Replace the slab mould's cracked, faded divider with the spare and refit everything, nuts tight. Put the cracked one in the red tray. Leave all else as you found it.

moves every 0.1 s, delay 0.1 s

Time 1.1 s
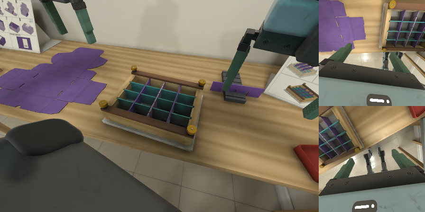C550 R545541287501600500586499449110e600503236 L444538343500600500586500449110e385501297 E531549

hold
B500501505
B502503519
B503506537
B504509552
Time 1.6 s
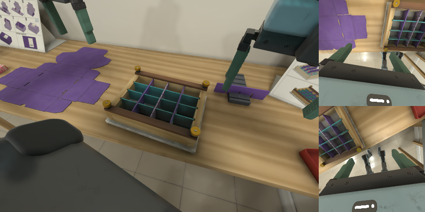C550 R545541287501600500586500449110e601503234 L444538343500600500586500449110e386501298 E531549

B504510560
B504510562
B504509556
B504507543
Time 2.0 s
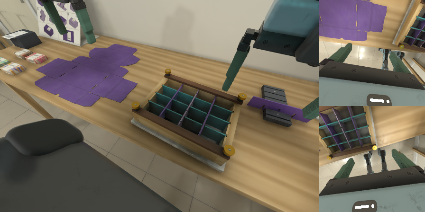C550 R545541287501600500586499449110e601503233 L444538343500600500586499449110e387502299 E531549

B502504527
hold
hold
hold
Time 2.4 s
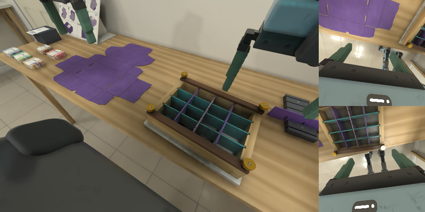C550 R545541287501600500586499449110e600503236 L444538343500600500586499449110e385502297 E531549

hold
hold
hold
hold
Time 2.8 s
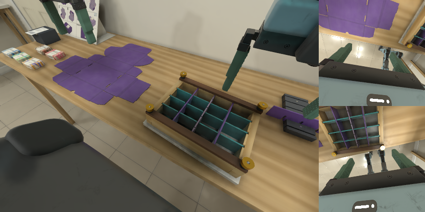C550 R545541287501600500586499449110e600503236 L444538343500600500586500449110e385501297 E531549

E496500
E476500
E446501
E413502
E393502
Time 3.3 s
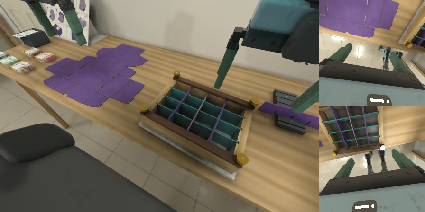C550 R537541292501600500592499461110e599503249 L430538334500600500592500461110e377501281 E523549

E390502
E407502
E440501
hold
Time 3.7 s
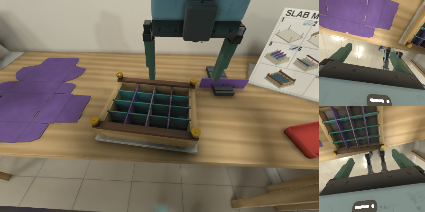C550 R510541302501600501600499500110e583503286 L394538298500600500600500501110e367501228 E500550

hold
hold
hold
hold
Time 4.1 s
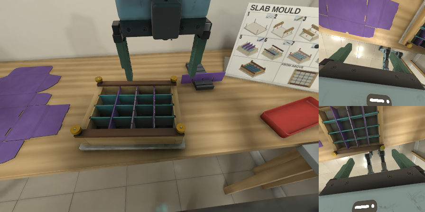C551 R502541302500600501599499511110e577503294 L388538286500600500599500511110e368501214 E494550

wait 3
L499500499
L497501498500501499500
L496502497501502499500
L494502496501502499500e498503493
L493502495501503498500e498502491
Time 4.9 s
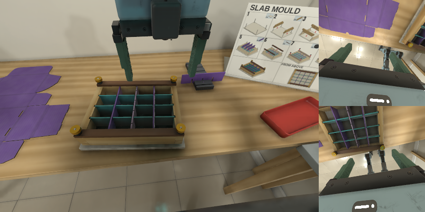C551 R502541302500600501599499511110e577503294 L387538285502600501600498509110e367503213 E494550

L493502494501504498500e497505490
L493504493501505497500e496508490
L492506493502506497500e495510489
L492506493502506497500e494511488
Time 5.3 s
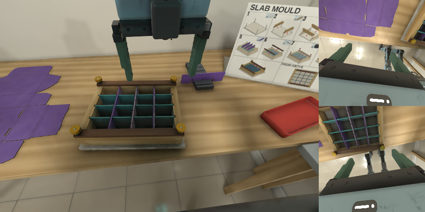C551 R502541302500600501599500511110e577503294 L383540282506600502600494503110e365505209 E494550

L492508492502507496500e494513489
L492509492503508495500e494515488
L493510493503509495500e494517489
L495511494503511495500e494518491
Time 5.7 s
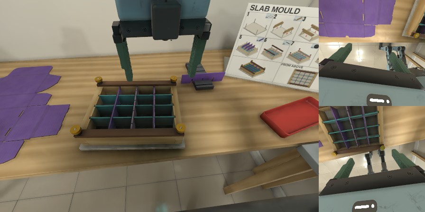C551 R502541302500600501599500511110e577503294 L380544279513599506599488491110e363511204 E494550

L498513495504512495500e494520492
L500514496505513494500e495520493
L502515498505515494500e495522495
L504515500505516494500e495522499
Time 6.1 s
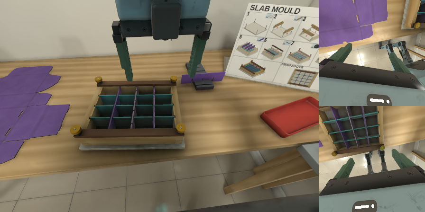C551 R502541302500600501599500511110e577502294 L379549277523597509594481471110e360519200 E494550

L507516502506517494500e495524501
L511516504507519495500e496524504
L515515506507520495500e496525508
L518513508508521495500e496524512
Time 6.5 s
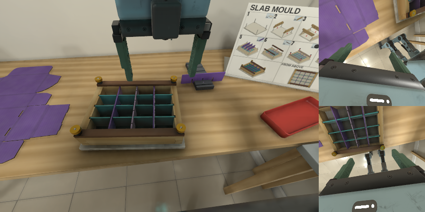C551 R502540302500600501599499511110e577502294 L383556278533594510580478445110e358530200 E494550

L520511510509523495500e498522514
Re500501500 L524511511509524496500e499521517
L527509512510525496500e500518520
L530506513511527497500e500516522
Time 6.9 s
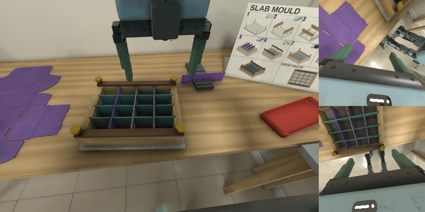C551 R502541302500600501599499511110e577503294 L393561283543590509555482419110e357540206 E494550

L531505513510526498500e502512526
L532502513511526499500e503509527
L533500512511527500500e504505528
L533499510511527501500e505502528
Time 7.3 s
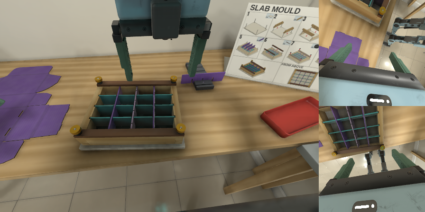C551 R502540302501600501599499511110e577502294 L409562289549587504512498401110e358546220 E494550

L533497509511528502500e506497528
L533496508511527502500e507493528
L532495507511527503500e508491528
L530495505510526504500e509488527
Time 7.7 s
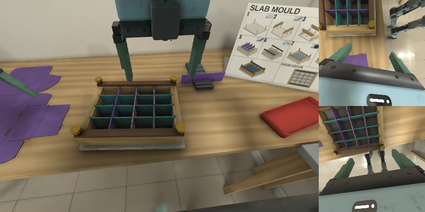C551 R502541302501600501599499511110e577502294 L421561292547588499475513404110e360545230 E494550

L528495504509525505500e510484526
L526495502509525506500e510481523
L523495501509524507500e510481521
L521495500508523507500e510481519
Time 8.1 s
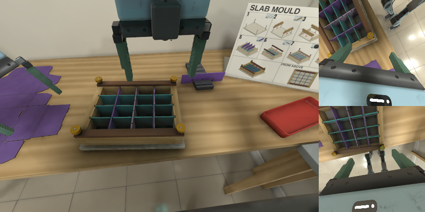C551 R502541302500600501599499511110e577503294 L433559294538593496439521424110e365538241 E494550

Re499499500 L518496500507521507500e511479516
L516496500506520507500e510478513
L513497499506519508500e510478511
L511496498505517508500e510478509
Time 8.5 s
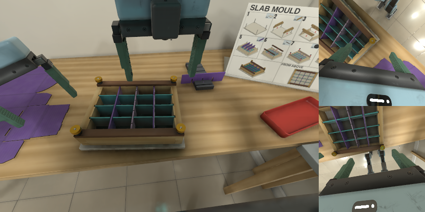C551 R502541302501600501599499511110e577503294 L441557293526597495416520450110e369529249 E494550

L509497498504516507500e509478506
L507498499504514507500e510480506
L505497500504512507500e510481505
L503498499503511507500e509484504
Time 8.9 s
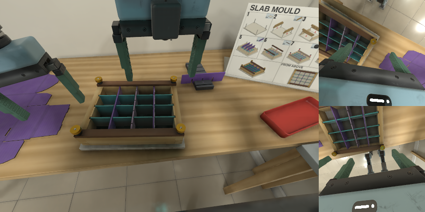C551 R502541302500600501599499511110e577503294 L444556293513599497405512472110e374520252 E494550

L502498499502510506500e508484502
L502498499502508505500
L501498500502507504500e506489501
L501499500501506504500
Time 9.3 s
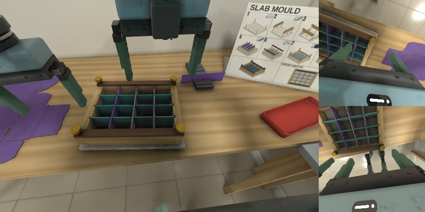C551 R502541302500600501599499511110e577502294 L445555292504600499401504486110e377513253 E494550

L500499500500504503500e504491500
L500499500500502502500
L500499500501501501500
hold
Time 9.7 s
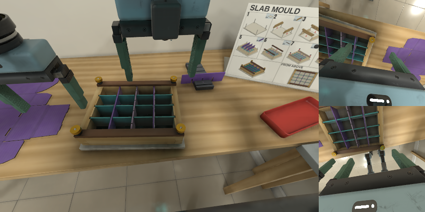C551 R502541302500600501599499511110e577503294 L445555293500600500400500491110e379509254 E494550

hold
R501502499500511500460 L500501500500501500460
R503506498500523500460 L500502500500502500460
R505509497500537500460 L500503500500503500460
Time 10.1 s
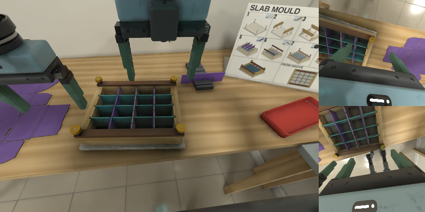C551 R502542302501600501600499499097e577502294 L445555293500600500400500493102e379510254 E494550

R506512497500549500460e509491493 L500504500500504500460
R506513497500554500466e510488491 L500506500500506500462
R506513496500555500500e509490492 L500507499500508500500
R506513496500555500500e508490492 L500509499499509500500
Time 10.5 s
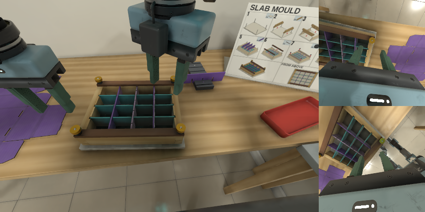C551 R505547300501600501567500426042e581498291 L445558292500600500400500502042e379511254 E494550

R507513496500555500500e508489491 L500510500499510500500
R507513496500556501500e507489491 L500510500500510500500
R506513497500556500500e506489491 L500510500500510500500
R506513497499555500500e504488490 L500509500500510500500
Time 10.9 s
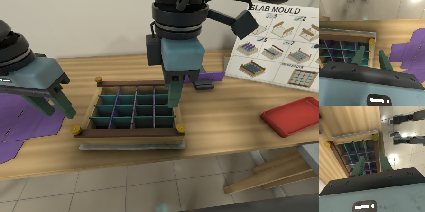C551 R508553299500600501500501400042e584494288 L445562292500600500401500515042e378513255 E494550

R506513496499555500500e503487489 L500508500500509500500
R507513496500555500500e502487489 L500508500500508500500
R507513496500555500500e500486488 L500507500500507500500
R506513496500555500500e500490491 L500506500500506500500
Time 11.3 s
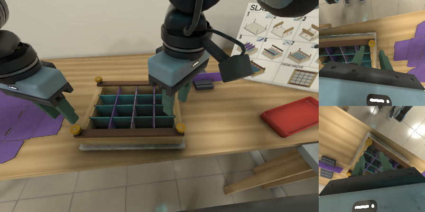C551 R511559297500600500426500433042e585489283 L445565292500600499404500528042e378515255 E494550

R506513496500555500500e502496496 L500505500500506500500
R507514497500555500500e503501499 L500505500500505500500
R507513497500554500500e504504501 L500504500500504500500
R506511497499548499500e507512508 L500503500500503500500
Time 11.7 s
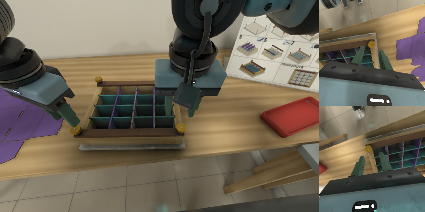C551 R514564296500600500400500509042e586486280 L445567292500600500407500536042e378517256 E494550

R505509497499540500500e510519513 L500502500500502500500
R504507499500527500500e509519512 L501502500500502500500
R502504499500516500500e506515509 L501501500
R501501499500508500500e503511506
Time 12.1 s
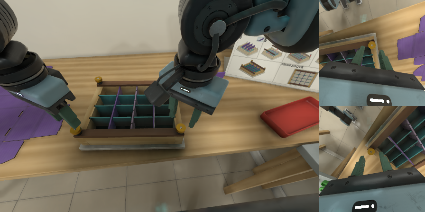C551 R516568294500600500418500557042e589493285 L446568292500600499408500539042e377517256 E494550

R500500500500503500500
Re501508505
hold
hold
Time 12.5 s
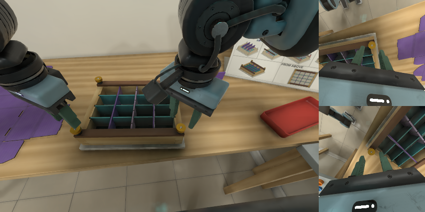C551 R516568294500600500421500561042e591497287 L446568292500600500408500539042e378517256 E494550

hold
hold
R500506500500507500500e501509505 L499507500500505500500
R500514500500515500500e501517510 L499514499500511500500
R500521500500517500500e501520511 L500521498500512500500
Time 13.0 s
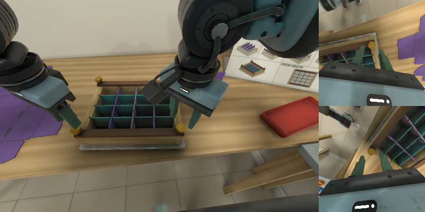C551 R516569294500600500423500564042e591499288 L445569292500600500409500542042e377518256 E494550

R500523500500516500500e500519510 L500523498500511500500
R500519499500510500500e499515508 L500519499500507500500
R500511500 L499512500
R500506500
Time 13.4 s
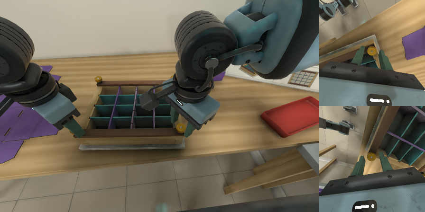C551 R516578294500600500439500579042e591506292 L445578291500600500417500556042e376522257 E494550

hold
hold
R500499500500500500474 L501500500500500500473
hold
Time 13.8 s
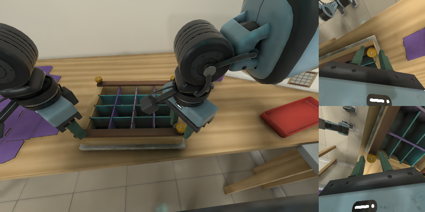C551 R516580294500600500439500579042e591507293 L445580291500600500417500556042e376523257 E494550

R500500500 L500500500
hold
hold
hold
R500500501500476500500 L500500500500475499500e500495498
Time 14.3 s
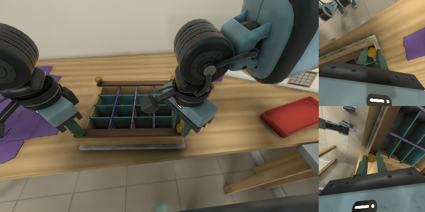C551 R516579294500600500439500579025e591507293 L445580292500600500417500556024e376523257 E494550

R500500501500451500500 L500500500500450499500
R500500501501441501500 L500500500500442500500
R500500501501440501500e502512504 L500500500500441500500e501494498
R500500501500440501500 L500500500500440500500
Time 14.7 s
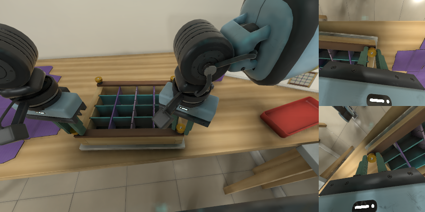C551 R516579294500600500406500533025e592512294 L445580292500600500400500501023e376522256 E494550

R500500501500440501500 L500500500500440500500e500493498
R500500501501441501500e500511503 L500500500500441500500
R500500501501441501500 L500500500500441499500
R500500501500440501500e501509502 L500500500501440499500e501494498
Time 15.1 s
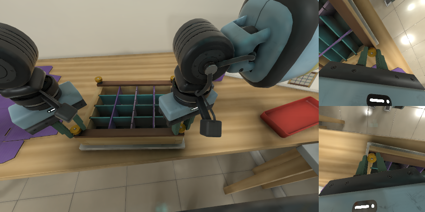C551 R516579294500600500422500438025e592518296 L445580292500600500446500416023e377518256 E494550

R500500501500440500500 L500500500501440500500
R500500501500441501500 L500500500501440500500e502491498
R500500501500441501500 L500500500501441499500
R500500501500441500500e500508502 L500500500501441499500e501492497
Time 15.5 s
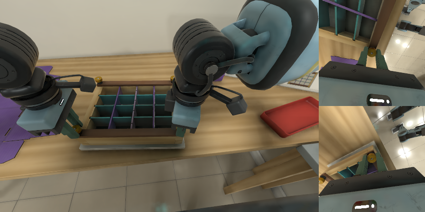C551 R516579294500600500489500401025e593521297 L445580292500600500522500402023e378515255 E494550

R500500501500441500500 L500500500500441499500
R500500501500440500500e500507502 L500500500500441500500e502491498
R500500501501440501500 L500500500500440500500
R500500501501441501500 L500500499500440499500e502491497
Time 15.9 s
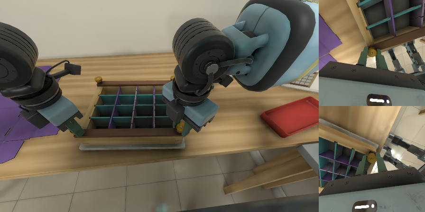C551 R516579294500600500571499429025e593524298 L445579292500600500590500456023e379512255 E494550

R500500501500441500500 L500500499501440499500
R500500501500440500500e500506501 L500500499500441500500e502490497
R500500501501440501500 L500500499500441499500
R500500501501440501500 L500500499500440499500e504490497
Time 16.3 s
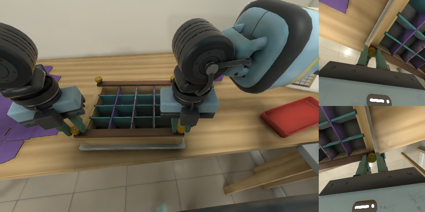C551 R516579294501600500599499511025e592528299 L445580292499600500591500543023e380508254 E494550

R500500501500441500500 L501500499500440499500
R500500501500441500500e500506501 L501500499500441499500e504489497
R500500501500444501500 L501500500500445499500
R500500502500465501500 L501500500500466499500
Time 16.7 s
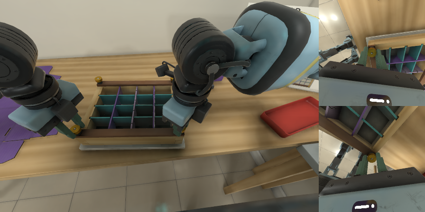C551 R516579294500600500544500590025e592532299 L445580292499600499513501599023e383503253 E494550

L501500500500488499500
hold
L501500500500500500500
hold
hold
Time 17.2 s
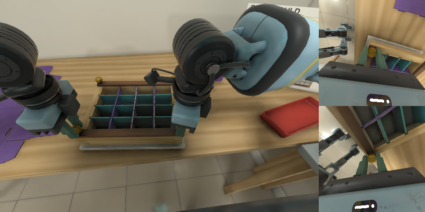C551 R516579294500600500525500597025e592533300 L445580292500600499492501600023e383502253 E494550

R500500501500524500510e500494499 L501500500500524500510e490523505
R500500501500548500508 L501500500500548500509e482545509
R500500500500558500500 L498500500500557500500e485542507
R500500500500559500500 L498500500500559500500
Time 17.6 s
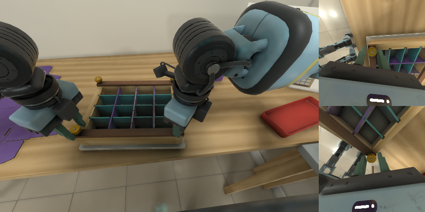C551 R516579294500600500565500576033e592531299 L445579291500600500537501593032e379511255 E494550

R500500499499559500500 L499500500500559500500
R500500499499559500500e500492499 L500500500500559501500e498506501
R500500500500559500500 L500500500500559501500
R500500500500559500500 L500500500500559500500e499506501
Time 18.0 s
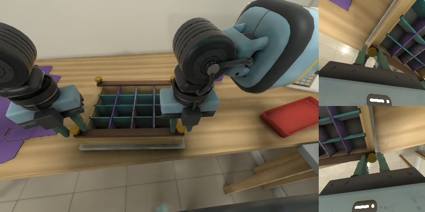C551 R516579294500600500599500486033e593527298 L445579291500600500598500519032e377520256 E494550

R500500500499560500500 L500501500499560500500
R499500500499560500500e500490498 L500500501500560501500e499504501
R500500500500559500500 L500500500500559501500
R500500499500559499500 L500500500500559500500
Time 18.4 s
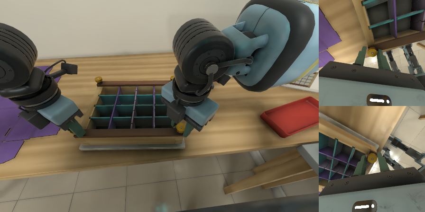C551 R516579294500600500560500420033e593524298 L445579292500600500582500443032e376522256 E494550

R500500499499559500500e500490498 L500500500500559500500e500505500
R500500500500559500500 L500500500500559501500
R500500500500559500500 L500500500500559501500
R500500500500557500500e499490498 L500500500500557500500e500504499
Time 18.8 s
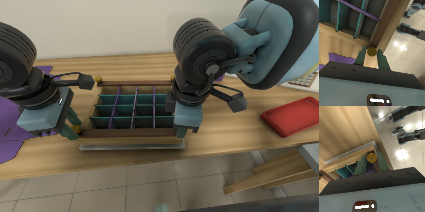C551 R516579294500600500475500403033e593520297 L445579291500600500508500400032e376524257 E494550

R499500500500557500500 L499500500500556500500
R500500500500557500500 L500500500500557501500
R500500500499556500500e499489497 L500501500500557501500e501504501
R500500500499556500500 L500500500500556500500
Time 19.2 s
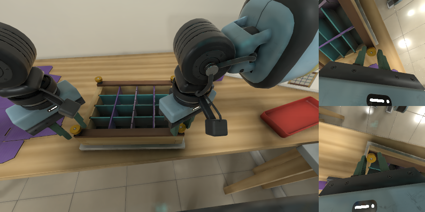C551 R516579294500600500410500456033e593516296 L445579291500600500430500429032e376527257 E494550

R500499500500557500500 L500499500500557500500
R500500500500558499500e497488496 L500500500500559501500e499504502
R500500500499559499500 L500500500500560501500
R500500500500559500483 L500500500500559500483e501503501
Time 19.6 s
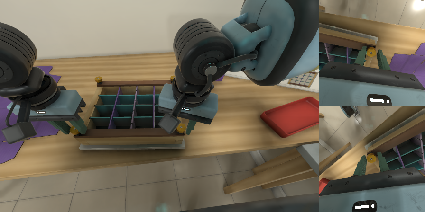C551 R516579294500600500408500540033e592511294 L445579291500600500400500509032e376528257 E494550

R500500500500529500500 L500501500500528500500
R500500500500481500500 L499500500500480500500
R499500500500450500500e502510504 L499500500500449500500
R499500500500441500500 L499500500500440500500
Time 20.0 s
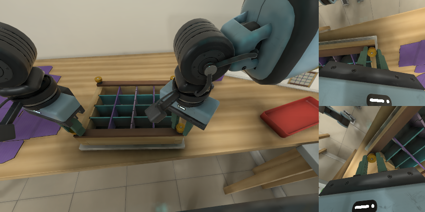C551 R516579294500600500414500552025e591509294 L445579292501600500402500522025e376529258 E494550

R499500500500441500500e502512504 L499500500500440500500e499493499
R499500501500442501500 L499500500500442500500
R499500501500443501500e501510503 L499500500500443499500
R499500501500443501500 L499500500500443499500
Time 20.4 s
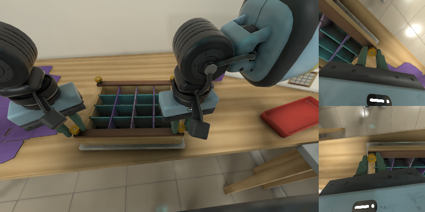C551 R516579294500600500406500466025e592515295 L445579292500600500421500438025e376527258 E494550

R499500501500443501500 L499500500500442499500e500495498
R499500501500443501500e502508502 L499500500501442500500
R499500501500444501500 L499500500501443500500
R499500501500442501500 L499500500501442500500e500493498
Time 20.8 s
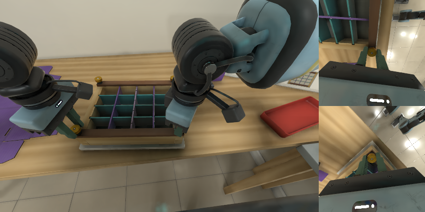C551 R516579294501600500474500404025e592519297 L445579292500600500506500400025e376525257 E494550

R499500501500441501500 L499500500501440500500
R499500501500441501500e503510502 L499500500501439500500
R500500501500440501500 L499500500501439500500e500493498
R500500501500440501500 L499500500501440500500
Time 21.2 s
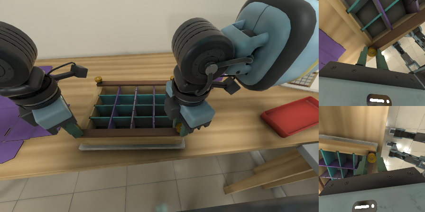C551 R516579294501600500549500413025e592523298 L445579292500600500575500434025e376522257 E494550

R500500501500441501500 L499500500500441500500e500493498
R500500501500441500500e500508502 L499500500500440500500
R500500501501441500500 L499500500500440499500
R500500501501440500500e500507502 L499500500501440499500
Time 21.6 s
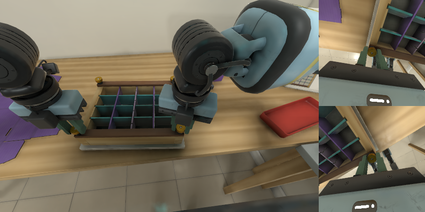C551 R516580294500600500599500484025e592528299 L445580292499600500599501516025e377520257 E494550

R500500501500440500500 L499500500501439500500e501495498
R500500501500441500500 L499500500500440500500
R500500501500440501500e501506501 L499500500500440499500e501491497
R500500501500440501500 L499500500500440499500
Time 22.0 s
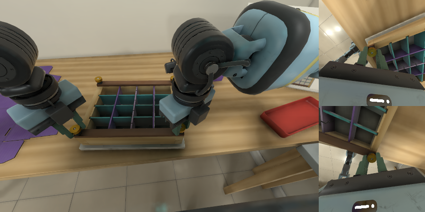C551 R516579294501600500574500567025e592530299 L445579292500600500549501587025e377517256 E494550

R500500501501450501500 L499500500500449500500
R500500501501473500500 L499500500500472500500
R500500501500492500500
hold
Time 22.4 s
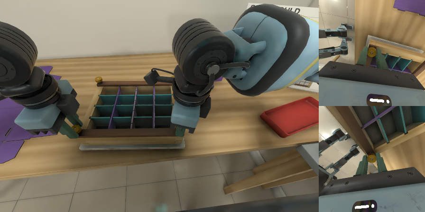C551 R515579294500600500525500597024e592533300 L445579292500600499493501600025e378515255 E494550

hold
R500500501500525500510e501494499 L499500500500524500510e500499499
R500500501500550500508 L499500500500549501507
R500500500500560500500 L499500500500559501500
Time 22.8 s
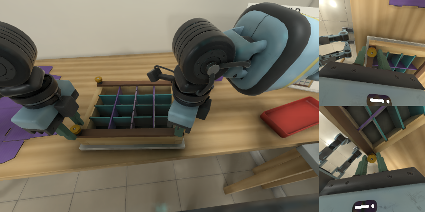C551 R516579294500600500548500588034e592532299 L445579292500600499517501598035e378515255 E494550

R500500500499560500500e500491499 L500501500500560500500e498507501
R500500500499559500500 L500501500500559500500
R500500499500559500500 L500499500500559500500
R500500499500559500500e500491499 L500500500500559500500e499507501
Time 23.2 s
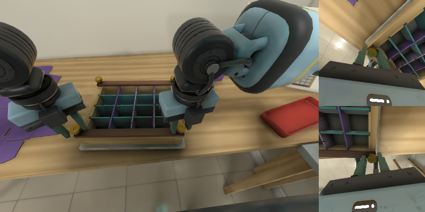C551 R516579294500600500599500517032e592529299 L445579292500600500588500548032e377518256 E494550

R500500500499560500500 L500500500500560501500
R500499500499560500500 L500500500500560501500e499504501
R500500500500559500500 L500500500500559500500
R500500500500559499500e498489498 L500500500500559500500
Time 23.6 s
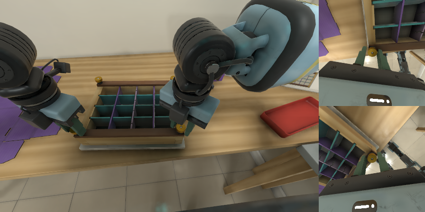C551 R516579294500600500575500434032e593525298 L445579292500600501592500461032e376521256 E494550

R499500500499560499500 L500500500500559501500
R499500500500560500500 L500500500500560501500e500503501
R500500500500559500500 L500500500500560501500
R500500500500558500500e502490497 L500500500500558501500
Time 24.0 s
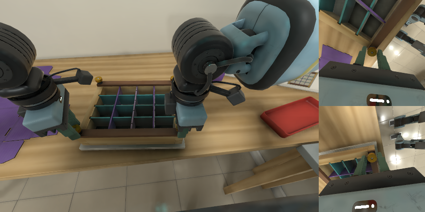C551 R515579294500600500484500401032e592521297 L445579291500600501516501401032e376524256 E494550

R500500500500558500500 L500501500499557501500
R500500500500557500500 L500500500499556500500e500503501
R500500500500556500500 L500500500500557500500
R500500499500556500500 L500500500500557500500
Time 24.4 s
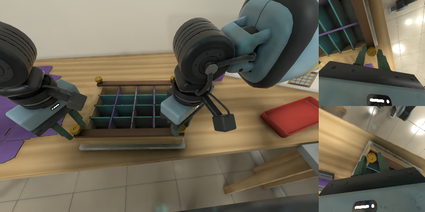C551 R516579294500600500420500439032e592517296 L445579292500600500445500417032e376526257 E494550

R500500500499557499500e498488496 L500500500500557500500e499505502
R500499500499558500500 L500500500500557500500
R500500500500558500500 L500500500500558501500e500502501
R500500500500559500500 L500500500500560501500
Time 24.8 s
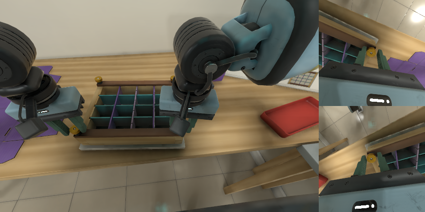C551 R516579294499600500402499521032e592512295 L445579291500600500401500488032e376528257 E494550

R500500500500558499483e496487496 L500500500500558500484
R500500500500524499500 L500500500500524500500
R500500500500476500500 L500500500500476500500
R499500500500448501500e503511504 L499500501500448500500e501495497
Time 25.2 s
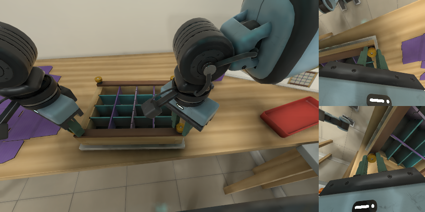C551 R516579294500600500425500566024e591508293 L445579291500600500408500538024e376530258 E494550

R499500500500441501500 L499500501500440499500
R499500500500441501500 L499500500501440500500e499495498
R499500501500442501500 L499500500500442500490
R499500501500443501500e502509503 L499500500500442500500e500493497
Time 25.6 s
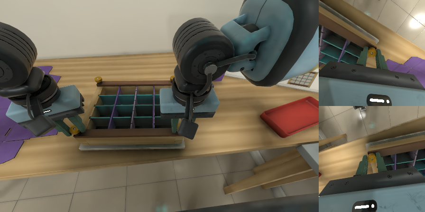C551 R516579294500600500401500485024e592514295 L445579291500600500411500455023e376528257 E494550

R499500501500444501500 L499500500500442500500
R499500501500444501500 L499500500500443500500
R499500501500443501500e501510503 L498500500500443500500e501494498
R499500501500443501500 L498500500501442499500
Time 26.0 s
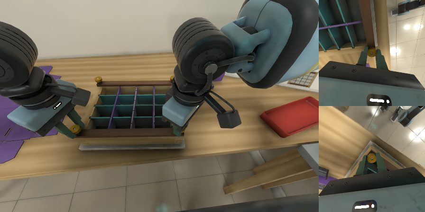C551 R516579294501600500446500416024e592518296 L445579291500600500476500403023e376526257 E494550

R499500500500442501500 L498500500501441499500e500493497
R499500500500441501500 L498500500500440500500
R499500500500440501500e499509502 L498500500500440500500
R499500500500440500500 L498500500500440500500
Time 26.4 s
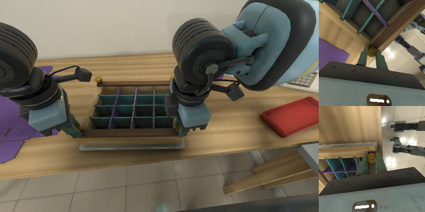C551 R516579294500600500541500409024e592523298 L445579292500600500568500427023e376523257 E494550

R499500500500440500500e500507502 L498500499500439500500e501492498
R499500500500441501500 L499500499500439500500
R499500500500441501500 L499500499500440500500
R499500500500440501500e500508501 L499500499500440500500e501492498
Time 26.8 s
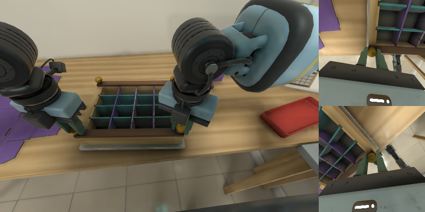C551 R516579294501600500594499465024e592526298 L445579292500600500600500497023e377521256 E494550

R499500500501440501500 L499500499500440499500
R499500500500441501500 L499500499501440499500
R500500500500441500500e500506501 L499500499501440500500e500492497
R500500500500440500500 L499500499500440500500
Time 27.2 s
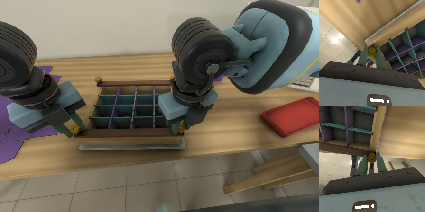C551 R516579294500600500586500551024e592530299 L445579292500600500565500576023e377518256 E494550

R500500500500440501500 L499500499500440499500e501492497
R500500501500452500500 L499500499500451499500
R500500501500475500500 L499500499500474500500
hold
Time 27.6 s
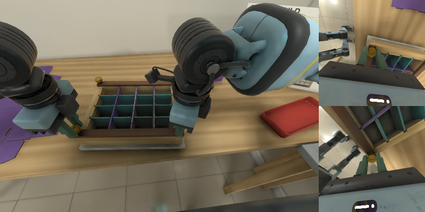C551 R515579294500600500527500596024e592533300 L445579292500600499495501600023e378515255 E494550

hold
R500500501500525500510e502494499 L499500500500525500510
R500500501500550500508 L499500500500550500509
R500500500500560500500 L499500500500558500500e500504501
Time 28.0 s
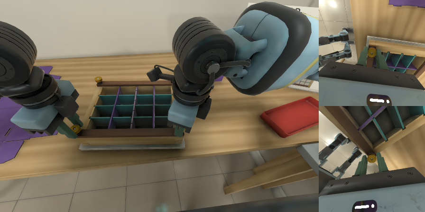C551 R515579294500600500547500588034e592532299 L445579292500600499518501598031e378515255 E494550

R500500500500560500500 L500500500500559501500
R500500500499560500500e500492499 L501500500500560501500
R500500499499560500500 L500500500500560500500
R500500500500560499500 L500500500500559500500
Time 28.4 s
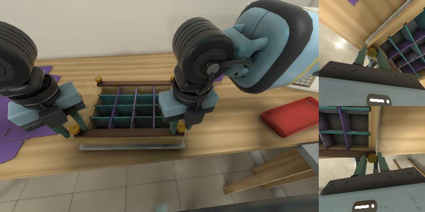C551 R516579294500600500599500517032e592529299 L445579292499600500588500548032e377518256 E494550

R500500500500559500500e500490498 L500500499500559501500e499505501
R500500500500559500500 L500500500500560501500
R500499500500560500500 L500500500500560500500e500506501
R499500500499560500500 L500501500499559500500
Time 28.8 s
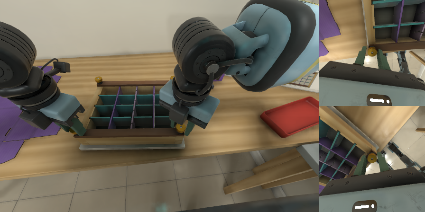C551 R516579294500600500575500434032e592525298 L445579291500600501592500461032e376521256 E494550

R500500500499560500500e501490497 L500500500500559501500e499504501
R500500500500559500500 L500500501500560501500
R500500499500559500500 L500500500500560500500
R500500499500559500500e500490497 L500500500500559500500e499504500
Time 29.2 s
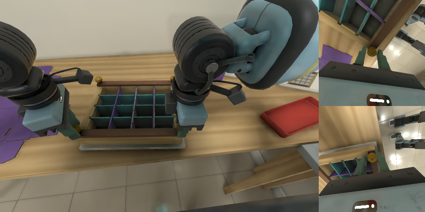C551 R515579294500600500495500400032e593521297 L445579292500600500527500404032e376524257 E494550

R500500500500559499500 L500500500500559501500
R500500500500558500500 L500500500500558501500
R500500501500557500500e499489497 L500500500500557500500e500504500
R500500500499557500500 L500500500500557500500
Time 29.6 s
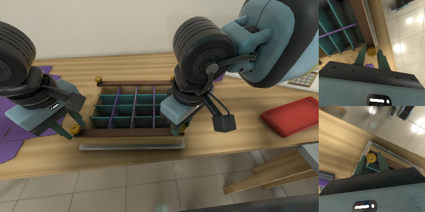C551 R516579294500600500420500441032e592517296 L445579291500600500443500418032e376526257 E494550

R499499499500557500500 L500500500500557501500
R500500500500557500500e498487496 L500500500500557501500e501504500
R500500500500558500500 L500500500500558500500
R500500500499559500500 L500500500500559500500
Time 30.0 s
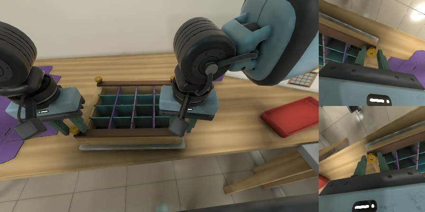C551 R516579294499600500403499523032e592512295 L445579291500600500400500490032e376528257 E494550

R500500500499557500484 L500500500500556501483e500502501
R500500500500519500500 L500500500500519500500
R499500501501472500500 L500500500500473500500
R499500501500447500500e501509503 L499500500500447500500
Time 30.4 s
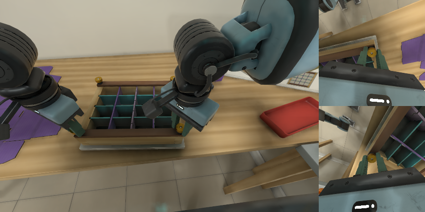C551 R516579294500600500417500556025e591511294 L445580292500600500404500527025e376530258 E494550

R499500501500441500500 L499500500500441500500e499494498
R499500501501441500500 L499500500500441500500
R499500501501442501500 L499500500500442499500e500495498
R499500501500442501500 L499500500500443499500
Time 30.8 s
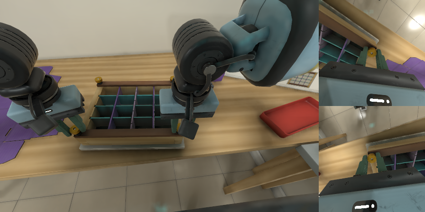C551 R516579294500600500401500484025e592513295 L445579292500600500412500452025e376528258 E494550

R499499501500443501500e502511503 L499500500500443499500e500494498
R499499501500443501500 L499500500501443500500
R499500501500441501500 L499500500501441500500
R499500501500440501500e502509502 L499500500501440500500e501494499
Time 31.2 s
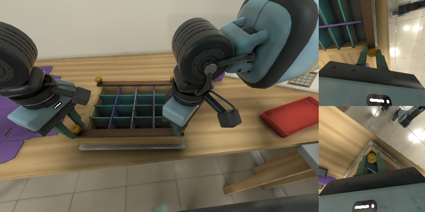C551 R516579294501600500449500414025e592518297 L445579292500600500479500402025e376525257 E494550

R499499501500440501500 L498500500501441499500
R499499501500440501500 L498500500501441499500e499493496
R499499500500441501500 L498500499500440500500
R499499500500441501500e501507501 L499500499500440500500
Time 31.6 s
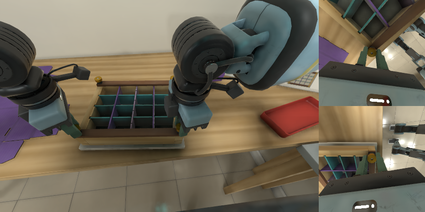C551 R516579294501600500535500406025e592522298 L445579292500600500563500423025e376523256 E494550

R499500500500440501500 L499500499500440500500e502492499
R499500500500441501500 L499500499500441500500
R499499500500441500500 L499500499500441500500
R499499500500440500500e500508502 L499500499500441499500e501493498
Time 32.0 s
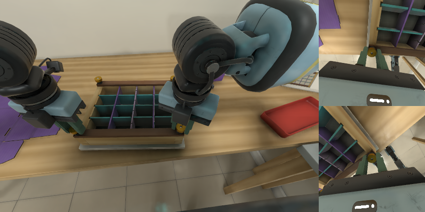C551 R516579294501600500598499479025e592527299 L445579292499600500599501512025e377520256 E494550

R500499500500440501500 L499500499500440499500
R500499500500441501500 L499500499500440500500e501492498
R500500500500440500500e501506501 L499500499500440500500
R500500500500440500500 L499500499500441499500
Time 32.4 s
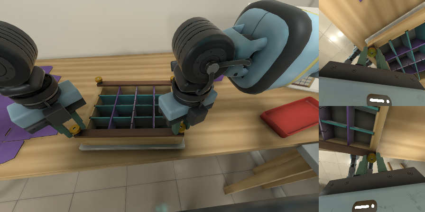C551 R516579294500600500584500555025e592530299 L445579292499600500561501579025e377517256 E494550

R500500500500441501500 L500500499501441499500e501493497
R500500500500456501500 L500500499501456500500
R500500501500480500500 L500500499500480500500
L500500499500495500500
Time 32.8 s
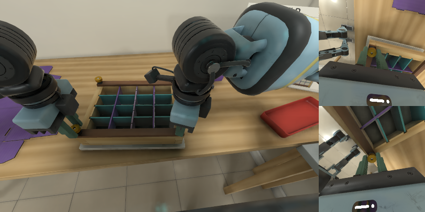C551 R516579294500600500526500597025e592533300 L445579292500600500494500600025e378514255 E494550

hold
R500500501500501500510 L500500499500501500510
R500500501500516500508 L500500499500516500507
R500500500500540500500e502494499 L500500500500540500500
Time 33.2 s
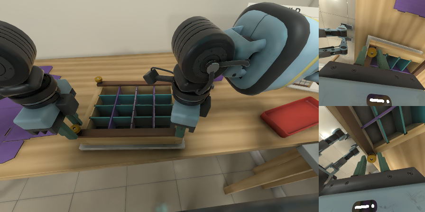C551 R515579294500600500528500596034e592533300 L445579291500600499495501600035e378514255 E494550

R500500499500555500500 L499500500500555500500
R500500499500559500500e501491498 L499500501500559500500e499505501
R500500500500559500500 L500500500500559501500
R500499500500559500500 L500500500500560501500
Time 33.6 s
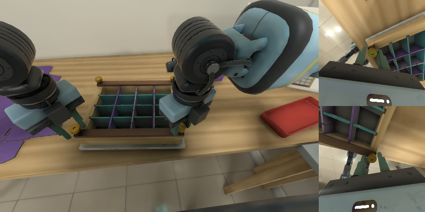C551 R515579294500600501588500547033e592530299 L445579292500600500569500573032e377517255 E494550

R500500500499560500500e501491498 L500501500500560500500e499506501
R500500500499560500500 L500500501500559500500
R500500500500559500500 L500500500500559501500
R500500500500559500500e500491498 L500500500500560501500e499506501
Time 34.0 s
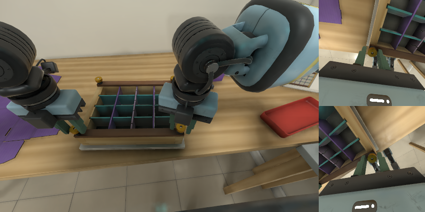C551 R516579294500600500592500460033e592527299 L445579292500600500600500492032e377520256 E494550

R500500500500560500500 L500500500500560500500
R500500500500560500500 L500499500500559500500e499504500
R500500500500559500500 L500500500500559501500
R500500500499559500500e500489497 L500500500500560501500
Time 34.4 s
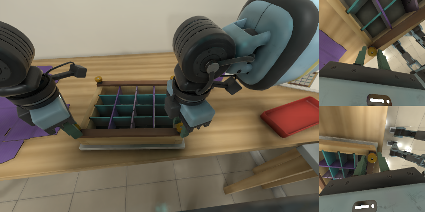C551 R516579294500600500526500403033e593523298 L445579292500600501556500417032e376523256 E494550

R500500500499559500500 L500501500499559501500
R499500500500560500500 L500500500500559501500e500503501
R500500500500559499500 L500500500500559500500
R500499499500558500500 L500500500500558500500
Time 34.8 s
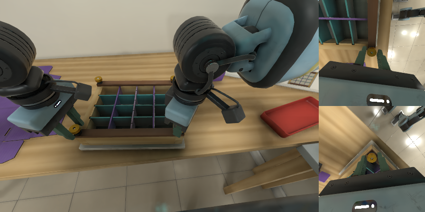C551 R515579294500600500441500419033e593519296 L445579291500600500470500405032e376525257 E494550

R500500500500558500500e499489497 L500500500500557500500e501504500
R500500500500558500500 L500500500500558501500
R500500500499559500500 L500500500500560501500
R500500500499559500500e498488496 L500500500500560500500e501505500
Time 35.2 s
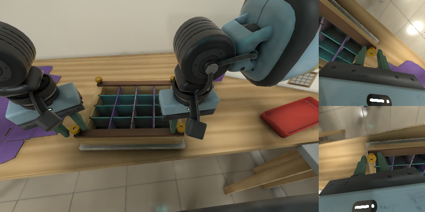C551 R516579294500600500400500494033e592514295 L445579292500600500408500462032e376527257 E494550

R500500500500560499500 L500500500500559500500
R499500499500560499500 L499500500500559501500
R500500500500532500483 L500500500500533501484
R500500501500485500500e501503501 L500500500500485500500e499496500
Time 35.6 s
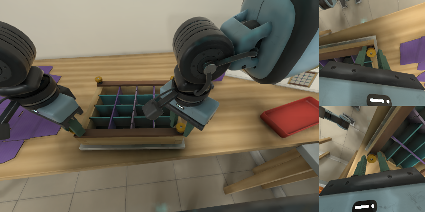C551 R515579294500600500430500571033e591509294 L445579292500600500410500544031e376530258 E494550

R500500500500452500500 L499500501500452500500
R499500501500441500500e502511504 L499500501500441499500e500493498
R500500501500440501500 L499500501500439500500
R499500501500440501500 L499500501500439500490
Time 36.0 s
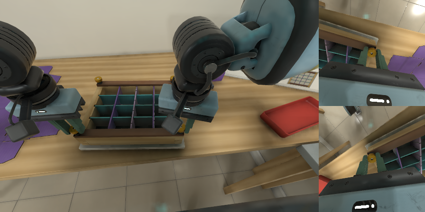C551 R516579294500600500401500511023e592512295 L445579291500600500402500479023e376528258 E494550

R499500501500440500490e501510503 L498500501500440500500e499493499
R499500501500441501500 L498500501501440500500
R499500501500441501500 L498500501501439500500
R499500501500441501500e501510502 L498500500500439499500e498494497
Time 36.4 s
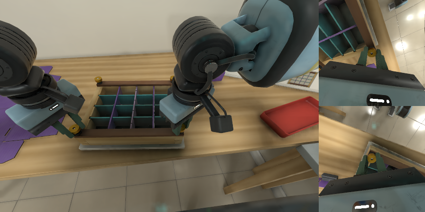C551 R516579294500600500438500422023e592518297 L445579292500600500466500406023e376526257 E494550

R499500501500440501500 L498500500501440499500
R499500501500440501500 L498500500501440500500
R499500501500441501500e501509502 L498500500500440500500e500493498
R499500501500441501500 L498500499500440500500
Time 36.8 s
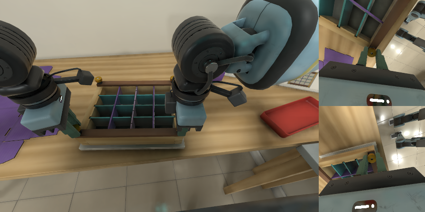C551 R516579294501600500511500401023e592522297 L445579292500600500542500409023e376524257 E494550

R499500500500440501500 L498500499500439500500
R499500500500440501500e501508501 L498500499500439500500e500494498
R499500500500441501500 L498500499500440500500
R499500500500441501500 L498500499500440500500e500492497
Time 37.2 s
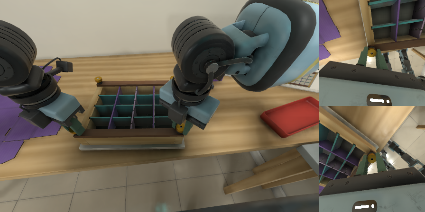C551 R516578294501600500585499447023e592525298 L445579292500600500597500476023e376521256 E494550

R499500500500441501500 L499500498500440500500
R500500500500441501500e501507501 L499500498500440500500e499493497
R500500500500440501500 L499500498500439499500
R500500500500440501500 L499500499501439499500e501492497
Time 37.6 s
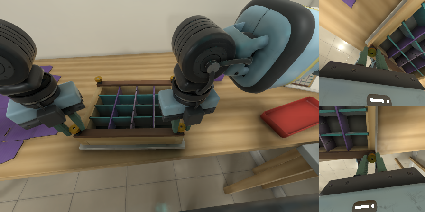C551 R516578294501600500594499533023e592529299 L445579292499600500579501561023e377518256 E494550

R500500500500440500500 L500500499500440500500
R500500500500441500500e500506501 L500500499500440500500e500492497
R500500500500454500500 L500500499501453499500
R500500500500478500500 L500500499500478500500
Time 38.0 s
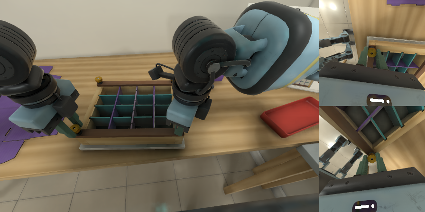C551 R516578294500600500535500594023e592532299 L445579292500600500503500600023e378515255 E494550

L500500500
hold
R500500500500500500500
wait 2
R500498500 L500498500
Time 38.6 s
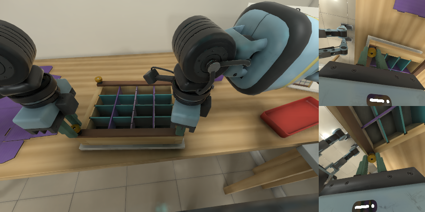C551 R515578294500600500525500597023e592533300 L445579292500600499493501600023e378515255 E494550

R500496500 L500496500
hold
R500499500
hold
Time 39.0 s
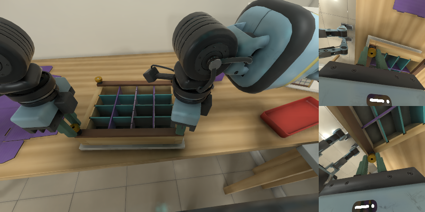C551 R515577294500600500525500597023e592532299 L445578291500600499493501600023e378514255 E494550

hold
R500493500500500500506 L500493500500500500506
R500487501 L500487501
R500487508500503500500 L500487507
R500492517500506500500 L500491516
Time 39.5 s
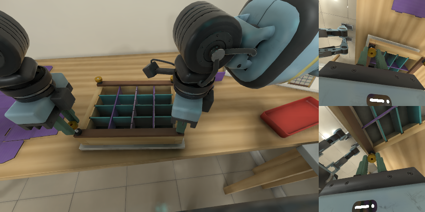C551 R515574295500600500526500597024e592531300 L445574292500600499493501600023e378513254 E494550

R500498529500510500500 L500497529e510497511
R500503536500513500500 L500503537e513499515
R500510533500512500500 L500511533
R500516525501508500500 L501517524
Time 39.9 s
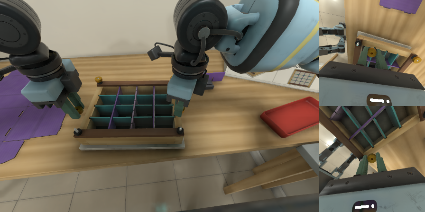C551 R515574307500600500541500591024e591531299 L445574305500600499493501600023e382512259 E494550

R500520513501504500500e499508501 L500520512
R499520504e502506500 L500520504
R500516500e502507500 L500515500
R500510499e502506500 L500510500
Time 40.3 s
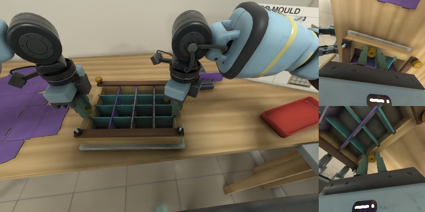C551 R515582312500600500546500589024e591534300 L445583310500600499493501600023e384516263 E494550

R500505499 L500505500
R500501500500500500517 L500502500500500500517
hold
hold
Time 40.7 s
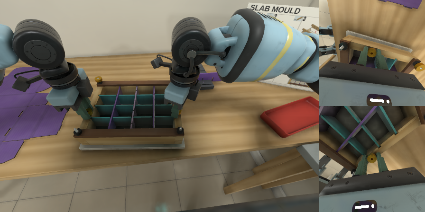C551 R515584312500600500545500589041e591536300 L445584310500600500493500600023e384517264 E494550

hold
hold
hold
hold
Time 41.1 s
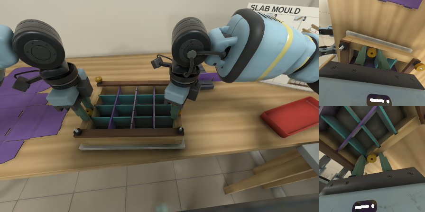C551 R515584312500600500545500589041e591536300 L445584310500600500493500600039e384517264 E494550

L500500499
hold
hold
hold
R500495500500509500500 L500495500500508500500
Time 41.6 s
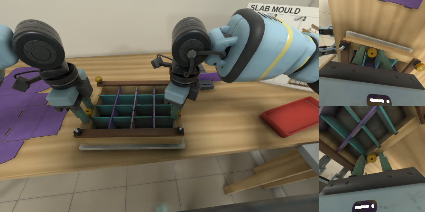C551 R515584312500600500545500589041e591536300 L445584309500600499493501600040e384517264 E494550

R500489500500519500500 L500488500500518500500
R500482497500533500500 L500481497500533500500
R500479492499545500494e500481498 L500478492500545500494e498494495
R500483485499549500500e502467494 L500483485500549500500e494496492
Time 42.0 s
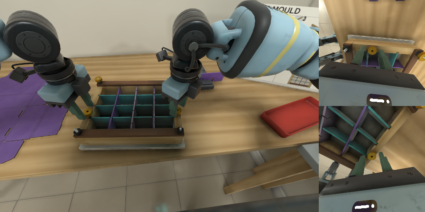C551 R515579312500600500569500572041e591533300 L445579309500600500521501598040e384517263 E494550

R500490479500549500500e504468493 L500490479500549500500e492500491
R500493475500549500500e503479494 L500494476500549500500e491503491
R501494475499549500500e502486496 L501495475500549500500e492503491
R501495478499544500500e501488496 L501495478499544501500e491503492
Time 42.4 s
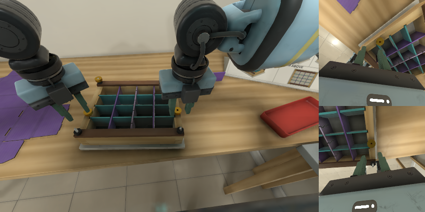C551 R515574303500600501600500507035e592521297 L445574301500600500581500558034e380516259 E494550

R500496482500537500500e500489497 L500496482499536501500e494502494
R500497487500527500500 L500497487500526500500
R500498492499516500500 L500498492500516500500
R500499496499508500500 L500500496499508500500
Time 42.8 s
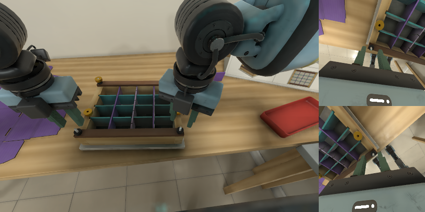C551 R516572296500600501589500453035e593517296 L445572293500600501600500507034e377518256 E494550

hold
R500500499500501500500 L500500500500501500500
hold
hold
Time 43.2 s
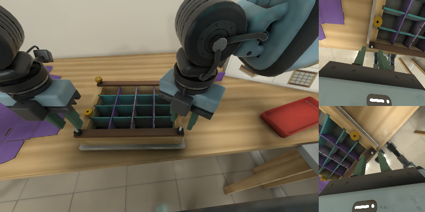C551 R516572294500600500585500447035e593517296 L445572291500600500600500499034e377518256 E494550

hold
R500506500 L500506501
R500513499 L500512501
R500518499 L500518501
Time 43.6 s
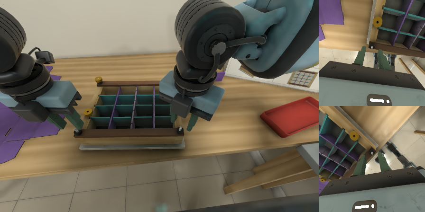C551 R516574294500600500585500447035e593517296 L445574292500600500600500499034e377518256 E494550

R500519499 L500520500
R500515499 L500515500
R500510500 L500509500
L500504500
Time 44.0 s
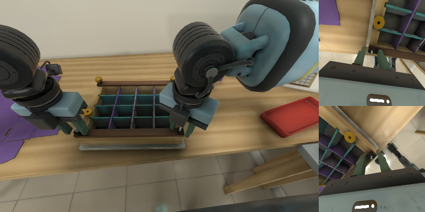C551 R516581294500600500585500447035e593521297 L445581292500600500600500499034e377522257 E494550

hold
R500500500
R500500500500500500480 L500500500500500500480
hold
hold
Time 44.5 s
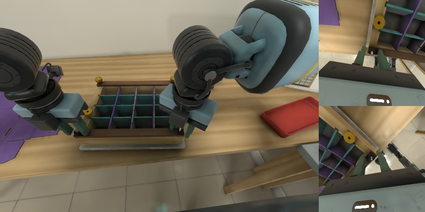C551 R516581294500600500585500447026e593522297 L445582292500600500600500499023e377522257 E494550

hold
hold
R500500500500500500496 L500500500500500500495
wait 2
R500492500 L500492500
R500484500500501500500e500488497 L500484500e501490497
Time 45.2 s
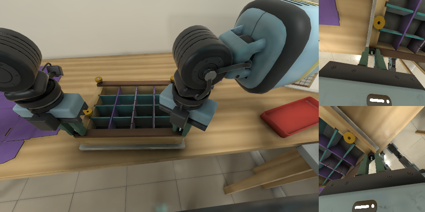C551 R516581294500600500585500447018e593522297 L445581292500600500600500499018e377522257 E494550

R500479501500504500500 L500478501500504500500
R500478504500509500500 L500478504500510500500
R500486511500524500500 L500486510500524500500
R499495517500538499500 L499496516500538501500
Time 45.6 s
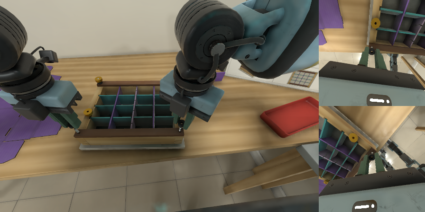C551 R516572295500600500578500437018e593517296 L445572293500600500599500487018e377519256 E494550

R499501521499546499500e497492498 L499501520500546501500e506504509
R499501522500550500500 L499501521500549500500e506503508
R499501522501550500500 L500501520500551500500
R499501521500549500500 L500502520500550501500
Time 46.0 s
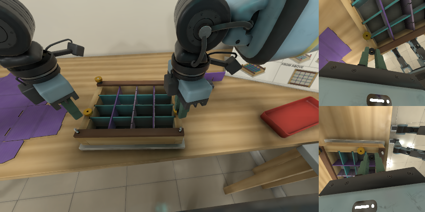C551 R515572304500600500518500402018e592513295 L445572302500600500568500427018e379520259 E494550

R499503519500544500500 L500503518500544501500
R500505516500537500500 L500505515500537500500e504505506
R500513510500523500500 L499513509500524500500
R500519504500510500500 L500519504500511500500
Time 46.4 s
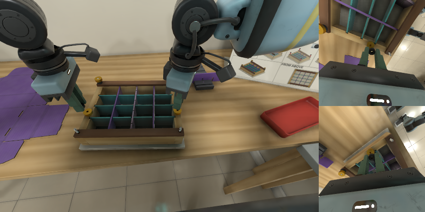C551 R515574312500600499459499409018e590512295 L445574309500600500513500401018e382524263 E494550

R500517501501503500500 L500517502
R500511500501501500500 L500510501
R500505500 L500505499501500500500
R500502500500500500516 L500502499501500500516
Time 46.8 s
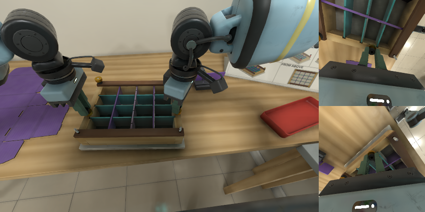C551 R515580312500600500454500411018e590515296 L445580309500600500508500400018e382527264 E494550

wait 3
L500500500
hold
hold
R500495500500508500500e498493498 L500497500500506500500
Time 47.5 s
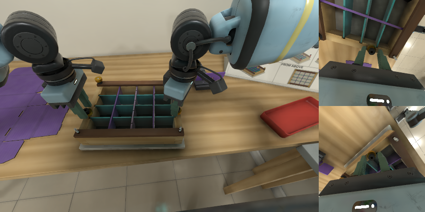C551 R515581312500600500454500411034e590515296 L445581309500600501508501400034e382527264 E494550

R500489501500519500500e499488496 L500492500500513500500
R500482504500533500500e498485495 L500486501500523500500
R500480508499545500508e497483494 L500482504500532500508
R500485518499552500500 L500484513499535500500
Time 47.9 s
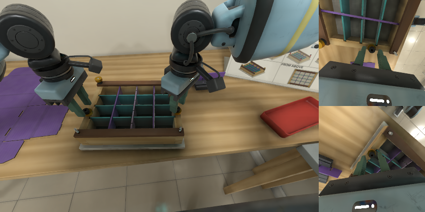C551 R515576313500600500431500427034e590511295 L445577310500600501488501401034e382526264 E494550

R499492528500553500500 L500489524499535501500
R499496533500553499500 L500493536500537501500e517499515
R499496533499554500500 L500494542500539500500e521498517
R499496533500554500500 L499494541500537500500e523500518
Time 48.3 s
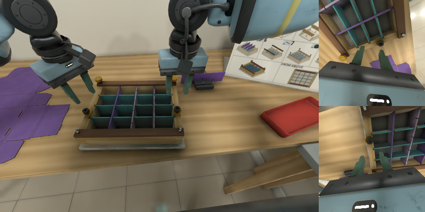C551 R515571324500600500400500498042e585507294 L445572319500600500439500421042e387525269 E494550

R500496532500553500500 L500495538500534500500e523500516
R499496531500552500500 L500496534501530500500
R499496530500548499500 L500497528501526500500
R499496525500541499500 L500497522501521500500
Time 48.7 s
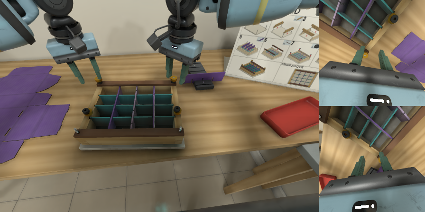C551 R515570338499600500430500571042e578505295 L444569336500600499408500462042e397525276 E494550

R500498519500532500500 L499498517500516500500
R500499513500521500500 L499498512500510500500
R500499508500512500500 L500499507501506500500
R500499503500506500500
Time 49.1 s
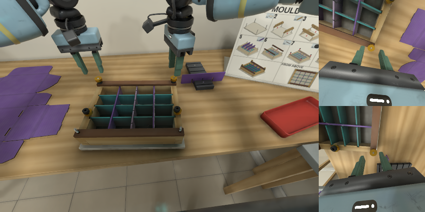C551 R514568347500600500474500597042e572506296 L444568344500600499401500487042e404525280 E494550

R500500501 L500500501
L500500501500500500500
R500500500500500500500
R500500500
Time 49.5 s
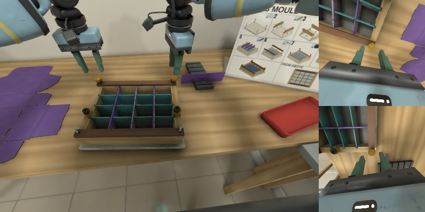C551 R515568348500600500477500597042e571506296 L444568345500600500401500488042e404526280 E494550

hold
hold
R500507500500507500500 L500506500500505500500
R500514500500514500500 L500513501500510500500
R501520500500516500500 L500520501500511500500
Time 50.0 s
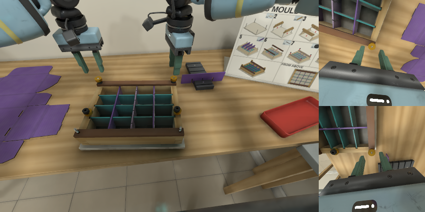C551 R515569348500600500481500598042e571506297 L444569345500600500400500491042e404526280 E494550

R501522500500515500500e499502501 L499523501500510500500
R501519500500509500500e498502501 L499519501500506500500
R500512500e498503502 L500512500
R500506499e501504502 L500505500500501500500
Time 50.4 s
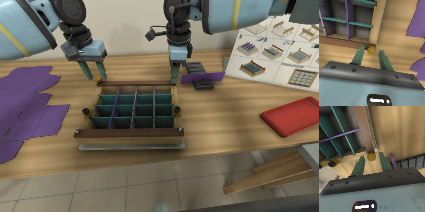C551 R515578348500600500501500600042e571508297 L444578345500600500400500505042e403531280 E494550

R500501500500500500500e501502501 L500501500
hold
R500500500500500500474 L500500500500500500473
hold
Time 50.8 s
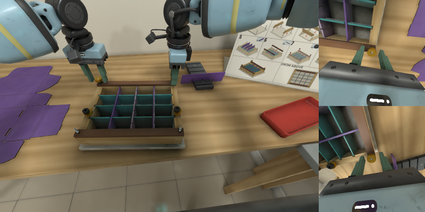C551 R515579348500600500502500600042e571509298 L444580345500600500400500506042e403531280 E494550

hold
hold
hold
hold
R500500501501476500500 L500500500500476500500e500497500
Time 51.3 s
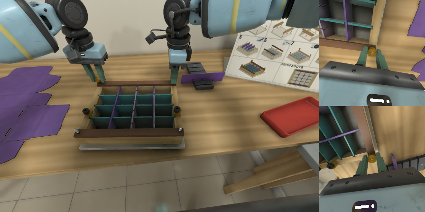C551 R515579348500600500502500600025e571509298 L444580345501600500400501506025e403531281 E494550

R500500501501453500500 L500500500500452500500
R500500501501444501500 L500500500500444500500e500496500
R500500501501443501500 L500500500500443500500
R500500501501443501500 L500500500500443500500
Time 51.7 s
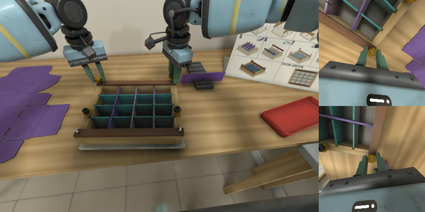C551 R515579347500600500449501586025e573512299 L444579345501600500412501452025e403530280 E494550

R500500501501444501500e504506502 L500500500500444500500e499497501
R500500501501443501500 L500500500500443500500
R500499501501443502500 L500500500500443500500
R500499501501443502500 L500500500500443500500e500496500
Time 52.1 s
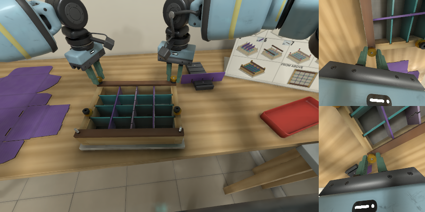C551 R515580347501600499402501517025e574515300 L444580345500600500479500402025e403530280 E494550

R500499501501443502500 L500500500500443500500
R500499501501443502500e504505501 L500500500500443500500
R500500501501444501500 L500500500500443500500
R500500501500444501500 L500500500500443500500e501496499
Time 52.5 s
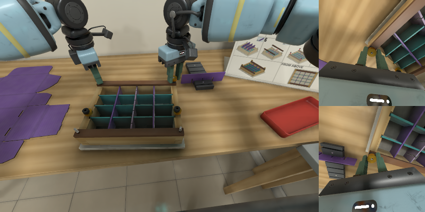C551 R515579347500600500422500437025e575518300 L444579345500600500560500420025e403528280 E494550

R500500501500443501500 L500500500500444500500
R500499501500443501500 L500500500500443500500e501495499
R500499501500442501500 L500500500500442500500
R500499501500441501500 L500500500500441500500
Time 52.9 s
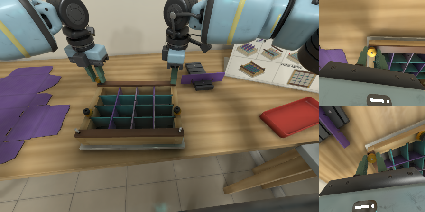C551 R515580348501600500496500400025e576522301 L444580346500600500600500493025e403527280 E494550

R500499501500441501500e500502501 L500500500500441500500e501495498
R500499501501440501500 L500500500500440500500
R500499501501440501500 L500500500500440500500
R500499501501440501500 L500500500500440500500e500494498
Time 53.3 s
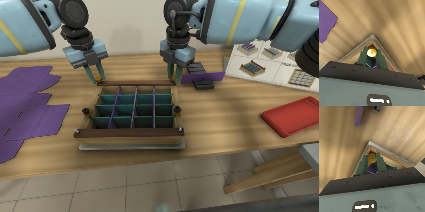C551 R515579348501600500583499444025e576524302 L444579345500600500560501580025e404525280 E494550

R500499500501441501500 L500500500500441500500
R500499500501441501500 L500500500500441500500
R500500500500441501500 L500500500500440500500
R501500500500450501500 L500500500500450500500e500495498
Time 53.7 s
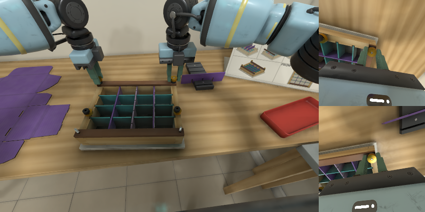C551 R515579348501600500598499518025e577526302 L444579345500600499485501599025e404524280 E494550

R501500500500472501500 L500500500500473500500
hold
L500500500500499500500
hold
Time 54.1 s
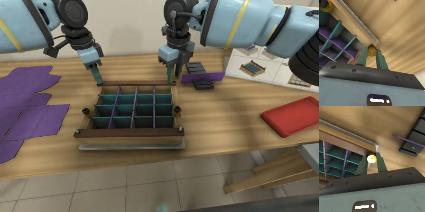C551 R515579348500600500579499561025e577527302 L444579345500600499442501582025e404522279 E494550

hold
R501500501499525500510e499495499 L500500500500525500510
R501500501499550500507 L500500500500550500507
R500500500499559500500 L500500500500558500500
R499500499499560500500 L500500500500559500500e500503501
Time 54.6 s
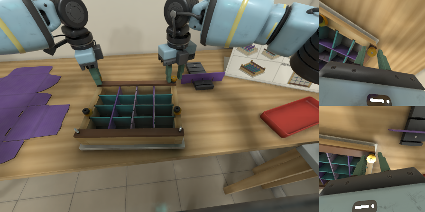C551 R515579348500600500598500518032e577526302 L444579345500600499486501599032e404524280 E494550

R499500499500560500500 L500500500500559500500
R499500499500560500500e499492499 L500499500500560500500
R500500500499559500500 L500500500500560500500
R500500501499559500500 L500500500500559500500
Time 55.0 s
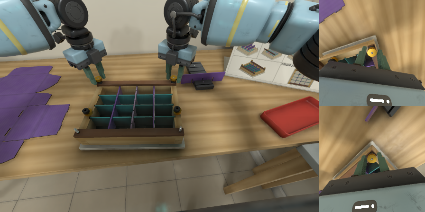C551 R515579348500600500582500442032e577524302 L444579345500600499560501580032e404525280 E494550

R500501500499559499500 L500501500500559500500e499504500
R500500500500559499500 L500500500500559500500
R500499499500559500500e500492498 L500499500500559500500e498501501
R499499500500558500500 L500500500500558500500
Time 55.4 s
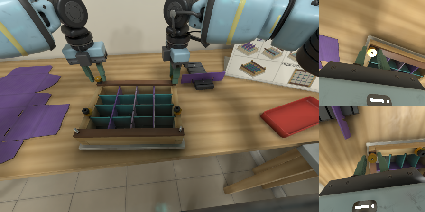C551 R515579348500600500507500400032e576522301 L444579345500600500600500503032e403527280 E494550

R500500500499557500500 L500500500500557500500
R500501500499556500500 L500501500500556500500e499502501
R500500500500556499500 L500500501500556500500
R499500499499556499500 L500499500500557500500
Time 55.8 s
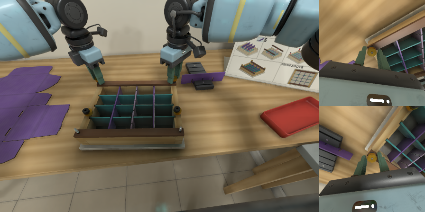C551 R515579348500600500429500430032e576519301 L444580345500600500567500426032e403528280 E494550

R499500500499556500500e496491498 L500501500500557500500e499502501
R500500501500557500500 L500500500500556500500
R501499500500557499500 L500499500500556500500
R500500500499556500500 L500500500500557500500e500500500
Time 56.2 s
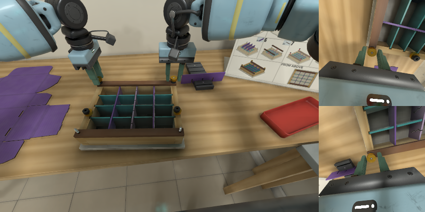C551 R515579348500600500400500508032e575516300 L444579345500600500488500401032e403529280 E494550

R500500500499556500500 L500501500501557500500
R500500500499557499500 L500500500501556500500
R499499500500557499500e494488496 L500500500500556500500
R500500500500556499500 L500500500500557500500
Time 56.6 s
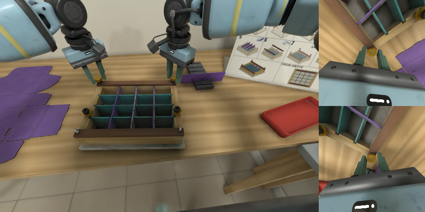C551 R515579348500600500440500580032e573513299 L444579345501600500417501444032e402530280 E494550

R500500500500538500484 L500500500500539500484
R500501500500495500500 L500500500500495500500e501497501
R500500500500459500500 L500500500500459501500e500496499
R500500501500445501500 L500500500500445500500
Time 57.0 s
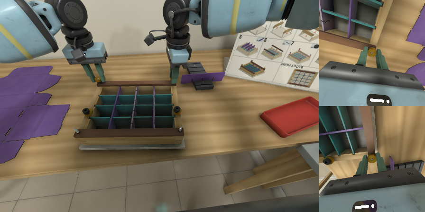C551 R515579348500600500480500598024e572510298 L444579345501600500401501485024e403531280 E494550

R500500501500443501500 L499500500500443500500e499496499
R500500502501443501500 L499500500500443500500
R500500502501443501490 L499500500500443500500
R500500502501443501500e503507502 L499500500500443500500e500497501
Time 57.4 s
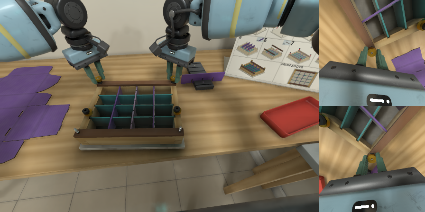C551 R515579347500600499414500552023e574514299 L444579345500600500445501416024e402530280 E494550

R500500502501442501500 L499500500500443500500
R500500502501442502500 L499500500500443500500
R499500502501443502500 L499500500500444500500e500496500
R499500502501443502500 L499500500500444500500
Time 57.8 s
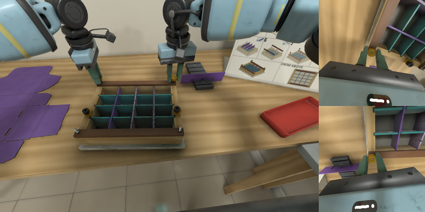C551 R515579347501600499405501469023e575518300 L444579345500600501528501404024e403529280 E494550

R499500502501443502500e503505501 L499500500500443500500e500495499
R499500502501443502500 L499500500500443500500
R498500502501442502500 L499500499500443500500
R498500501500442502500 L499500499500442500500e500496499
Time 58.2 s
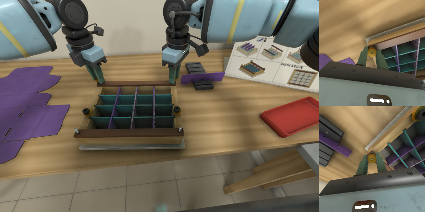C551 R515579348501600500460500408023e575520301 L444579346500600500590501457024e403528280 E494550

R498500501500441502500 L500500500500441500500
R498500501500440502500 L500500500500441500490e501495499
R498500501500439501500 L500500500500441500500
R498500500500439501500e501503500 L499500500500440500500
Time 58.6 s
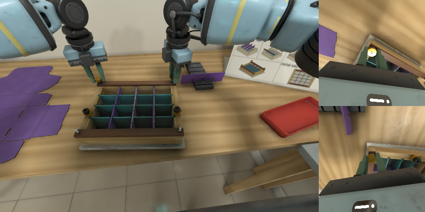C551 R515579348501600500545499411023e576523302 L444579345499600500591501542023e403526280 E494550

R499500500500440502500 L499500500500440500500
R499500500500440501500 L499500500500441500500e500495498
R499500500501440501500 L499500500500441500500
R500500500501441501500 L499500500500440500500e501494499
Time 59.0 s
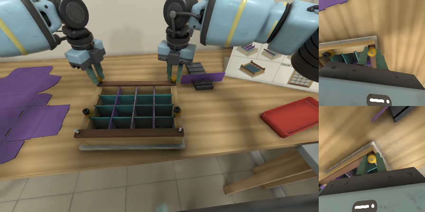C551 R515579348501600500598499481023e576525302 L444579345500600499524501597023e404524280 E494550

R500500500500441501500 L499500500501441500500
R500500500500456501500 L499500500501456500500
R500500500500480501500 L499500499500480500500
L499500499500495500500
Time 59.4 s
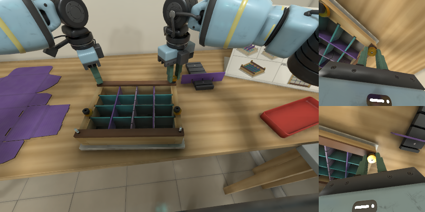C551 R515579348501600500582499557023e576527302 L444579345500600500446500584023e404523279 E494550

hold
R501500500500501501510 L499500499500501500510
R501500500500516501509 L499500499500516500509
R500500500500539500500e500494499 L500500500500540500500e500501500
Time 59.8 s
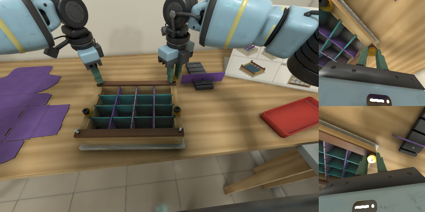C551 R515579348501600500580499561030e577527302 L444579345500600499442501582030e404523279 E494550

R499500500499554500500 L500500500500555500500
R499499500499559500500 L500500500500559500500
R500500500499560500500 L500500500500559500500e499503500
R500500500500559500500 L500500500500559500500
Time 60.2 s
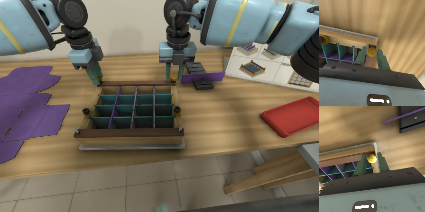C551 R515579348500600500600500493032e576525302 L444579345500600500511500599032e404524280 E494550

R500500500500559500500 L500500500500559500500
R500500499499559500500e499493499 L500501500500559500500e500503501
R500500500499560499500 L500500501500560500500
R500500500499560499500 L500499500500560500500
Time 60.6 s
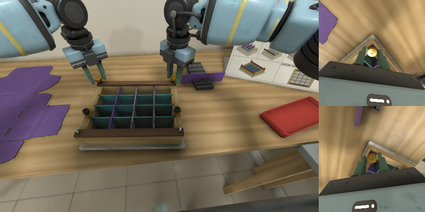C551 R515579348500600500557500418032e577523301 L444579345500600500584500554032e403526280 E494550

R499500500500559500500 L500500500500559500500e500503501
R499500500500557500500 L500501500500557500500
R500500500500556499500 L501500500500556500500
R500500500499557499500 L500500500500557500500e499502500
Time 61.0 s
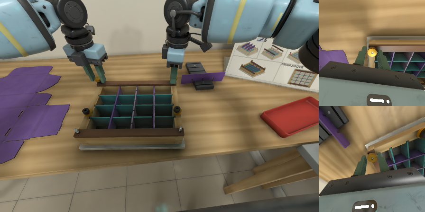C551 R515579348500600500472500404032e576521301 L444579345500600500595500469032e403527280 E494550

R500500500499557500500 L500500500500557500500
R500500500500556500500e499490497 L500500500500556501500
R500500500500556500500 L500501500500556501500e500501500
R500499500500556499500 L500499500500557500500
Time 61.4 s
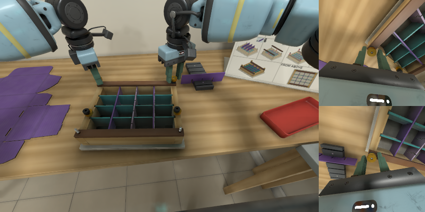C551 R515579348500600500409500458032e575518300 L444579345500600500539500408032e403529280 E494550

R500500500499557499500 L500499500500557500500
R499500500499557500500 L500501500500557500500e500502501
R500500500500557500500 L500500500500557500500
R500500499500557500500 L500500500500556500500
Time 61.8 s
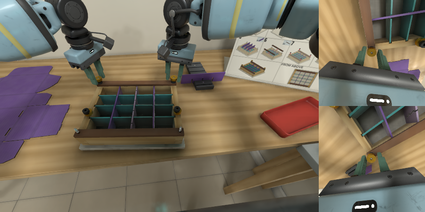C551 R515579348500600500409500541032e574514299 L444579345500600500456500410032e403529280 E494550

R500499500499557500500 L500500500500556500500e500500500
R500500500499557499500 L500501500500557500500
R500500500499551499483 L500500500500552500483
R500501500500513500500 L499501500500514500500
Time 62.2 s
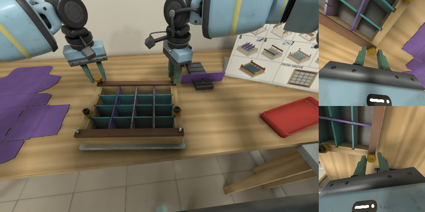C551 R515579348500600500471500596032e572511298 L444579345500600500403500474032e403530280 E494550

R500500500500470500500e502502500 L500499500500470500500e500497499
R500500501501448501500 L500499500500448500500
R500500501501443501500 L500499500500443500500
R500500501501442501500 L499499500500443500500e499497499
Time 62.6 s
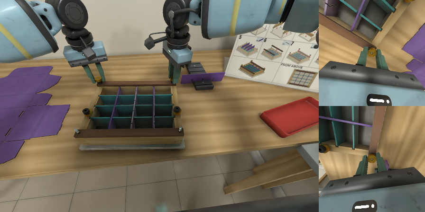C551 R515579348500600500442500581025e573513299 L444580345500600500416500445024e403531280 E494550

R500500501501443501500 L499499500500443500500
R500500501501443501500 L499499500500443500500e500494500
R500500502501443501500e502506502 L499499500500443500500
R500500502501443501500 L499499500500443500500
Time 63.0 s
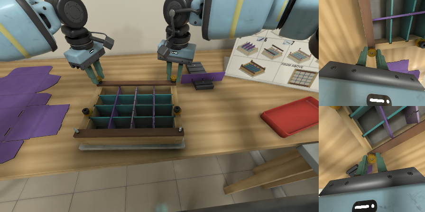C551 R515579347501600499400501509025e574516300 L444579345500600500487500401024e403528280 E494550

R499500502501443502500 L499499500500443500500
R499500502501443502500 L499499500500443500500
R499500502501443502500 L499499500500444500500e500497500
R499500501501443502500 L499499499500444500500
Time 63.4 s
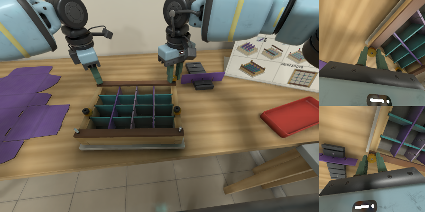C551 R515579347501600499421500439024e575519301 L444579346500600500558500419024e403529280 E494550

R499500501501443501500 L499499499500443500500e501494499
R499500501501442501500e501505501 L499499499500443500500
R499500501501441501500 L500499499500442500500
R499500501501441501500 L500499499500441500500
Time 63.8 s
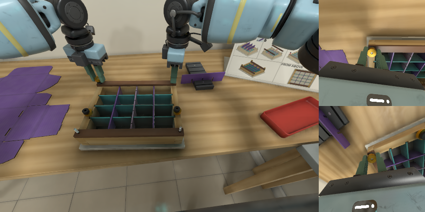C551 R515579347500600500494500400024e576521301 L444579346500600500600500490024e403527280 E494550

R499500501501440501500 L500499499500440500500e501497500
R499500500501440501500 L500499499500441500500
R499500500501440501500 L500499499500441500500e501494499
R499500500501440501500 L500499499500440499500
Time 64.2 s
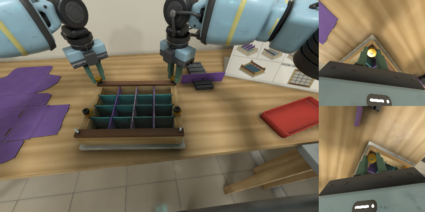C551 R515579348501600500574499433024e576524302 L444579345499600500570500571024e403526280 E494550

R499500500500441501500e501503500 L500499499500440499500
R500500500500440501500 L501499500500440500500
R500500500500440501500 L501499500500441500500e501494498
R500500500500448501500 L501499500500448500500
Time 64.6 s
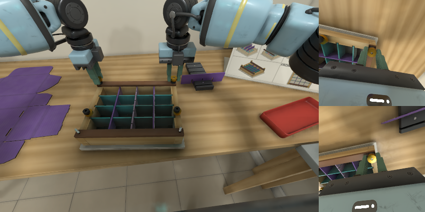C551 R515580348501600500599499516024e576526302 L444580346500600500487500599024e404525280 E494550

R500500500500470501500 L500499500500470500500
hold
L500499500500499500500
hold
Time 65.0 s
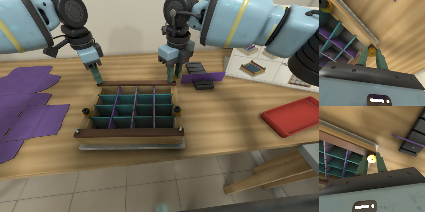C551 R515579348501600500579499561024e577527302 L444579345500600500443500582024e404523279 E494550

hold
hold
R501500500 L501499500
L501498500
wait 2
R501500500500525500510e500495499 L501498500500525500510
R501500500499550500508 L501498500500550500508e499501499
R500499500499558500500 L500500500500558500500
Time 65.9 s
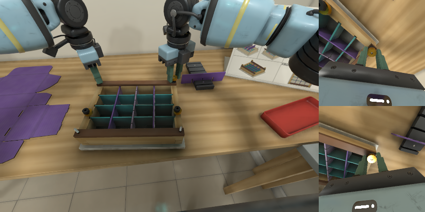C551 R515578348501600501592499538034e577525302 L444578345500600500465500594033e404523279 E494550

R499500500499559500500 L499501500500559500500
R500501500499559500500 L498502500500559500500e498504500
R500500500500560500500 L500500500500560500500
R500499500500560499500 L500499500500560500500
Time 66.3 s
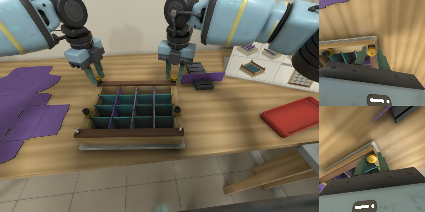C551 R515579348500600500593500463032e577525302 L444579345500600500541500591032e403525279 E494550

R500500500499559499500 L500500500500559501500e500502500
R500500500499559500500e500492498 L500501500500559501500
R500500499500559500500 L501500499500559500500
R500499500500558500500 L500499500499558500500
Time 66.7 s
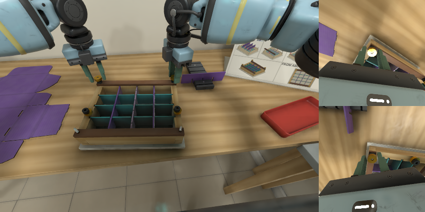C551 R515579348500600499528499404032e576522301 L444578345499600500597500525032e403525280 E494550

R499501500499557500500 L499501500499557501500
R500500501499557499500 L500500501500557500500e499503501
R500500500499557499500 L500501500500557500500
R500500499500557500500 L500500500500557500500e499501500
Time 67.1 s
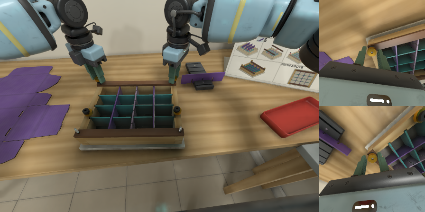C551 R515579348500600499445499416032e576520301 L444579345500600500582500442032e403528280 E494550

R500500500500556500500e498491498 L500501499500557500500
R500499500499556499500 L500499500500556500500
R499499500500557499500 L500500500500556500500
R500501500500557499500 L500500500500556500500e499501499
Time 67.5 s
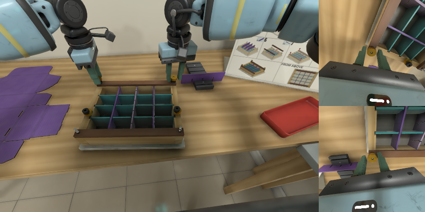C551 R515579348500600500401500486032e575517300 L444579345500600500510500400032e403529280 E494550

R500500500499557500500 L500500500500557500500
R500500500499556500500 L500500500500557500500
R500501500499556500500 L500501500500557500500e500501500
R500500500500557499500 L500500500500557500500
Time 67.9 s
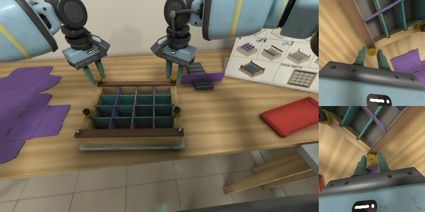C551 R515579348500600500425500566032e574514299 L444579345500600500432500427032e403531280 E494550

R499499499500557499500 L500499500500556500500
R499500499500539500483 L500500500500539500483
R500500500500495500500 L500500500501495500500e499497500
R501500501500458500500e501505501 L500500500500459500500
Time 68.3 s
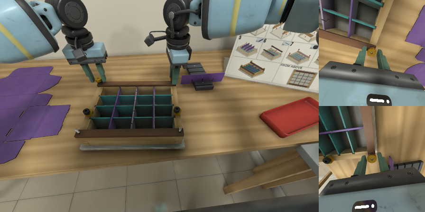C551 R515580348500600501490499600031e573511298 L444579346500600500400500494025e403532281 E494550

R501500501500445500500 L500500500500445500500
R501500501500443500500 L500500500500443500500
R501500501501442501500 L500500500500443500500e500497500
R501500501501442501500 L499500500500443500500
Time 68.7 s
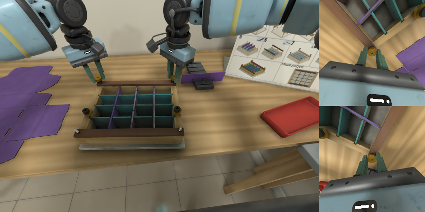C551 R515579347500600500428500569025e574513299 L444578345500600500429500430025e403530280 E494550

R501500502501442501500 L499500500500443500500
R501500502501443501500e503506502 L499500500500444500500e500496499
R501500502501444501500 L499500500500443500500
R500500502501444501500 L499500500500443500500
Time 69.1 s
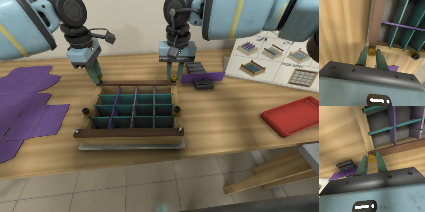C551 R515579347501600499402500479025e575518300 L444578345500600500517500401025e403528280 E494550

R500500502501443501500 L499500500500443500500e499497500
R500500502501443502500 L500500499500443500500
R500500502501443502500e503505501 L500500499500444500500e500495499
R500500501500443501500 L500500499500444500500
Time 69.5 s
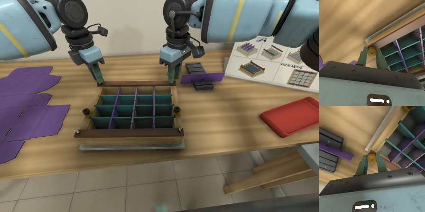C551 R515579348501600500451500413025e576521301 L444579346500600500586500448025e403528280 E494550

R500500501500442501500 L500500499500443500500
R500500501500441501500 L500500499500441500500e500496499
R500500501500441501500 L500500499500440500500
R500500501501440501500 L500500499500440500500e501496500
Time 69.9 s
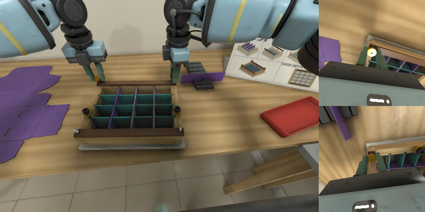C551 R515579348501600500535499406025e576523301 L444578345500600500595500532025e403526280 E494550

R500500501501440501500 L500500499500441500500
R500500500500441501500 L500500499500441500500e501494499
R500500500501441501500 L500500499500440500500
R500500500501440501500e502502500 L500500499500440500500
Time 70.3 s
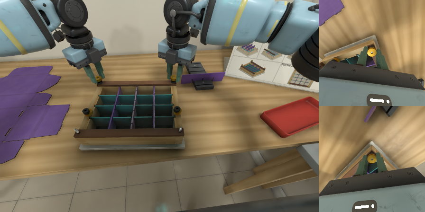C551 R515579348501600500591499459025e576525302 L444578345500600500544500590025e404524280 E494550

R501500500500440501500 L500500499500441500500
R501500500500441501500 L500500500500441500500e501495499
R501500500500456501500 L500500500500456500500
R501500500500480501500 L500500500500480500500
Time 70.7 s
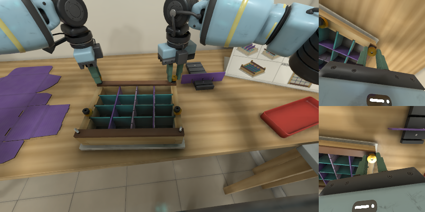C551 R515579348501600500589499546025e577526302 L444578345500600499458501591025e404523280 E494550

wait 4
L500501500
hold
hold
R502500500500525500510 L500501500500525500510
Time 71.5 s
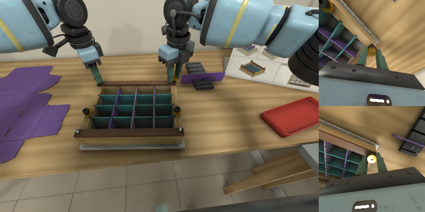C551 R515579348500600500579500561025e577527302 L444578345500600499443501582025e404522279 E494550

R502500500500550500507 L500501500500550500507e499503500
R500500500499560500500 L501501500500559500500
R499500500499560500500e498494499 L501500500500559500500
R499500500499559500500 L500500500500559500500
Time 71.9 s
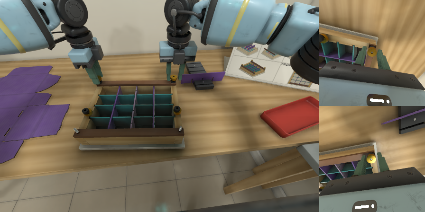C551 R515578348500600500600500495032e577526302 L444578345500600500509501600032e404524280 E494550

R500499500500559500500 L500500500500559500500e500502501
R500500500500559500500 L500500500500559500500
R500500500499559500500 L500499500500560500500
R500500500499559500500e499493499 L500500500500560500500e500502500
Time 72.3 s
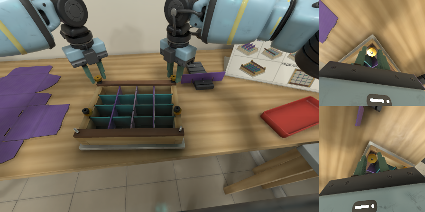C551 R515578348500600500559500419032e577523302 L444578345499600500583500555032e403525280 E494550

R500500500499560499500 L500500501500559500500
R500500499500559499500 L500500500500558500500
R499501499500557500500 L500501500500557500500e499504500
R500500500500556500500 L500500500500556500500
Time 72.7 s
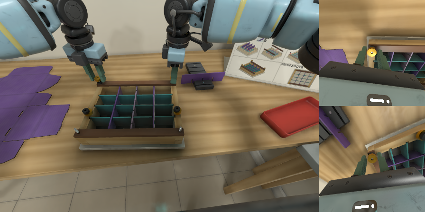C551 R515579348500600500464500407032e576521301 L444579345500600500592500461032e403528280 E494550

R500500500499556500500 L500500500500557501500e500502501
R499500500499556500500 L500501500500557501500
R500500500499557499500e497492498 L500500500500556500500e499501501
R500499500500557499500 L500500500500556500500
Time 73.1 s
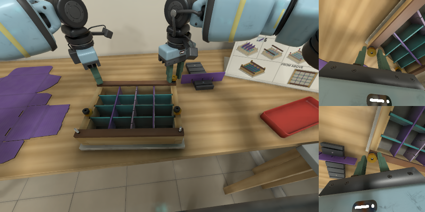C551 R515579348500600500410500456032e576519301 L444579345500600500541500409032e403529280 E494550

R500499500500557499500 L500499500500557500500
R500500500499556500500 L500500500500557500500e500500501
R500501500499557500500e496491498 L500500500500557500500
R500500500500557500500 L500500500500556500500
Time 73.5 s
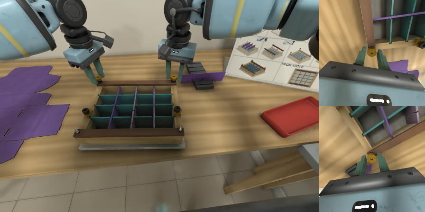C551 R515578348500600500408500539032e575516300 L444578345500600500457500409032e403529280 E494550

R499499500500556500500 L500500500500556500500
R500501500499556499500 L500501500500557500500
R500500500499557499500 L500500500500557500500
R500500500500539500484 L500500500500539500484e501499501
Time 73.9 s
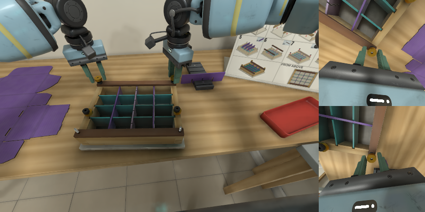C551 R515579348500600500468500595032e573512299 L444579345501600500404500472032e403531280 E494550

R500499500500495500500e500497498 L500500500500496500500
R501500500500459500500 L500499500500459500500
R500500501500445500500 L500499500500445500500
R500500501501443501500 L500499500500443500500
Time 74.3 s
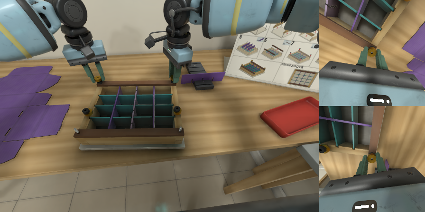C551 R515579348500600500453500588024e573511298 L444579345501600500410500456023e403530280 E494550

R500499501501443501500 L500499500500443500500e500497500
R501499501501443501490 L500499500500443500490
R500499501501444501500 L500499500500443500500e500494500
R500499501501443501500 L500499500500443500500
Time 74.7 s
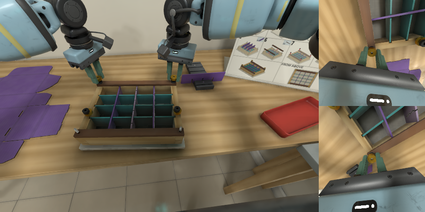C551 R515579347500600499402500522023e575515300 L444579345501600500475500403023e403530280 E494550

R500499501501443501500e503505501 L500499500500444500500
R500499501501443501500 L500499500500443500500
R500499501501443502500 L500499500500443500500
R500499501501444502500e504506501 L500499500500444500500e501496500
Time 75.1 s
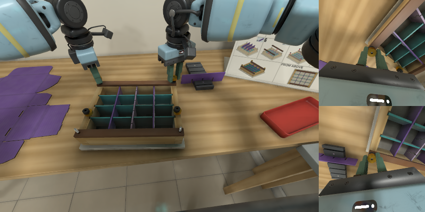C551 R515579348501600499420501440023e575519301 L444579345500600500556500417023e403528280 E494550

R500499501501443501500 L500499500500443500500
R500499501500443501500 L500499500500443500500
R500499501500443501500 L500499500500443500500e501497500
R501499501500442501500 L500499500500441500500
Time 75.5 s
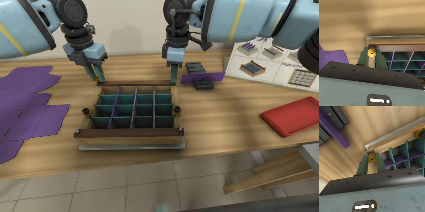C551 R515578348501600500492500400023e576521301 L444579345500600500599500488023e403527280 E494550

R501499501500441501500 L500499500500441500500e502494500
R501499501500440501500e502504500 L500499500500440500500
R501499501500441501500 L500499500500441500500
R501499501501441501500 L500499500500441500500e501494499
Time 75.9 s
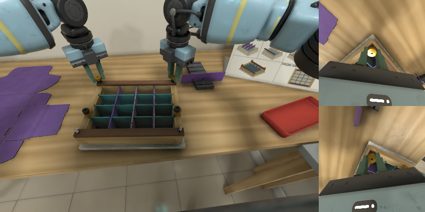C551 R515578347501600500573499431023e576523302 L444578345500600500571500570023e404525280 E494550

R501499501501440501500 L500499500500440500500
R501499501501440501500 L500499500500440500500
R501500500500441501500 L500499500500441500500e500495498
R501501500500441500500 L501500500500441500500
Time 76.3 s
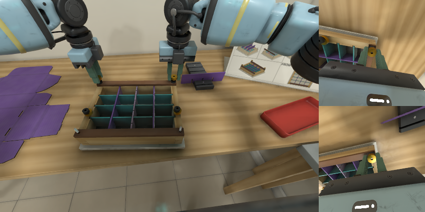C551 R515578348500600500599500514023e577526302 L444578345500600499490501600023e404524280 E494550

R501501501501456500500 L501500500500456500500
R501500501501480500500 L500500500500480500500
L500500500
hold
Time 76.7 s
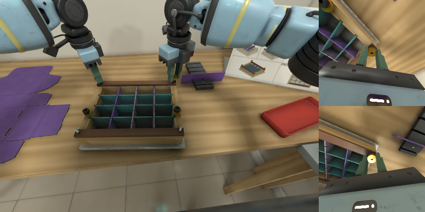C551 R515578348500600500579500561023e577528302 L444578345500600499442501582023e404523280 E494550

hold
R501499500 L500499500
R501497500 L500496500
R501496501
L500498500
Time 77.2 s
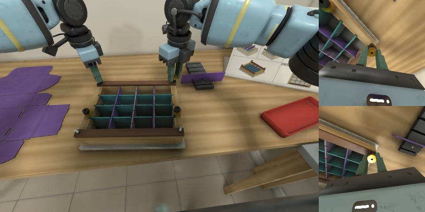C551 R515578348500600500579500561023e577527302 L444577345500600500443500582023e404523279 E494550

hold
hold
R501493500500500500506 L500493500500500500506
R501487499 L501487499
R501487493e504489497 L501487492500504500500
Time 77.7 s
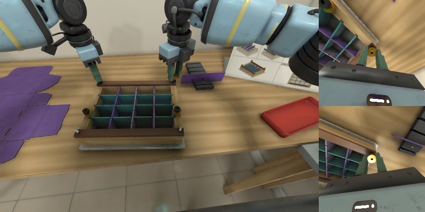C551 R515576348500600500579500561023e577527302 L444576345500600499443501582023e404522279 E494550

R500492483 L500492483500508500500
R500497471 L500497472500514500500e479493486
R501502463 L500502465500518500500
R501510467 L501509467500516500500
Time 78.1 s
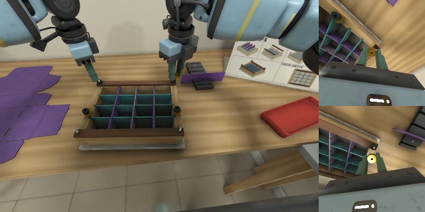C551 R515573339500600501579500561024e584523300 L444573336500600500456500590023e396519274 E494550

R500516476 L501515476500512500500
R500521488 L500520488499507500500
R500521496 L500522496
R500516500 L500517500
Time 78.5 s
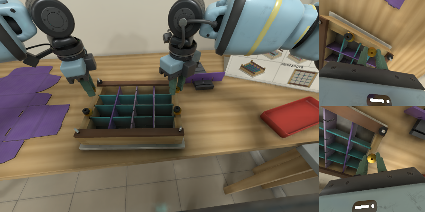C551 R515579330500600500579500561024e587526300 L445578328500600500471500596023e392521271 E494550

R500510501 L500510500
R500504500 L500505500
R500502500500501500517 L500502500500500500517
hold
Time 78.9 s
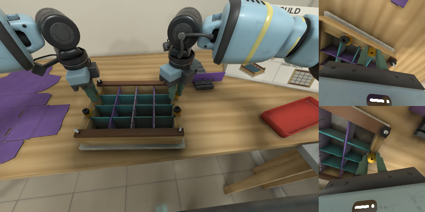C551 R515584330500600500579500561024e587528300 L445584327500600499471501596023e391524272 E494550

R500500500 L500500500
hold
hold
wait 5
R499495500500508499500 L500496500500504500500
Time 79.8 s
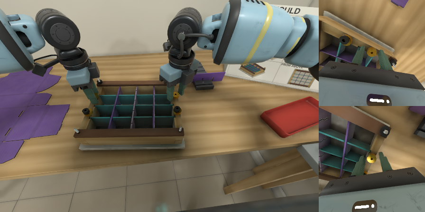C551 R515584330500600500580500560041e587528300 L445584327500600499471501596040e391524272 E494550

R499488500500518499500 L500491500500509500500
R500481503500533500500e498486498 L500485502500514500500e502492499
R500478507500545500494e497483497 L500481505500518500494e504490500
R500483515499551500500e492487499 L500482513500515500500
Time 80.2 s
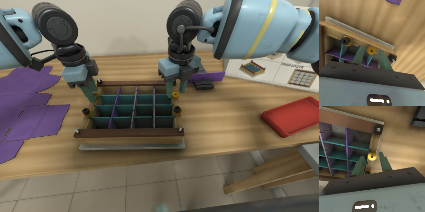C551 R515579330500600500593500536041e586525300 L445580328500600499483501598040e392522272 E494550

R500490523499553500500 L500486522500509500500
R500494527500553500500 L500491528500504500500
R499494526500550500500 L500493528
R499495522500543500500 L500495523
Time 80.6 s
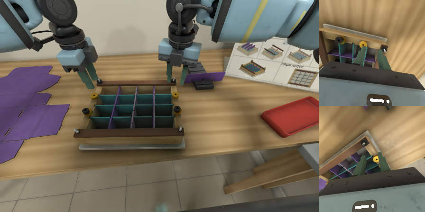C551 R515573339500600500591500460035e582521300 L444574336500600500498500600034e398520275 E494550

R499496516500534499500 L500496517
R500498511500523499500 L500497512
R500498507500513500500 L499498507
R500499503500506500500 L500500503
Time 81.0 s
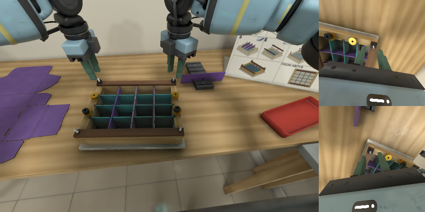C551 R515572347501600500557499418035e576520301 L444572345500600500498500600034e404521279 E494550

R500500501500502500500 L500500501
hold
R500500500
hold
hold
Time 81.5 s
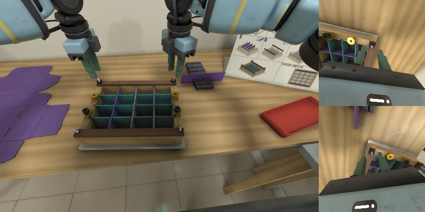C551 R515571348500600500554499416035e576520301 L444572345500600500498500600034e405521279 E494550

R500506500 L499506500
R499513500e501502500 L499513500
R500518500 L499519501
R500519500 L499519501
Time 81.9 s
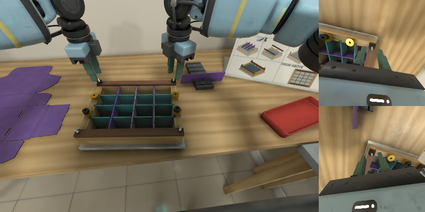C551 R515576348500600500554499416035e576521301 L444577345500600500498500600034e404524280 E494550

R500516500 L500515500
R500510500 L500509500e500502501
L500504500e500497499
Le501499501
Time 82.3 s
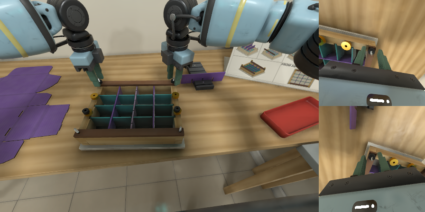C551 R515581348500600500554499416035e576524302 L444581345500600500498500600034e403525280 E494550

R500500500
R500500500500501500480 L500500500500500500480
hold
R500500500
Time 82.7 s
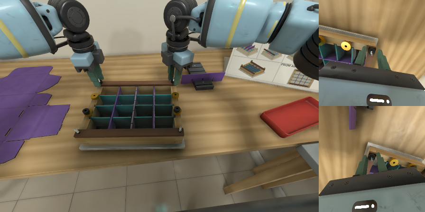C551 R515581348500600500553499415019e576524302 L444582345500600500498500600025e403525280 E494550

hold
hold
R500500500500500500496 L500500500500500500495
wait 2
R500492500 L500492500
R500483500 L500484500
R500477496500503500500 L500478497
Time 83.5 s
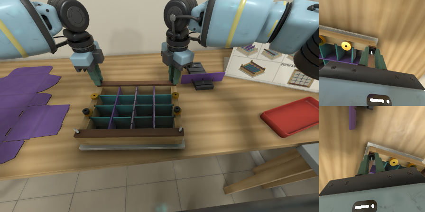C551 R515580348500600500553499415018e576523301 L444580345500600500498500600018e403525280 E494550

R500478491500508500500 L501479491
R500487479500518500500 L501487478
R501497469500527500500 L501496467e477491484
R501503466500529500500 L500503465
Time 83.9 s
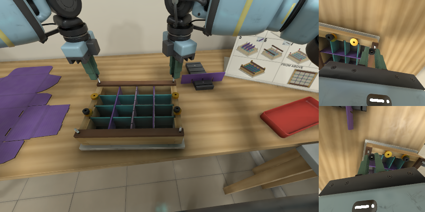C551 R515572341500600500535500406018e581518299 L444572339500600500499500600018e398520275 E494550

R501505470499526500500 L500506469
R500512481499518500500 L500514480
R500520491499509500500e503502500 L501519491
R500519497e501504501 L500518498
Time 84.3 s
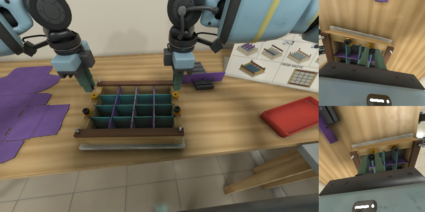C551 R515576330500600500504500400018e585517298 L444576328500600500498500600018e392521271 E494550

R500511500500501500500 L500511500
R500506500 L500505500
R500502500501500500517 L500502500500500500516
hold
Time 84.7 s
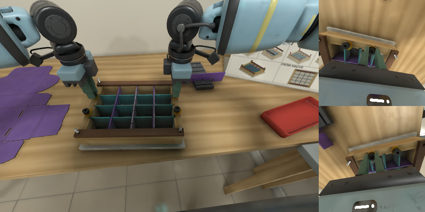C551 R515581330500600500502500400018e585518299 L444581327500600500498500600018e391523272 E494550

hold
hold
hold
hold
R500492500 L500493500
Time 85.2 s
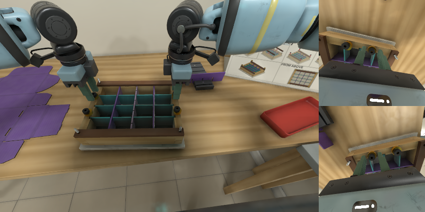C551 R515581330500600500502500400035e585518299 L444581327500600500498500600034e391523272 E494550

R498484498 L501487500
R491481491 L506482503
R483484481 L513482507500500500503
R473490471 L525487514
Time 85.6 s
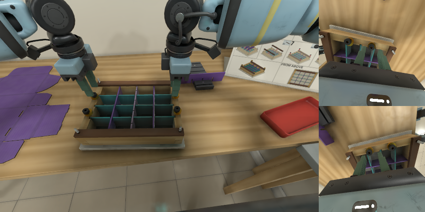C551 R513574327500600500502500400035e585516298 L446575328500600500498500600034e392521272 E494550

R465495464 L534494520e534496519
R462498461499500500500 L539498522e540497520
R462498460 L539498522e543497519
R464498461 L537497520
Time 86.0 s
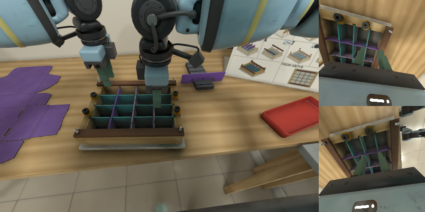C551 R496572309500600500502500400035e572511298 L463572338500600499498501600037e411518281 E494550

R467498464 L532498518
R472498470e473491496 L526499514
R478498477e478493496 L520499511
R485499485500500500500 L513499507
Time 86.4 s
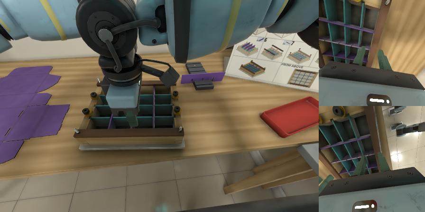C551 R484571297500600500502500400035e562508297 L474571344500600499498501600037e423519285 E494550

R491500491 L507499505
L503500503
R499500499
hold
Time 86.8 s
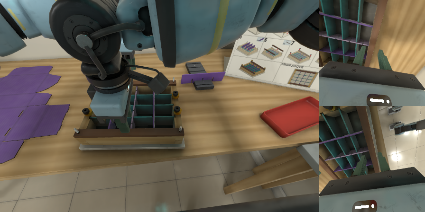C551 R481571294500600500502500400035e557507297 L477571346500600500498500600037e428520286 E494550

hold
L500500500
R500500500
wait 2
R500508500 L500508500
R500517500 L500517501
R499524500 L499525501500499500500
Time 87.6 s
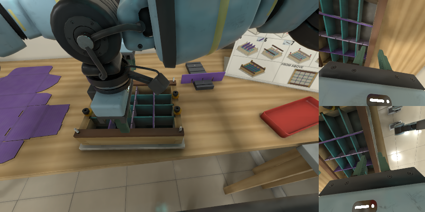C551 R481572294500600500502500400035e557508297 L477572346500600500499500600037e428521287 E494550

R499526500 L499526501
R500521499 L499520500
R501512500 L500511500
R500505500 L500506500
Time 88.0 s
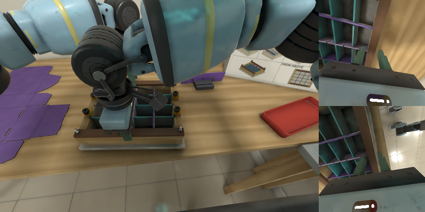C551 R481582293500600500502500400035e556513299 L477582346500600500498500600037e427526287 E494550

hold
hold
R500500500500500500485 L500499500500500500482
hold
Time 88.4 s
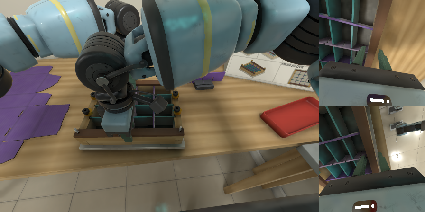C551 R481583293500600500502500400035e556514299 L477584346500600500498500600037e426527288 E494550

hold
R500500500500500500496
hold
L500500500500500500496
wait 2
R500493500 L500493500
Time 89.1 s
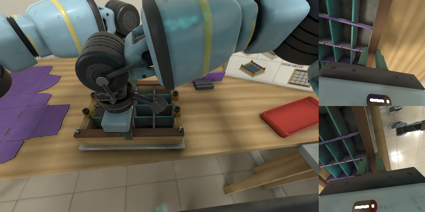C551 R481583293500600500502500400021e556514299 L477584346500600500498500600021e426527288 E494550

R500485500 L500485500e501491498
R500478500 L501478500e504486498
R501477500 L500477499
R501482500 L500481500
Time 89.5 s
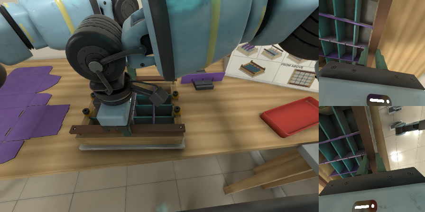C551 R481577293500600500502500400021e557511298 L477577346500600500498500600021e427523287 E494550

R500488500 L500488500
R499494500 L500495500
L500498500
hold
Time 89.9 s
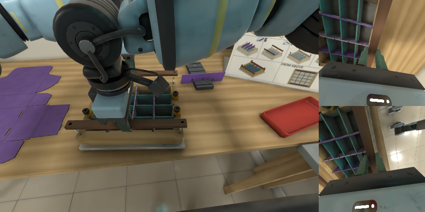C551 R481572293500600500502500400021e557509297 L477572346500600500498500600021e428521287 E494550

hold
hold
R504500504500493500500 L500492500
R508500509500484500500e508503502 L499482500
R512500515500475500500e512505503 L494471500
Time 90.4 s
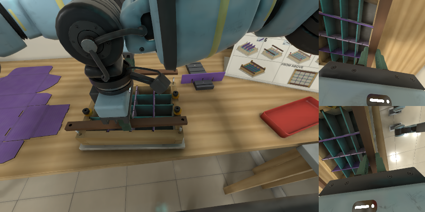C551 R482572295500600500514500401021e559509298 L476568346500600500498500600021e428519286 E494550

R515500519500469500500 L486467499
R516500520500466500500 L473476499
R516500520500465500500 L462489500
R515500520500465500500 L457497500e471496492
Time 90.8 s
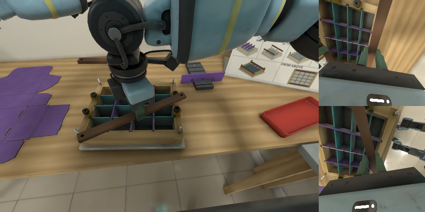C551 R488572303500600500554500416021e564513299 L468559346499600500498500600021e425515284 E494550

R516500520501465500500 L457499499
R517500520501464500500e516506501 L457499499
R516500520500464500500 L457499499
R516500520500465500500 L456500499
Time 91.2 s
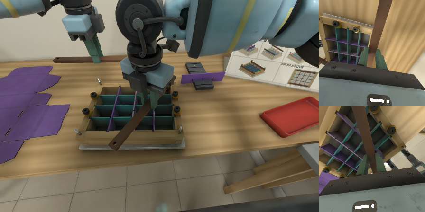C551 R495572311500600500589500455021e571517301 L449558346500600500498500600021e412514280 E494550

R515502519500467500500 L457501499
R512510514500474500500 L463500499
R508519509500483500500 L469499500
R504522505500491500500 L478500500
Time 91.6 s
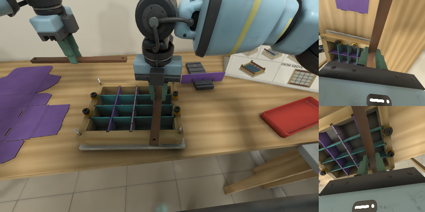C551 R501575318501600500600499497021e575522301 L432558345500600500498500600021e402516276 E494550

R501520502 L487500500e495498496
R500515500 L494500500
R500509499
R500504500
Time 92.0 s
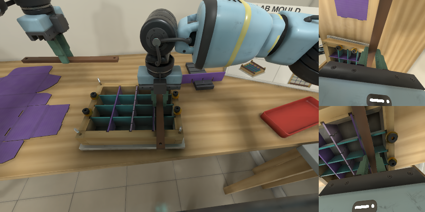C551 R501583319501600500600499502021e576527302 L427558345500600500498500600021e399516274 E494550

R500502500500500500515
hold
hold
hold
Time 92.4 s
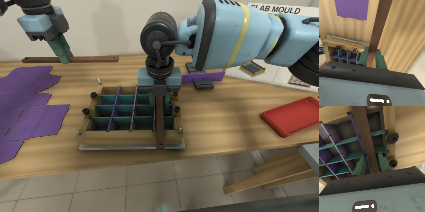C551 R501584319501600500600499502036e576527302 L427558345499600500498500600021e399516274 E494550

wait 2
R499492500e500492499 Le500500500
R498485499500500500490
R490483496
R480486493
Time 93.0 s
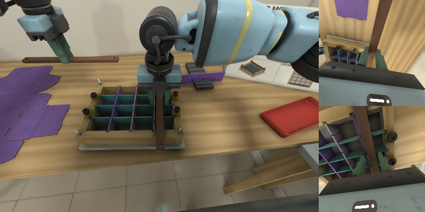C551 R501580319501600500600500502035e576525302 L427558345499600500498500600021e399516274 E494550

R469490490
R463496487
R466499488
R474500490
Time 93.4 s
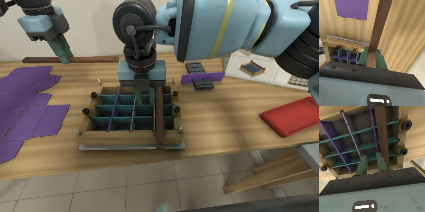C551 R487576314501600500600499502026e561523302 L427558345499600500498500600021e399516274 E494550

R483500494
R490500496
R495500498
R498500499500499501500
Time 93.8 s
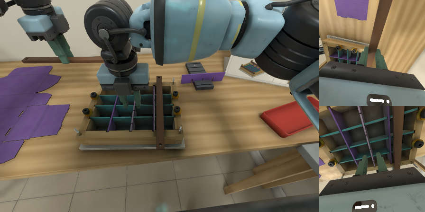C551 R481576312501600500600499502026e557523302 L427558345499600500498500600021e399516274 E494550

hold
hold
hold
R500508501
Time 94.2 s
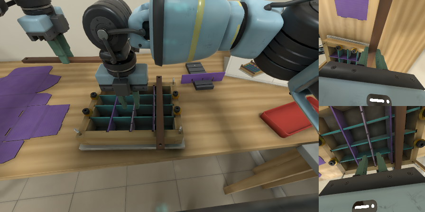C551 R480576312500600500600500503026e557523302 L427558345499600500498500600021e399516274 E494550

R500517501
R500524500
R500526500e500510502
R500521501
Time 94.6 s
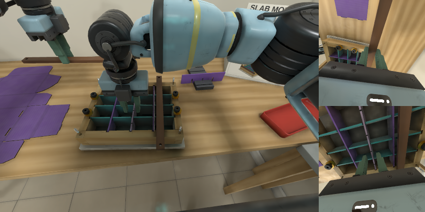C551 R480582312500600500600500503026e557526302 L427558345499600500498500600021e399516274 E494550

R500513500
R500506500
hold
hold
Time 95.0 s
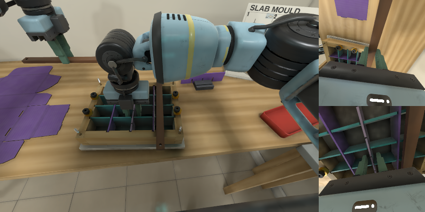C551 R480589312500600500600500503026e557529303 L427558345499600500498500600021e399516274 E494550

R500499500500500500474
hold
R500500500
hold
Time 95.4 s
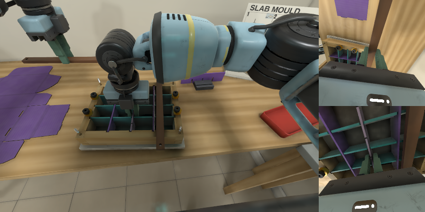C551 R480589312500600500600500503004e557529303 L427558345499600500498500600021e399516274 E494550

hold
hold
R500494500
R500487500
R500479500
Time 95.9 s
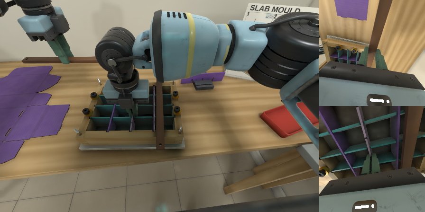C551 R480587312500600500600500503003e557528303 L427558345499600500498500600021e399516274 E494550

R500475500
R500475500
R500478500
R500485499
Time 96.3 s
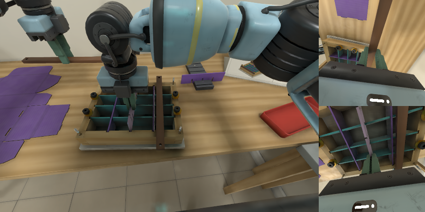C551 R480577312500600500600500503003e557524302 L427558345499600500498500600021e399516274 E494550

R500491500
R500496500
hold
hold
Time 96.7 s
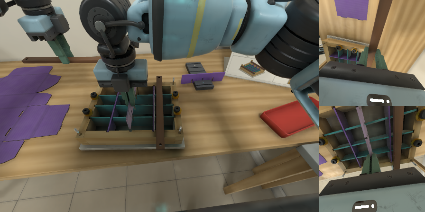C551 R480573312500600500600500503003e556521301 L427558345499600500498500600021e399516274 E494550

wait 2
R501491500
R503483500
R514481500498504499500
R528485500496508498500
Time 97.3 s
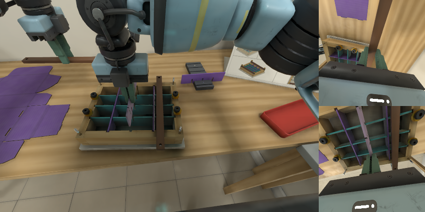C551 R481569312500600499600500502003e557520301 L427558345500600500498500600021e399516274 E494550

R543491500494511497500e535493499
R552496501492513496500
R556497501491514495500
R556498501491515494500
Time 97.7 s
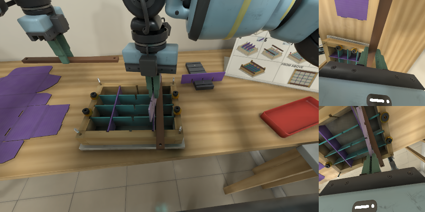C551 R501565312504599489599495484003e571517301 L427558345500600500498500600021e399516274 E494550

R556498501492515494500
R557498501492514494500e540501490
R557498501492514493500e538494486
R556498501492514492500e534491484
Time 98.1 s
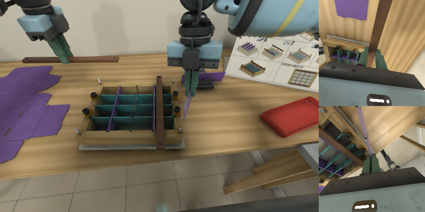C551 R526564313508597476592483464003e590519297 L427558345500600500498500600021e399516274 E494550

R555500501493514492500e531496485
R555503501493514492500e531502485
R555506501493514491500e527498484
R555508501493513491500e523498485
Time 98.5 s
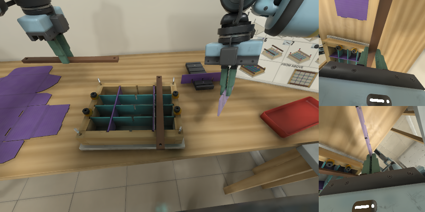C551 R550565313513592463579468448003e605517291 L427558345500600500498500600021e399516274 E494550

R554510501494512490500e523505486
R554513501494512490500e521507487
R554514502494513490500e517502487
R554513502494512489500e513500489
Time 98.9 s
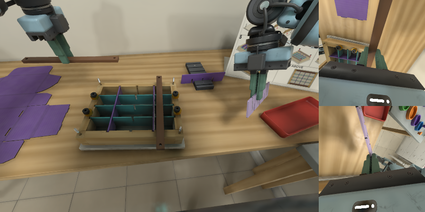C551 R577571314517585449559450437003e617518282 L427558345499600500498500600021e399516274 E494550

R553513502494511489500e511502491
R553514502495511489500e508500493
R551513501495510489500e504495494
R547511501496509489500e500496499
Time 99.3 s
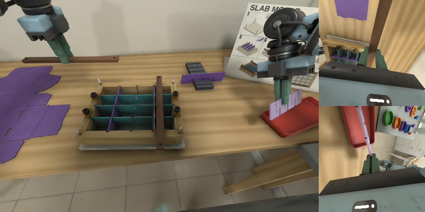C551 R598576314520578440541438433003e620519280 L427558345500600500498500600021e399516274 E494550

R538509502497508490500e498498501
R530507502497506492500e497500503
R520505501498503495500e498500502
R511503500499502497500e499500501
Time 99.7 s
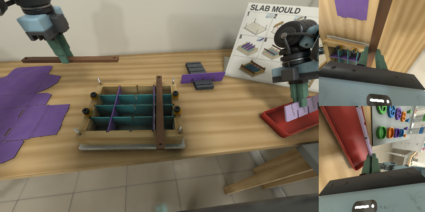C551 R614579315523571434525430433003e620518280 L427558345499600500498500600021e399516274 E494550

R505502501
hold
R500500500
hold
hold
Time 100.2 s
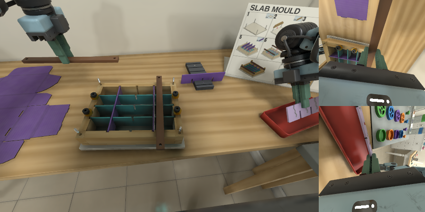C551 R616580315523571433523429433003e620518280 L427558345499600500498500600021e399516274 E494550

hold
R504505501
R508511502
R510518503e503515502
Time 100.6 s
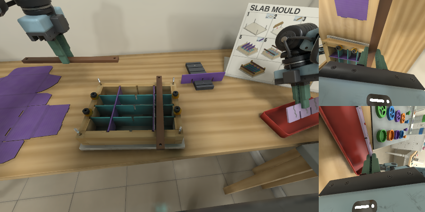C551 R617582315523571433523429433003e620519280 L427558345500600500498500600021e399516274 E494550

R510523503
R507523501
R502518500
R500512500
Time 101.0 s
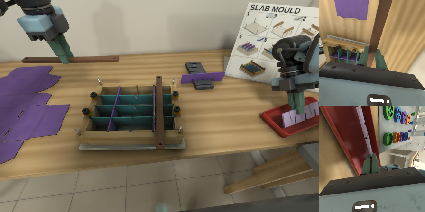C551 R620591316523570433523429434003e621525282 L427558345499600500498500600021e399516274 E494550

R499508500
R499504500
R500502500500500500517
hold
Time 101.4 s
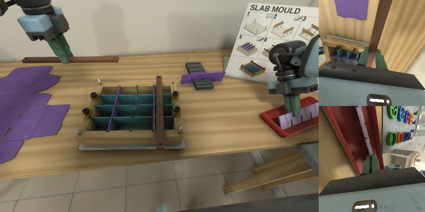C551 R620594316524571433523429433005e621526282 L427558345499600500498500600021e399516274 E494550

hold
hold
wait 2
R498493506
R495485512
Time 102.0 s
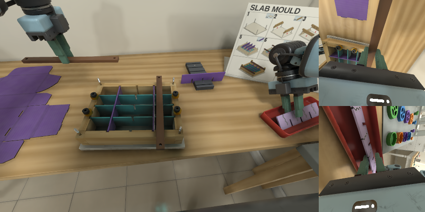C551 R620593317523571433523429433020e620526283 L427558345499600500498500600021e399516274 E494550

R487479519502500501500
R480476525505501501506
R467478528511501502500
R456482528516502503500e486483506
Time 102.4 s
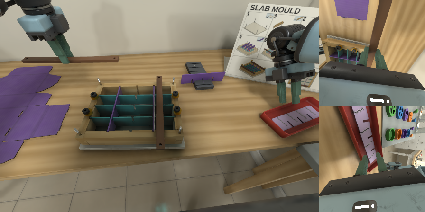C551 R613584325522575437523433429026e615524286 L427558345499600500498500600021e399516274 E494550

R450485529518503504500e485483506
R449488529517504504500
R449494530516504504500
R448499531514504503500
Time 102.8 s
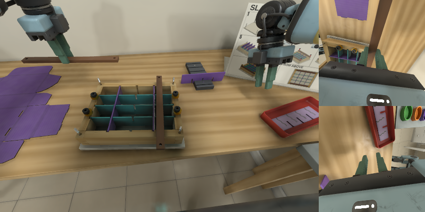C551 R591578338515589458523455414026e608517289 L427558345499600500498500600021e399516274 E494550

R448502530513504503500
R447503530513505503500
R448503530513505504500e470498512
R448503530513504504500
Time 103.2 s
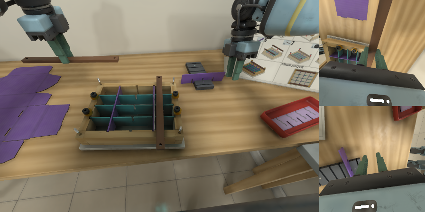C551 R568579351509597476519474405026e597517294 L427558345499600500498500600021e399516274 E494550

R450502529512504503500
R453503527511505503500
R461503523510504503500
R469501519508503503500
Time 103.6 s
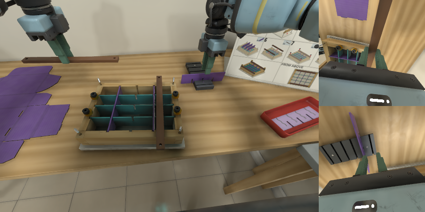C551 R547580364503600492513492401026e582518299 L427558345499600500498500600021e399516274 E494550

R480501513505502502500
R488501507503501501500
R495500503
R499500501501500500500
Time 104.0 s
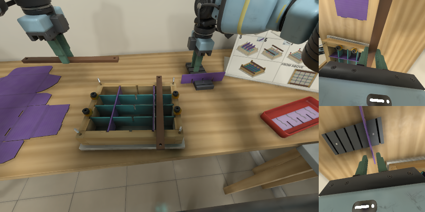C551 R538580368500600499511499401026e575520301 L427558345499600500498500600021e399516274 E494550

hold
hold
hold
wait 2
R505506500
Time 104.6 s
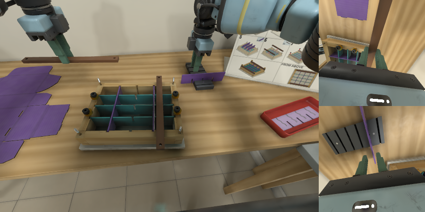C551 R538580369500600500511500401026e575520301 L427558345499600500498500600021e399516274 E494550

R510513500
R511521500500499500500
R508524499
R504519500
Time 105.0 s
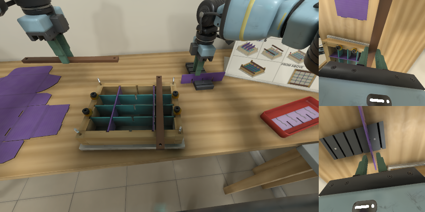C551 R542587368500600500512500401026e578522301 L427558345499600500498500600021e399516274 E494550

R501512500
hold
hold
hold
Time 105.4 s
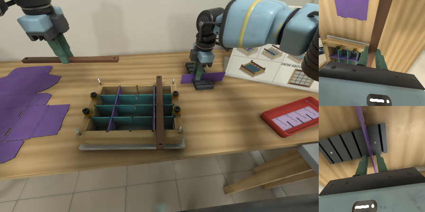C551 R543592368500600500512500401026e579525302 L427558345499600500498500600021e399516274 E494550

R500500500500500500474
hold
hold
hold
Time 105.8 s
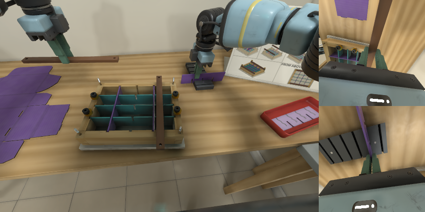C551 R543592368500600500512500401003e579525302 L427558345499600500498500600021e399516274 E494550

hold
hold
R500492500
R500482500
R500473500
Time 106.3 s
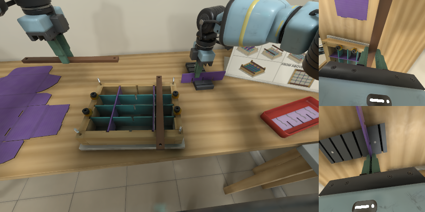C551 R543588368500600500512500401003e579523301 L427558345499600500498500600021e399516274 E494550

R499468498e498482495
R497463494500497500500
R494464487500493500500
R488475473500486500500
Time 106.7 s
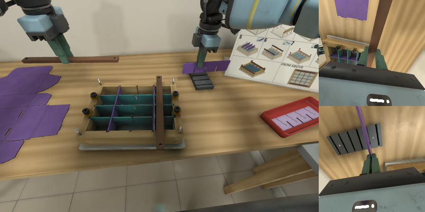C551 R542575367500600500515500401003e579517300 L427558345499600500498500600021e399516274 E494550

R482486459500479500500
R478492452500476500500
R476494449499474500500e515483488
R476495448499473500500e512487490
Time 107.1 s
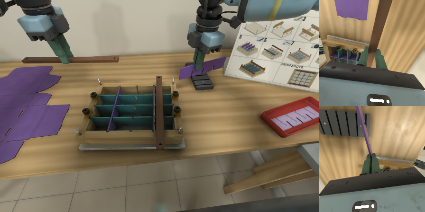C551 R534569349500600501545500410003e587509295 L427558345500600500498500600021e399516274 E494550

R477495448499474500500e512498495
R477494448500474500500
R476495449500474500500
R475495449499473500500e499499500
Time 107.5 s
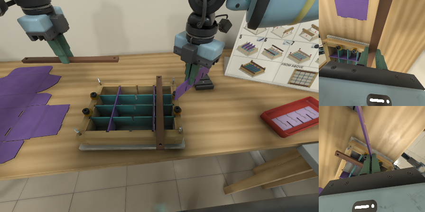C551 R523566326501600501576500435003e592505291 L427558345499600500498500600021e399516274 E494550

R474495450499473500500e494504504
R467496458499474500500 L500500500
R458498468499474500500
R450501486499478501500
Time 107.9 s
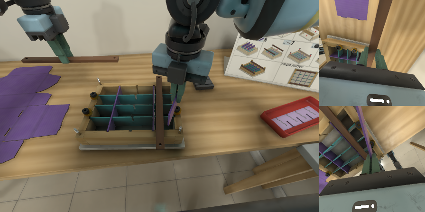C551 R508564305501600500597499475003e583505294 L427558345499600500498500600021e399516274 E494550

R446504502500483501500e450504510
R448506510500486501500e449505507
R453507512500488500500
R467512513500491501500
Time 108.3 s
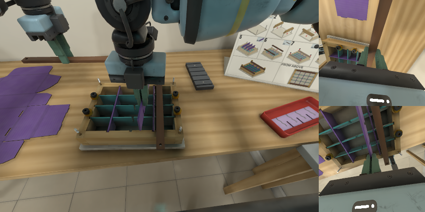C551 R486567308501600499600499498003e561508297 L427558345499600500498500600021e399516274 E494550

R480517513501495501500
R492515510
R498511506
R500505503500500500500
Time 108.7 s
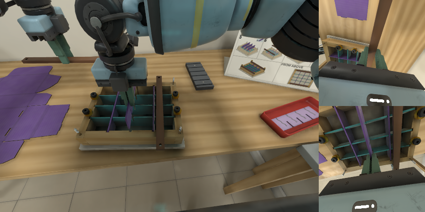C551 R480572311500600500600500503003e556512298 L427558345499600500498500600021e399516274 E494550

hold
R500500500
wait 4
R501504501
R501507502
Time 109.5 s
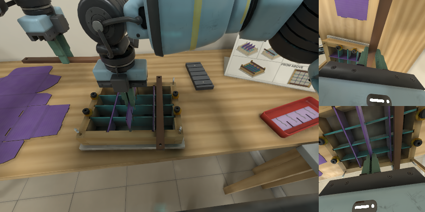C551 R480573312500600500600500503003e556513299 L427558345499600500498500600021e399516274 E494550

R501509501
R500508501
R500507500
R500505500
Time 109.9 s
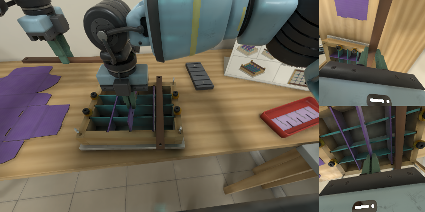C551 R480577312500600500600500503003e556515299 L427558345499600500498500600021e399516274 E494550

R500503500
R500501500
hold
hold
R500509500
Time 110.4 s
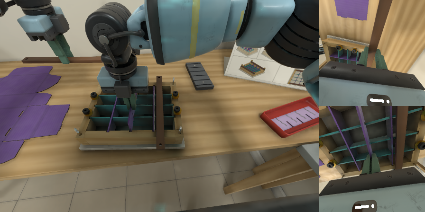C551 R480578312500600500600500503003e556516300 L427558345499600500498500600021e399516274 E494550

R500518500
R500522500
R500520500
R500516500
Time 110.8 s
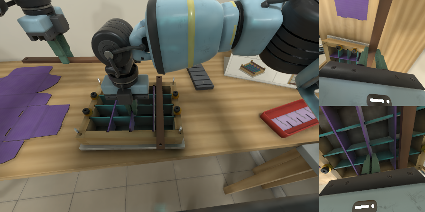C551 R480587312500600500600500503003e556520301 L427558345499600500498500600021e399516274 E494550

R500510500e499501500
R500505500
R500502500500500500519
hold
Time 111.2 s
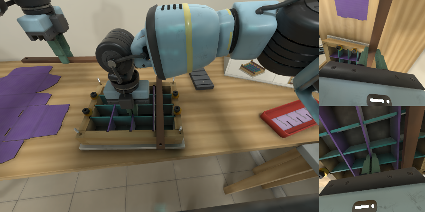C551 R480589312500600500600500503003e555520301 L427558345499600500498500600021e399516274 E494550

hold
hold
hold
hold
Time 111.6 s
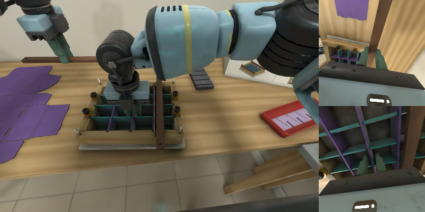C551 R480589312500600500600500503022e555520301 L427558345499600500498500600021e399516274 E494550

hold
R500493500
R500484500
R500473500
R503467501500500500514
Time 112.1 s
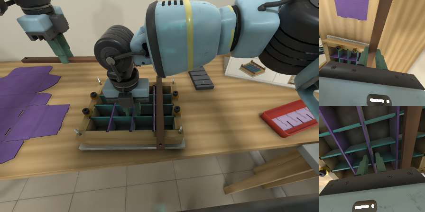C551 R480586312500600500600500503022e555519300 L427558345499600500498500600021e399516274 E494550

R511471504
R521479507
R531487510
R536492512500501500500e534494498
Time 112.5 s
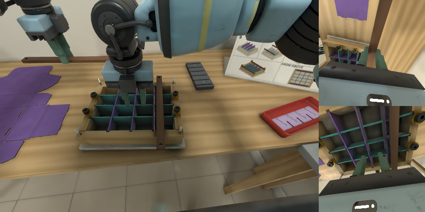C551 R487573314500600500600500503036e564513299 L427558345500600500498500600021e399516274 E494550

R533496511
R526497509
R517498506
R510498504
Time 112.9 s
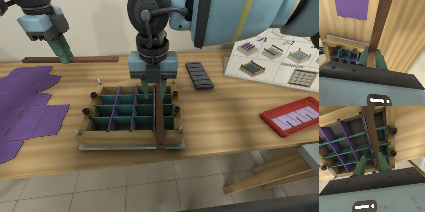C551 R499572318500600500600500502036e573512299 L427558345499600500498500600021e399516274 E494550

hold
hold
R500500500
hold
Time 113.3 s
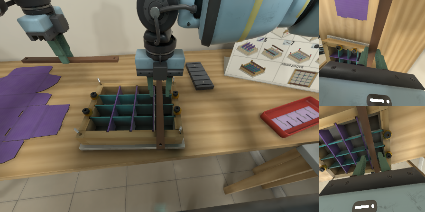C551 R502571320500600500600500502036e576512298 L427558345499600500498500600021e399516274 E494550

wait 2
R500508499
R500517499
R500523500
R501525500
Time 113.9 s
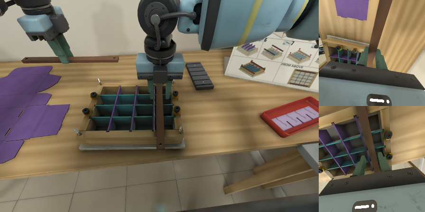C551 R502574319500600500600500502036e576514299 L427558345499600500498500600021e399516274 E494550

R500520500
R500512499
R500505499
R500502500
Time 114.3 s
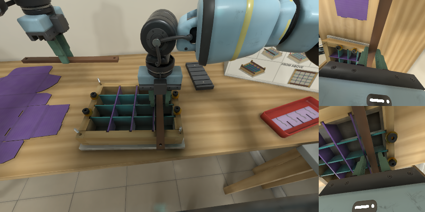C551 R502583319500600500600500502036e576518300 L427558345499600500498500600021e399516274 E494550

Re499496499
R500500500500500500483
hold
hold
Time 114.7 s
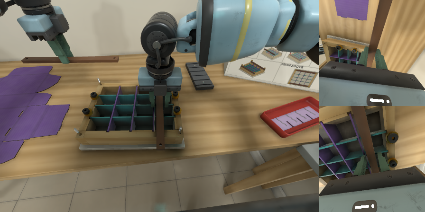C551 R502583319500600500600500502026e576517300 L427558345499600500498500600021e399516274 E494550

hold
hold
R500500500500500500497
R500500500500500500497
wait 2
R500492500 L507500500
R500484500 L516500500
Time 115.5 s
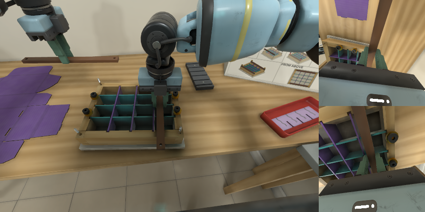C551 R502583319500600500600500502022e576517300 L427558345499600500497500600021e399516274 E494550

R500476499500501500500 L527500500
R498474497500505500500 L535499501
R493480492500515500500 L539499501
R488491486500525500500 L540500500e522496509
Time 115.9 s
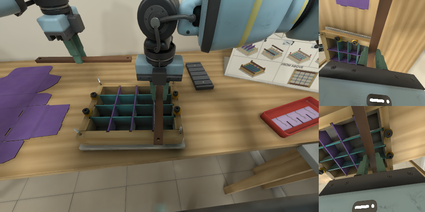C551 R501573318500600500600500495022e576513299 L440558345499600500498500600021e404516277 E494550

R485497482500531499500 L539501500e523495508
R484500480499534499500 L539500501e525497508
R484500480500535500500 L540499501500500499500e527499509
R484500480500535500500e486486494 L540500501e527500508
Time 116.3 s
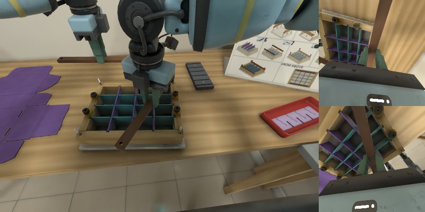C551 R494572310501600500587499450022e570508297 L457558346499600500498500600021e414514281 E494550

R484500480500535500500e484485494 L539501500e528500507
R483500480500535500500e484486493 L537505500
R484500480500534500500e483487493 L528514501
R485500480499534500500e485494496 L518523501
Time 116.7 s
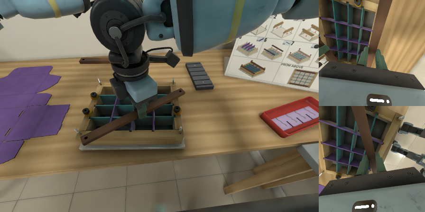C551 R487572302500600500550500413022e563502295 L473560346500600500498500600021e426514285 E494550

R485500483499531500500e488500499 L508525500
R487501485500526500500e488499498 L503524500
R492500490500518500500e491500499 L499517501
R496499494500511500500e498502501 L499511500
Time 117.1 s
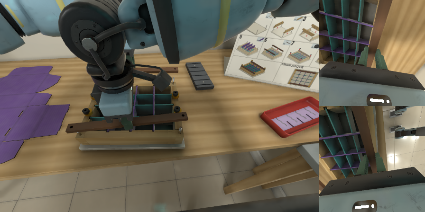C551 R482572294500600500509500400022e557500293 L477570346500600500498500600021e429519286 E494550

R498499498e500505503 L500505500
R499500499500501500500e500507504
L500500500
hold
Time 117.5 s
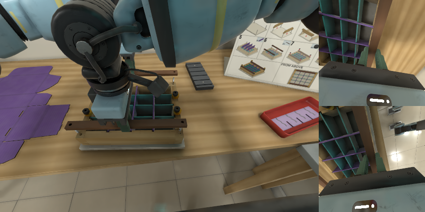C551 R481572293500600500502500400022e556503294 L477572346500600500498500600021e428521287 E494550

R500500500500501500500
hold
hold
R500504500 L500504500
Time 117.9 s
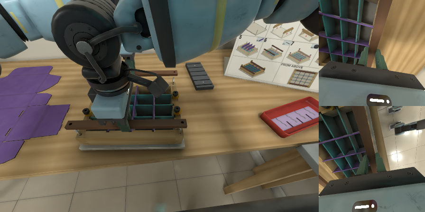C551 R481572294500600500501500400022e556503294 L477572346500600500498500600021e428521287 E494550

R500508500500499500500 L500508500
R500510500 L500510500
R500510500 L500510500
R500509500 L500509500
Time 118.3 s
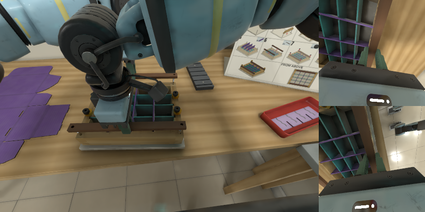C551 R481576293500600500502500400022e556505295 L477576346500600500498500600021e427523287 E494550

R500507500 L500507500
R500504500 L500504500
hold
hold
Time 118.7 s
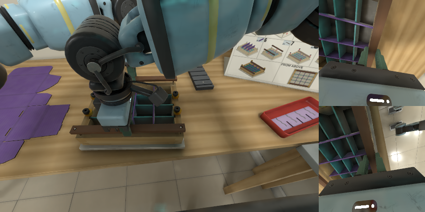C551 R481578294500600500502500400022e556506296 L477578346500600500498500600021e427524287 E494550

hold
R500504500 L500504500
R500508500 L500508500
R500511500 L500510500
R500510500 L500510500
R500508499 L500509500
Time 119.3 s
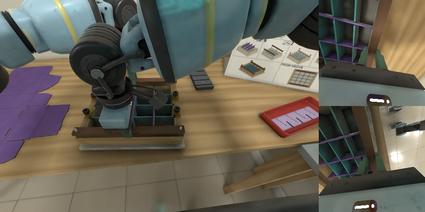C551 R481582294500600500502500400022e555508296 L477582346500600500498500600021e427526288 E494550

R500505500 L500505500
R500503500 L500502500
R500501500500500500515 L500501500500500500515
R500501500
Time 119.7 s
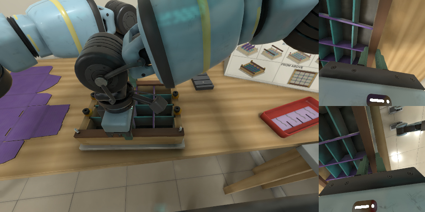C551 R481584293500600500502500400022e555508297 L477584346500600500498500600021e427527288 E494550

hold
hold
hold
hold
R500492500 L500495500
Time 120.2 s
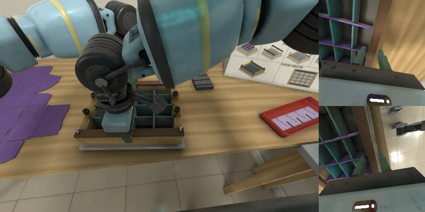C551 R481584293500600500502500400037e555508297 L477584346500600500498500600036e427527288 E494550

R500482500 L500489500
R501473500 L500480500
R502469501500497500497 L500475500
R508477508500487500500e511493497 L497475498e500484498
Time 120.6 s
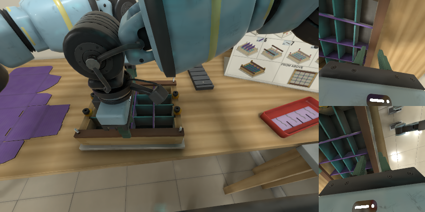C551 R481575294500600500503500400035e556506296 L477578346500600500498500600036e427525287 E494550

R515488517500476500500e517504503 L493480496500498500497
R523496524500465500500e524517509 L485489492500496500500
R528500530500456500500e529521510 L477496487500494500500
R529502532500452500500e528518507 L471500484500492500500
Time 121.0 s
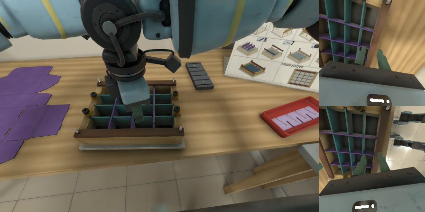C551 R488570302500600500543500410034e563507297 L472570343500600500494500600033e423519285 E494550

R529501531500452500500 L468500482500491500500
R529501530500452500500 L468501481499491500500
R529501531501453501500 L469501482499492500500
R529501530501455500500e521511500 L471501483500492500500
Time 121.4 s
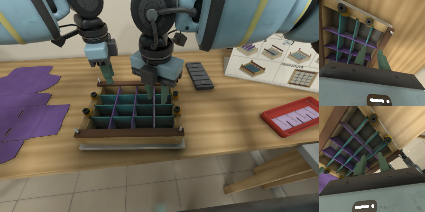C551 R501570315500600500592500461034e575515299 L458571335500600500481500598033e408518280 E494550

R526501528501457500500e517507499 L474501485500493500500
R522501523500462500500 L478500487500494500500
R518501519500469500500 L482501490499495500500
R514501514501478500500 L487501493499497500500
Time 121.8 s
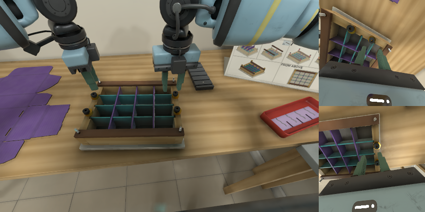C551 R512571327500600500598500520034e584520300 L448571329500600500471500596033e396518273 E494550

R508500509501487500500 L492500495500498501500
R504499504500493500500 L496500498
L498500499
R500500501
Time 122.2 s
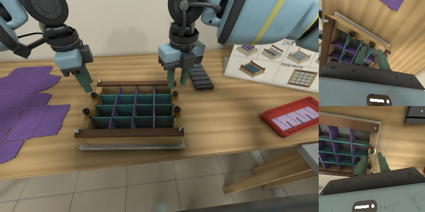C551 R515571330500600500593500538034e586522299 L444571327500600500468500595033e392518271 E494550

L500500500
hold
hold
R500506500 L500506500
R500513501 L500513500
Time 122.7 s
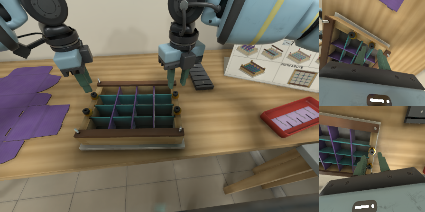C551 R515571330500600500593500538034e586522299 L444571327500600500468500595033e392518271 E494550

R500518501 L500518500e499505501
R500519500 L500519500e499506501
R500515500 L500514500e499506501
R500509500 L500509500e499503500
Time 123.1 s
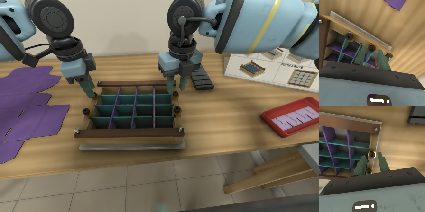C551 R515579330500600500593500538034e586526300 L444579327500600500468500595033e392521271 E494550

R500504500 L500504500
hold
hold
R500500500500499500482 L500500500500500499482
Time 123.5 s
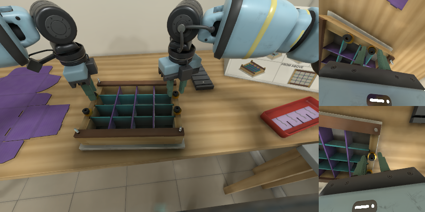C551 R515580330500600500593500538034e586526300 L444580327500600500468500595033e392521271 E494550

hold
hold
R500500500500500500495
L500500500500500501496
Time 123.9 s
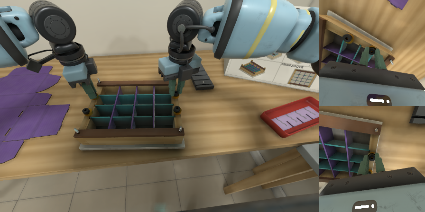C551 R515580330500600500592500539019e586526300 L444580327500600500468500595018e391521271 E494550

hold
hold
R500494500 L500493500
R500486501 L500486501
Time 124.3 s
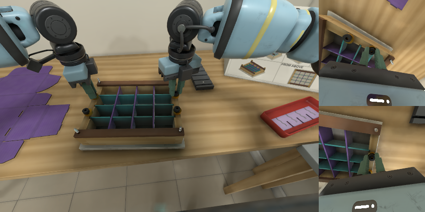C551 R515580330500600500592500539018e586526300 L444580327500600500468500595017e391521271 E494550

R500479506 L500480507
R500477514 L500477515
R500480524 L500480526
R499487531 L500487532
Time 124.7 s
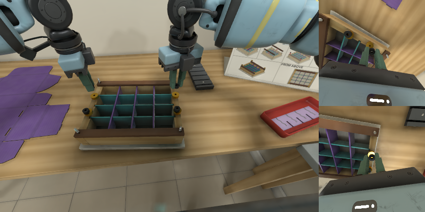C551 R515571335500600500592500539018e583522300 L444571332500600500468500595017e396518274 E494550

R499492529e483495502 L500492529
R500494523 L500493524500500500500
R500494515 L499495515
R500497509 L500497509
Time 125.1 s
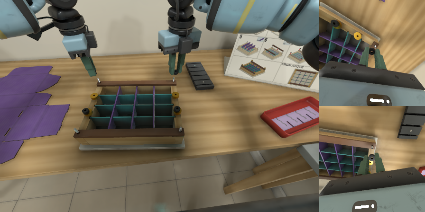C551 R515568345500600500592500538018e578521301 L444568343500600499468501595017e403518278 E494550

hold
R500500501 L500500502
hold
L500500500
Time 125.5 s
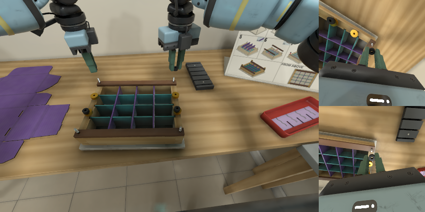C551 R515567348500600500592500539018e576521301 L444567345500600500468500595017e406518279 E494550

hold
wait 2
R499505501 L499506500
R499511502 L499512500e497501498
R499516501 L499516500e497503499
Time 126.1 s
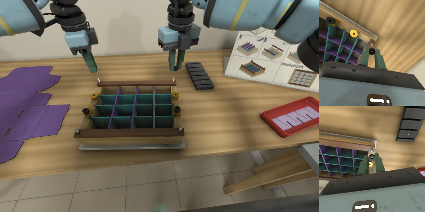C551 R515568348500600500592500538018e576521301 L444568345500600500468500595017e405519279 E494550

R500516500 L499515500
R500514500 L500514499
R500510501 L500510500
R500508500 L500508500
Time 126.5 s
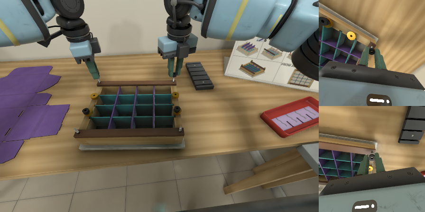C551 R515575348500600500592500539018e576525302 L444575345500600500468500595017e404521279 E494550

R500506500 L500506500
hold
R500501500 L500501500
hold
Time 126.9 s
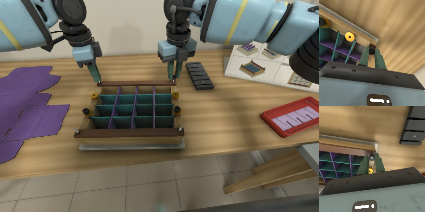C551 R515577348500600500592500539018e576526302 L444577345500600500468500595017e404522279 E494550

hold
R500505500 L500505500
R500510500 L500510500
R500510500 L500511500
R500507500 L500507500
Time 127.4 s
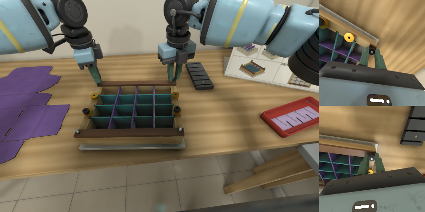C551 R515579348500600500592500539018e577527302 L444579345500600500468500595017e404523279 E494550

R500504500 L500504500
R500502500500500500516 L500502500500500500517
hold
hold
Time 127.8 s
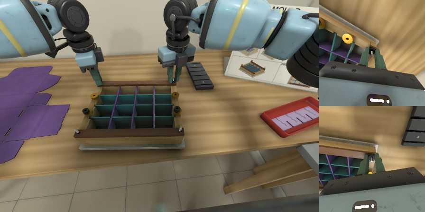C551 R515581348500600500592500539025e577528302 L444581345500600500468500595017e404524280 E494550

hold
hold
hold
hold
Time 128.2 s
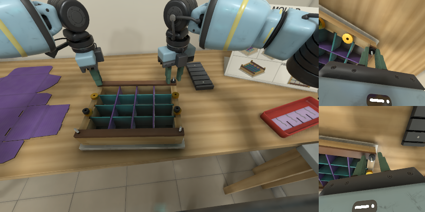C551 R515581348500600500592500539034e577528302 L444581345500600500468500595026e404524280 E494550

hold
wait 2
R500493500 L500492500
R500485500500498500500 L500484500
R501479496500497500500 L500479496
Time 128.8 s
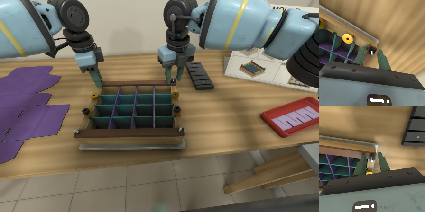C551 R515580348500600500592500539034e577528302 L444580345500600499468500595034e404524279 E494550

R501479489500497500508 L500479490500499500508
R501487478 L501486479e486488489
R501497468 L501496468e478492485
R501501467 L501501467e477496484
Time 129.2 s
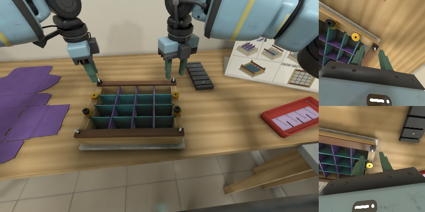C551 R515572343500600500591500542042e579524301 L444572340500600500467500595042e401520277 E494550

R501501472 L501502473e483498488
R501501482 L501501482e489497491
R500501490 L500501490e494498495
R500501495 L500501495e497501498
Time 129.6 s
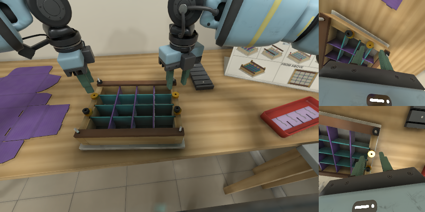C551 R515573331500600501591500542042e586523300 L445573329500600500467500595042e393518271 E494550

hold
R500500500
hold
hold
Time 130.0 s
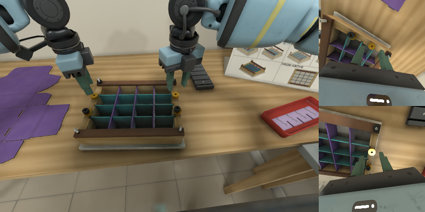C551 R515573330500600500591500542042e586523300 L444573327500600500467500594042e392518271 E494550

R500507500 L500507500
R500515500e499502501 L500514500
R500521501e501506501 L500521501
R500521501 L500522501
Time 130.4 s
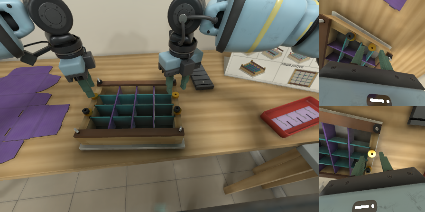C551 R515577330500600500591500542042e586524300 L445577327500600499467500595042e392519271 E494550

R500518500 L500517500
R500510500 L500510500
R500505500 L500505500
hold
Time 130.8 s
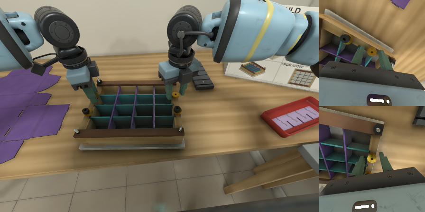C551 R515583330500600500591500542042e586527300 L445583327500600499467500595042e392523272 E494550

hold
R500500500500500500478 L500500500500500500478
hold
hold
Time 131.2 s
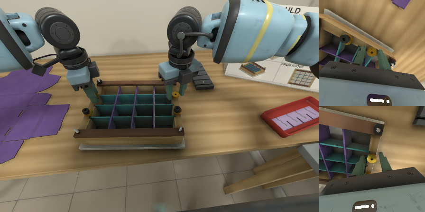C551 R515584330500600500591500542032e586527300 L445584327500600499467500595028e392523272 E494550

hold
hold
R500500500500500500494 L500500500500500500495
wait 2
R500492500 L500493500
R500484500 L500484500
R500474503 L500474504
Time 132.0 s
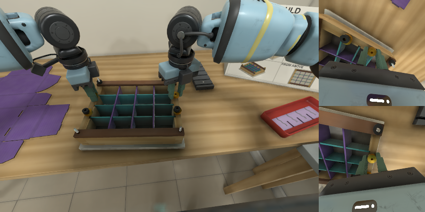C551 R515582330500600500591500542025e587527300 L445583327500600499467501595023e392523272 E494550

R500470509 L500470510
R500474522 L500475522e516488507
R499483531 L499483532
R499489532 L499489532
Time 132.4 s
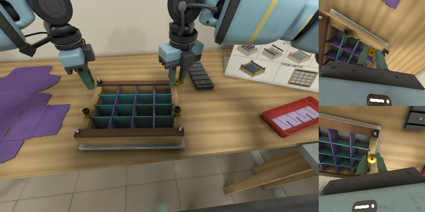C551 R515571335500600500591500542025e584522300 L444571333500600500467500595023e396518273 E494550

R499492527 L500492526
R500494517 L500494518
R500496510 L500497510
R500499505 L500499505
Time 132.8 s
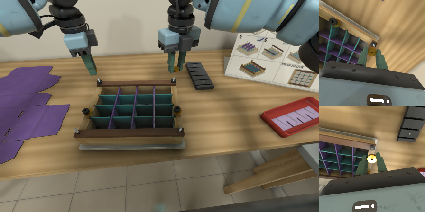C551 R515567346500600500591500542025e577522301 L444568344500600499467501595023e405518278 E494550

R499500502
hold
hold
hold
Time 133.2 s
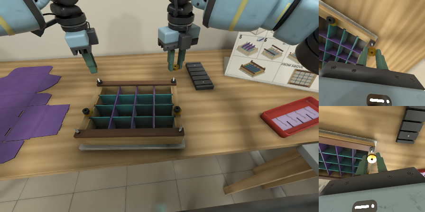C551 R515567348500600500591500542025e576522301 L444567345500600500467500595023e406518279 E494550

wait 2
R500505500 L499505500
R500511501 L499511500
R500516501 L499516500
R500517500 L500516500
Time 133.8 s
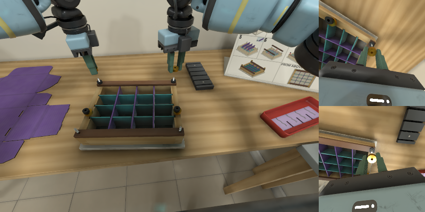C551 R515569348500600500591500542025e576523302 L444570345500600500467500595023e405519279 E494550

R500514500 L500513501
R500510500 L500510500
R500507500 L500508500
R500505500 L500506500e500500500
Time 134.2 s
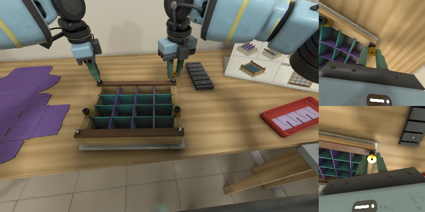C551 R515576348500600500591500542025e576526302 L444576345500600500467500595023e404522279 E494550

R500503500 L500503500e499498498
hold
hold
hold
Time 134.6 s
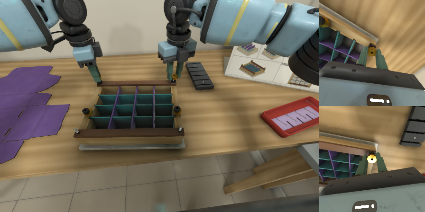C551 R515577348500600500591500542025e577527302 L444577345500600500467500595023e404522279 E494550

R500503500500504500490 L500504500500504500490
R500506500500511500500e500499500 L500506500500511500500
R500505500500530500500e500498500 L500505500500530500500
R501502500499548499500e500497499 L499503500500549500500
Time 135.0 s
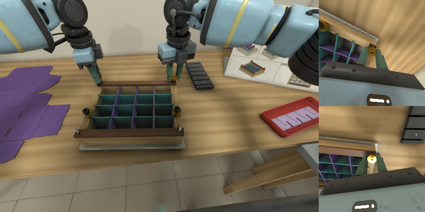C551 R515579348500600500596500530025e577527302 L444579346500600500480500598023e404523280 E494550

R500502500499557499500 L499503500500557500500
R500502500499559499500 L499503500500559500500
R500502500499559500500 L499503500500559500500e500504502
R500502500499558500500 L499503501500559500500
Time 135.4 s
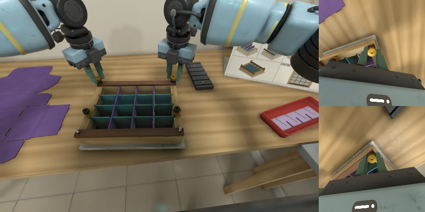C551 R515579348500600500585500448025e576525302 L444578346500600500560500580023e403525280 E494550

R499502500499559499500e497493499 L499503501500559501500
R499502501499559499500 L499503501500559501500e500504501
R499502501499559499500 L499503501500559500500
R499502501499558500500 L499503501500559501500e500504501
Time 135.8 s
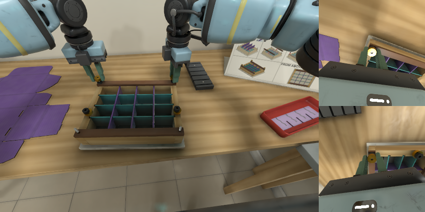C550 R515579348500600500503500400025e576522302 L444579346500600500600500493023e403527280 E494550

R498502501499559500500 L499503501500559501500
R498502502499559500500 L500503501500559500500e498503500
R498502502500559500500 L499503501500559501500
R499502502500559500500 L500503501500559501500e499502499
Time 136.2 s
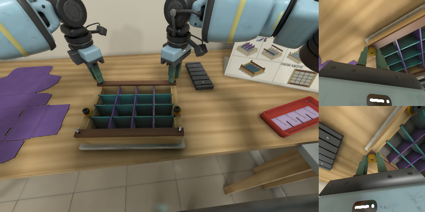C550 R515579348500600500432500427025e576521301 L444578346500600500566500425023e403528280 E494550

R499502502500559500500 L500503501500559500500
R499502502500558499500e496492498 L500503500500559501500
R499502503499559499500 L499503500500559501500e500502501
R499502503499559500500 L499503500500559500500
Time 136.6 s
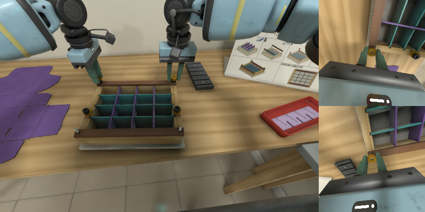C550 R515578347500600500400500506025e575517300 L444578346500600500484500401023e403529280 E494550

R500502503500559499500 L500503500500559500500
R500502502500559499500 L500503500500559500500e500502501
R500502502500559499500 L500503500500560500500
R500502502500559499500e494489497 L499503500500560500500e499501500
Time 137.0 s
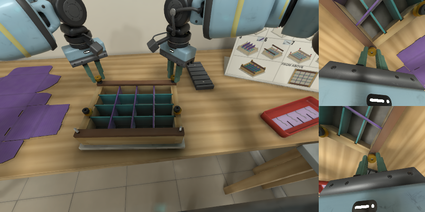C550 R515578348499600500442500581024e574514299 L444578346501600500414500450023e403530280 E494550

R500502502499559499500 L499503500500559500500
R500502502499554499500 L499503500500555500500
R500502501499534499500 L499503500500534500500
L499503500500512500500
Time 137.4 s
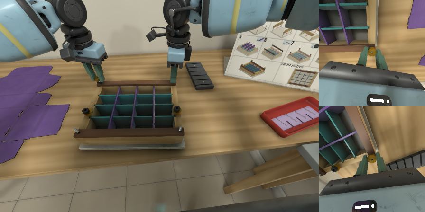C551 R515578348500600500519500598024e572510298 L444578346501600500404501529023e403531281 E494550

R500502501500502500500
hold
hold
R500502501500476500510 L499503500500476500510e498497498
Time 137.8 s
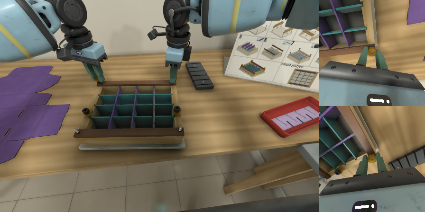C551 R515578348500600500524500597024e572510298 L444578346501600500406501533023e403531281 E494550

R500502501500452500508 L499503500500453500509
R501502501500443500500 L499503500500444500500
R500500500501443501500 L500501500500443500500e500498500
R500499499501444501500 L500499500500443500500
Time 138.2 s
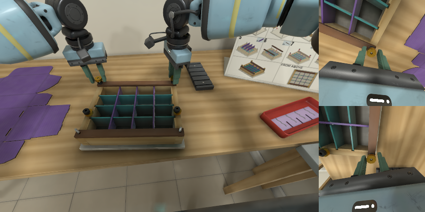C551 R515580348500600500449500586032e574514299 L444580346500600500409500458032e403531280 E494550

R500499499501443500500 L501498500500443500500
R500501500500443500500 L500500500500444500500e500497500
R500500501500444501500e502506501 L500500501500444500500
R501500500501444500500 L500499500500444500500
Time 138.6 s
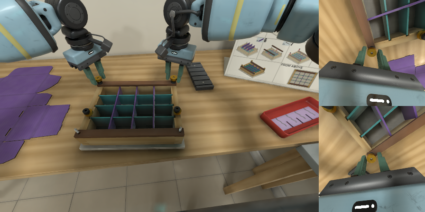C551 R515579348500600500404500528032e575517300 L444579345500600500462500408032e403530280 E494550

R500498500501444500500 L501498500500444500500
R500501499500444500500 L500501500500444500500e500498500
R500500500500443501500 L500501501500443500500
R500500500500443501500 L500500500500443500500e500497500
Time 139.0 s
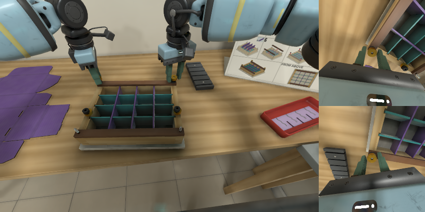C551 R515579348500600500415500447032e576519301 L444579346500600500544501410032e403529280 E494550

R500500500501444501500 L500499499500444500500
R500500500501443500500 L500500499500443500500e501495499
R500501500501442500500 L500501500500442500500
R500500500500441501500e500503501 L500500501500441500500
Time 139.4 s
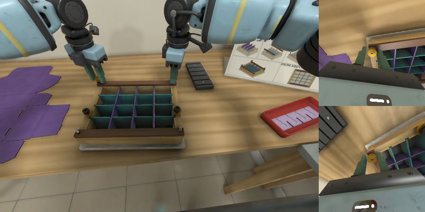C551 R515579348500600500485500401032e576522301 L444579345499600500597501475032e403527280 E494550

R501500500500441500500 L500499500500441499500
R500500500501441500500 L500499500501441500500e499496498
R499500500501441501500 L500501500500441500500
R500499500500441501500 L500500500500440500500e502494500
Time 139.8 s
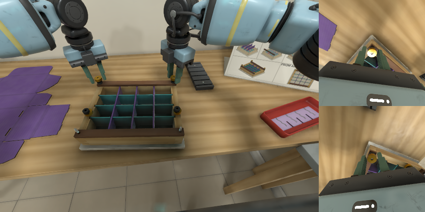C551 R515579348500600500567500426032e577524302 L444579346499600500580500560032e403526280 E494550

R501500500500440500500 L500500500500440500500
R500501500501440500500e500501500 L500499500500441500500
R500500500501441500500 L500500500500441499500
R500499500500460500483 L500500500500459500483
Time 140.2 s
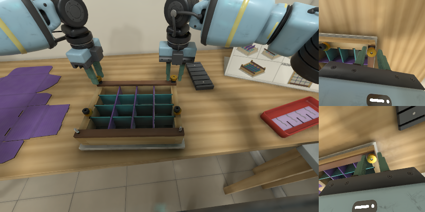C551 R515579348500600500600500507032e577526302 L444579346500600499504501600032e404524280 E494550

R500500500500504500500 L500500500500505500500e499498498
R500500500500543500500 L500500500500543500500e500500500
R501500501499558500500 L500500500500557500500
R500500501499559499500 L500501500500559500500
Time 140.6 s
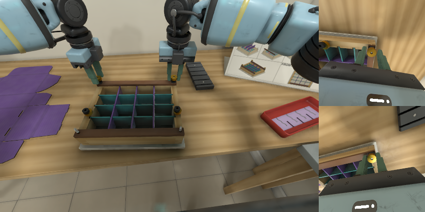C551 R515578348500600500599500488024e577526302 L444578346500600500522500598028e404524280 E494550

R500500501500559499500 L500501500500560500500e498503499
R500500500500560500500 L500501500500560500500
R500500500500560500500 L500501500500559500500
R500500500499560499500 L500501500500559500500e500502500
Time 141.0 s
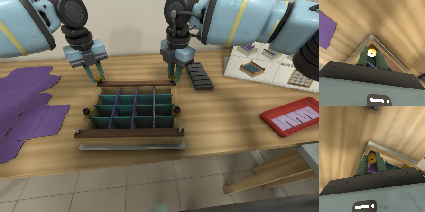C551 R515579348500600500553500415024e577525302 L444579346500600500590500544023e403526280 E494550

R499500500499559499500e498493498 L500501500500559500500
R499500501499558500500 L500501500500559500500
R499500501499558500500 L499501500500558500500
R499500501499557500500 L499501500500557500500
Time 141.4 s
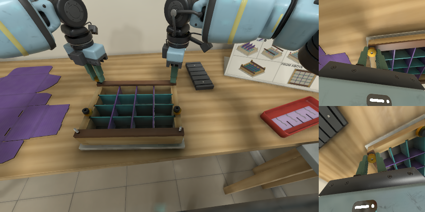C551 R515579348500600500468500405023e576522301 L444579346500600500591500458023e403527280 E494550

R499500501499557499500e497492498 L499501500500557500500e499501500
R499500501499557499500 L499501500500557500500
R499500502499556500500 L499501500500556500500
R499500502500556500500 L499501500500556500500e499502500
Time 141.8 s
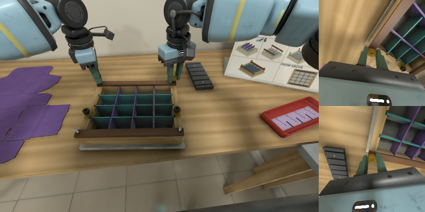C551 R515579348500600500407500463023e576519301 L444579346500600500527500404023e403529280 E494550

R500500502500557500500 L499501500500556500500
R500500502500557500500 L499501500500557500500
R500500502499556499500e496490497 L499501501500556500500e498501501
R500500502499557499500 L499501501500556500500
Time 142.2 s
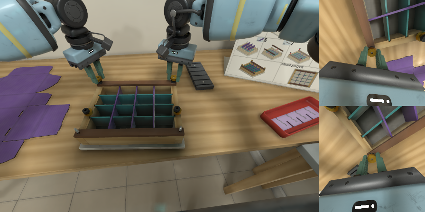C551 R515579348500600500416500554023e575516300 L444579345500600500437500422023e403530280 E494550

R500500502500557499500 L499501501500556500500
R500500501500557499500 L499501501500557500500e499501499
R500500501499556499490 L499501501500557500500
R500500501499556499500 L499501501500556500500
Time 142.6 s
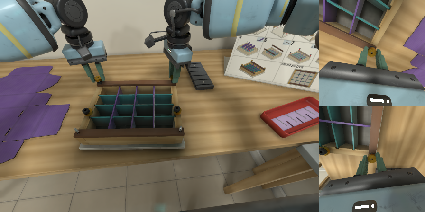C551 R515579348499600501476499597023e574513299 L444579345500600500401500486023e403530281 E494550

R500500501499542499500 L499501501500541500500
R500500501499519500500 L499501501500519500500
hold
hold
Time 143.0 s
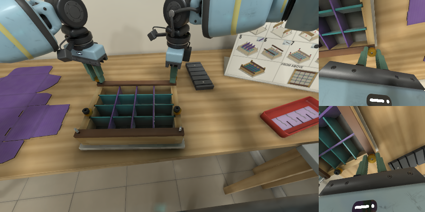C551 R515579348500600501524499597023e572511298 L444579345500600500406500534023e403532281 E494550

hold
hold
R500500500500476500510 L500501501500476500510e499496498
R501500500500452500509 L500501501500452500509
R500500500500444500500 L500500501500444500500
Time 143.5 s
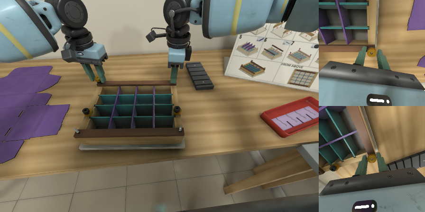C551 R515579348500600501500499600032e573511298 L444579345500600500401500510033e403531280 E494550

R500500500500444500500e502507502 L500499500500443500500e499497499
R500501500500444500500 L500499499501443500500
R500500500501443501500 L500499499501444500500
R500500500501443501500 L500501500500444500500e501497501
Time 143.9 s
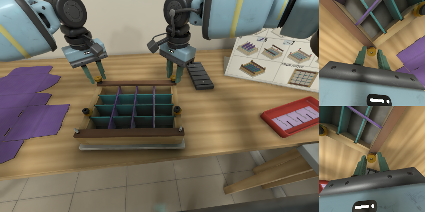C551 R515579348500600500425500566032e574515299 L444579345500600501427500432032e403530280 E494550

R501500500500443500500 L501501500500443499500
R500500500500444500500e501505501 L500499500500443500500
R499500500501444501500 L500499500500443500500
R500500500501444500500 L500500500500444500500e501495501
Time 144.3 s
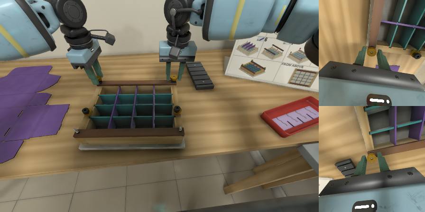C551 R515578348500600500401500487032e575518300 L444579345500600500504500400032e403529280 E494550

R501501500501443500500 L500501500500444500500
R500500500500443501500 L500499501500444500500
R500500500500444500500 L500501500500443499500e500499500
R500500500501443500500 L500500500500443499500
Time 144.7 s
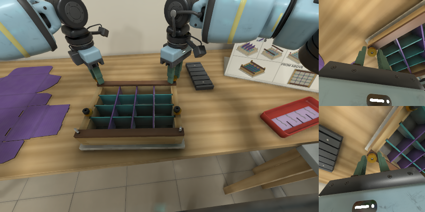C551 R515579348500600500454500411032e576522301 L444579346500600500584500446032e403528280 E494550

R500500500501442501500e501504501 L500500500500442500500e501496500
R501501500500441501500 L500501500500441500500
R500500500500441500500 L500499500500441500500e500497499
R500499500501441500500 L500498500500441500500
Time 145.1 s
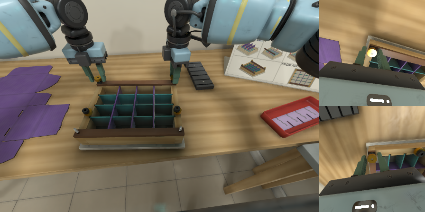C551 R515579348500600500529500404032e577523301 L444579345500600500598500519032e403527280 E494550

R500500500501441500500 L500500500500441500500e501495499
R501501500500441500500 L500501500500441500500
R500500500500440501500 L500500500500440500500e501494499
R499500500500440501500 L500500500500440500500
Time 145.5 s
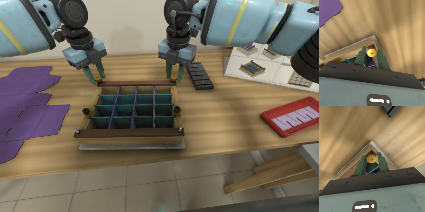C551 R515579348500600500593499463032e577526302 L444579345500600500547500588032e404525280 E494550

R500500500501441500500 L501499500500441500500
R500500500501459500483 L501500499500460500483
R500500500500505500500e500496499 L500501500500505500500e499498498
R501500500499543500500 L499501500500543500500e498500498
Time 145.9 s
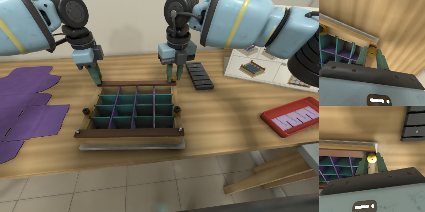C551 R515579348500600500596500528025e577528302 L444579345500600499483500599025e404524280 E494550

R501500500499558499500 L499501500500558500500
R500500500499560499500 L499501500500559500500
R500500500499560499500 L499501500500559500500e498505500
R500500500499559499500 L499501500500559500500
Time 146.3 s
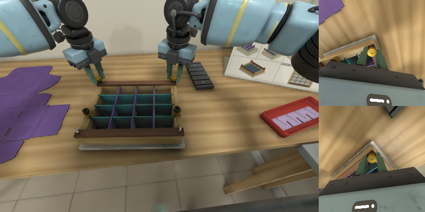C551 R515579348500600500584500446025e577525302 L444579345500600500562500578025e403526280 E494550

R500500500499560499500 L499501500500560500500e500502501
R500500500499560499500 L499501500500560500500
R500500500499559499500e499493498 L500501500500559500500
R500500501499559500500 L500501500500558500500
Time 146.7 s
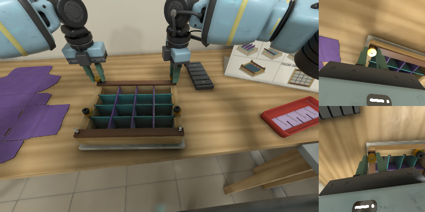C551 R515579348500600500500500400025e577523301 L444579345500600500599500489025e403527280 E494550

R499500501499558500500 L500501500500558500500e499502500
R499500501499557500500 L500501500500557500500
R499500501499557500500 L500501500500557500500
R499500501499556500500 L500501500500556500500e500501501
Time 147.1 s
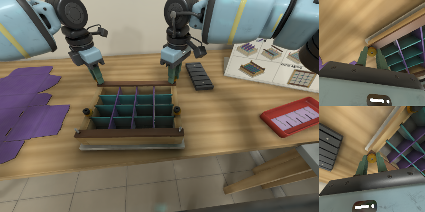C551 R515579348500600500431500428025e576521301 L444579346500600500565500424025e403529280 E494550

R499500501499556500500 L500501500500556500500
R500500501499557500500e497491498 L500501500500557500500
R500500501500556500500 L500501500500557500500
R500500502500556499500 L500501500500557500500e500500500
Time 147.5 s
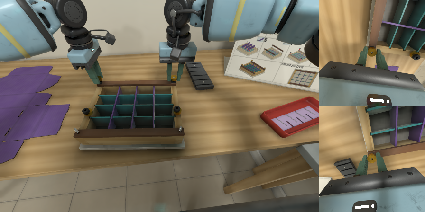C551 R515579347500600500400500505025e576518300 L444579345501600500485500401025e403529280 E494550

R500500501499557499500 L500501500500556500500
R500500501500557499500 L500501500500556500500
R500500501500556499500 L500501500500556500500
R500500501499556499500 L500501500500556500500e500501500
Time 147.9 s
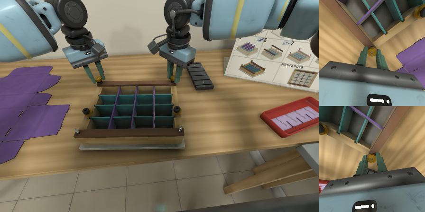C551 R515579348500600500437499578025e575515300 L444579346501600500416500446025e403531280 E494550

R500500501499557499500 L500501499500557500500
R500500501499556499500 L500501499500557500500
R500500501499542500500 L499501499500542500500e499501500
R500500501499519500500e497495498 L499501499500519500500
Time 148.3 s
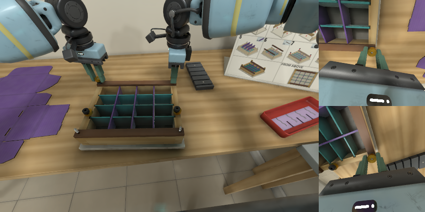C551 R515579348500600501515499599025e573512299 L444579345500600500403500525025e403531281 E494550

hold
hold
R500500500500496500510 L499501499500495500510
R500500500500476500507 L499500499500476500507
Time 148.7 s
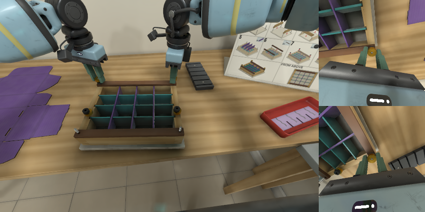C551 R515579348500600501522499598032e572510298 L444579345500600500405500532026e403531280 E494550

R500500500500455500500 L499500500500455500500
R500501500500445500500 L500500501500445500500e500496499
R500500500500443500500 L501500500500443500500
R500500500500443501500 L501499500500443500500
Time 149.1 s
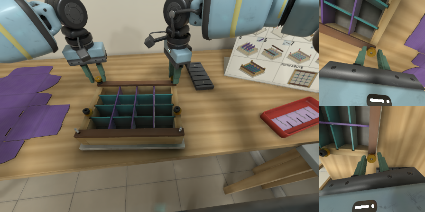C551 R515579348500600500458500591032e574513299 L444580345500600500405500468032e403531280 E494550

R500500500501444501500 L500500500500444500500
R500501500501444501500 L500500500500443500500e500497500
R500500500501443500500e501504501 L500500500500443500500
R501500500500443500500 L500500500500444500500
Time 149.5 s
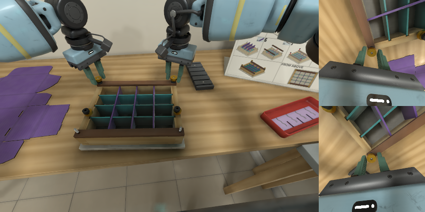C551 R515579348500600500402500518032e575517300 L444579345500600500472500404032e403529280 E494550

R500499500501444500500 L500499500500444500500
R500501500501444500500 L500501500500444500500e500497500
R500500500500443501500 L500500500500443500500
R500500500500444501500 L500499500500443500500
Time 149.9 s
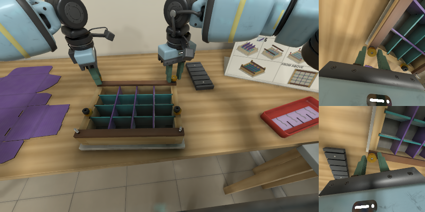C551 R515579348500600500415500447032e576519301 L444579345500600500544500410032e403529280 E494550

R500500500501444500500 L500500500500443500500e501498501
R500500500501443500500 L500501500500443500500
R500500500500442500500 L500500500500442500500e501496499
R501501500500441500500 L500500500500441500500
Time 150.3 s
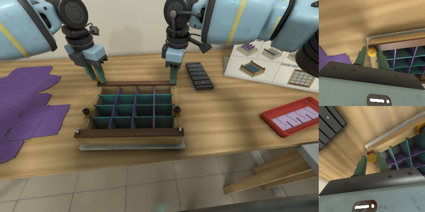C551 R515579348500600500485500401032e576523302 L444580345499600500597501475032e403528280 E494550

R500500500500440501500 L500499500500441500500e501495499
R500500500501441501500e501504501 L500501500500441500500
R500500500501441501500 L500500500501441500500
R500499500501441500500 L500499500501441500500e500495499
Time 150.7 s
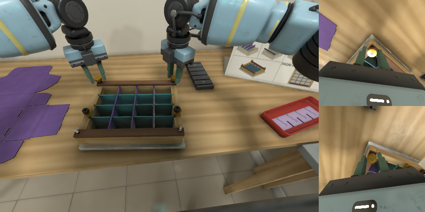C551 R515579348500600500568500426032e577525302 L444579345499600500580501560032e404526280 E494550

R500500500500441500500 L500500500500441499500
R500500500500440500500 L501500500500441499500
R500502500500440500500 L500501500500440500500e501495499
R500500500501459500484e500500500 L500500500500459500484
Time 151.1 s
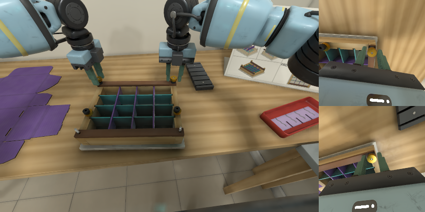C551 R515579348500600500600500507032e577527302 L444580345500600500504500600032e404526280 E494550

R500500500500505500500 L500499500500505500500
R500499500500543500500 L500499500500543500500
R501499501500558500500 L500500500500557500500
R500499501499560500500 L500500500500559500500e500503501
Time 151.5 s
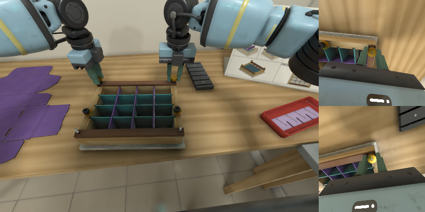C551 R515579348500600500597500477024e577527302 L444579345500600500533500595024e404526280 E494550

R500499501499560500500 L499500500500560500500
R500499501500560499500e498493499 L499500500500560500500
R500499501500560499500 L500500500500559500500
R500499500500559499500 L500500500500559500500e499502499
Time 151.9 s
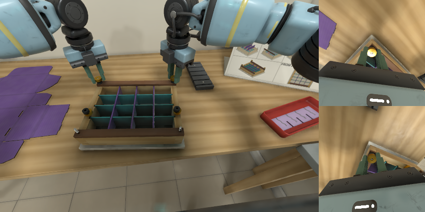C551 R515579348500600500553500415024e577525302 L444579345500600500590500543024e403527280 E494550

R500499501500559500500 L500500500500559500500
R500499501499559500500e498493499 L500500500500559500500
R500499501499558500500 L499500500500558500500
R500499501499557499500 L499500500500557500500e498500500
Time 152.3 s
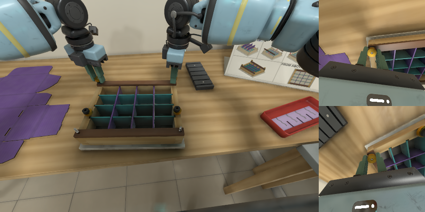C551 R515579348500600500468500405024e577523301 L444579345500600500591500458024e403528280 E494550

R500499501499557499500 L499500500500557500500
R500499501500557499500 L499500500500556500500
R500499501500557499500 L499500500500556500500e500502501
R500499501500556500490 L499500500500557500500
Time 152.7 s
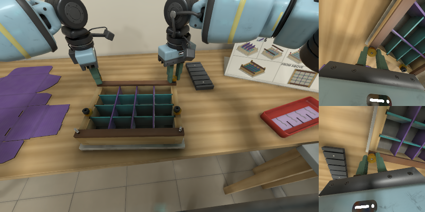C551 R515579348500600500407500462024e576521301 L444579345500600500528500404024e403529280 E494550

R500499501500557499500e496490498 L499500500500557500500
R500499501500557499500 L499500500500556500500
R500499501500556499500 L499500500500556500500e500499500
R500499501500556499500 L499500500500556500500
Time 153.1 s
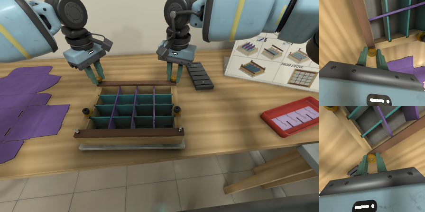C551 R515579348500600500416500554023e575516300 L444579345501600500437500422024e403530280 E494550

R500499501499557499500 L499500500500557500500
R500499501499557499500 L499500500500557500500e500501500
R500499501499557499500 L499500500500557500500
R500499501499556499500e493489497 L499500500501556500500
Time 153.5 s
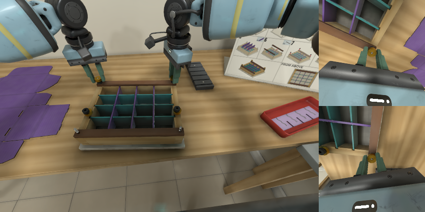C551 R515579348500600500486500599023e574514299 L444579345500600499400500496024e403531280 E494550

R500499501500542499500 L499500500501542500500
R500499501500519499500 L499500500500519500500
hold
hold
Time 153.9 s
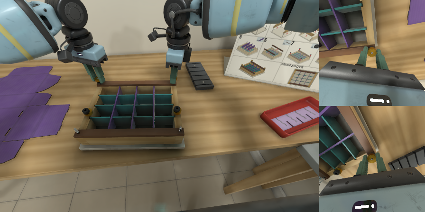C551 R515579348500600500523500597023e573511298 L444579345500600500406500534024e403532280 E494550

R499499501500476500510 L499500500500476500510
R500499501500453500509 L499500500500452500508e500496500
R500499500500444500500 L500500500500444500500
R500500499500443500500 L501499499500444500500
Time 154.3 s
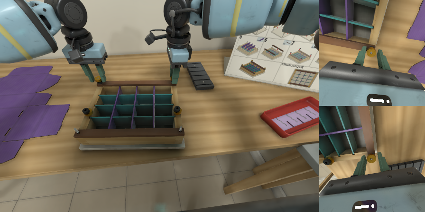C551 R515579348500600500469500595033e574514299 L444579345500600500402500478032e403531280 E494550

R500501500501443501500 L501500499500444500500e501497501
R500501500501443501500 L500500500500443500500
R500500500501444500500e501505502 L500500500500443500500
R500499500501444500500 L500500500500444500500
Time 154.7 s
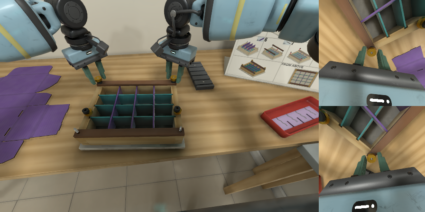C551 R515579348499600500412499548032e575517300 L444579345500600500443500418032e402530280 E494550

R500500500500443500500 L500500500500444500500e500496499
R501501500500443500500 L500501500500443500500
R500500500501444501500 L500500500500443500500
R500500500501444501500 L500500500500444499500e499497500
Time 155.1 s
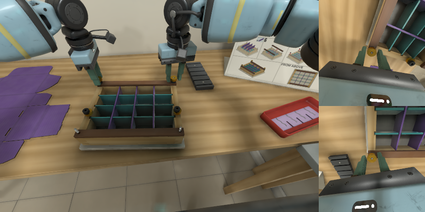C551 R515579348500600500406500466032e576520301 L444580345500600500524500403032e403529280 E494550

R500500500500443500500e499504501 L500499500500444500500
R500500500500444500500 L500499500500444500500
R500500500501443500500 L500500500500443500500
R500501500501442501500 L500501500500442500500e501498500
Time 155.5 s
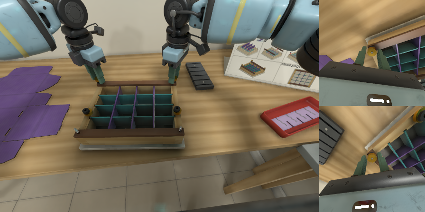C551 R515579348500600500464500407032e576522301 L444579345500600500589500454032e403528280 E494550

R500500500500441501500 L500500500500441500500
R500500500500441500500 L500500500500440500500e500495498
R500500500501441500500 L500500500500440500500
R500500500501440501500e501500500 L500499500500441500500
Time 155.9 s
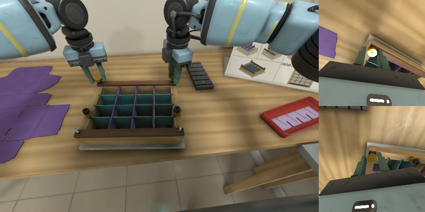C551 R515579348500600500550500413032e577525302 L444580345499600500591501541032e403527280 E494550

R501500500500441500500 L501500499500441500500
R500500500501441500500 L501500500501441500500e500496499
R500501500500441500500 L500500500501441500500
R501500500500441500500 L500500500500441500500e500495498
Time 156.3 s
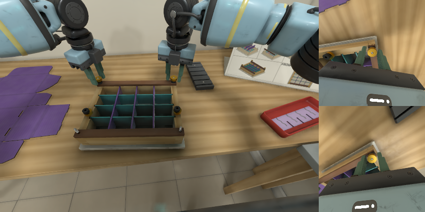C551 R515579348501600500600499495032e577526302 L444579345499600500515500599032e403525280 E494550

R500499500500459501483 L500499500500459499483
R500500500500504500500 L500500500500504500500
R501500500500543499500 L500501500500543500500
R500500500500558499500 L500501500500558500500e500502501
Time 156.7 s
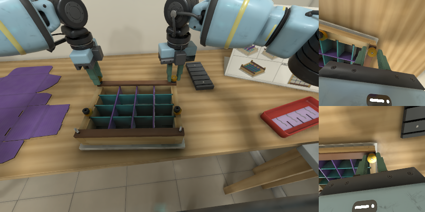C551 R515579348500600500600500499025e577527302 L444579345500600500511500599032e403525280 E494550

R500500500499560499500 L500500500500559500500
R500500500499559500500e499493499 L500499499500559500500
R500500500500559499500 L500499499500559500500
R500500500499559499500 L500499499500559500500
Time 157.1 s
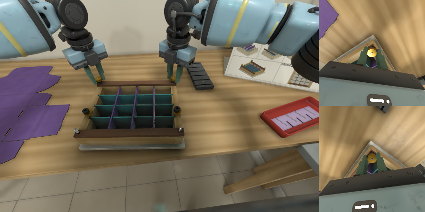C551 R515579348500600500570500429025e577526302 L444580345500600500578500563024e403526280 E494550

R500500500499560500500 L500499499500560501500e500502500
R500500501499560500500 L500499499500560501500
R500500501499559499500 L500499499499559500500
R500500501499558499500e498492498 L500499499499558501500e499501501
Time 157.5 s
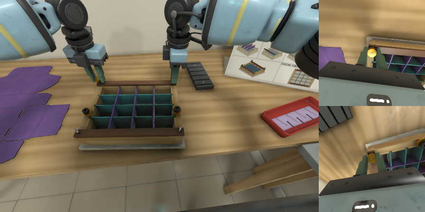C551 R515579348500600500477500403025e577523302 L444580345500600500595500467024e403528280 E494550

R499500501499556500500 L500499500500556501500
R499500501500556500500 L500499500500556500500
R499500501500557500500 L500499500500557500500e500500501
R499500501499557500500 L500499500500557500490
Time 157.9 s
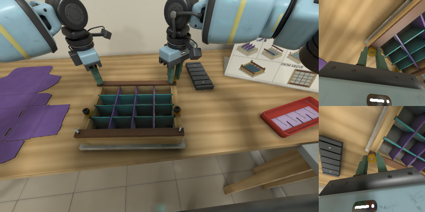C551 R515579347500600500412500453025e576520301 L444580345500600501538500407023e402529280 E494550

R500500501499556500500 L500499500500556500500
R500500502500556500500e497491498 L500499500500556500500e501501499
R500500502500557499500 L500499499500557500500
R500500502500557499500 L500499499500557500500
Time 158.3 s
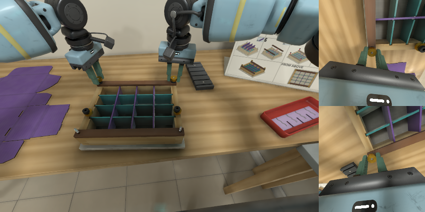C551 R515579347499600500403499525025e576518300 L444580345501600500465501406023e402530280 E494550

R500500501500557499500 L500499499500557500500e500502501
R500500501500557499500e496492498 L500499499500556501500
R500500501499556499500 L500499499500556501500
R500500501499557499500 L500499499500557500500
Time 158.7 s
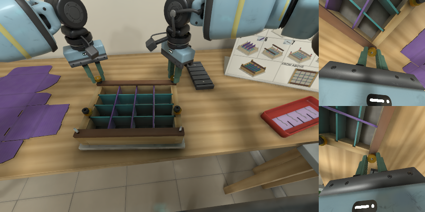C551 R515579347500600500455499589025e575515299 L444580345500600500406500465023e403531280 E494550

R500500501499557499500 L500499498499556500500
R500500501499542500500 L500499498500542500500e500500501
R500500501500520500500 L499499498500519500500
hold
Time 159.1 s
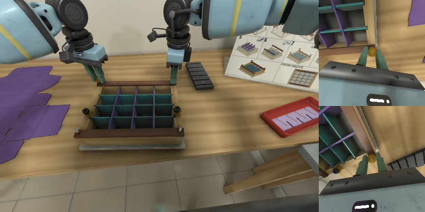C551 R515579348500600500523500597025e573512299 L444580346500600501406500533023e403532280 E494550

hold
R500500501501496500510 L499499498499496500510
R500500501501475500508e499501501 L499499498499476500509
R500500500501453500500 L500500500500454500500
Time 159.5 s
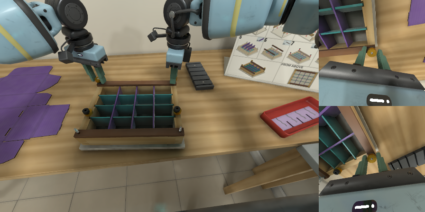C551 R515579348500600500509500600032e573512299 L444580345500600500402500519032e402531280 E494550

R500500500500443501500 L500501500500444500500e500497500
R500500500500442501500 L500500500500442500500
R500500500501443500500 L500499500500442500500
R500501499501443500500 L500500500500443500500e500497499
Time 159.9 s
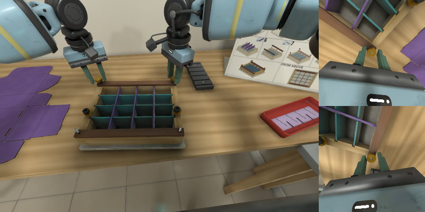C551 R515579348500600500439500579032e574515300 L444580345500600500415500447032e402531280 E494550

R500500500501442501500 L500501500500442500500
R500500501500449500483 L500500500500449500483
R500501500500489500500 L500501500499489500500
R500500499500531500500 L500499500500531500500e499499499
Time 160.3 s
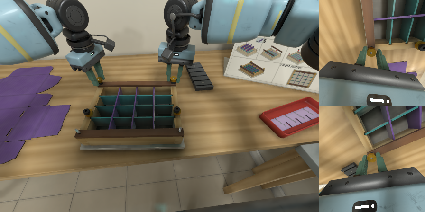C551 R515580348500600500401500517025e575519301 L444581345500600500473500404024e402531280 E494550

R500500499500550500500e497491498 L500500499500550500500
R500500500499554499500 L500500499500555500500
R500500500499555500500 L500500499500555500500
R500500501500552500500 L500500499500552500500e500501501
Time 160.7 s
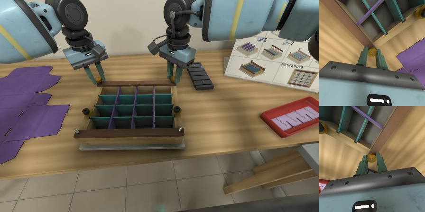C551 R515580348500600500445500583026e575515300 L444580345500600500412500453024e402532280 E494550

R500500501500533500500 L500500500500534500500
R499500500500513500500
L500499500500503500500
hold
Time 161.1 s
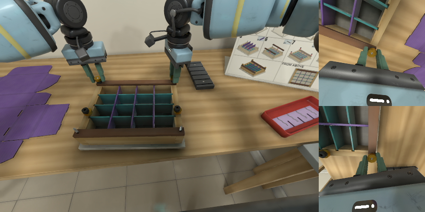C551 R515579347500600500472500596024e574514299 L444579345500600500402500481025e402530280 E494550

R499500501500502500500 L500499500500503500500
R499500501500514500500 L500499500500515500500
R499500501500525500500 L500499500500528500500
R499500501500518500500 L500500500500534500500e501500501
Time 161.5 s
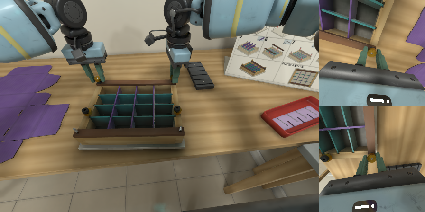C551 R515579347500600500486500599024e574513299 L444579345500600500400500496025e402531280 E494550

R500500501500508500500 L500500501500533500500
L500500501500521500500
hold
hold
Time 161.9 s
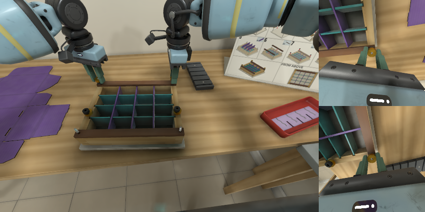C551 R515580348500600500496500600024e574513299 L444580345500600500405500532024e403532280 E494550

hold
R500500501500516500500
R500500501500528500500
R500500501500522500500
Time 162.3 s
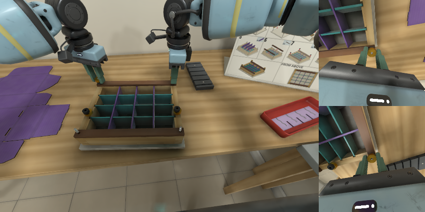C551 R515579348500600500510500599025e573513299 L444580345500600500405500532024e403532280 E494550

hold
hold
hold
R500500501500501500517 L500500500500501500518
hold
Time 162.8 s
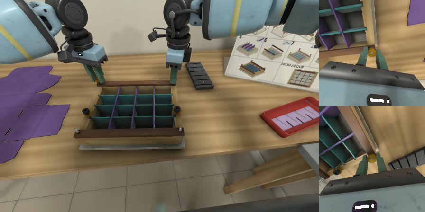C551 R515579348500600500522500597025e573512299 L444580345500600500405500532024e403532280 E494550

hold
hold
R500497499500496500500 L500497500500496500500
R500493499500489500500 L500493500500489500500
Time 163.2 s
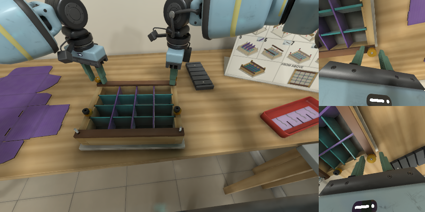C551 R515579348500600500523500597042e573512299 L444580345500600500406500533042e403532280 E494550

R500486500500478500500 L500486500500477500500
R500478500500465500500 L500478499500465500500e501486499
R500479493501457500492 L500479492500458500492e497485496
R500487481501455501500e514493495 L501488481500455500500e486491492
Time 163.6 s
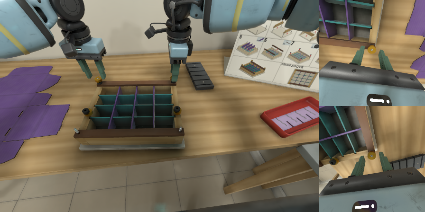C551 R515574348500600500490500600042e573511298 L444574345500600500400500500042e403529280 E494550

R501496472500455500500e517495495 L500496472500454500500e479492487
R501498468500454500500e518497496 L500498468500454500500e477490484
R500501466500453500500e518500496 L500501466500453500500e477494485
R500501466500453500500 L501501466500453500500e479497484
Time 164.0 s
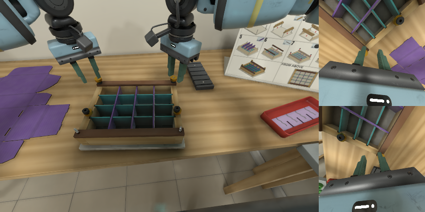C551 R515570337500600500429500571034e580509296 L444570334500600500422500437034e395524275 E494550

R500501466500454500500 L501502466500453499500e481495484
R501500467500456500500 L501501467500455499500
R501501470500459500500 L500501469499458500500
R500501475500465500500 L500501474499465500500
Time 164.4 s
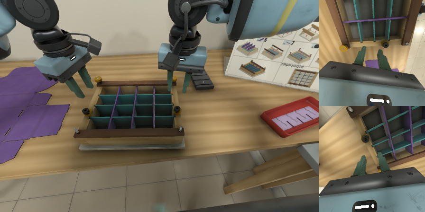C551 R515570322500600500400500509034e587510295 L445571319500600501481501402034e387522268 E494550

R500501481499473500500 L501500481499473499500
R500501487499483500500 L501500488500482499500e494496493
R500501493500491500500 L500500493500490500500
R500500497500496500500
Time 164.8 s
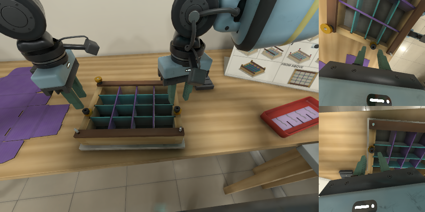C551 R515571313500600500405500467034e590511295 L445571310500600501522501403034e383521264 E494550

L500500499499498500500
hold
R500500500500500500500 L500501500500500500500
hold
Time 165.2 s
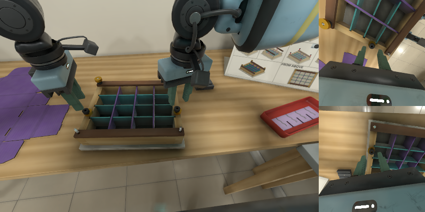C551 R515571312500600500407500464034e590511295 L445571309500600500527500404034e383521263 E494550

hold
R500501500 L500501500
R501506500 L500506499
R501513500 L499512499
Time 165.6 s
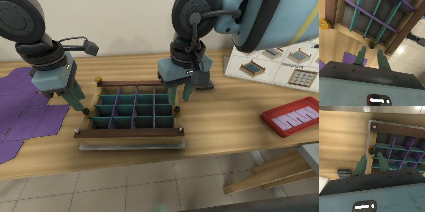C551 R515572312500600500407500464034e590512295 L445572309500600500527500404034e383522263 E494550

R500518500e500505502 L499517500
R500519500e499505502 L500519501
R500514500 L500514500
R500509500 L500508500
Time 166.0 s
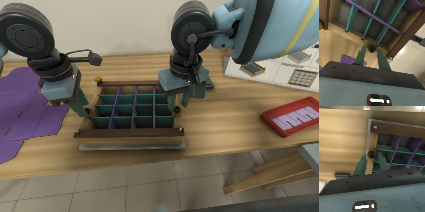C551 R515579312500600500407500464034e590513296 L445579309500600500527500404034e382524264 E494550

R500504500 L500504500
L500502500
R500500500
R500500500500500500481 L500500500500500500481
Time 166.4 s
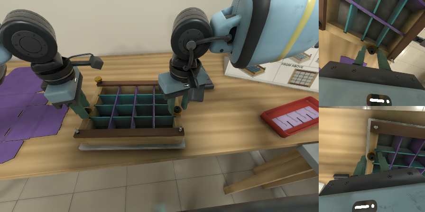C551 R515580312500600500407500464034e590515296 L445580309500600500527500404034e382525264 E494550

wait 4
R500500500500500500496 L500500500500500500495
hold
hold
R500493500500491500500 L500493500500492500500
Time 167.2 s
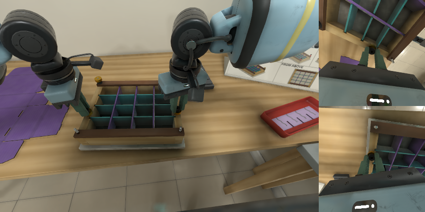C551 R515580312500600500407500464018e590515296 L445580309500600500527500404018e382525264 E494550

R500486499500481500500 L500486499500481500500
R500480492500468501500 L500480492500467500500e499484494
R501477484500456500500 L501477484500456500500e498480491
R501480474500451500500 L501480475500451500500
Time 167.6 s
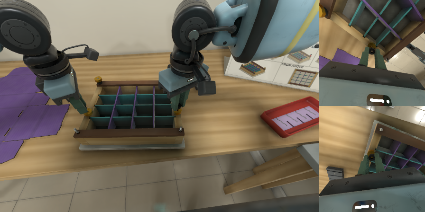C551 R515575311500600500421500439018e591514295 L445575308500600500553500415018e382522262 E494550

R501487468500451500500 L501487469500451500500
R501492471500458500500e504499498 L501491471500458499500
R501493477500467500500e502497498 L501493477500467499500
R501495485500478500500e501499499 L500496485499478500500
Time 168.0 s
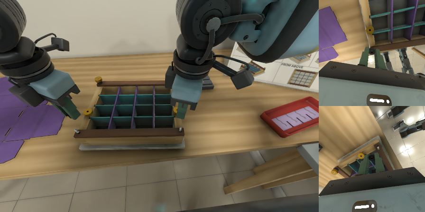C551 R516568298500600500485500401018e593512294 L445568295500600501597500474018e378516256 E494550

R500498491499487500500 L500498491499487500500
R500500496499494500500 L500499496500494500500
L500499499500498500500
hold
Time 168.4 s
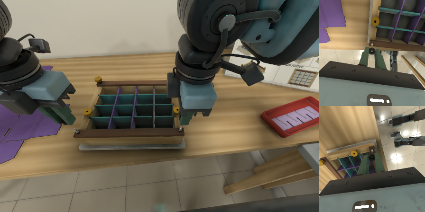C551 R516567294500600500502500400018e593513294 L445567291500600500600500491018e377515255 E494550

R500500500
L500500500500500500500
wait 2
R500505499 L500506500
R499511499 L501512500e500501501
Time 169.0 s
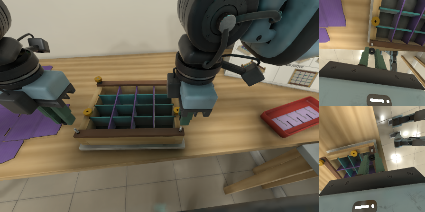C551 R516567294500600500502500400018e593513294 L445567291500600500600500492018e377515255 E494550

R499515500 L501516500
R500516500 L500516501
R500514500 L500514501
R500510500 L500510500
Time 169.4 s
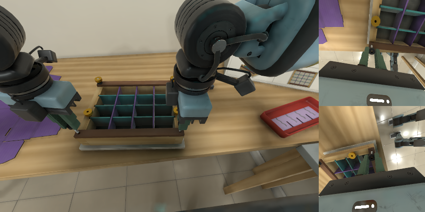C551 R516574294500600500502500400018e593516296 L445574292500600500600500492018e377518256 E494550

R500508500 L500508500
R500506500 L500506500
R500503500 L500503500
hold
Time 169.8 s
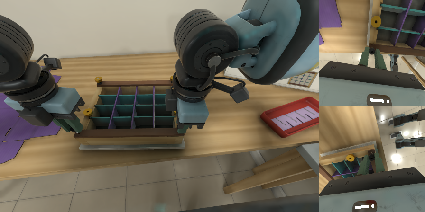C551 R516577294500600500502500400018e593518296 L445577292500600500600500492018e377519256 E494550

hold
R500505500 L500505500
R500510500 L500510500
R500510500 L500511500
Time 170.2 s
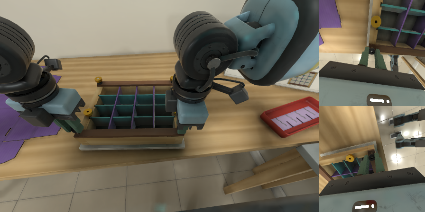C551 R516578294500600500502500400018e593518296 L445578292500600500600500492018e377519256 E494550

R500507500 L500507500
R500504500 L500504500
R500502500500500500517 L500502500500499500516
hold
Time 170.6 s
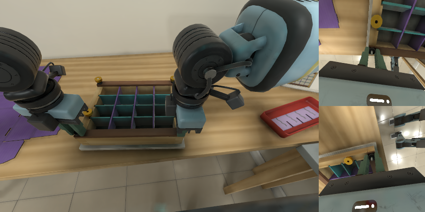C551 R516581294500600500502500400018e593520297 L445581291500600500600500492018e377521257 E494550

L500501500500500500500
L500500500
hold
hold
R500496500500493500500 L500495500500493500500
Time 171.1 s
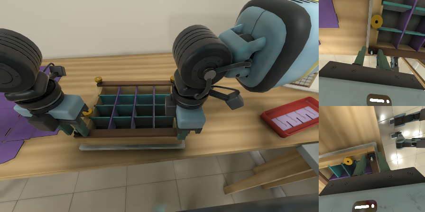C551 R516581294500600500502500400035e593520297 L445582291500600500600500492034e377521257 E494550

R500490500500484500500e500494498 L500490500500484500500
R500483500500472500500 L500483500500473500500e501487496
R500479502500463500508 L500479502500463500508e503483496
R500483511500460500500 L500483511500460500500e505488501
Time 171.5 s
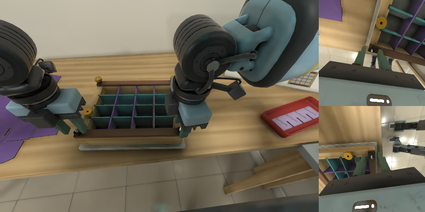C551 R516577294500600500526500403035e593518296 L445577291500600500599500516034e377518256 E494550

R500492521500461500500 L500492520500461500500e508492506
R500498529500463500500 L500498527500463499500e511493509
R500501531500465501500 L500501530500466499500
R500502526500470501500 L499501526501471500500
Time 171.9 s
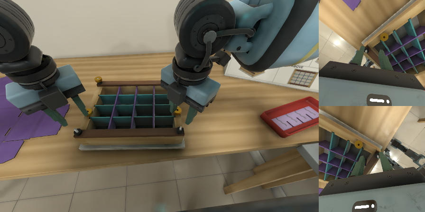C551 R516572302501600500575499434043e592520297 L445573299500600499573501568042e380514258 E494550

R500502521501477500500 L499501520501477500500
R499500514501485500500 L500501513500485500500
R499500508500491500500 L500501508500491500500
R500501503500495500500
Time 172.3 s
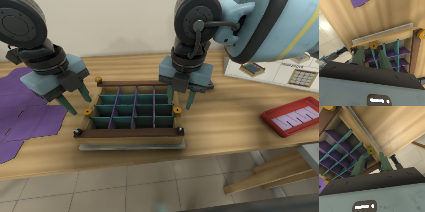C551 R515573312500600500594500466043e591524298 L445573309500600499544501590042e384514262 E494550

R500500501 L500500501500499500500
hold
hold
hold
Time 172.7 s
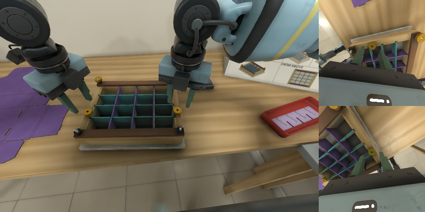C551 R515573312500600500595500468043e591524298 L445573309500600500542500591042e384514262 E494550

R500508500 L500507500
R500515500 L500515501
R501521501 L500520501
R500522501e502508501 L500521501
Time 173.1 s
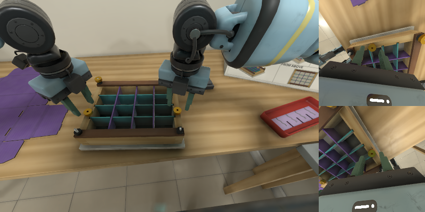C551 R515577312500600500595500468043e591526299 L445578310500600500542500591042e384515263 E494550

R500517500 L500517500
R500510500 L500511500
R500505500 L500505500
hold
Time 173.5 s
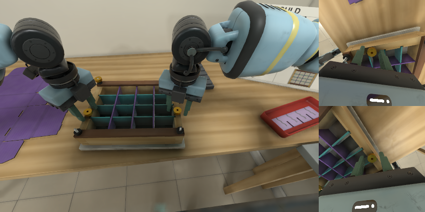C551 R516584313500600500595500468043e591529299 L445584310500600499542501591042e384518264 E494550

hold
R500500500500500500478 L500500500500499500479
hold
hold
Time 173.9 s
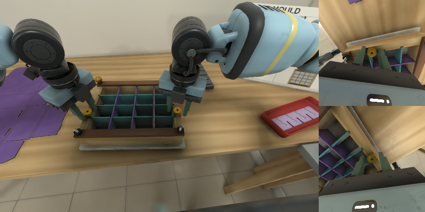C551 R516584313500600500595500468033e591529299 L445584310500600499541500591029e384519264 E494550

hold
L500500500500501500493
R500500500500500500494
hold
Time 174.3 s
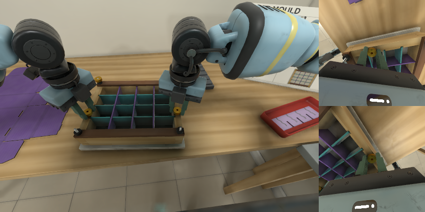C551 R516584313500600500595500468024e591529299 L445584310500600499542501591025e384519264 E494550

hold
R500493500500494500500 L500495500500497500500e501495499
R500486499500487500500 L500489500500493500500e501490497
R500476497500476500500 L500480499500489500500
R500470494501466500500 L500474497500487500500
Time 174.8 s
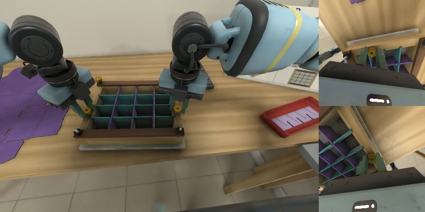C551 R516581312500600500597500477024e591528299 L445582310500600500537500593025e384516263 E494550

R500475485501458500500 L500474488500489500500
R501485476500452500500e503495498 L500480478500493500500
R501490472500451500500e501498499 L500486472500497500500
R500491473500454500500e501499500 L500490471e488503488
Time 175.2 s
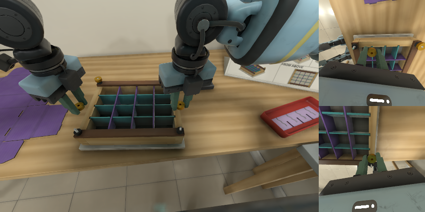C551 R516571306500600500593500537024e592524298 L445572305500600500522500598025e383512259 E494550

R500493477500461500500e499499500 L500492474e490506491
R500495483500470500500e499500500 L500495480e493503493
R500496489500480500500 L501496487
R501498493499488499500 L501498493
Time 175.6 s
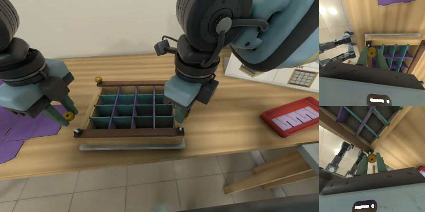C551 R516568296500600501556500583024e592524298 L445568294500600500521500598025e379513255 E494550

R500500497499494500500 L500499497
R499500499500498500500
hold
hold
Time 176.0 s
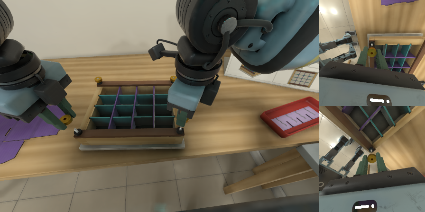C551 R516567294500600500546500589024e592525298 L445568291500600500522500598025e378513254 E494550

hold
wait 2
R500506500 L500505500
R500512499 L500511500
R500515500 L500515500
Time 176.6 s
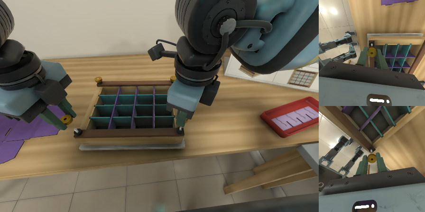C551 R516569294500600500546500589024e592526299 L445569292500600499522501598025e378514254 E494550

R500515500 L500516500
R500514500 L500514500
R500511500 L500510500
R500508500 L500508500
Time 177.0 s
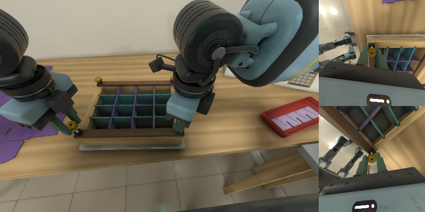C551 R516575294500600500546500589024e592529299 L445575291500600499522501598025e377516255 E494550

R500505500 L500506500
R500503500
hold
hold
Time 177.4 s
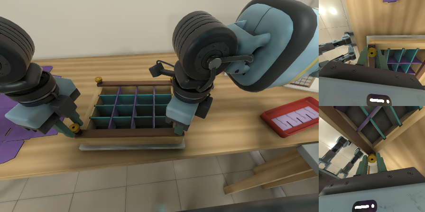C551 R516577294500600500546500589024e592530299 L445577291500600499522501598025e377517255 E494550

hold
R500503500500504500490 L500503500500504500490
R500506500500511500500 L500506500500511500500
R500505500500530500500e501496499 L500505500500529500500e500503501
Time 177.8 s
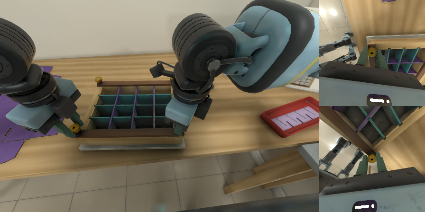C551 R515578294500600500550500587024e592531299 L445578292500600500526501597025e377517256 E494550

R500502500500548500500e501492498 L500502500500548500500e500504501
R500502500500556500500 L500502500500557501500
R500502500500559500500 L500502500500559501500e499507502
R500502500499559500500 L500502500500559500500
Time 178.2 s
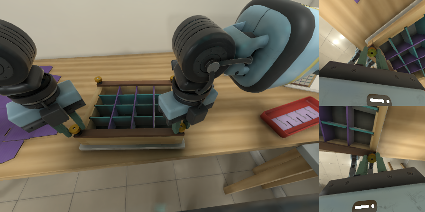C551 R516578294500600500594500534023e592528299 L445578291499600500582500557025e377519256 E494550

R500502500499559500500e500491498 L500502500500559500500e499507501
R499502500500559500500 L500502500500559501500
R499502500500560500500 L500502500500560501500e500506502
R499502500500560500500 L500502500499560501500
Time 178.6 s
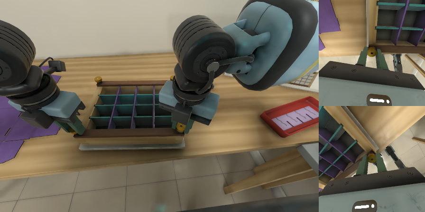C551 R516578294500600500585500448023e593525298 L445578292500600501596500472025e376522257 E494550

R499502500500559500500e499491498 L500502500499559501500e500504502
R498502500499558500500 L500502500500559501500
R498502500499559500500 L500502500500559501500
R498502500500559500500e499490498 L500502500500559501500e500505501
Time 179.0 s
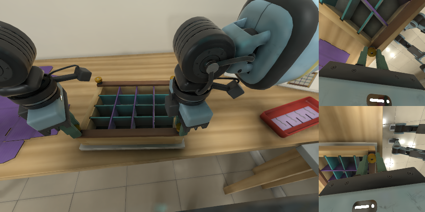C551 R516579294500600500514500401023e593521297 L445579292500600500539500408025e376525257 E494550

R498502500500559500500 L500502500500559501500
R498502501500559500500 L500502500500559500500
R498502501500559500500e498489497 L500502500500559500500e500504501
R498502501500559500500 L500502500500559500500
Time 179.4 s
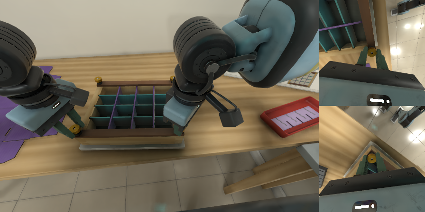C551 R516579294500600500432500426023e592517296 L445579292501600500454500411024e376527258 E494550

R498502501500559500500 L500502500500559501500
R498502501500559500500e498487496 L500502500500559501500e499504503
R498502501500559500500 L500502500500559500500
R498502501500559500500 L500502500499560500500
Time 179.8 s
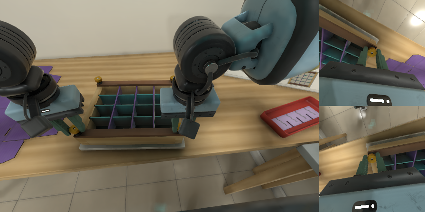C551 R516578294500600500400500506023e592512295 L445579292500600501402500480024e376529258 E494550

R499502501500560500500 L500502500499560501500e501503502
R499502501500560500500 L500502500500559501500
R499502501500555500500e496487495 L500502501500555501500
R499502501500534500500 L500502500499535501500
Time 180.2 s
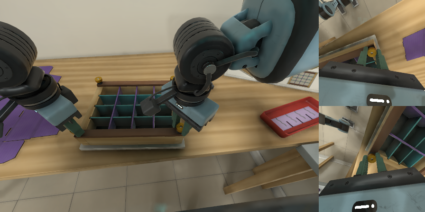C551 R516579294500600500441500581023e591507293 L445579292500600500422500563024e376531258 E494550

R499502501500512500500
L500502500500502500500
hold
hold
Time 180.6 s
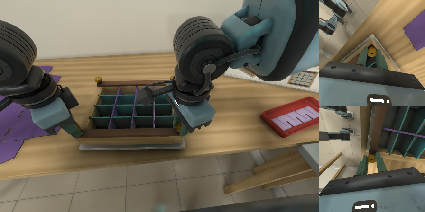C551 R516578294500600500459500591023e590504292 L445579291500600500437500578024e376532259 E494550

R500502501500476500510 L500502500500475500510e500498500
R500502501500451501509 L500502500500450500508
R500501500500441501500e504511504 L500501500500441500500e500494498
R500500499500440500500 L500500500500440500500
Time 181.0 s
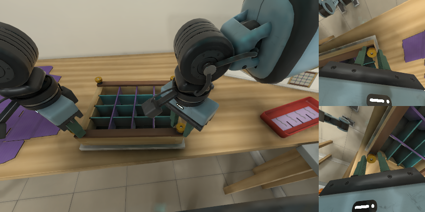C551 R516579294500600500415500553032e591508293 L445580291500600499404500530032e376531258 E494550

R500499499501441500500 L500499500501441499500
R500500500500441500500 L500500500501440499500e500495498
R500500500500440500500 L500500500500440500500
R500500500500440500500e503510503 L500499500500441500500e500493500
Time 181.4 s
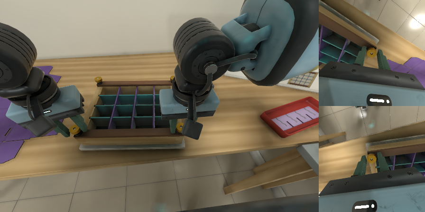C551 R516579294500600500406500467032e592514295 L445579291500600500417500444032e376528258 E494550

R501500501500441501500 L500500500500441499500
R500500501500441501500 L500500500500441499500e500493498
R500500500501441500500 L500500500500441500500
R500500500501441500500e499509503 L500499501500441500500
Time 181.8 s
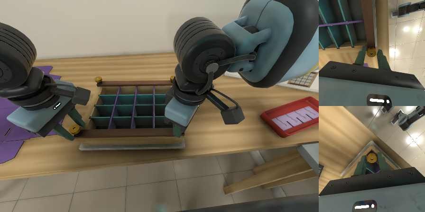C551 R516579294500600500456499410032e593518296 L445579291500600500481500402032e376527257 E494550

R500500500500441500500 L500500500500440499500
R500500500500441500500e500508502 L500500500500440499500e500494498
R500500500500441500500 L500500500500441500500
R500500500500440500500e501508502 L500500500500441500500
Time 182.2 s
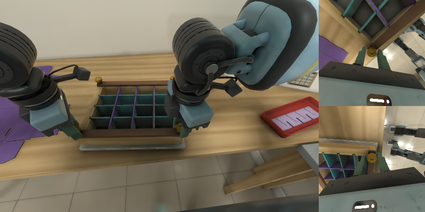C551 R516579294500600500543500410032e593522297 L445579291500600500565500424032e376524257 E494550

R500500500500441501500 L500500500500441500500
R500500500500441500500 L500500500500440499500e502493499
R501500500500441500500e500506501 L500500500500441499500
R500500500500440500500 L500500500500441500500
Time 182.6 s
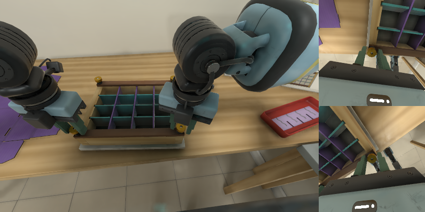C551 R516578294500600500597500476032e593526298 L445579291500600500600500503032e377521256 E494550

R500500500500440500500 L500500500500440500500e501493499
R500500500500440500500 L500499500501440500500
R500500500500441501500e499508501 L500500499501441499500
R500500500500449500483 L500500499500449499483
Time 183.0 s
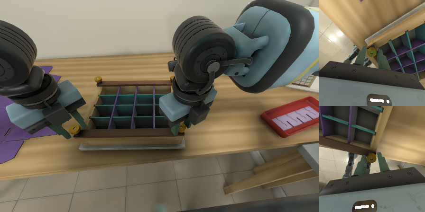C551 R516579294500600500579500562032e592529299 L445579291499600500560500580032e377519256 E494550

R500500500500490500500 L500499500500490500500e501497500
R500501500500535500500 L500500501500535500500
R500500501500556500500e501491499 L500500500500556500500
R500500500500560500500 L500500500499559501500
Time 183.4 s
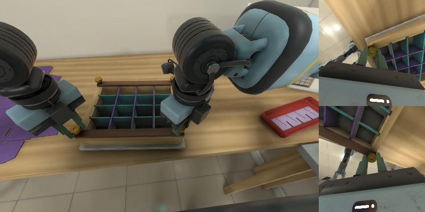C551 R516579294500600500582500558025e592530299 L445579291500600500564500577024e377519256 E494550

R500500500500560500500 L500500500500560501500e500503501
R500500500500559500500e499490498 L500501500500560500500
R500500500500559499500 L500501500500559500500
R500500500499559499500 L500501500500559501490
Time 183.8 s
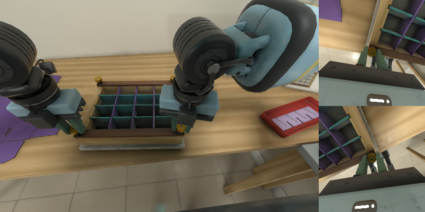C551 R516579294500600500596500472025e593526298 L445579291500600500600500497023e377521256 E494550

R500500500499560500500e499491498 L500500500500559501500
R500500500500560500500 L500500500500559501500
R500500500500559499500e499490498 L500500500500560501500
R500500500499559500500 L500500500500559501500e500504501
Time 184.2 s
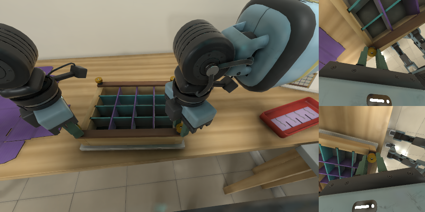C551 R516579294500600500538500407025e593523298 L445580292500600500561500420023e376525257 E494550

R500500500499559500500 L500500500500559501500
R500500500499559500500e499489497 L500501500500559501500e499504500
R500500500499560500500 L500500500500560500500
R500500500499560500500 L500500500500560500500e499504500
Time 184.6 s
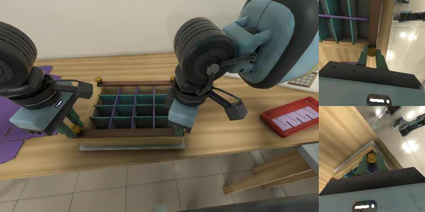C551 R516579294500600500452500412025e593518296 L445579291500600500476500403023e376526257 E494550

R500500500499559500500 L500500500500559501500
R500500500499559500500 L500500500500559501500
R499500500499559500500e498488496 L500501500500559501500e500504501
R499500500500559500500 L500501499500559501500
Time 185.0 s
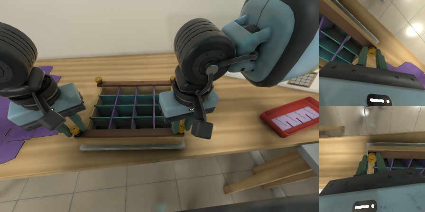C551 R516579294500600500401500483025e593514295 L445579291501600500409501458023e376529258 E494550

R499500500500559500500 L500500499500559501500
R499500500499559500500e497486495 L500500499499560501500e501503501
R499501500500559500500 L500500500500560501500
R499501500500556499500 L500501500500555501500
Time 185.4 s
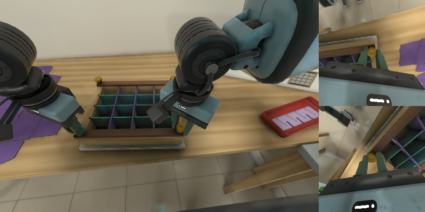C551 R516579294499600500425499566025e592508293 L445579291500600500411500545023e376531258 E494550

R499500500499535499500 L500500500500534501500
R499500500500512500500 L500500500500513500500
hold
hold
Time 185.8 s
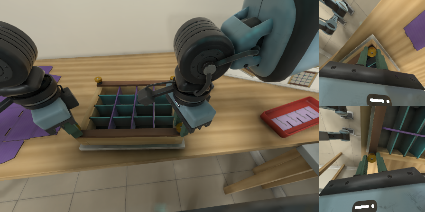C551 R516579294500600500459500591025e590505292 L445579291500600500437500578023e376532259 E494550

R499500500500475501510 L499500500500475500510e499495499
R499500500500450501507 L500500500500450500509
R500500500500440500500 L500500500500441500500e500493498
R500501500500440500500 L500501500500441500500
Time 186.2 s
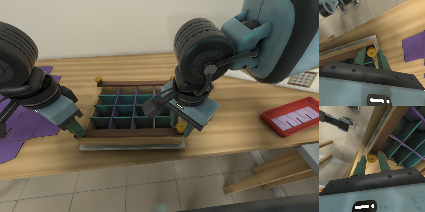C551 R516579294500600500422500562032e591508293 L445579291500600499408500540032e376531259 E494550

R500500500500441500500e502512504 L500500500501441500500
R500500500501441501500 L500501499500440499500e499494497
R500500500501441501500 L500499500500440499500
R500500500500441500500e501511504 L500499500500441500500
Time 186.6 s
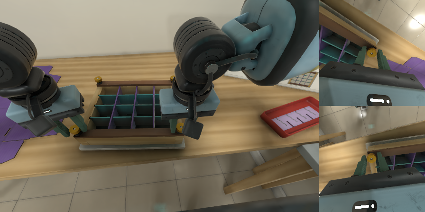C551 R516579294499600500406500467032e592514295 L445579291501600500417500444032e376528257 E494550

R501500501500441500500 L500500500500441500500
R500500500500441500500e501510503 L500500500500441500500
R500501500500441500500 L500500500500441500500
R500500500500440500500e500508502 L500500500500441500500e500492499
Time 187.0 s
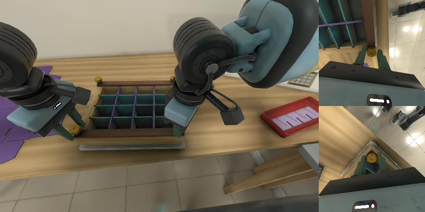C551 R516579294500600500456500410032e593518296 L445579291500600500481500402032e376527257 E494550

R500500500500440501500 L500500500501440500500
R500500500501441501500 L500500500501440500500
R500500500501441500500e500508502 L500500500500441499500e499495498
R500500500500441500500 L500500500500441499500
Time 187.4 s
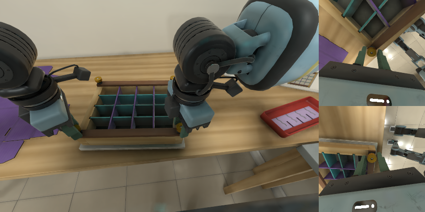C551 R516579294500600500543500410032e593523297 L445579291500600501565501424032e376524257 E494550

R500500500500441500500e499508502 L500500500500441499500
R501501500500440500500 L500500500500440499500
R500500500500440500500e500506501 L500500500500440500500e501494499
R500500500500441500500 L500501500500441500500
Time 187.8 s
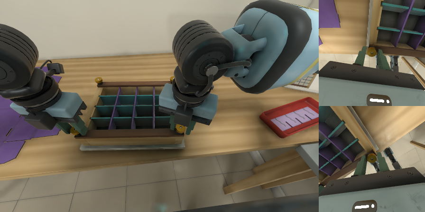C551 R516579294500600500599500488032e593527299 L445580291500600500599500514032e376522257 E494550

R500499500500441500500 L500499500500441500500e500493498
R500500500500441500500 L500499500500441499500
R500501500500441500500e500506501 L500500500500441499500e501493498
R500500500500448501484 L500501500500449500483
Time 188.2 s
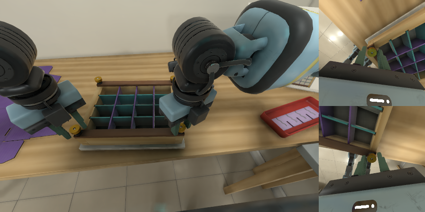C551 R516579294500600500579500561032e592530299 L445579291500600500561500580032e377519256 E494550

R500500500500490500500 L500500500500490500500
R500501500500535500500 L500500500500534500500e499503500
R500501500500555500500e501491499 L500500500500555500500
R500500500500559500500 L500500500500560501500
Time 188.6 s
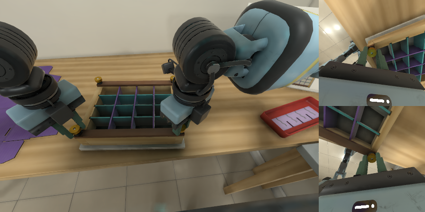C551 R516579294500600500582500557024e592530299 L445579291500600500564500577025e377519256 E494550

R500500500500560499490 L500500500500560501500
R500500500499560499500e500492499 L500500499500559501500e499505501
R500500500500559500500 L500500499500559501500
R500500500500559500500e501492498 L500500499500560501500
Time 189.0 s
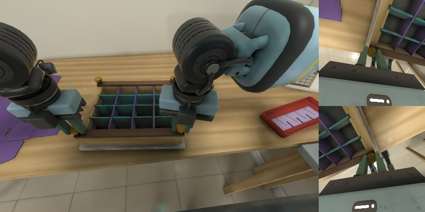C551 R516579294500600500596500472023e593527298 L445579291500600501600500498025e376522256 E494550

R500500500500560500500 L500500499499560501500e499504501
R500500500500560500500 L500500499500559501500
R500500500500559500500e498491498 L500500500500559501500
R500500500499559500500 L499500500500559501500
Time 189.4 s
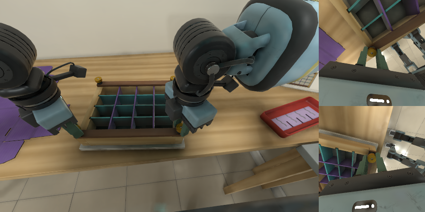C551 R516579294500600500538500407023e593523298 L445579291501600500560500420025e376524257 E494550

R499500500499559500500e499489497 L499500500500559501500e500503501
R499500500499559499500 L499500500500559501500
R499500500499560499500 L499500500501560501500
R499500500499559500500e499489497 L500500500501559501500e500503501
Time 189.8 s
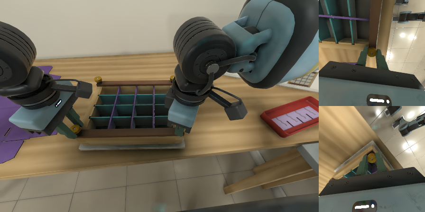C551 R516579294500600500452500412023e593518296 L445579291501600500476500403025e376526257 E494550

R499500500500559500500 L500500500501559501500
R499500500500559500500 L500500500500560501500
R499501500499560500500e498489496 L499500500500560500500e499504502
R499501500499560500500 L499500500500559500500
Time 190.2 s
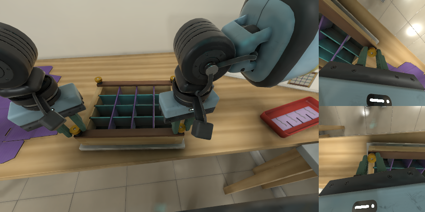C551 R516579294500600500401500483023e592514295 L445579291500600500409500459025e376529258 E494550

R499501500500559500500 L499500500500559501500
R499501500500559500500e497488496 L500500500500559501500e501503501
R499501500499559500500 L500500500500559501500
R499501500499555500500 L500500500500555501500
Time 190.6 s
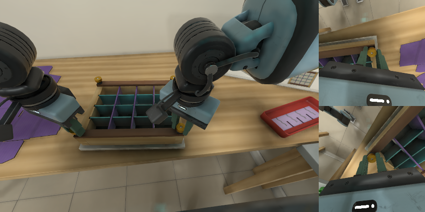C551 R516579294500600500425500566023e591509293 L445579291501600500410501544025e376531258 E494550

R499501500500535500500 L500500500500535501500e500501501
R499500500500512500500 L500500500500513501500
hold
hold
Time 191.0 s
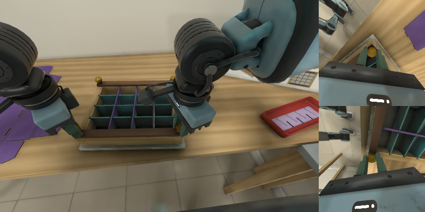C551 R516579294500600500459499591023e591506292 L445579291500600500437501578025e376532258 E494550

R500500500500475500510e500503501 L500500500500475500510
R500500500500450500509 L500500500500450500507
R500500500500441500500 L500500500500441500500e501495499
R500501500500440500500 L500500500500441500500
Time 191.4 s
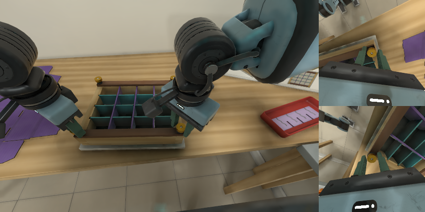C551 R516579294500600500422500562032e591508293 L445579291500600499408501540032e376531258 E494550

R500500500500440500500e501511504 L500500500500440500500e499494499
R500500500500441500500 L500500500500440500500
R500500500501441500500 L500499500501440500500
R500500500501441501500e502511503 L500500500500441500500e500493499
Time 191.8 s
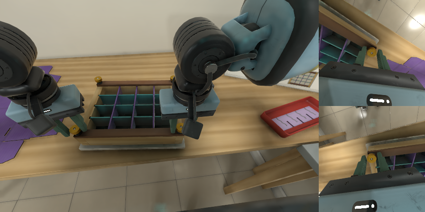C551 R516579294500600500402500478032e592513295 L445579291500600500412500453032e376529258 E494550

R500500500500441500500 L500500500500441499500
R501500500500440500500e500510503 L500500500501441499500
R500501500500440500500 L499501500500441500500
R500500501500441500500e501509502 L500500500500440500500e500494500
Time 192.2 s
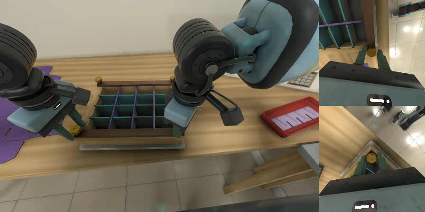C551 R516579294500600500467500406032e593520297 L445580291500600501492501400032e376527257 E494550

R500500500500441500500 L500500500500440500500
R500500500500441501500e501508502 L500499500500441499500e501493498
R500500500500440501500 L500500500500441499500
R500500500500441500500 L500500500500441500500
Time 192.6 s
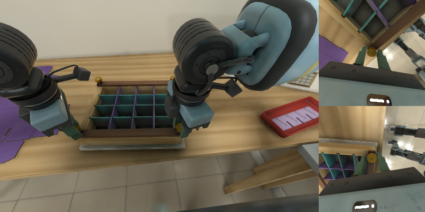C551 R516579294500600500543500410032e593522297 L445579291500600500565500424032e376524257 E494550

R500500500500441500500e499508502 L500500500500441500500e502494500
R500500500500441500500 L500500500500440499500
R500500500501441500500e500508502 L500500500500441499500
R500501500500440500500 L500500500500441500500
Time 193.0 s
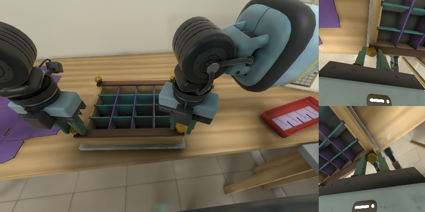C551 R516579294500600500597500477032e593526298 L445579291500600500600500503032e376522257 E494550

R500500500500440500500e500506501 L500500500500441500500e502492499
R500500500500441500500 L500500500500441500500
R500499500500441501500 L500499500501440500500
R500500500500449500483e500505501 L500500500501449499484e501494498
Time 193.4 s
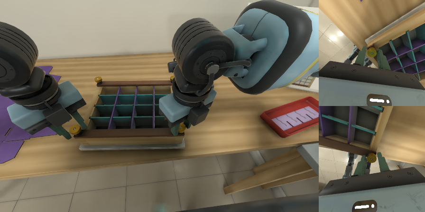C551 R516579294500600500579500562032e592530299 L445579291499600500560501580032e377519256 E494550

R500501500500490500500 L500501500500491499500
R500500500500535500500 L500500500500535500500
R500500500500556500500e501492499 L500500499500555501500
R500500500500559500500 L500500499500559501500e499506501
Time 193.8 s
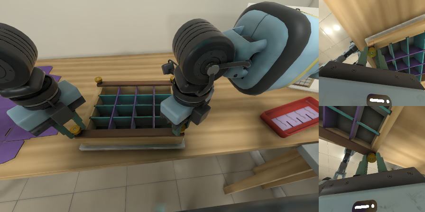C551 R516579294500600500582500557025e592531299 L445579291500600500565500576023e377519256 E494550

R500500500500559500500 L500500499499560501500
R500500500500559499500 L500500499499559501490e500505502
R500500500499560499500 L500500499499559501500
R500500500499560500500e500491498 L500500499500559501500e500503501
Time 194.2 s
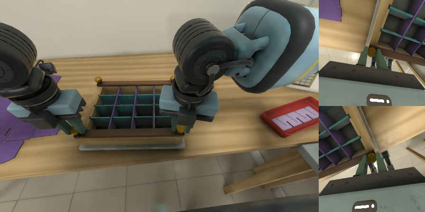C551 R516579294500600500596500472025e593527298 L445579291500600500600500498023e376522256 E494550

R500500500500559500500 L500500499500560501500
R500500500500559499500 L500500499500560501500
R500500500500560499500e499490498 L499500499500560502500e499504501
R500500500499559500500 L499500499500559502500
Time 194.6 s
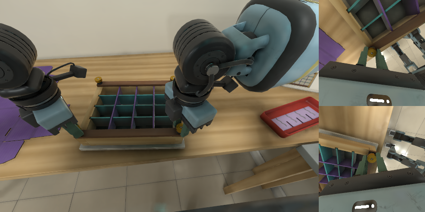C551 R516579294500600500527500404025e593522297 L445580291501600500551500414023e376525257 E494550

R500500500499559500500e499489497 L499500500500559501500
R500500500499559499500 L499500500500559501500
R500500500499559499500 L499500500500559501500e500503501
R499500500500560500500 L499500500500559501500
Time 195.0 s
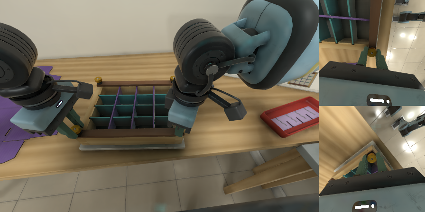C551 R516579294500600500452500412025e593519297 L445580291501600500476500403023e376527257 E494550

R499500500500560500500e499489497 L499500500501559501500e500503500
R499500500500559500500 L499500500501559501500
R499500500500559500500 L499500500500560501500
R499500500500559500500e498487496 L499500500500560501500e500503501
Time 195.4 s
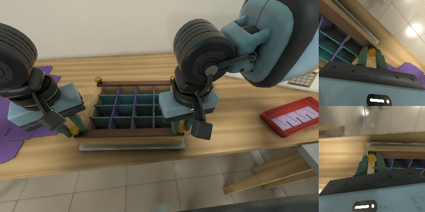C551 R516579294500600500400500494025e592514295 L445580291501600500405501469023e376530258 E494550

R499500500499559500500 L500500500500559501500
R499500500499560500500 L500500500500559501500
R499500500499560500500e496486495 L500500500500560501500e501503501
R499500500500555499500 L500500500500556501500
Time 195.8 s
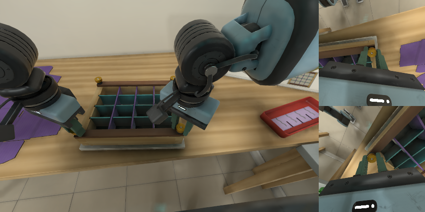C551 R516579294500600500426500567025e592510294 L445580291501600500411501545023e376532258 E494550

R499500500500534499500 L500500500500534501500
R499500500500512500500 L500500500500512500500
hold
hold
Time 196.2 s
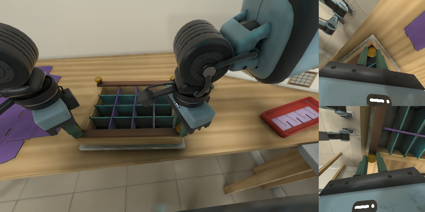C551 R516580294500600501459500591025e590506292 L445580291500600499437501577023e376532259 E494550

R499500500500475501510 L500500500500475500510
R499500500500450501507 L500500500500450500509e499495499
R500500500500441500500 L500500500500442500500
R500500500500440500500e501509503 L500500500500441500500e500493498
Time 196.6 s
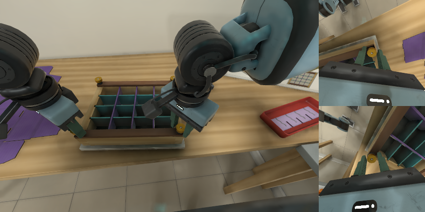C551 R516580294500600500422499562032e591509293 L445580291500600499408501540032e376532258 E494550

R500500500500441500500 L500500500501441500500
R500500500500441500500 L500500499501441500500
R501500500500440500500 L500500500500440500500e500495499
R500500500500440501500 L499500500500440499500
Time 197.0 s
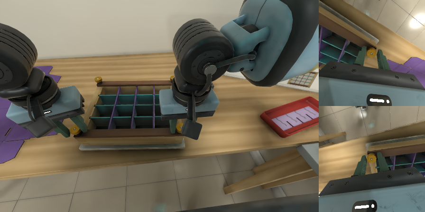C551 R516579294500600500402500478032e592513295 L445580291500600500411500454032e376529258 E494550

R500500500500441501500e502510503 L500500500500441499500e500494498
R500500500501441500500 L500500500500441500500
R500500500501441500500 L500500500500440500500
R501501500500441500500e501509502 L500500500500441499500e501494499
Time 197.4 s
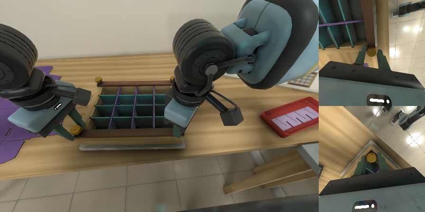C551 R516579294500600500456500410032e593519297 L445580291500600500481500402032e376527257 E494550

R500500500500440500500 L500500500500441499500
R500500500500441500500 L500500500500441500500
R500500500500441500500e500508502 L500500500500441500500e500494499
R500500501500440500500 L500500500500440500500
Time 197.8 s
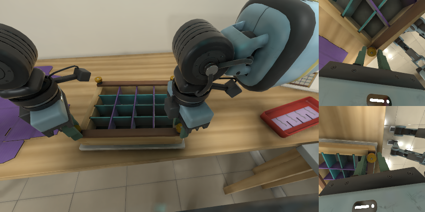C551 R516579294500600500543500410032e593523298 L445580291500600500564500423032e376525257 E494550

R500500500500440501500 L500500500500440499500e502493499
R500501500500441500500e500508502 L500500500500441499500
R500500500500441500500 L500499500500441500500
R500500500500441500500 L500500500500441500500
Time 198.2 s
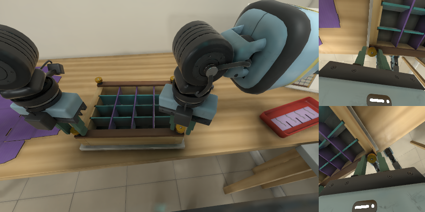C551 R516580294500600500597500477032e593528299 L445581292500600500600500503032e376523257 E494550

R501501500500441500500e500506502 L500501500500441499500
R500500500500441500500 L500500500501440499500e502495498
R500499500500441500500 L500499500500440500500
R500499500500448501484 L501498500500449500483
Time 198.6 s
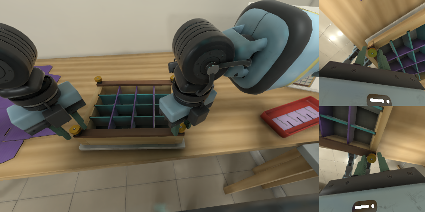C551 R516579294500600500579500561032e592529299 L445579291500600500560500580032e377520256 E494550

R500501500500490500500 L500501500500491500500e501498500
R500500500500535500500e499494499 L500501500500535500500
R500500501500556500500 L499500499500555500500
R500500501500560499500e500491499 L500500499500559501500
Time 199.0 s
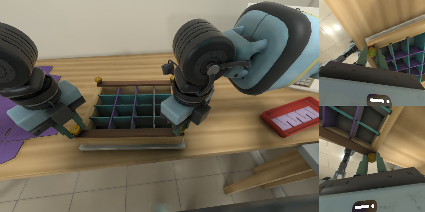C551 R516579294500600500582500558024e592531299 L445580291500600500564500577025e377519256 E494550

R500500501500560499500 L500500499500560501500
R500500501500560500490e500491498 L500500499500560500500
R500500501500560500500 L499500499499560501500e500505501
R500500501500560499500 L499501499499560501500
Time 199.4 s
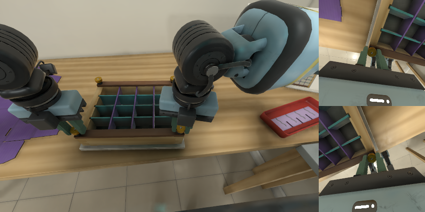C551 R516580294500600500596500473023e593527299 L445580291500600501600500498025e376522256 E494550

R500500501500561499500e500490498 L500500499500559501500e501505502
R500500501500561499500 L500500499500560501500
R500500501500560499500 L500500499500560501500e500503501
R500500500500560499500 L500501499500560501500
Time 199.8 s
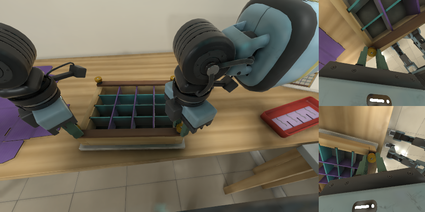C551 R516579294500600500538500408023e593523298 L445579291501600500561500420025e376525257 E494550

R500500500500560500500e499488497 L500501499500559501500
R500500500499560500500 L500501499500560501500
R500500500499559500500 L500501499500560501500e500503501
R500500500499560500500 L500500499500560501500
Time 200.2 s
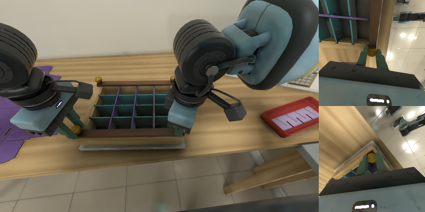C551 R516579294500600500452500413023e593519297 L445580291501600500476500403025e376527257 E494550

R500500500499559500500e499490497 L500501499500560501500
R500500500499559500500 L500501499500560501500
R500500500499560500500 L500501499500560501500e500504501
R500500500499559500500 L500501499499559501500
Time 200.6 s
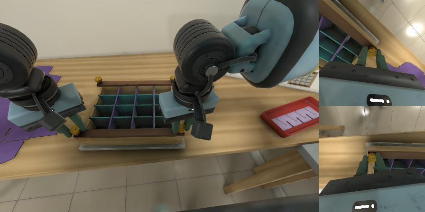C551 R516579294500600500401500483023e592515295 L445580291500600501409501458025e376529258 E494550

R499500499499559500500e497487496 L499501499499559501500
R499500499499560500500 L499501499499560501500
R499500499499560500500 L499501499500561501500e500503501
R499500500499555500500 L499500500500557500500
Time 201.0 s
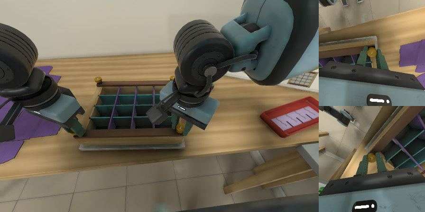C551 R516580294500600500425500566023e591510294 L445580291500600500410500544026e376531258 E494550

R499500500500535500500 L500500500500535500500
R499500500500514500500 L500500500500512500500
hold
hold
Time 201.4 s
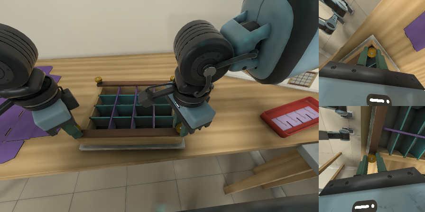C551 R516580294500600500457500590024e591507293 L445580291500600500436500577023e376532258 E494550

R499500500500477500510e501503501 L500500500500476500510
R499500500500452500509 L500500500500451500509e500496500
R500500500500442500500 L500500500500442500500
R501500500500441501500e502508502 L500500500500441499500e500494498
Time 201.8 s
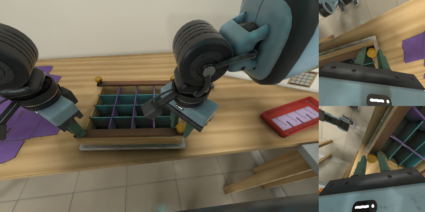C551 R516580294500600500421500562033e591509293 L445580291500600500408500539032e376532258 E494550

R501501500500441500500e503513504 L500501500500441499500
R500500500500449500483 L500499500501449500483
R500500500500490500500 L500499500500490500500
R500500500500535500500e499492497 L499500500500534500500
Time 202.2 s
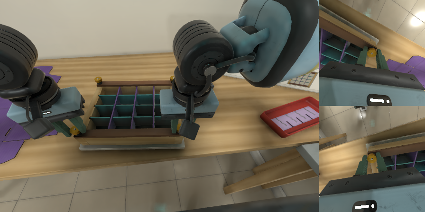C551 R516580294500600500400500497025e592514295 L445580291501600500404501472025e375530258 E494550

R500500500500556500500 L500500500500555501500
R500500500500559500500 L500500500500560501500e501503502
R500500500500560500500 L500500500500561501500
R500500500500557500500e496486495 L500500500500557500500
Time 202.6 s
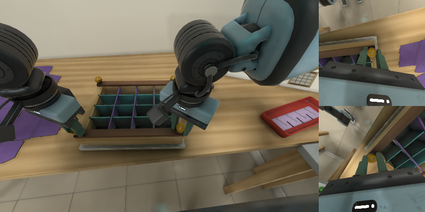C551 R516580294500600500424500565026e592510294 L445580291500600500410500543026e376531258 E494550

R500500500500536500500 L500500500500536500500
L500500500500514500500
R500500500499503500500
hold
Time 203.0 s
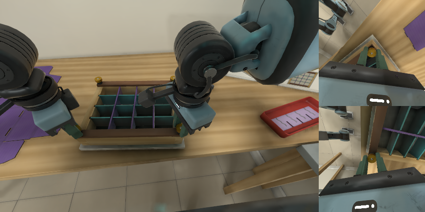C551 R516580294500600501458499591024e591507293 L445580291500600500437500578024e376532258 E494550

hold
R500500500500501500519 L500500500500500500519
hold
hold
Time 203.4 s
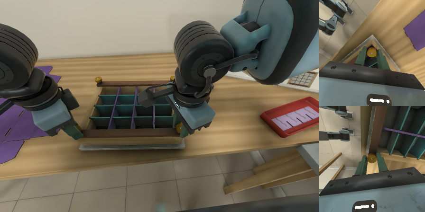C551 R516580294500600501458499591035e591507293 L445580291500600500437500578038e376532258 E494550

hold
R500498500 L500499500
R500491500 L500492500
R500482499 L500482499
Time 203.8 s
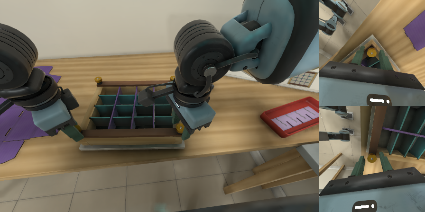C551 R516578294500600500459500591043e591506292 L445578291500600500437500578042e376532258 E494550

R503469494 L498469494e499483495
R505459487500500500528 L495459487500500500527e497477490
R509458478e512487487 L492457478
R512463473e513494490 L490463473
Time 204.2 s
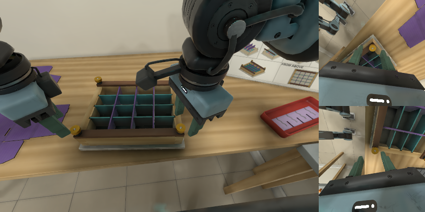C551 R517564290499600501459499591058e593501288 L444564287500600500437500578058e375525256 E494550

R511471476e511496492 L490470475
R508478481e507501497 L492477480
R506485487e504502499 L495485487
R504491492 L497492492
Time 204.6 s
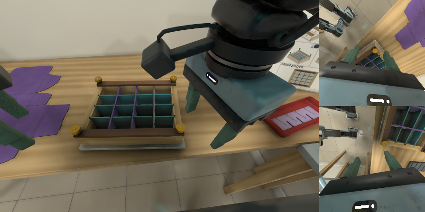C551 R522552280499600501459499591071e599499285 L440552277500600500437500578069e372519248 E494550

L499497497
L499499499
hold
R500500500
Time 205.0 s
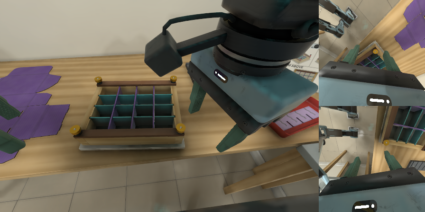C551 R522551279500600501459499591071e599499285 L439551276500600500437500578069e371519248 E494550

hold
hold
hold
hold
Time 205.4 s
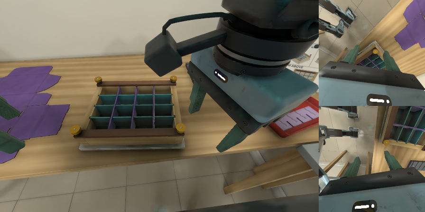C551 R522551279500600500459499591071e599499285 L439551276500600500437500578069e371519248 E494550

hold
hold
hold
hold
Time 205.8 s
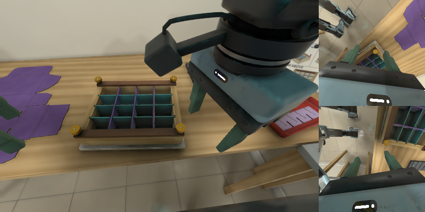C551 R522551279500600500459499591071e599499285 L439551276500600500437500578069e371519248 E494550

done
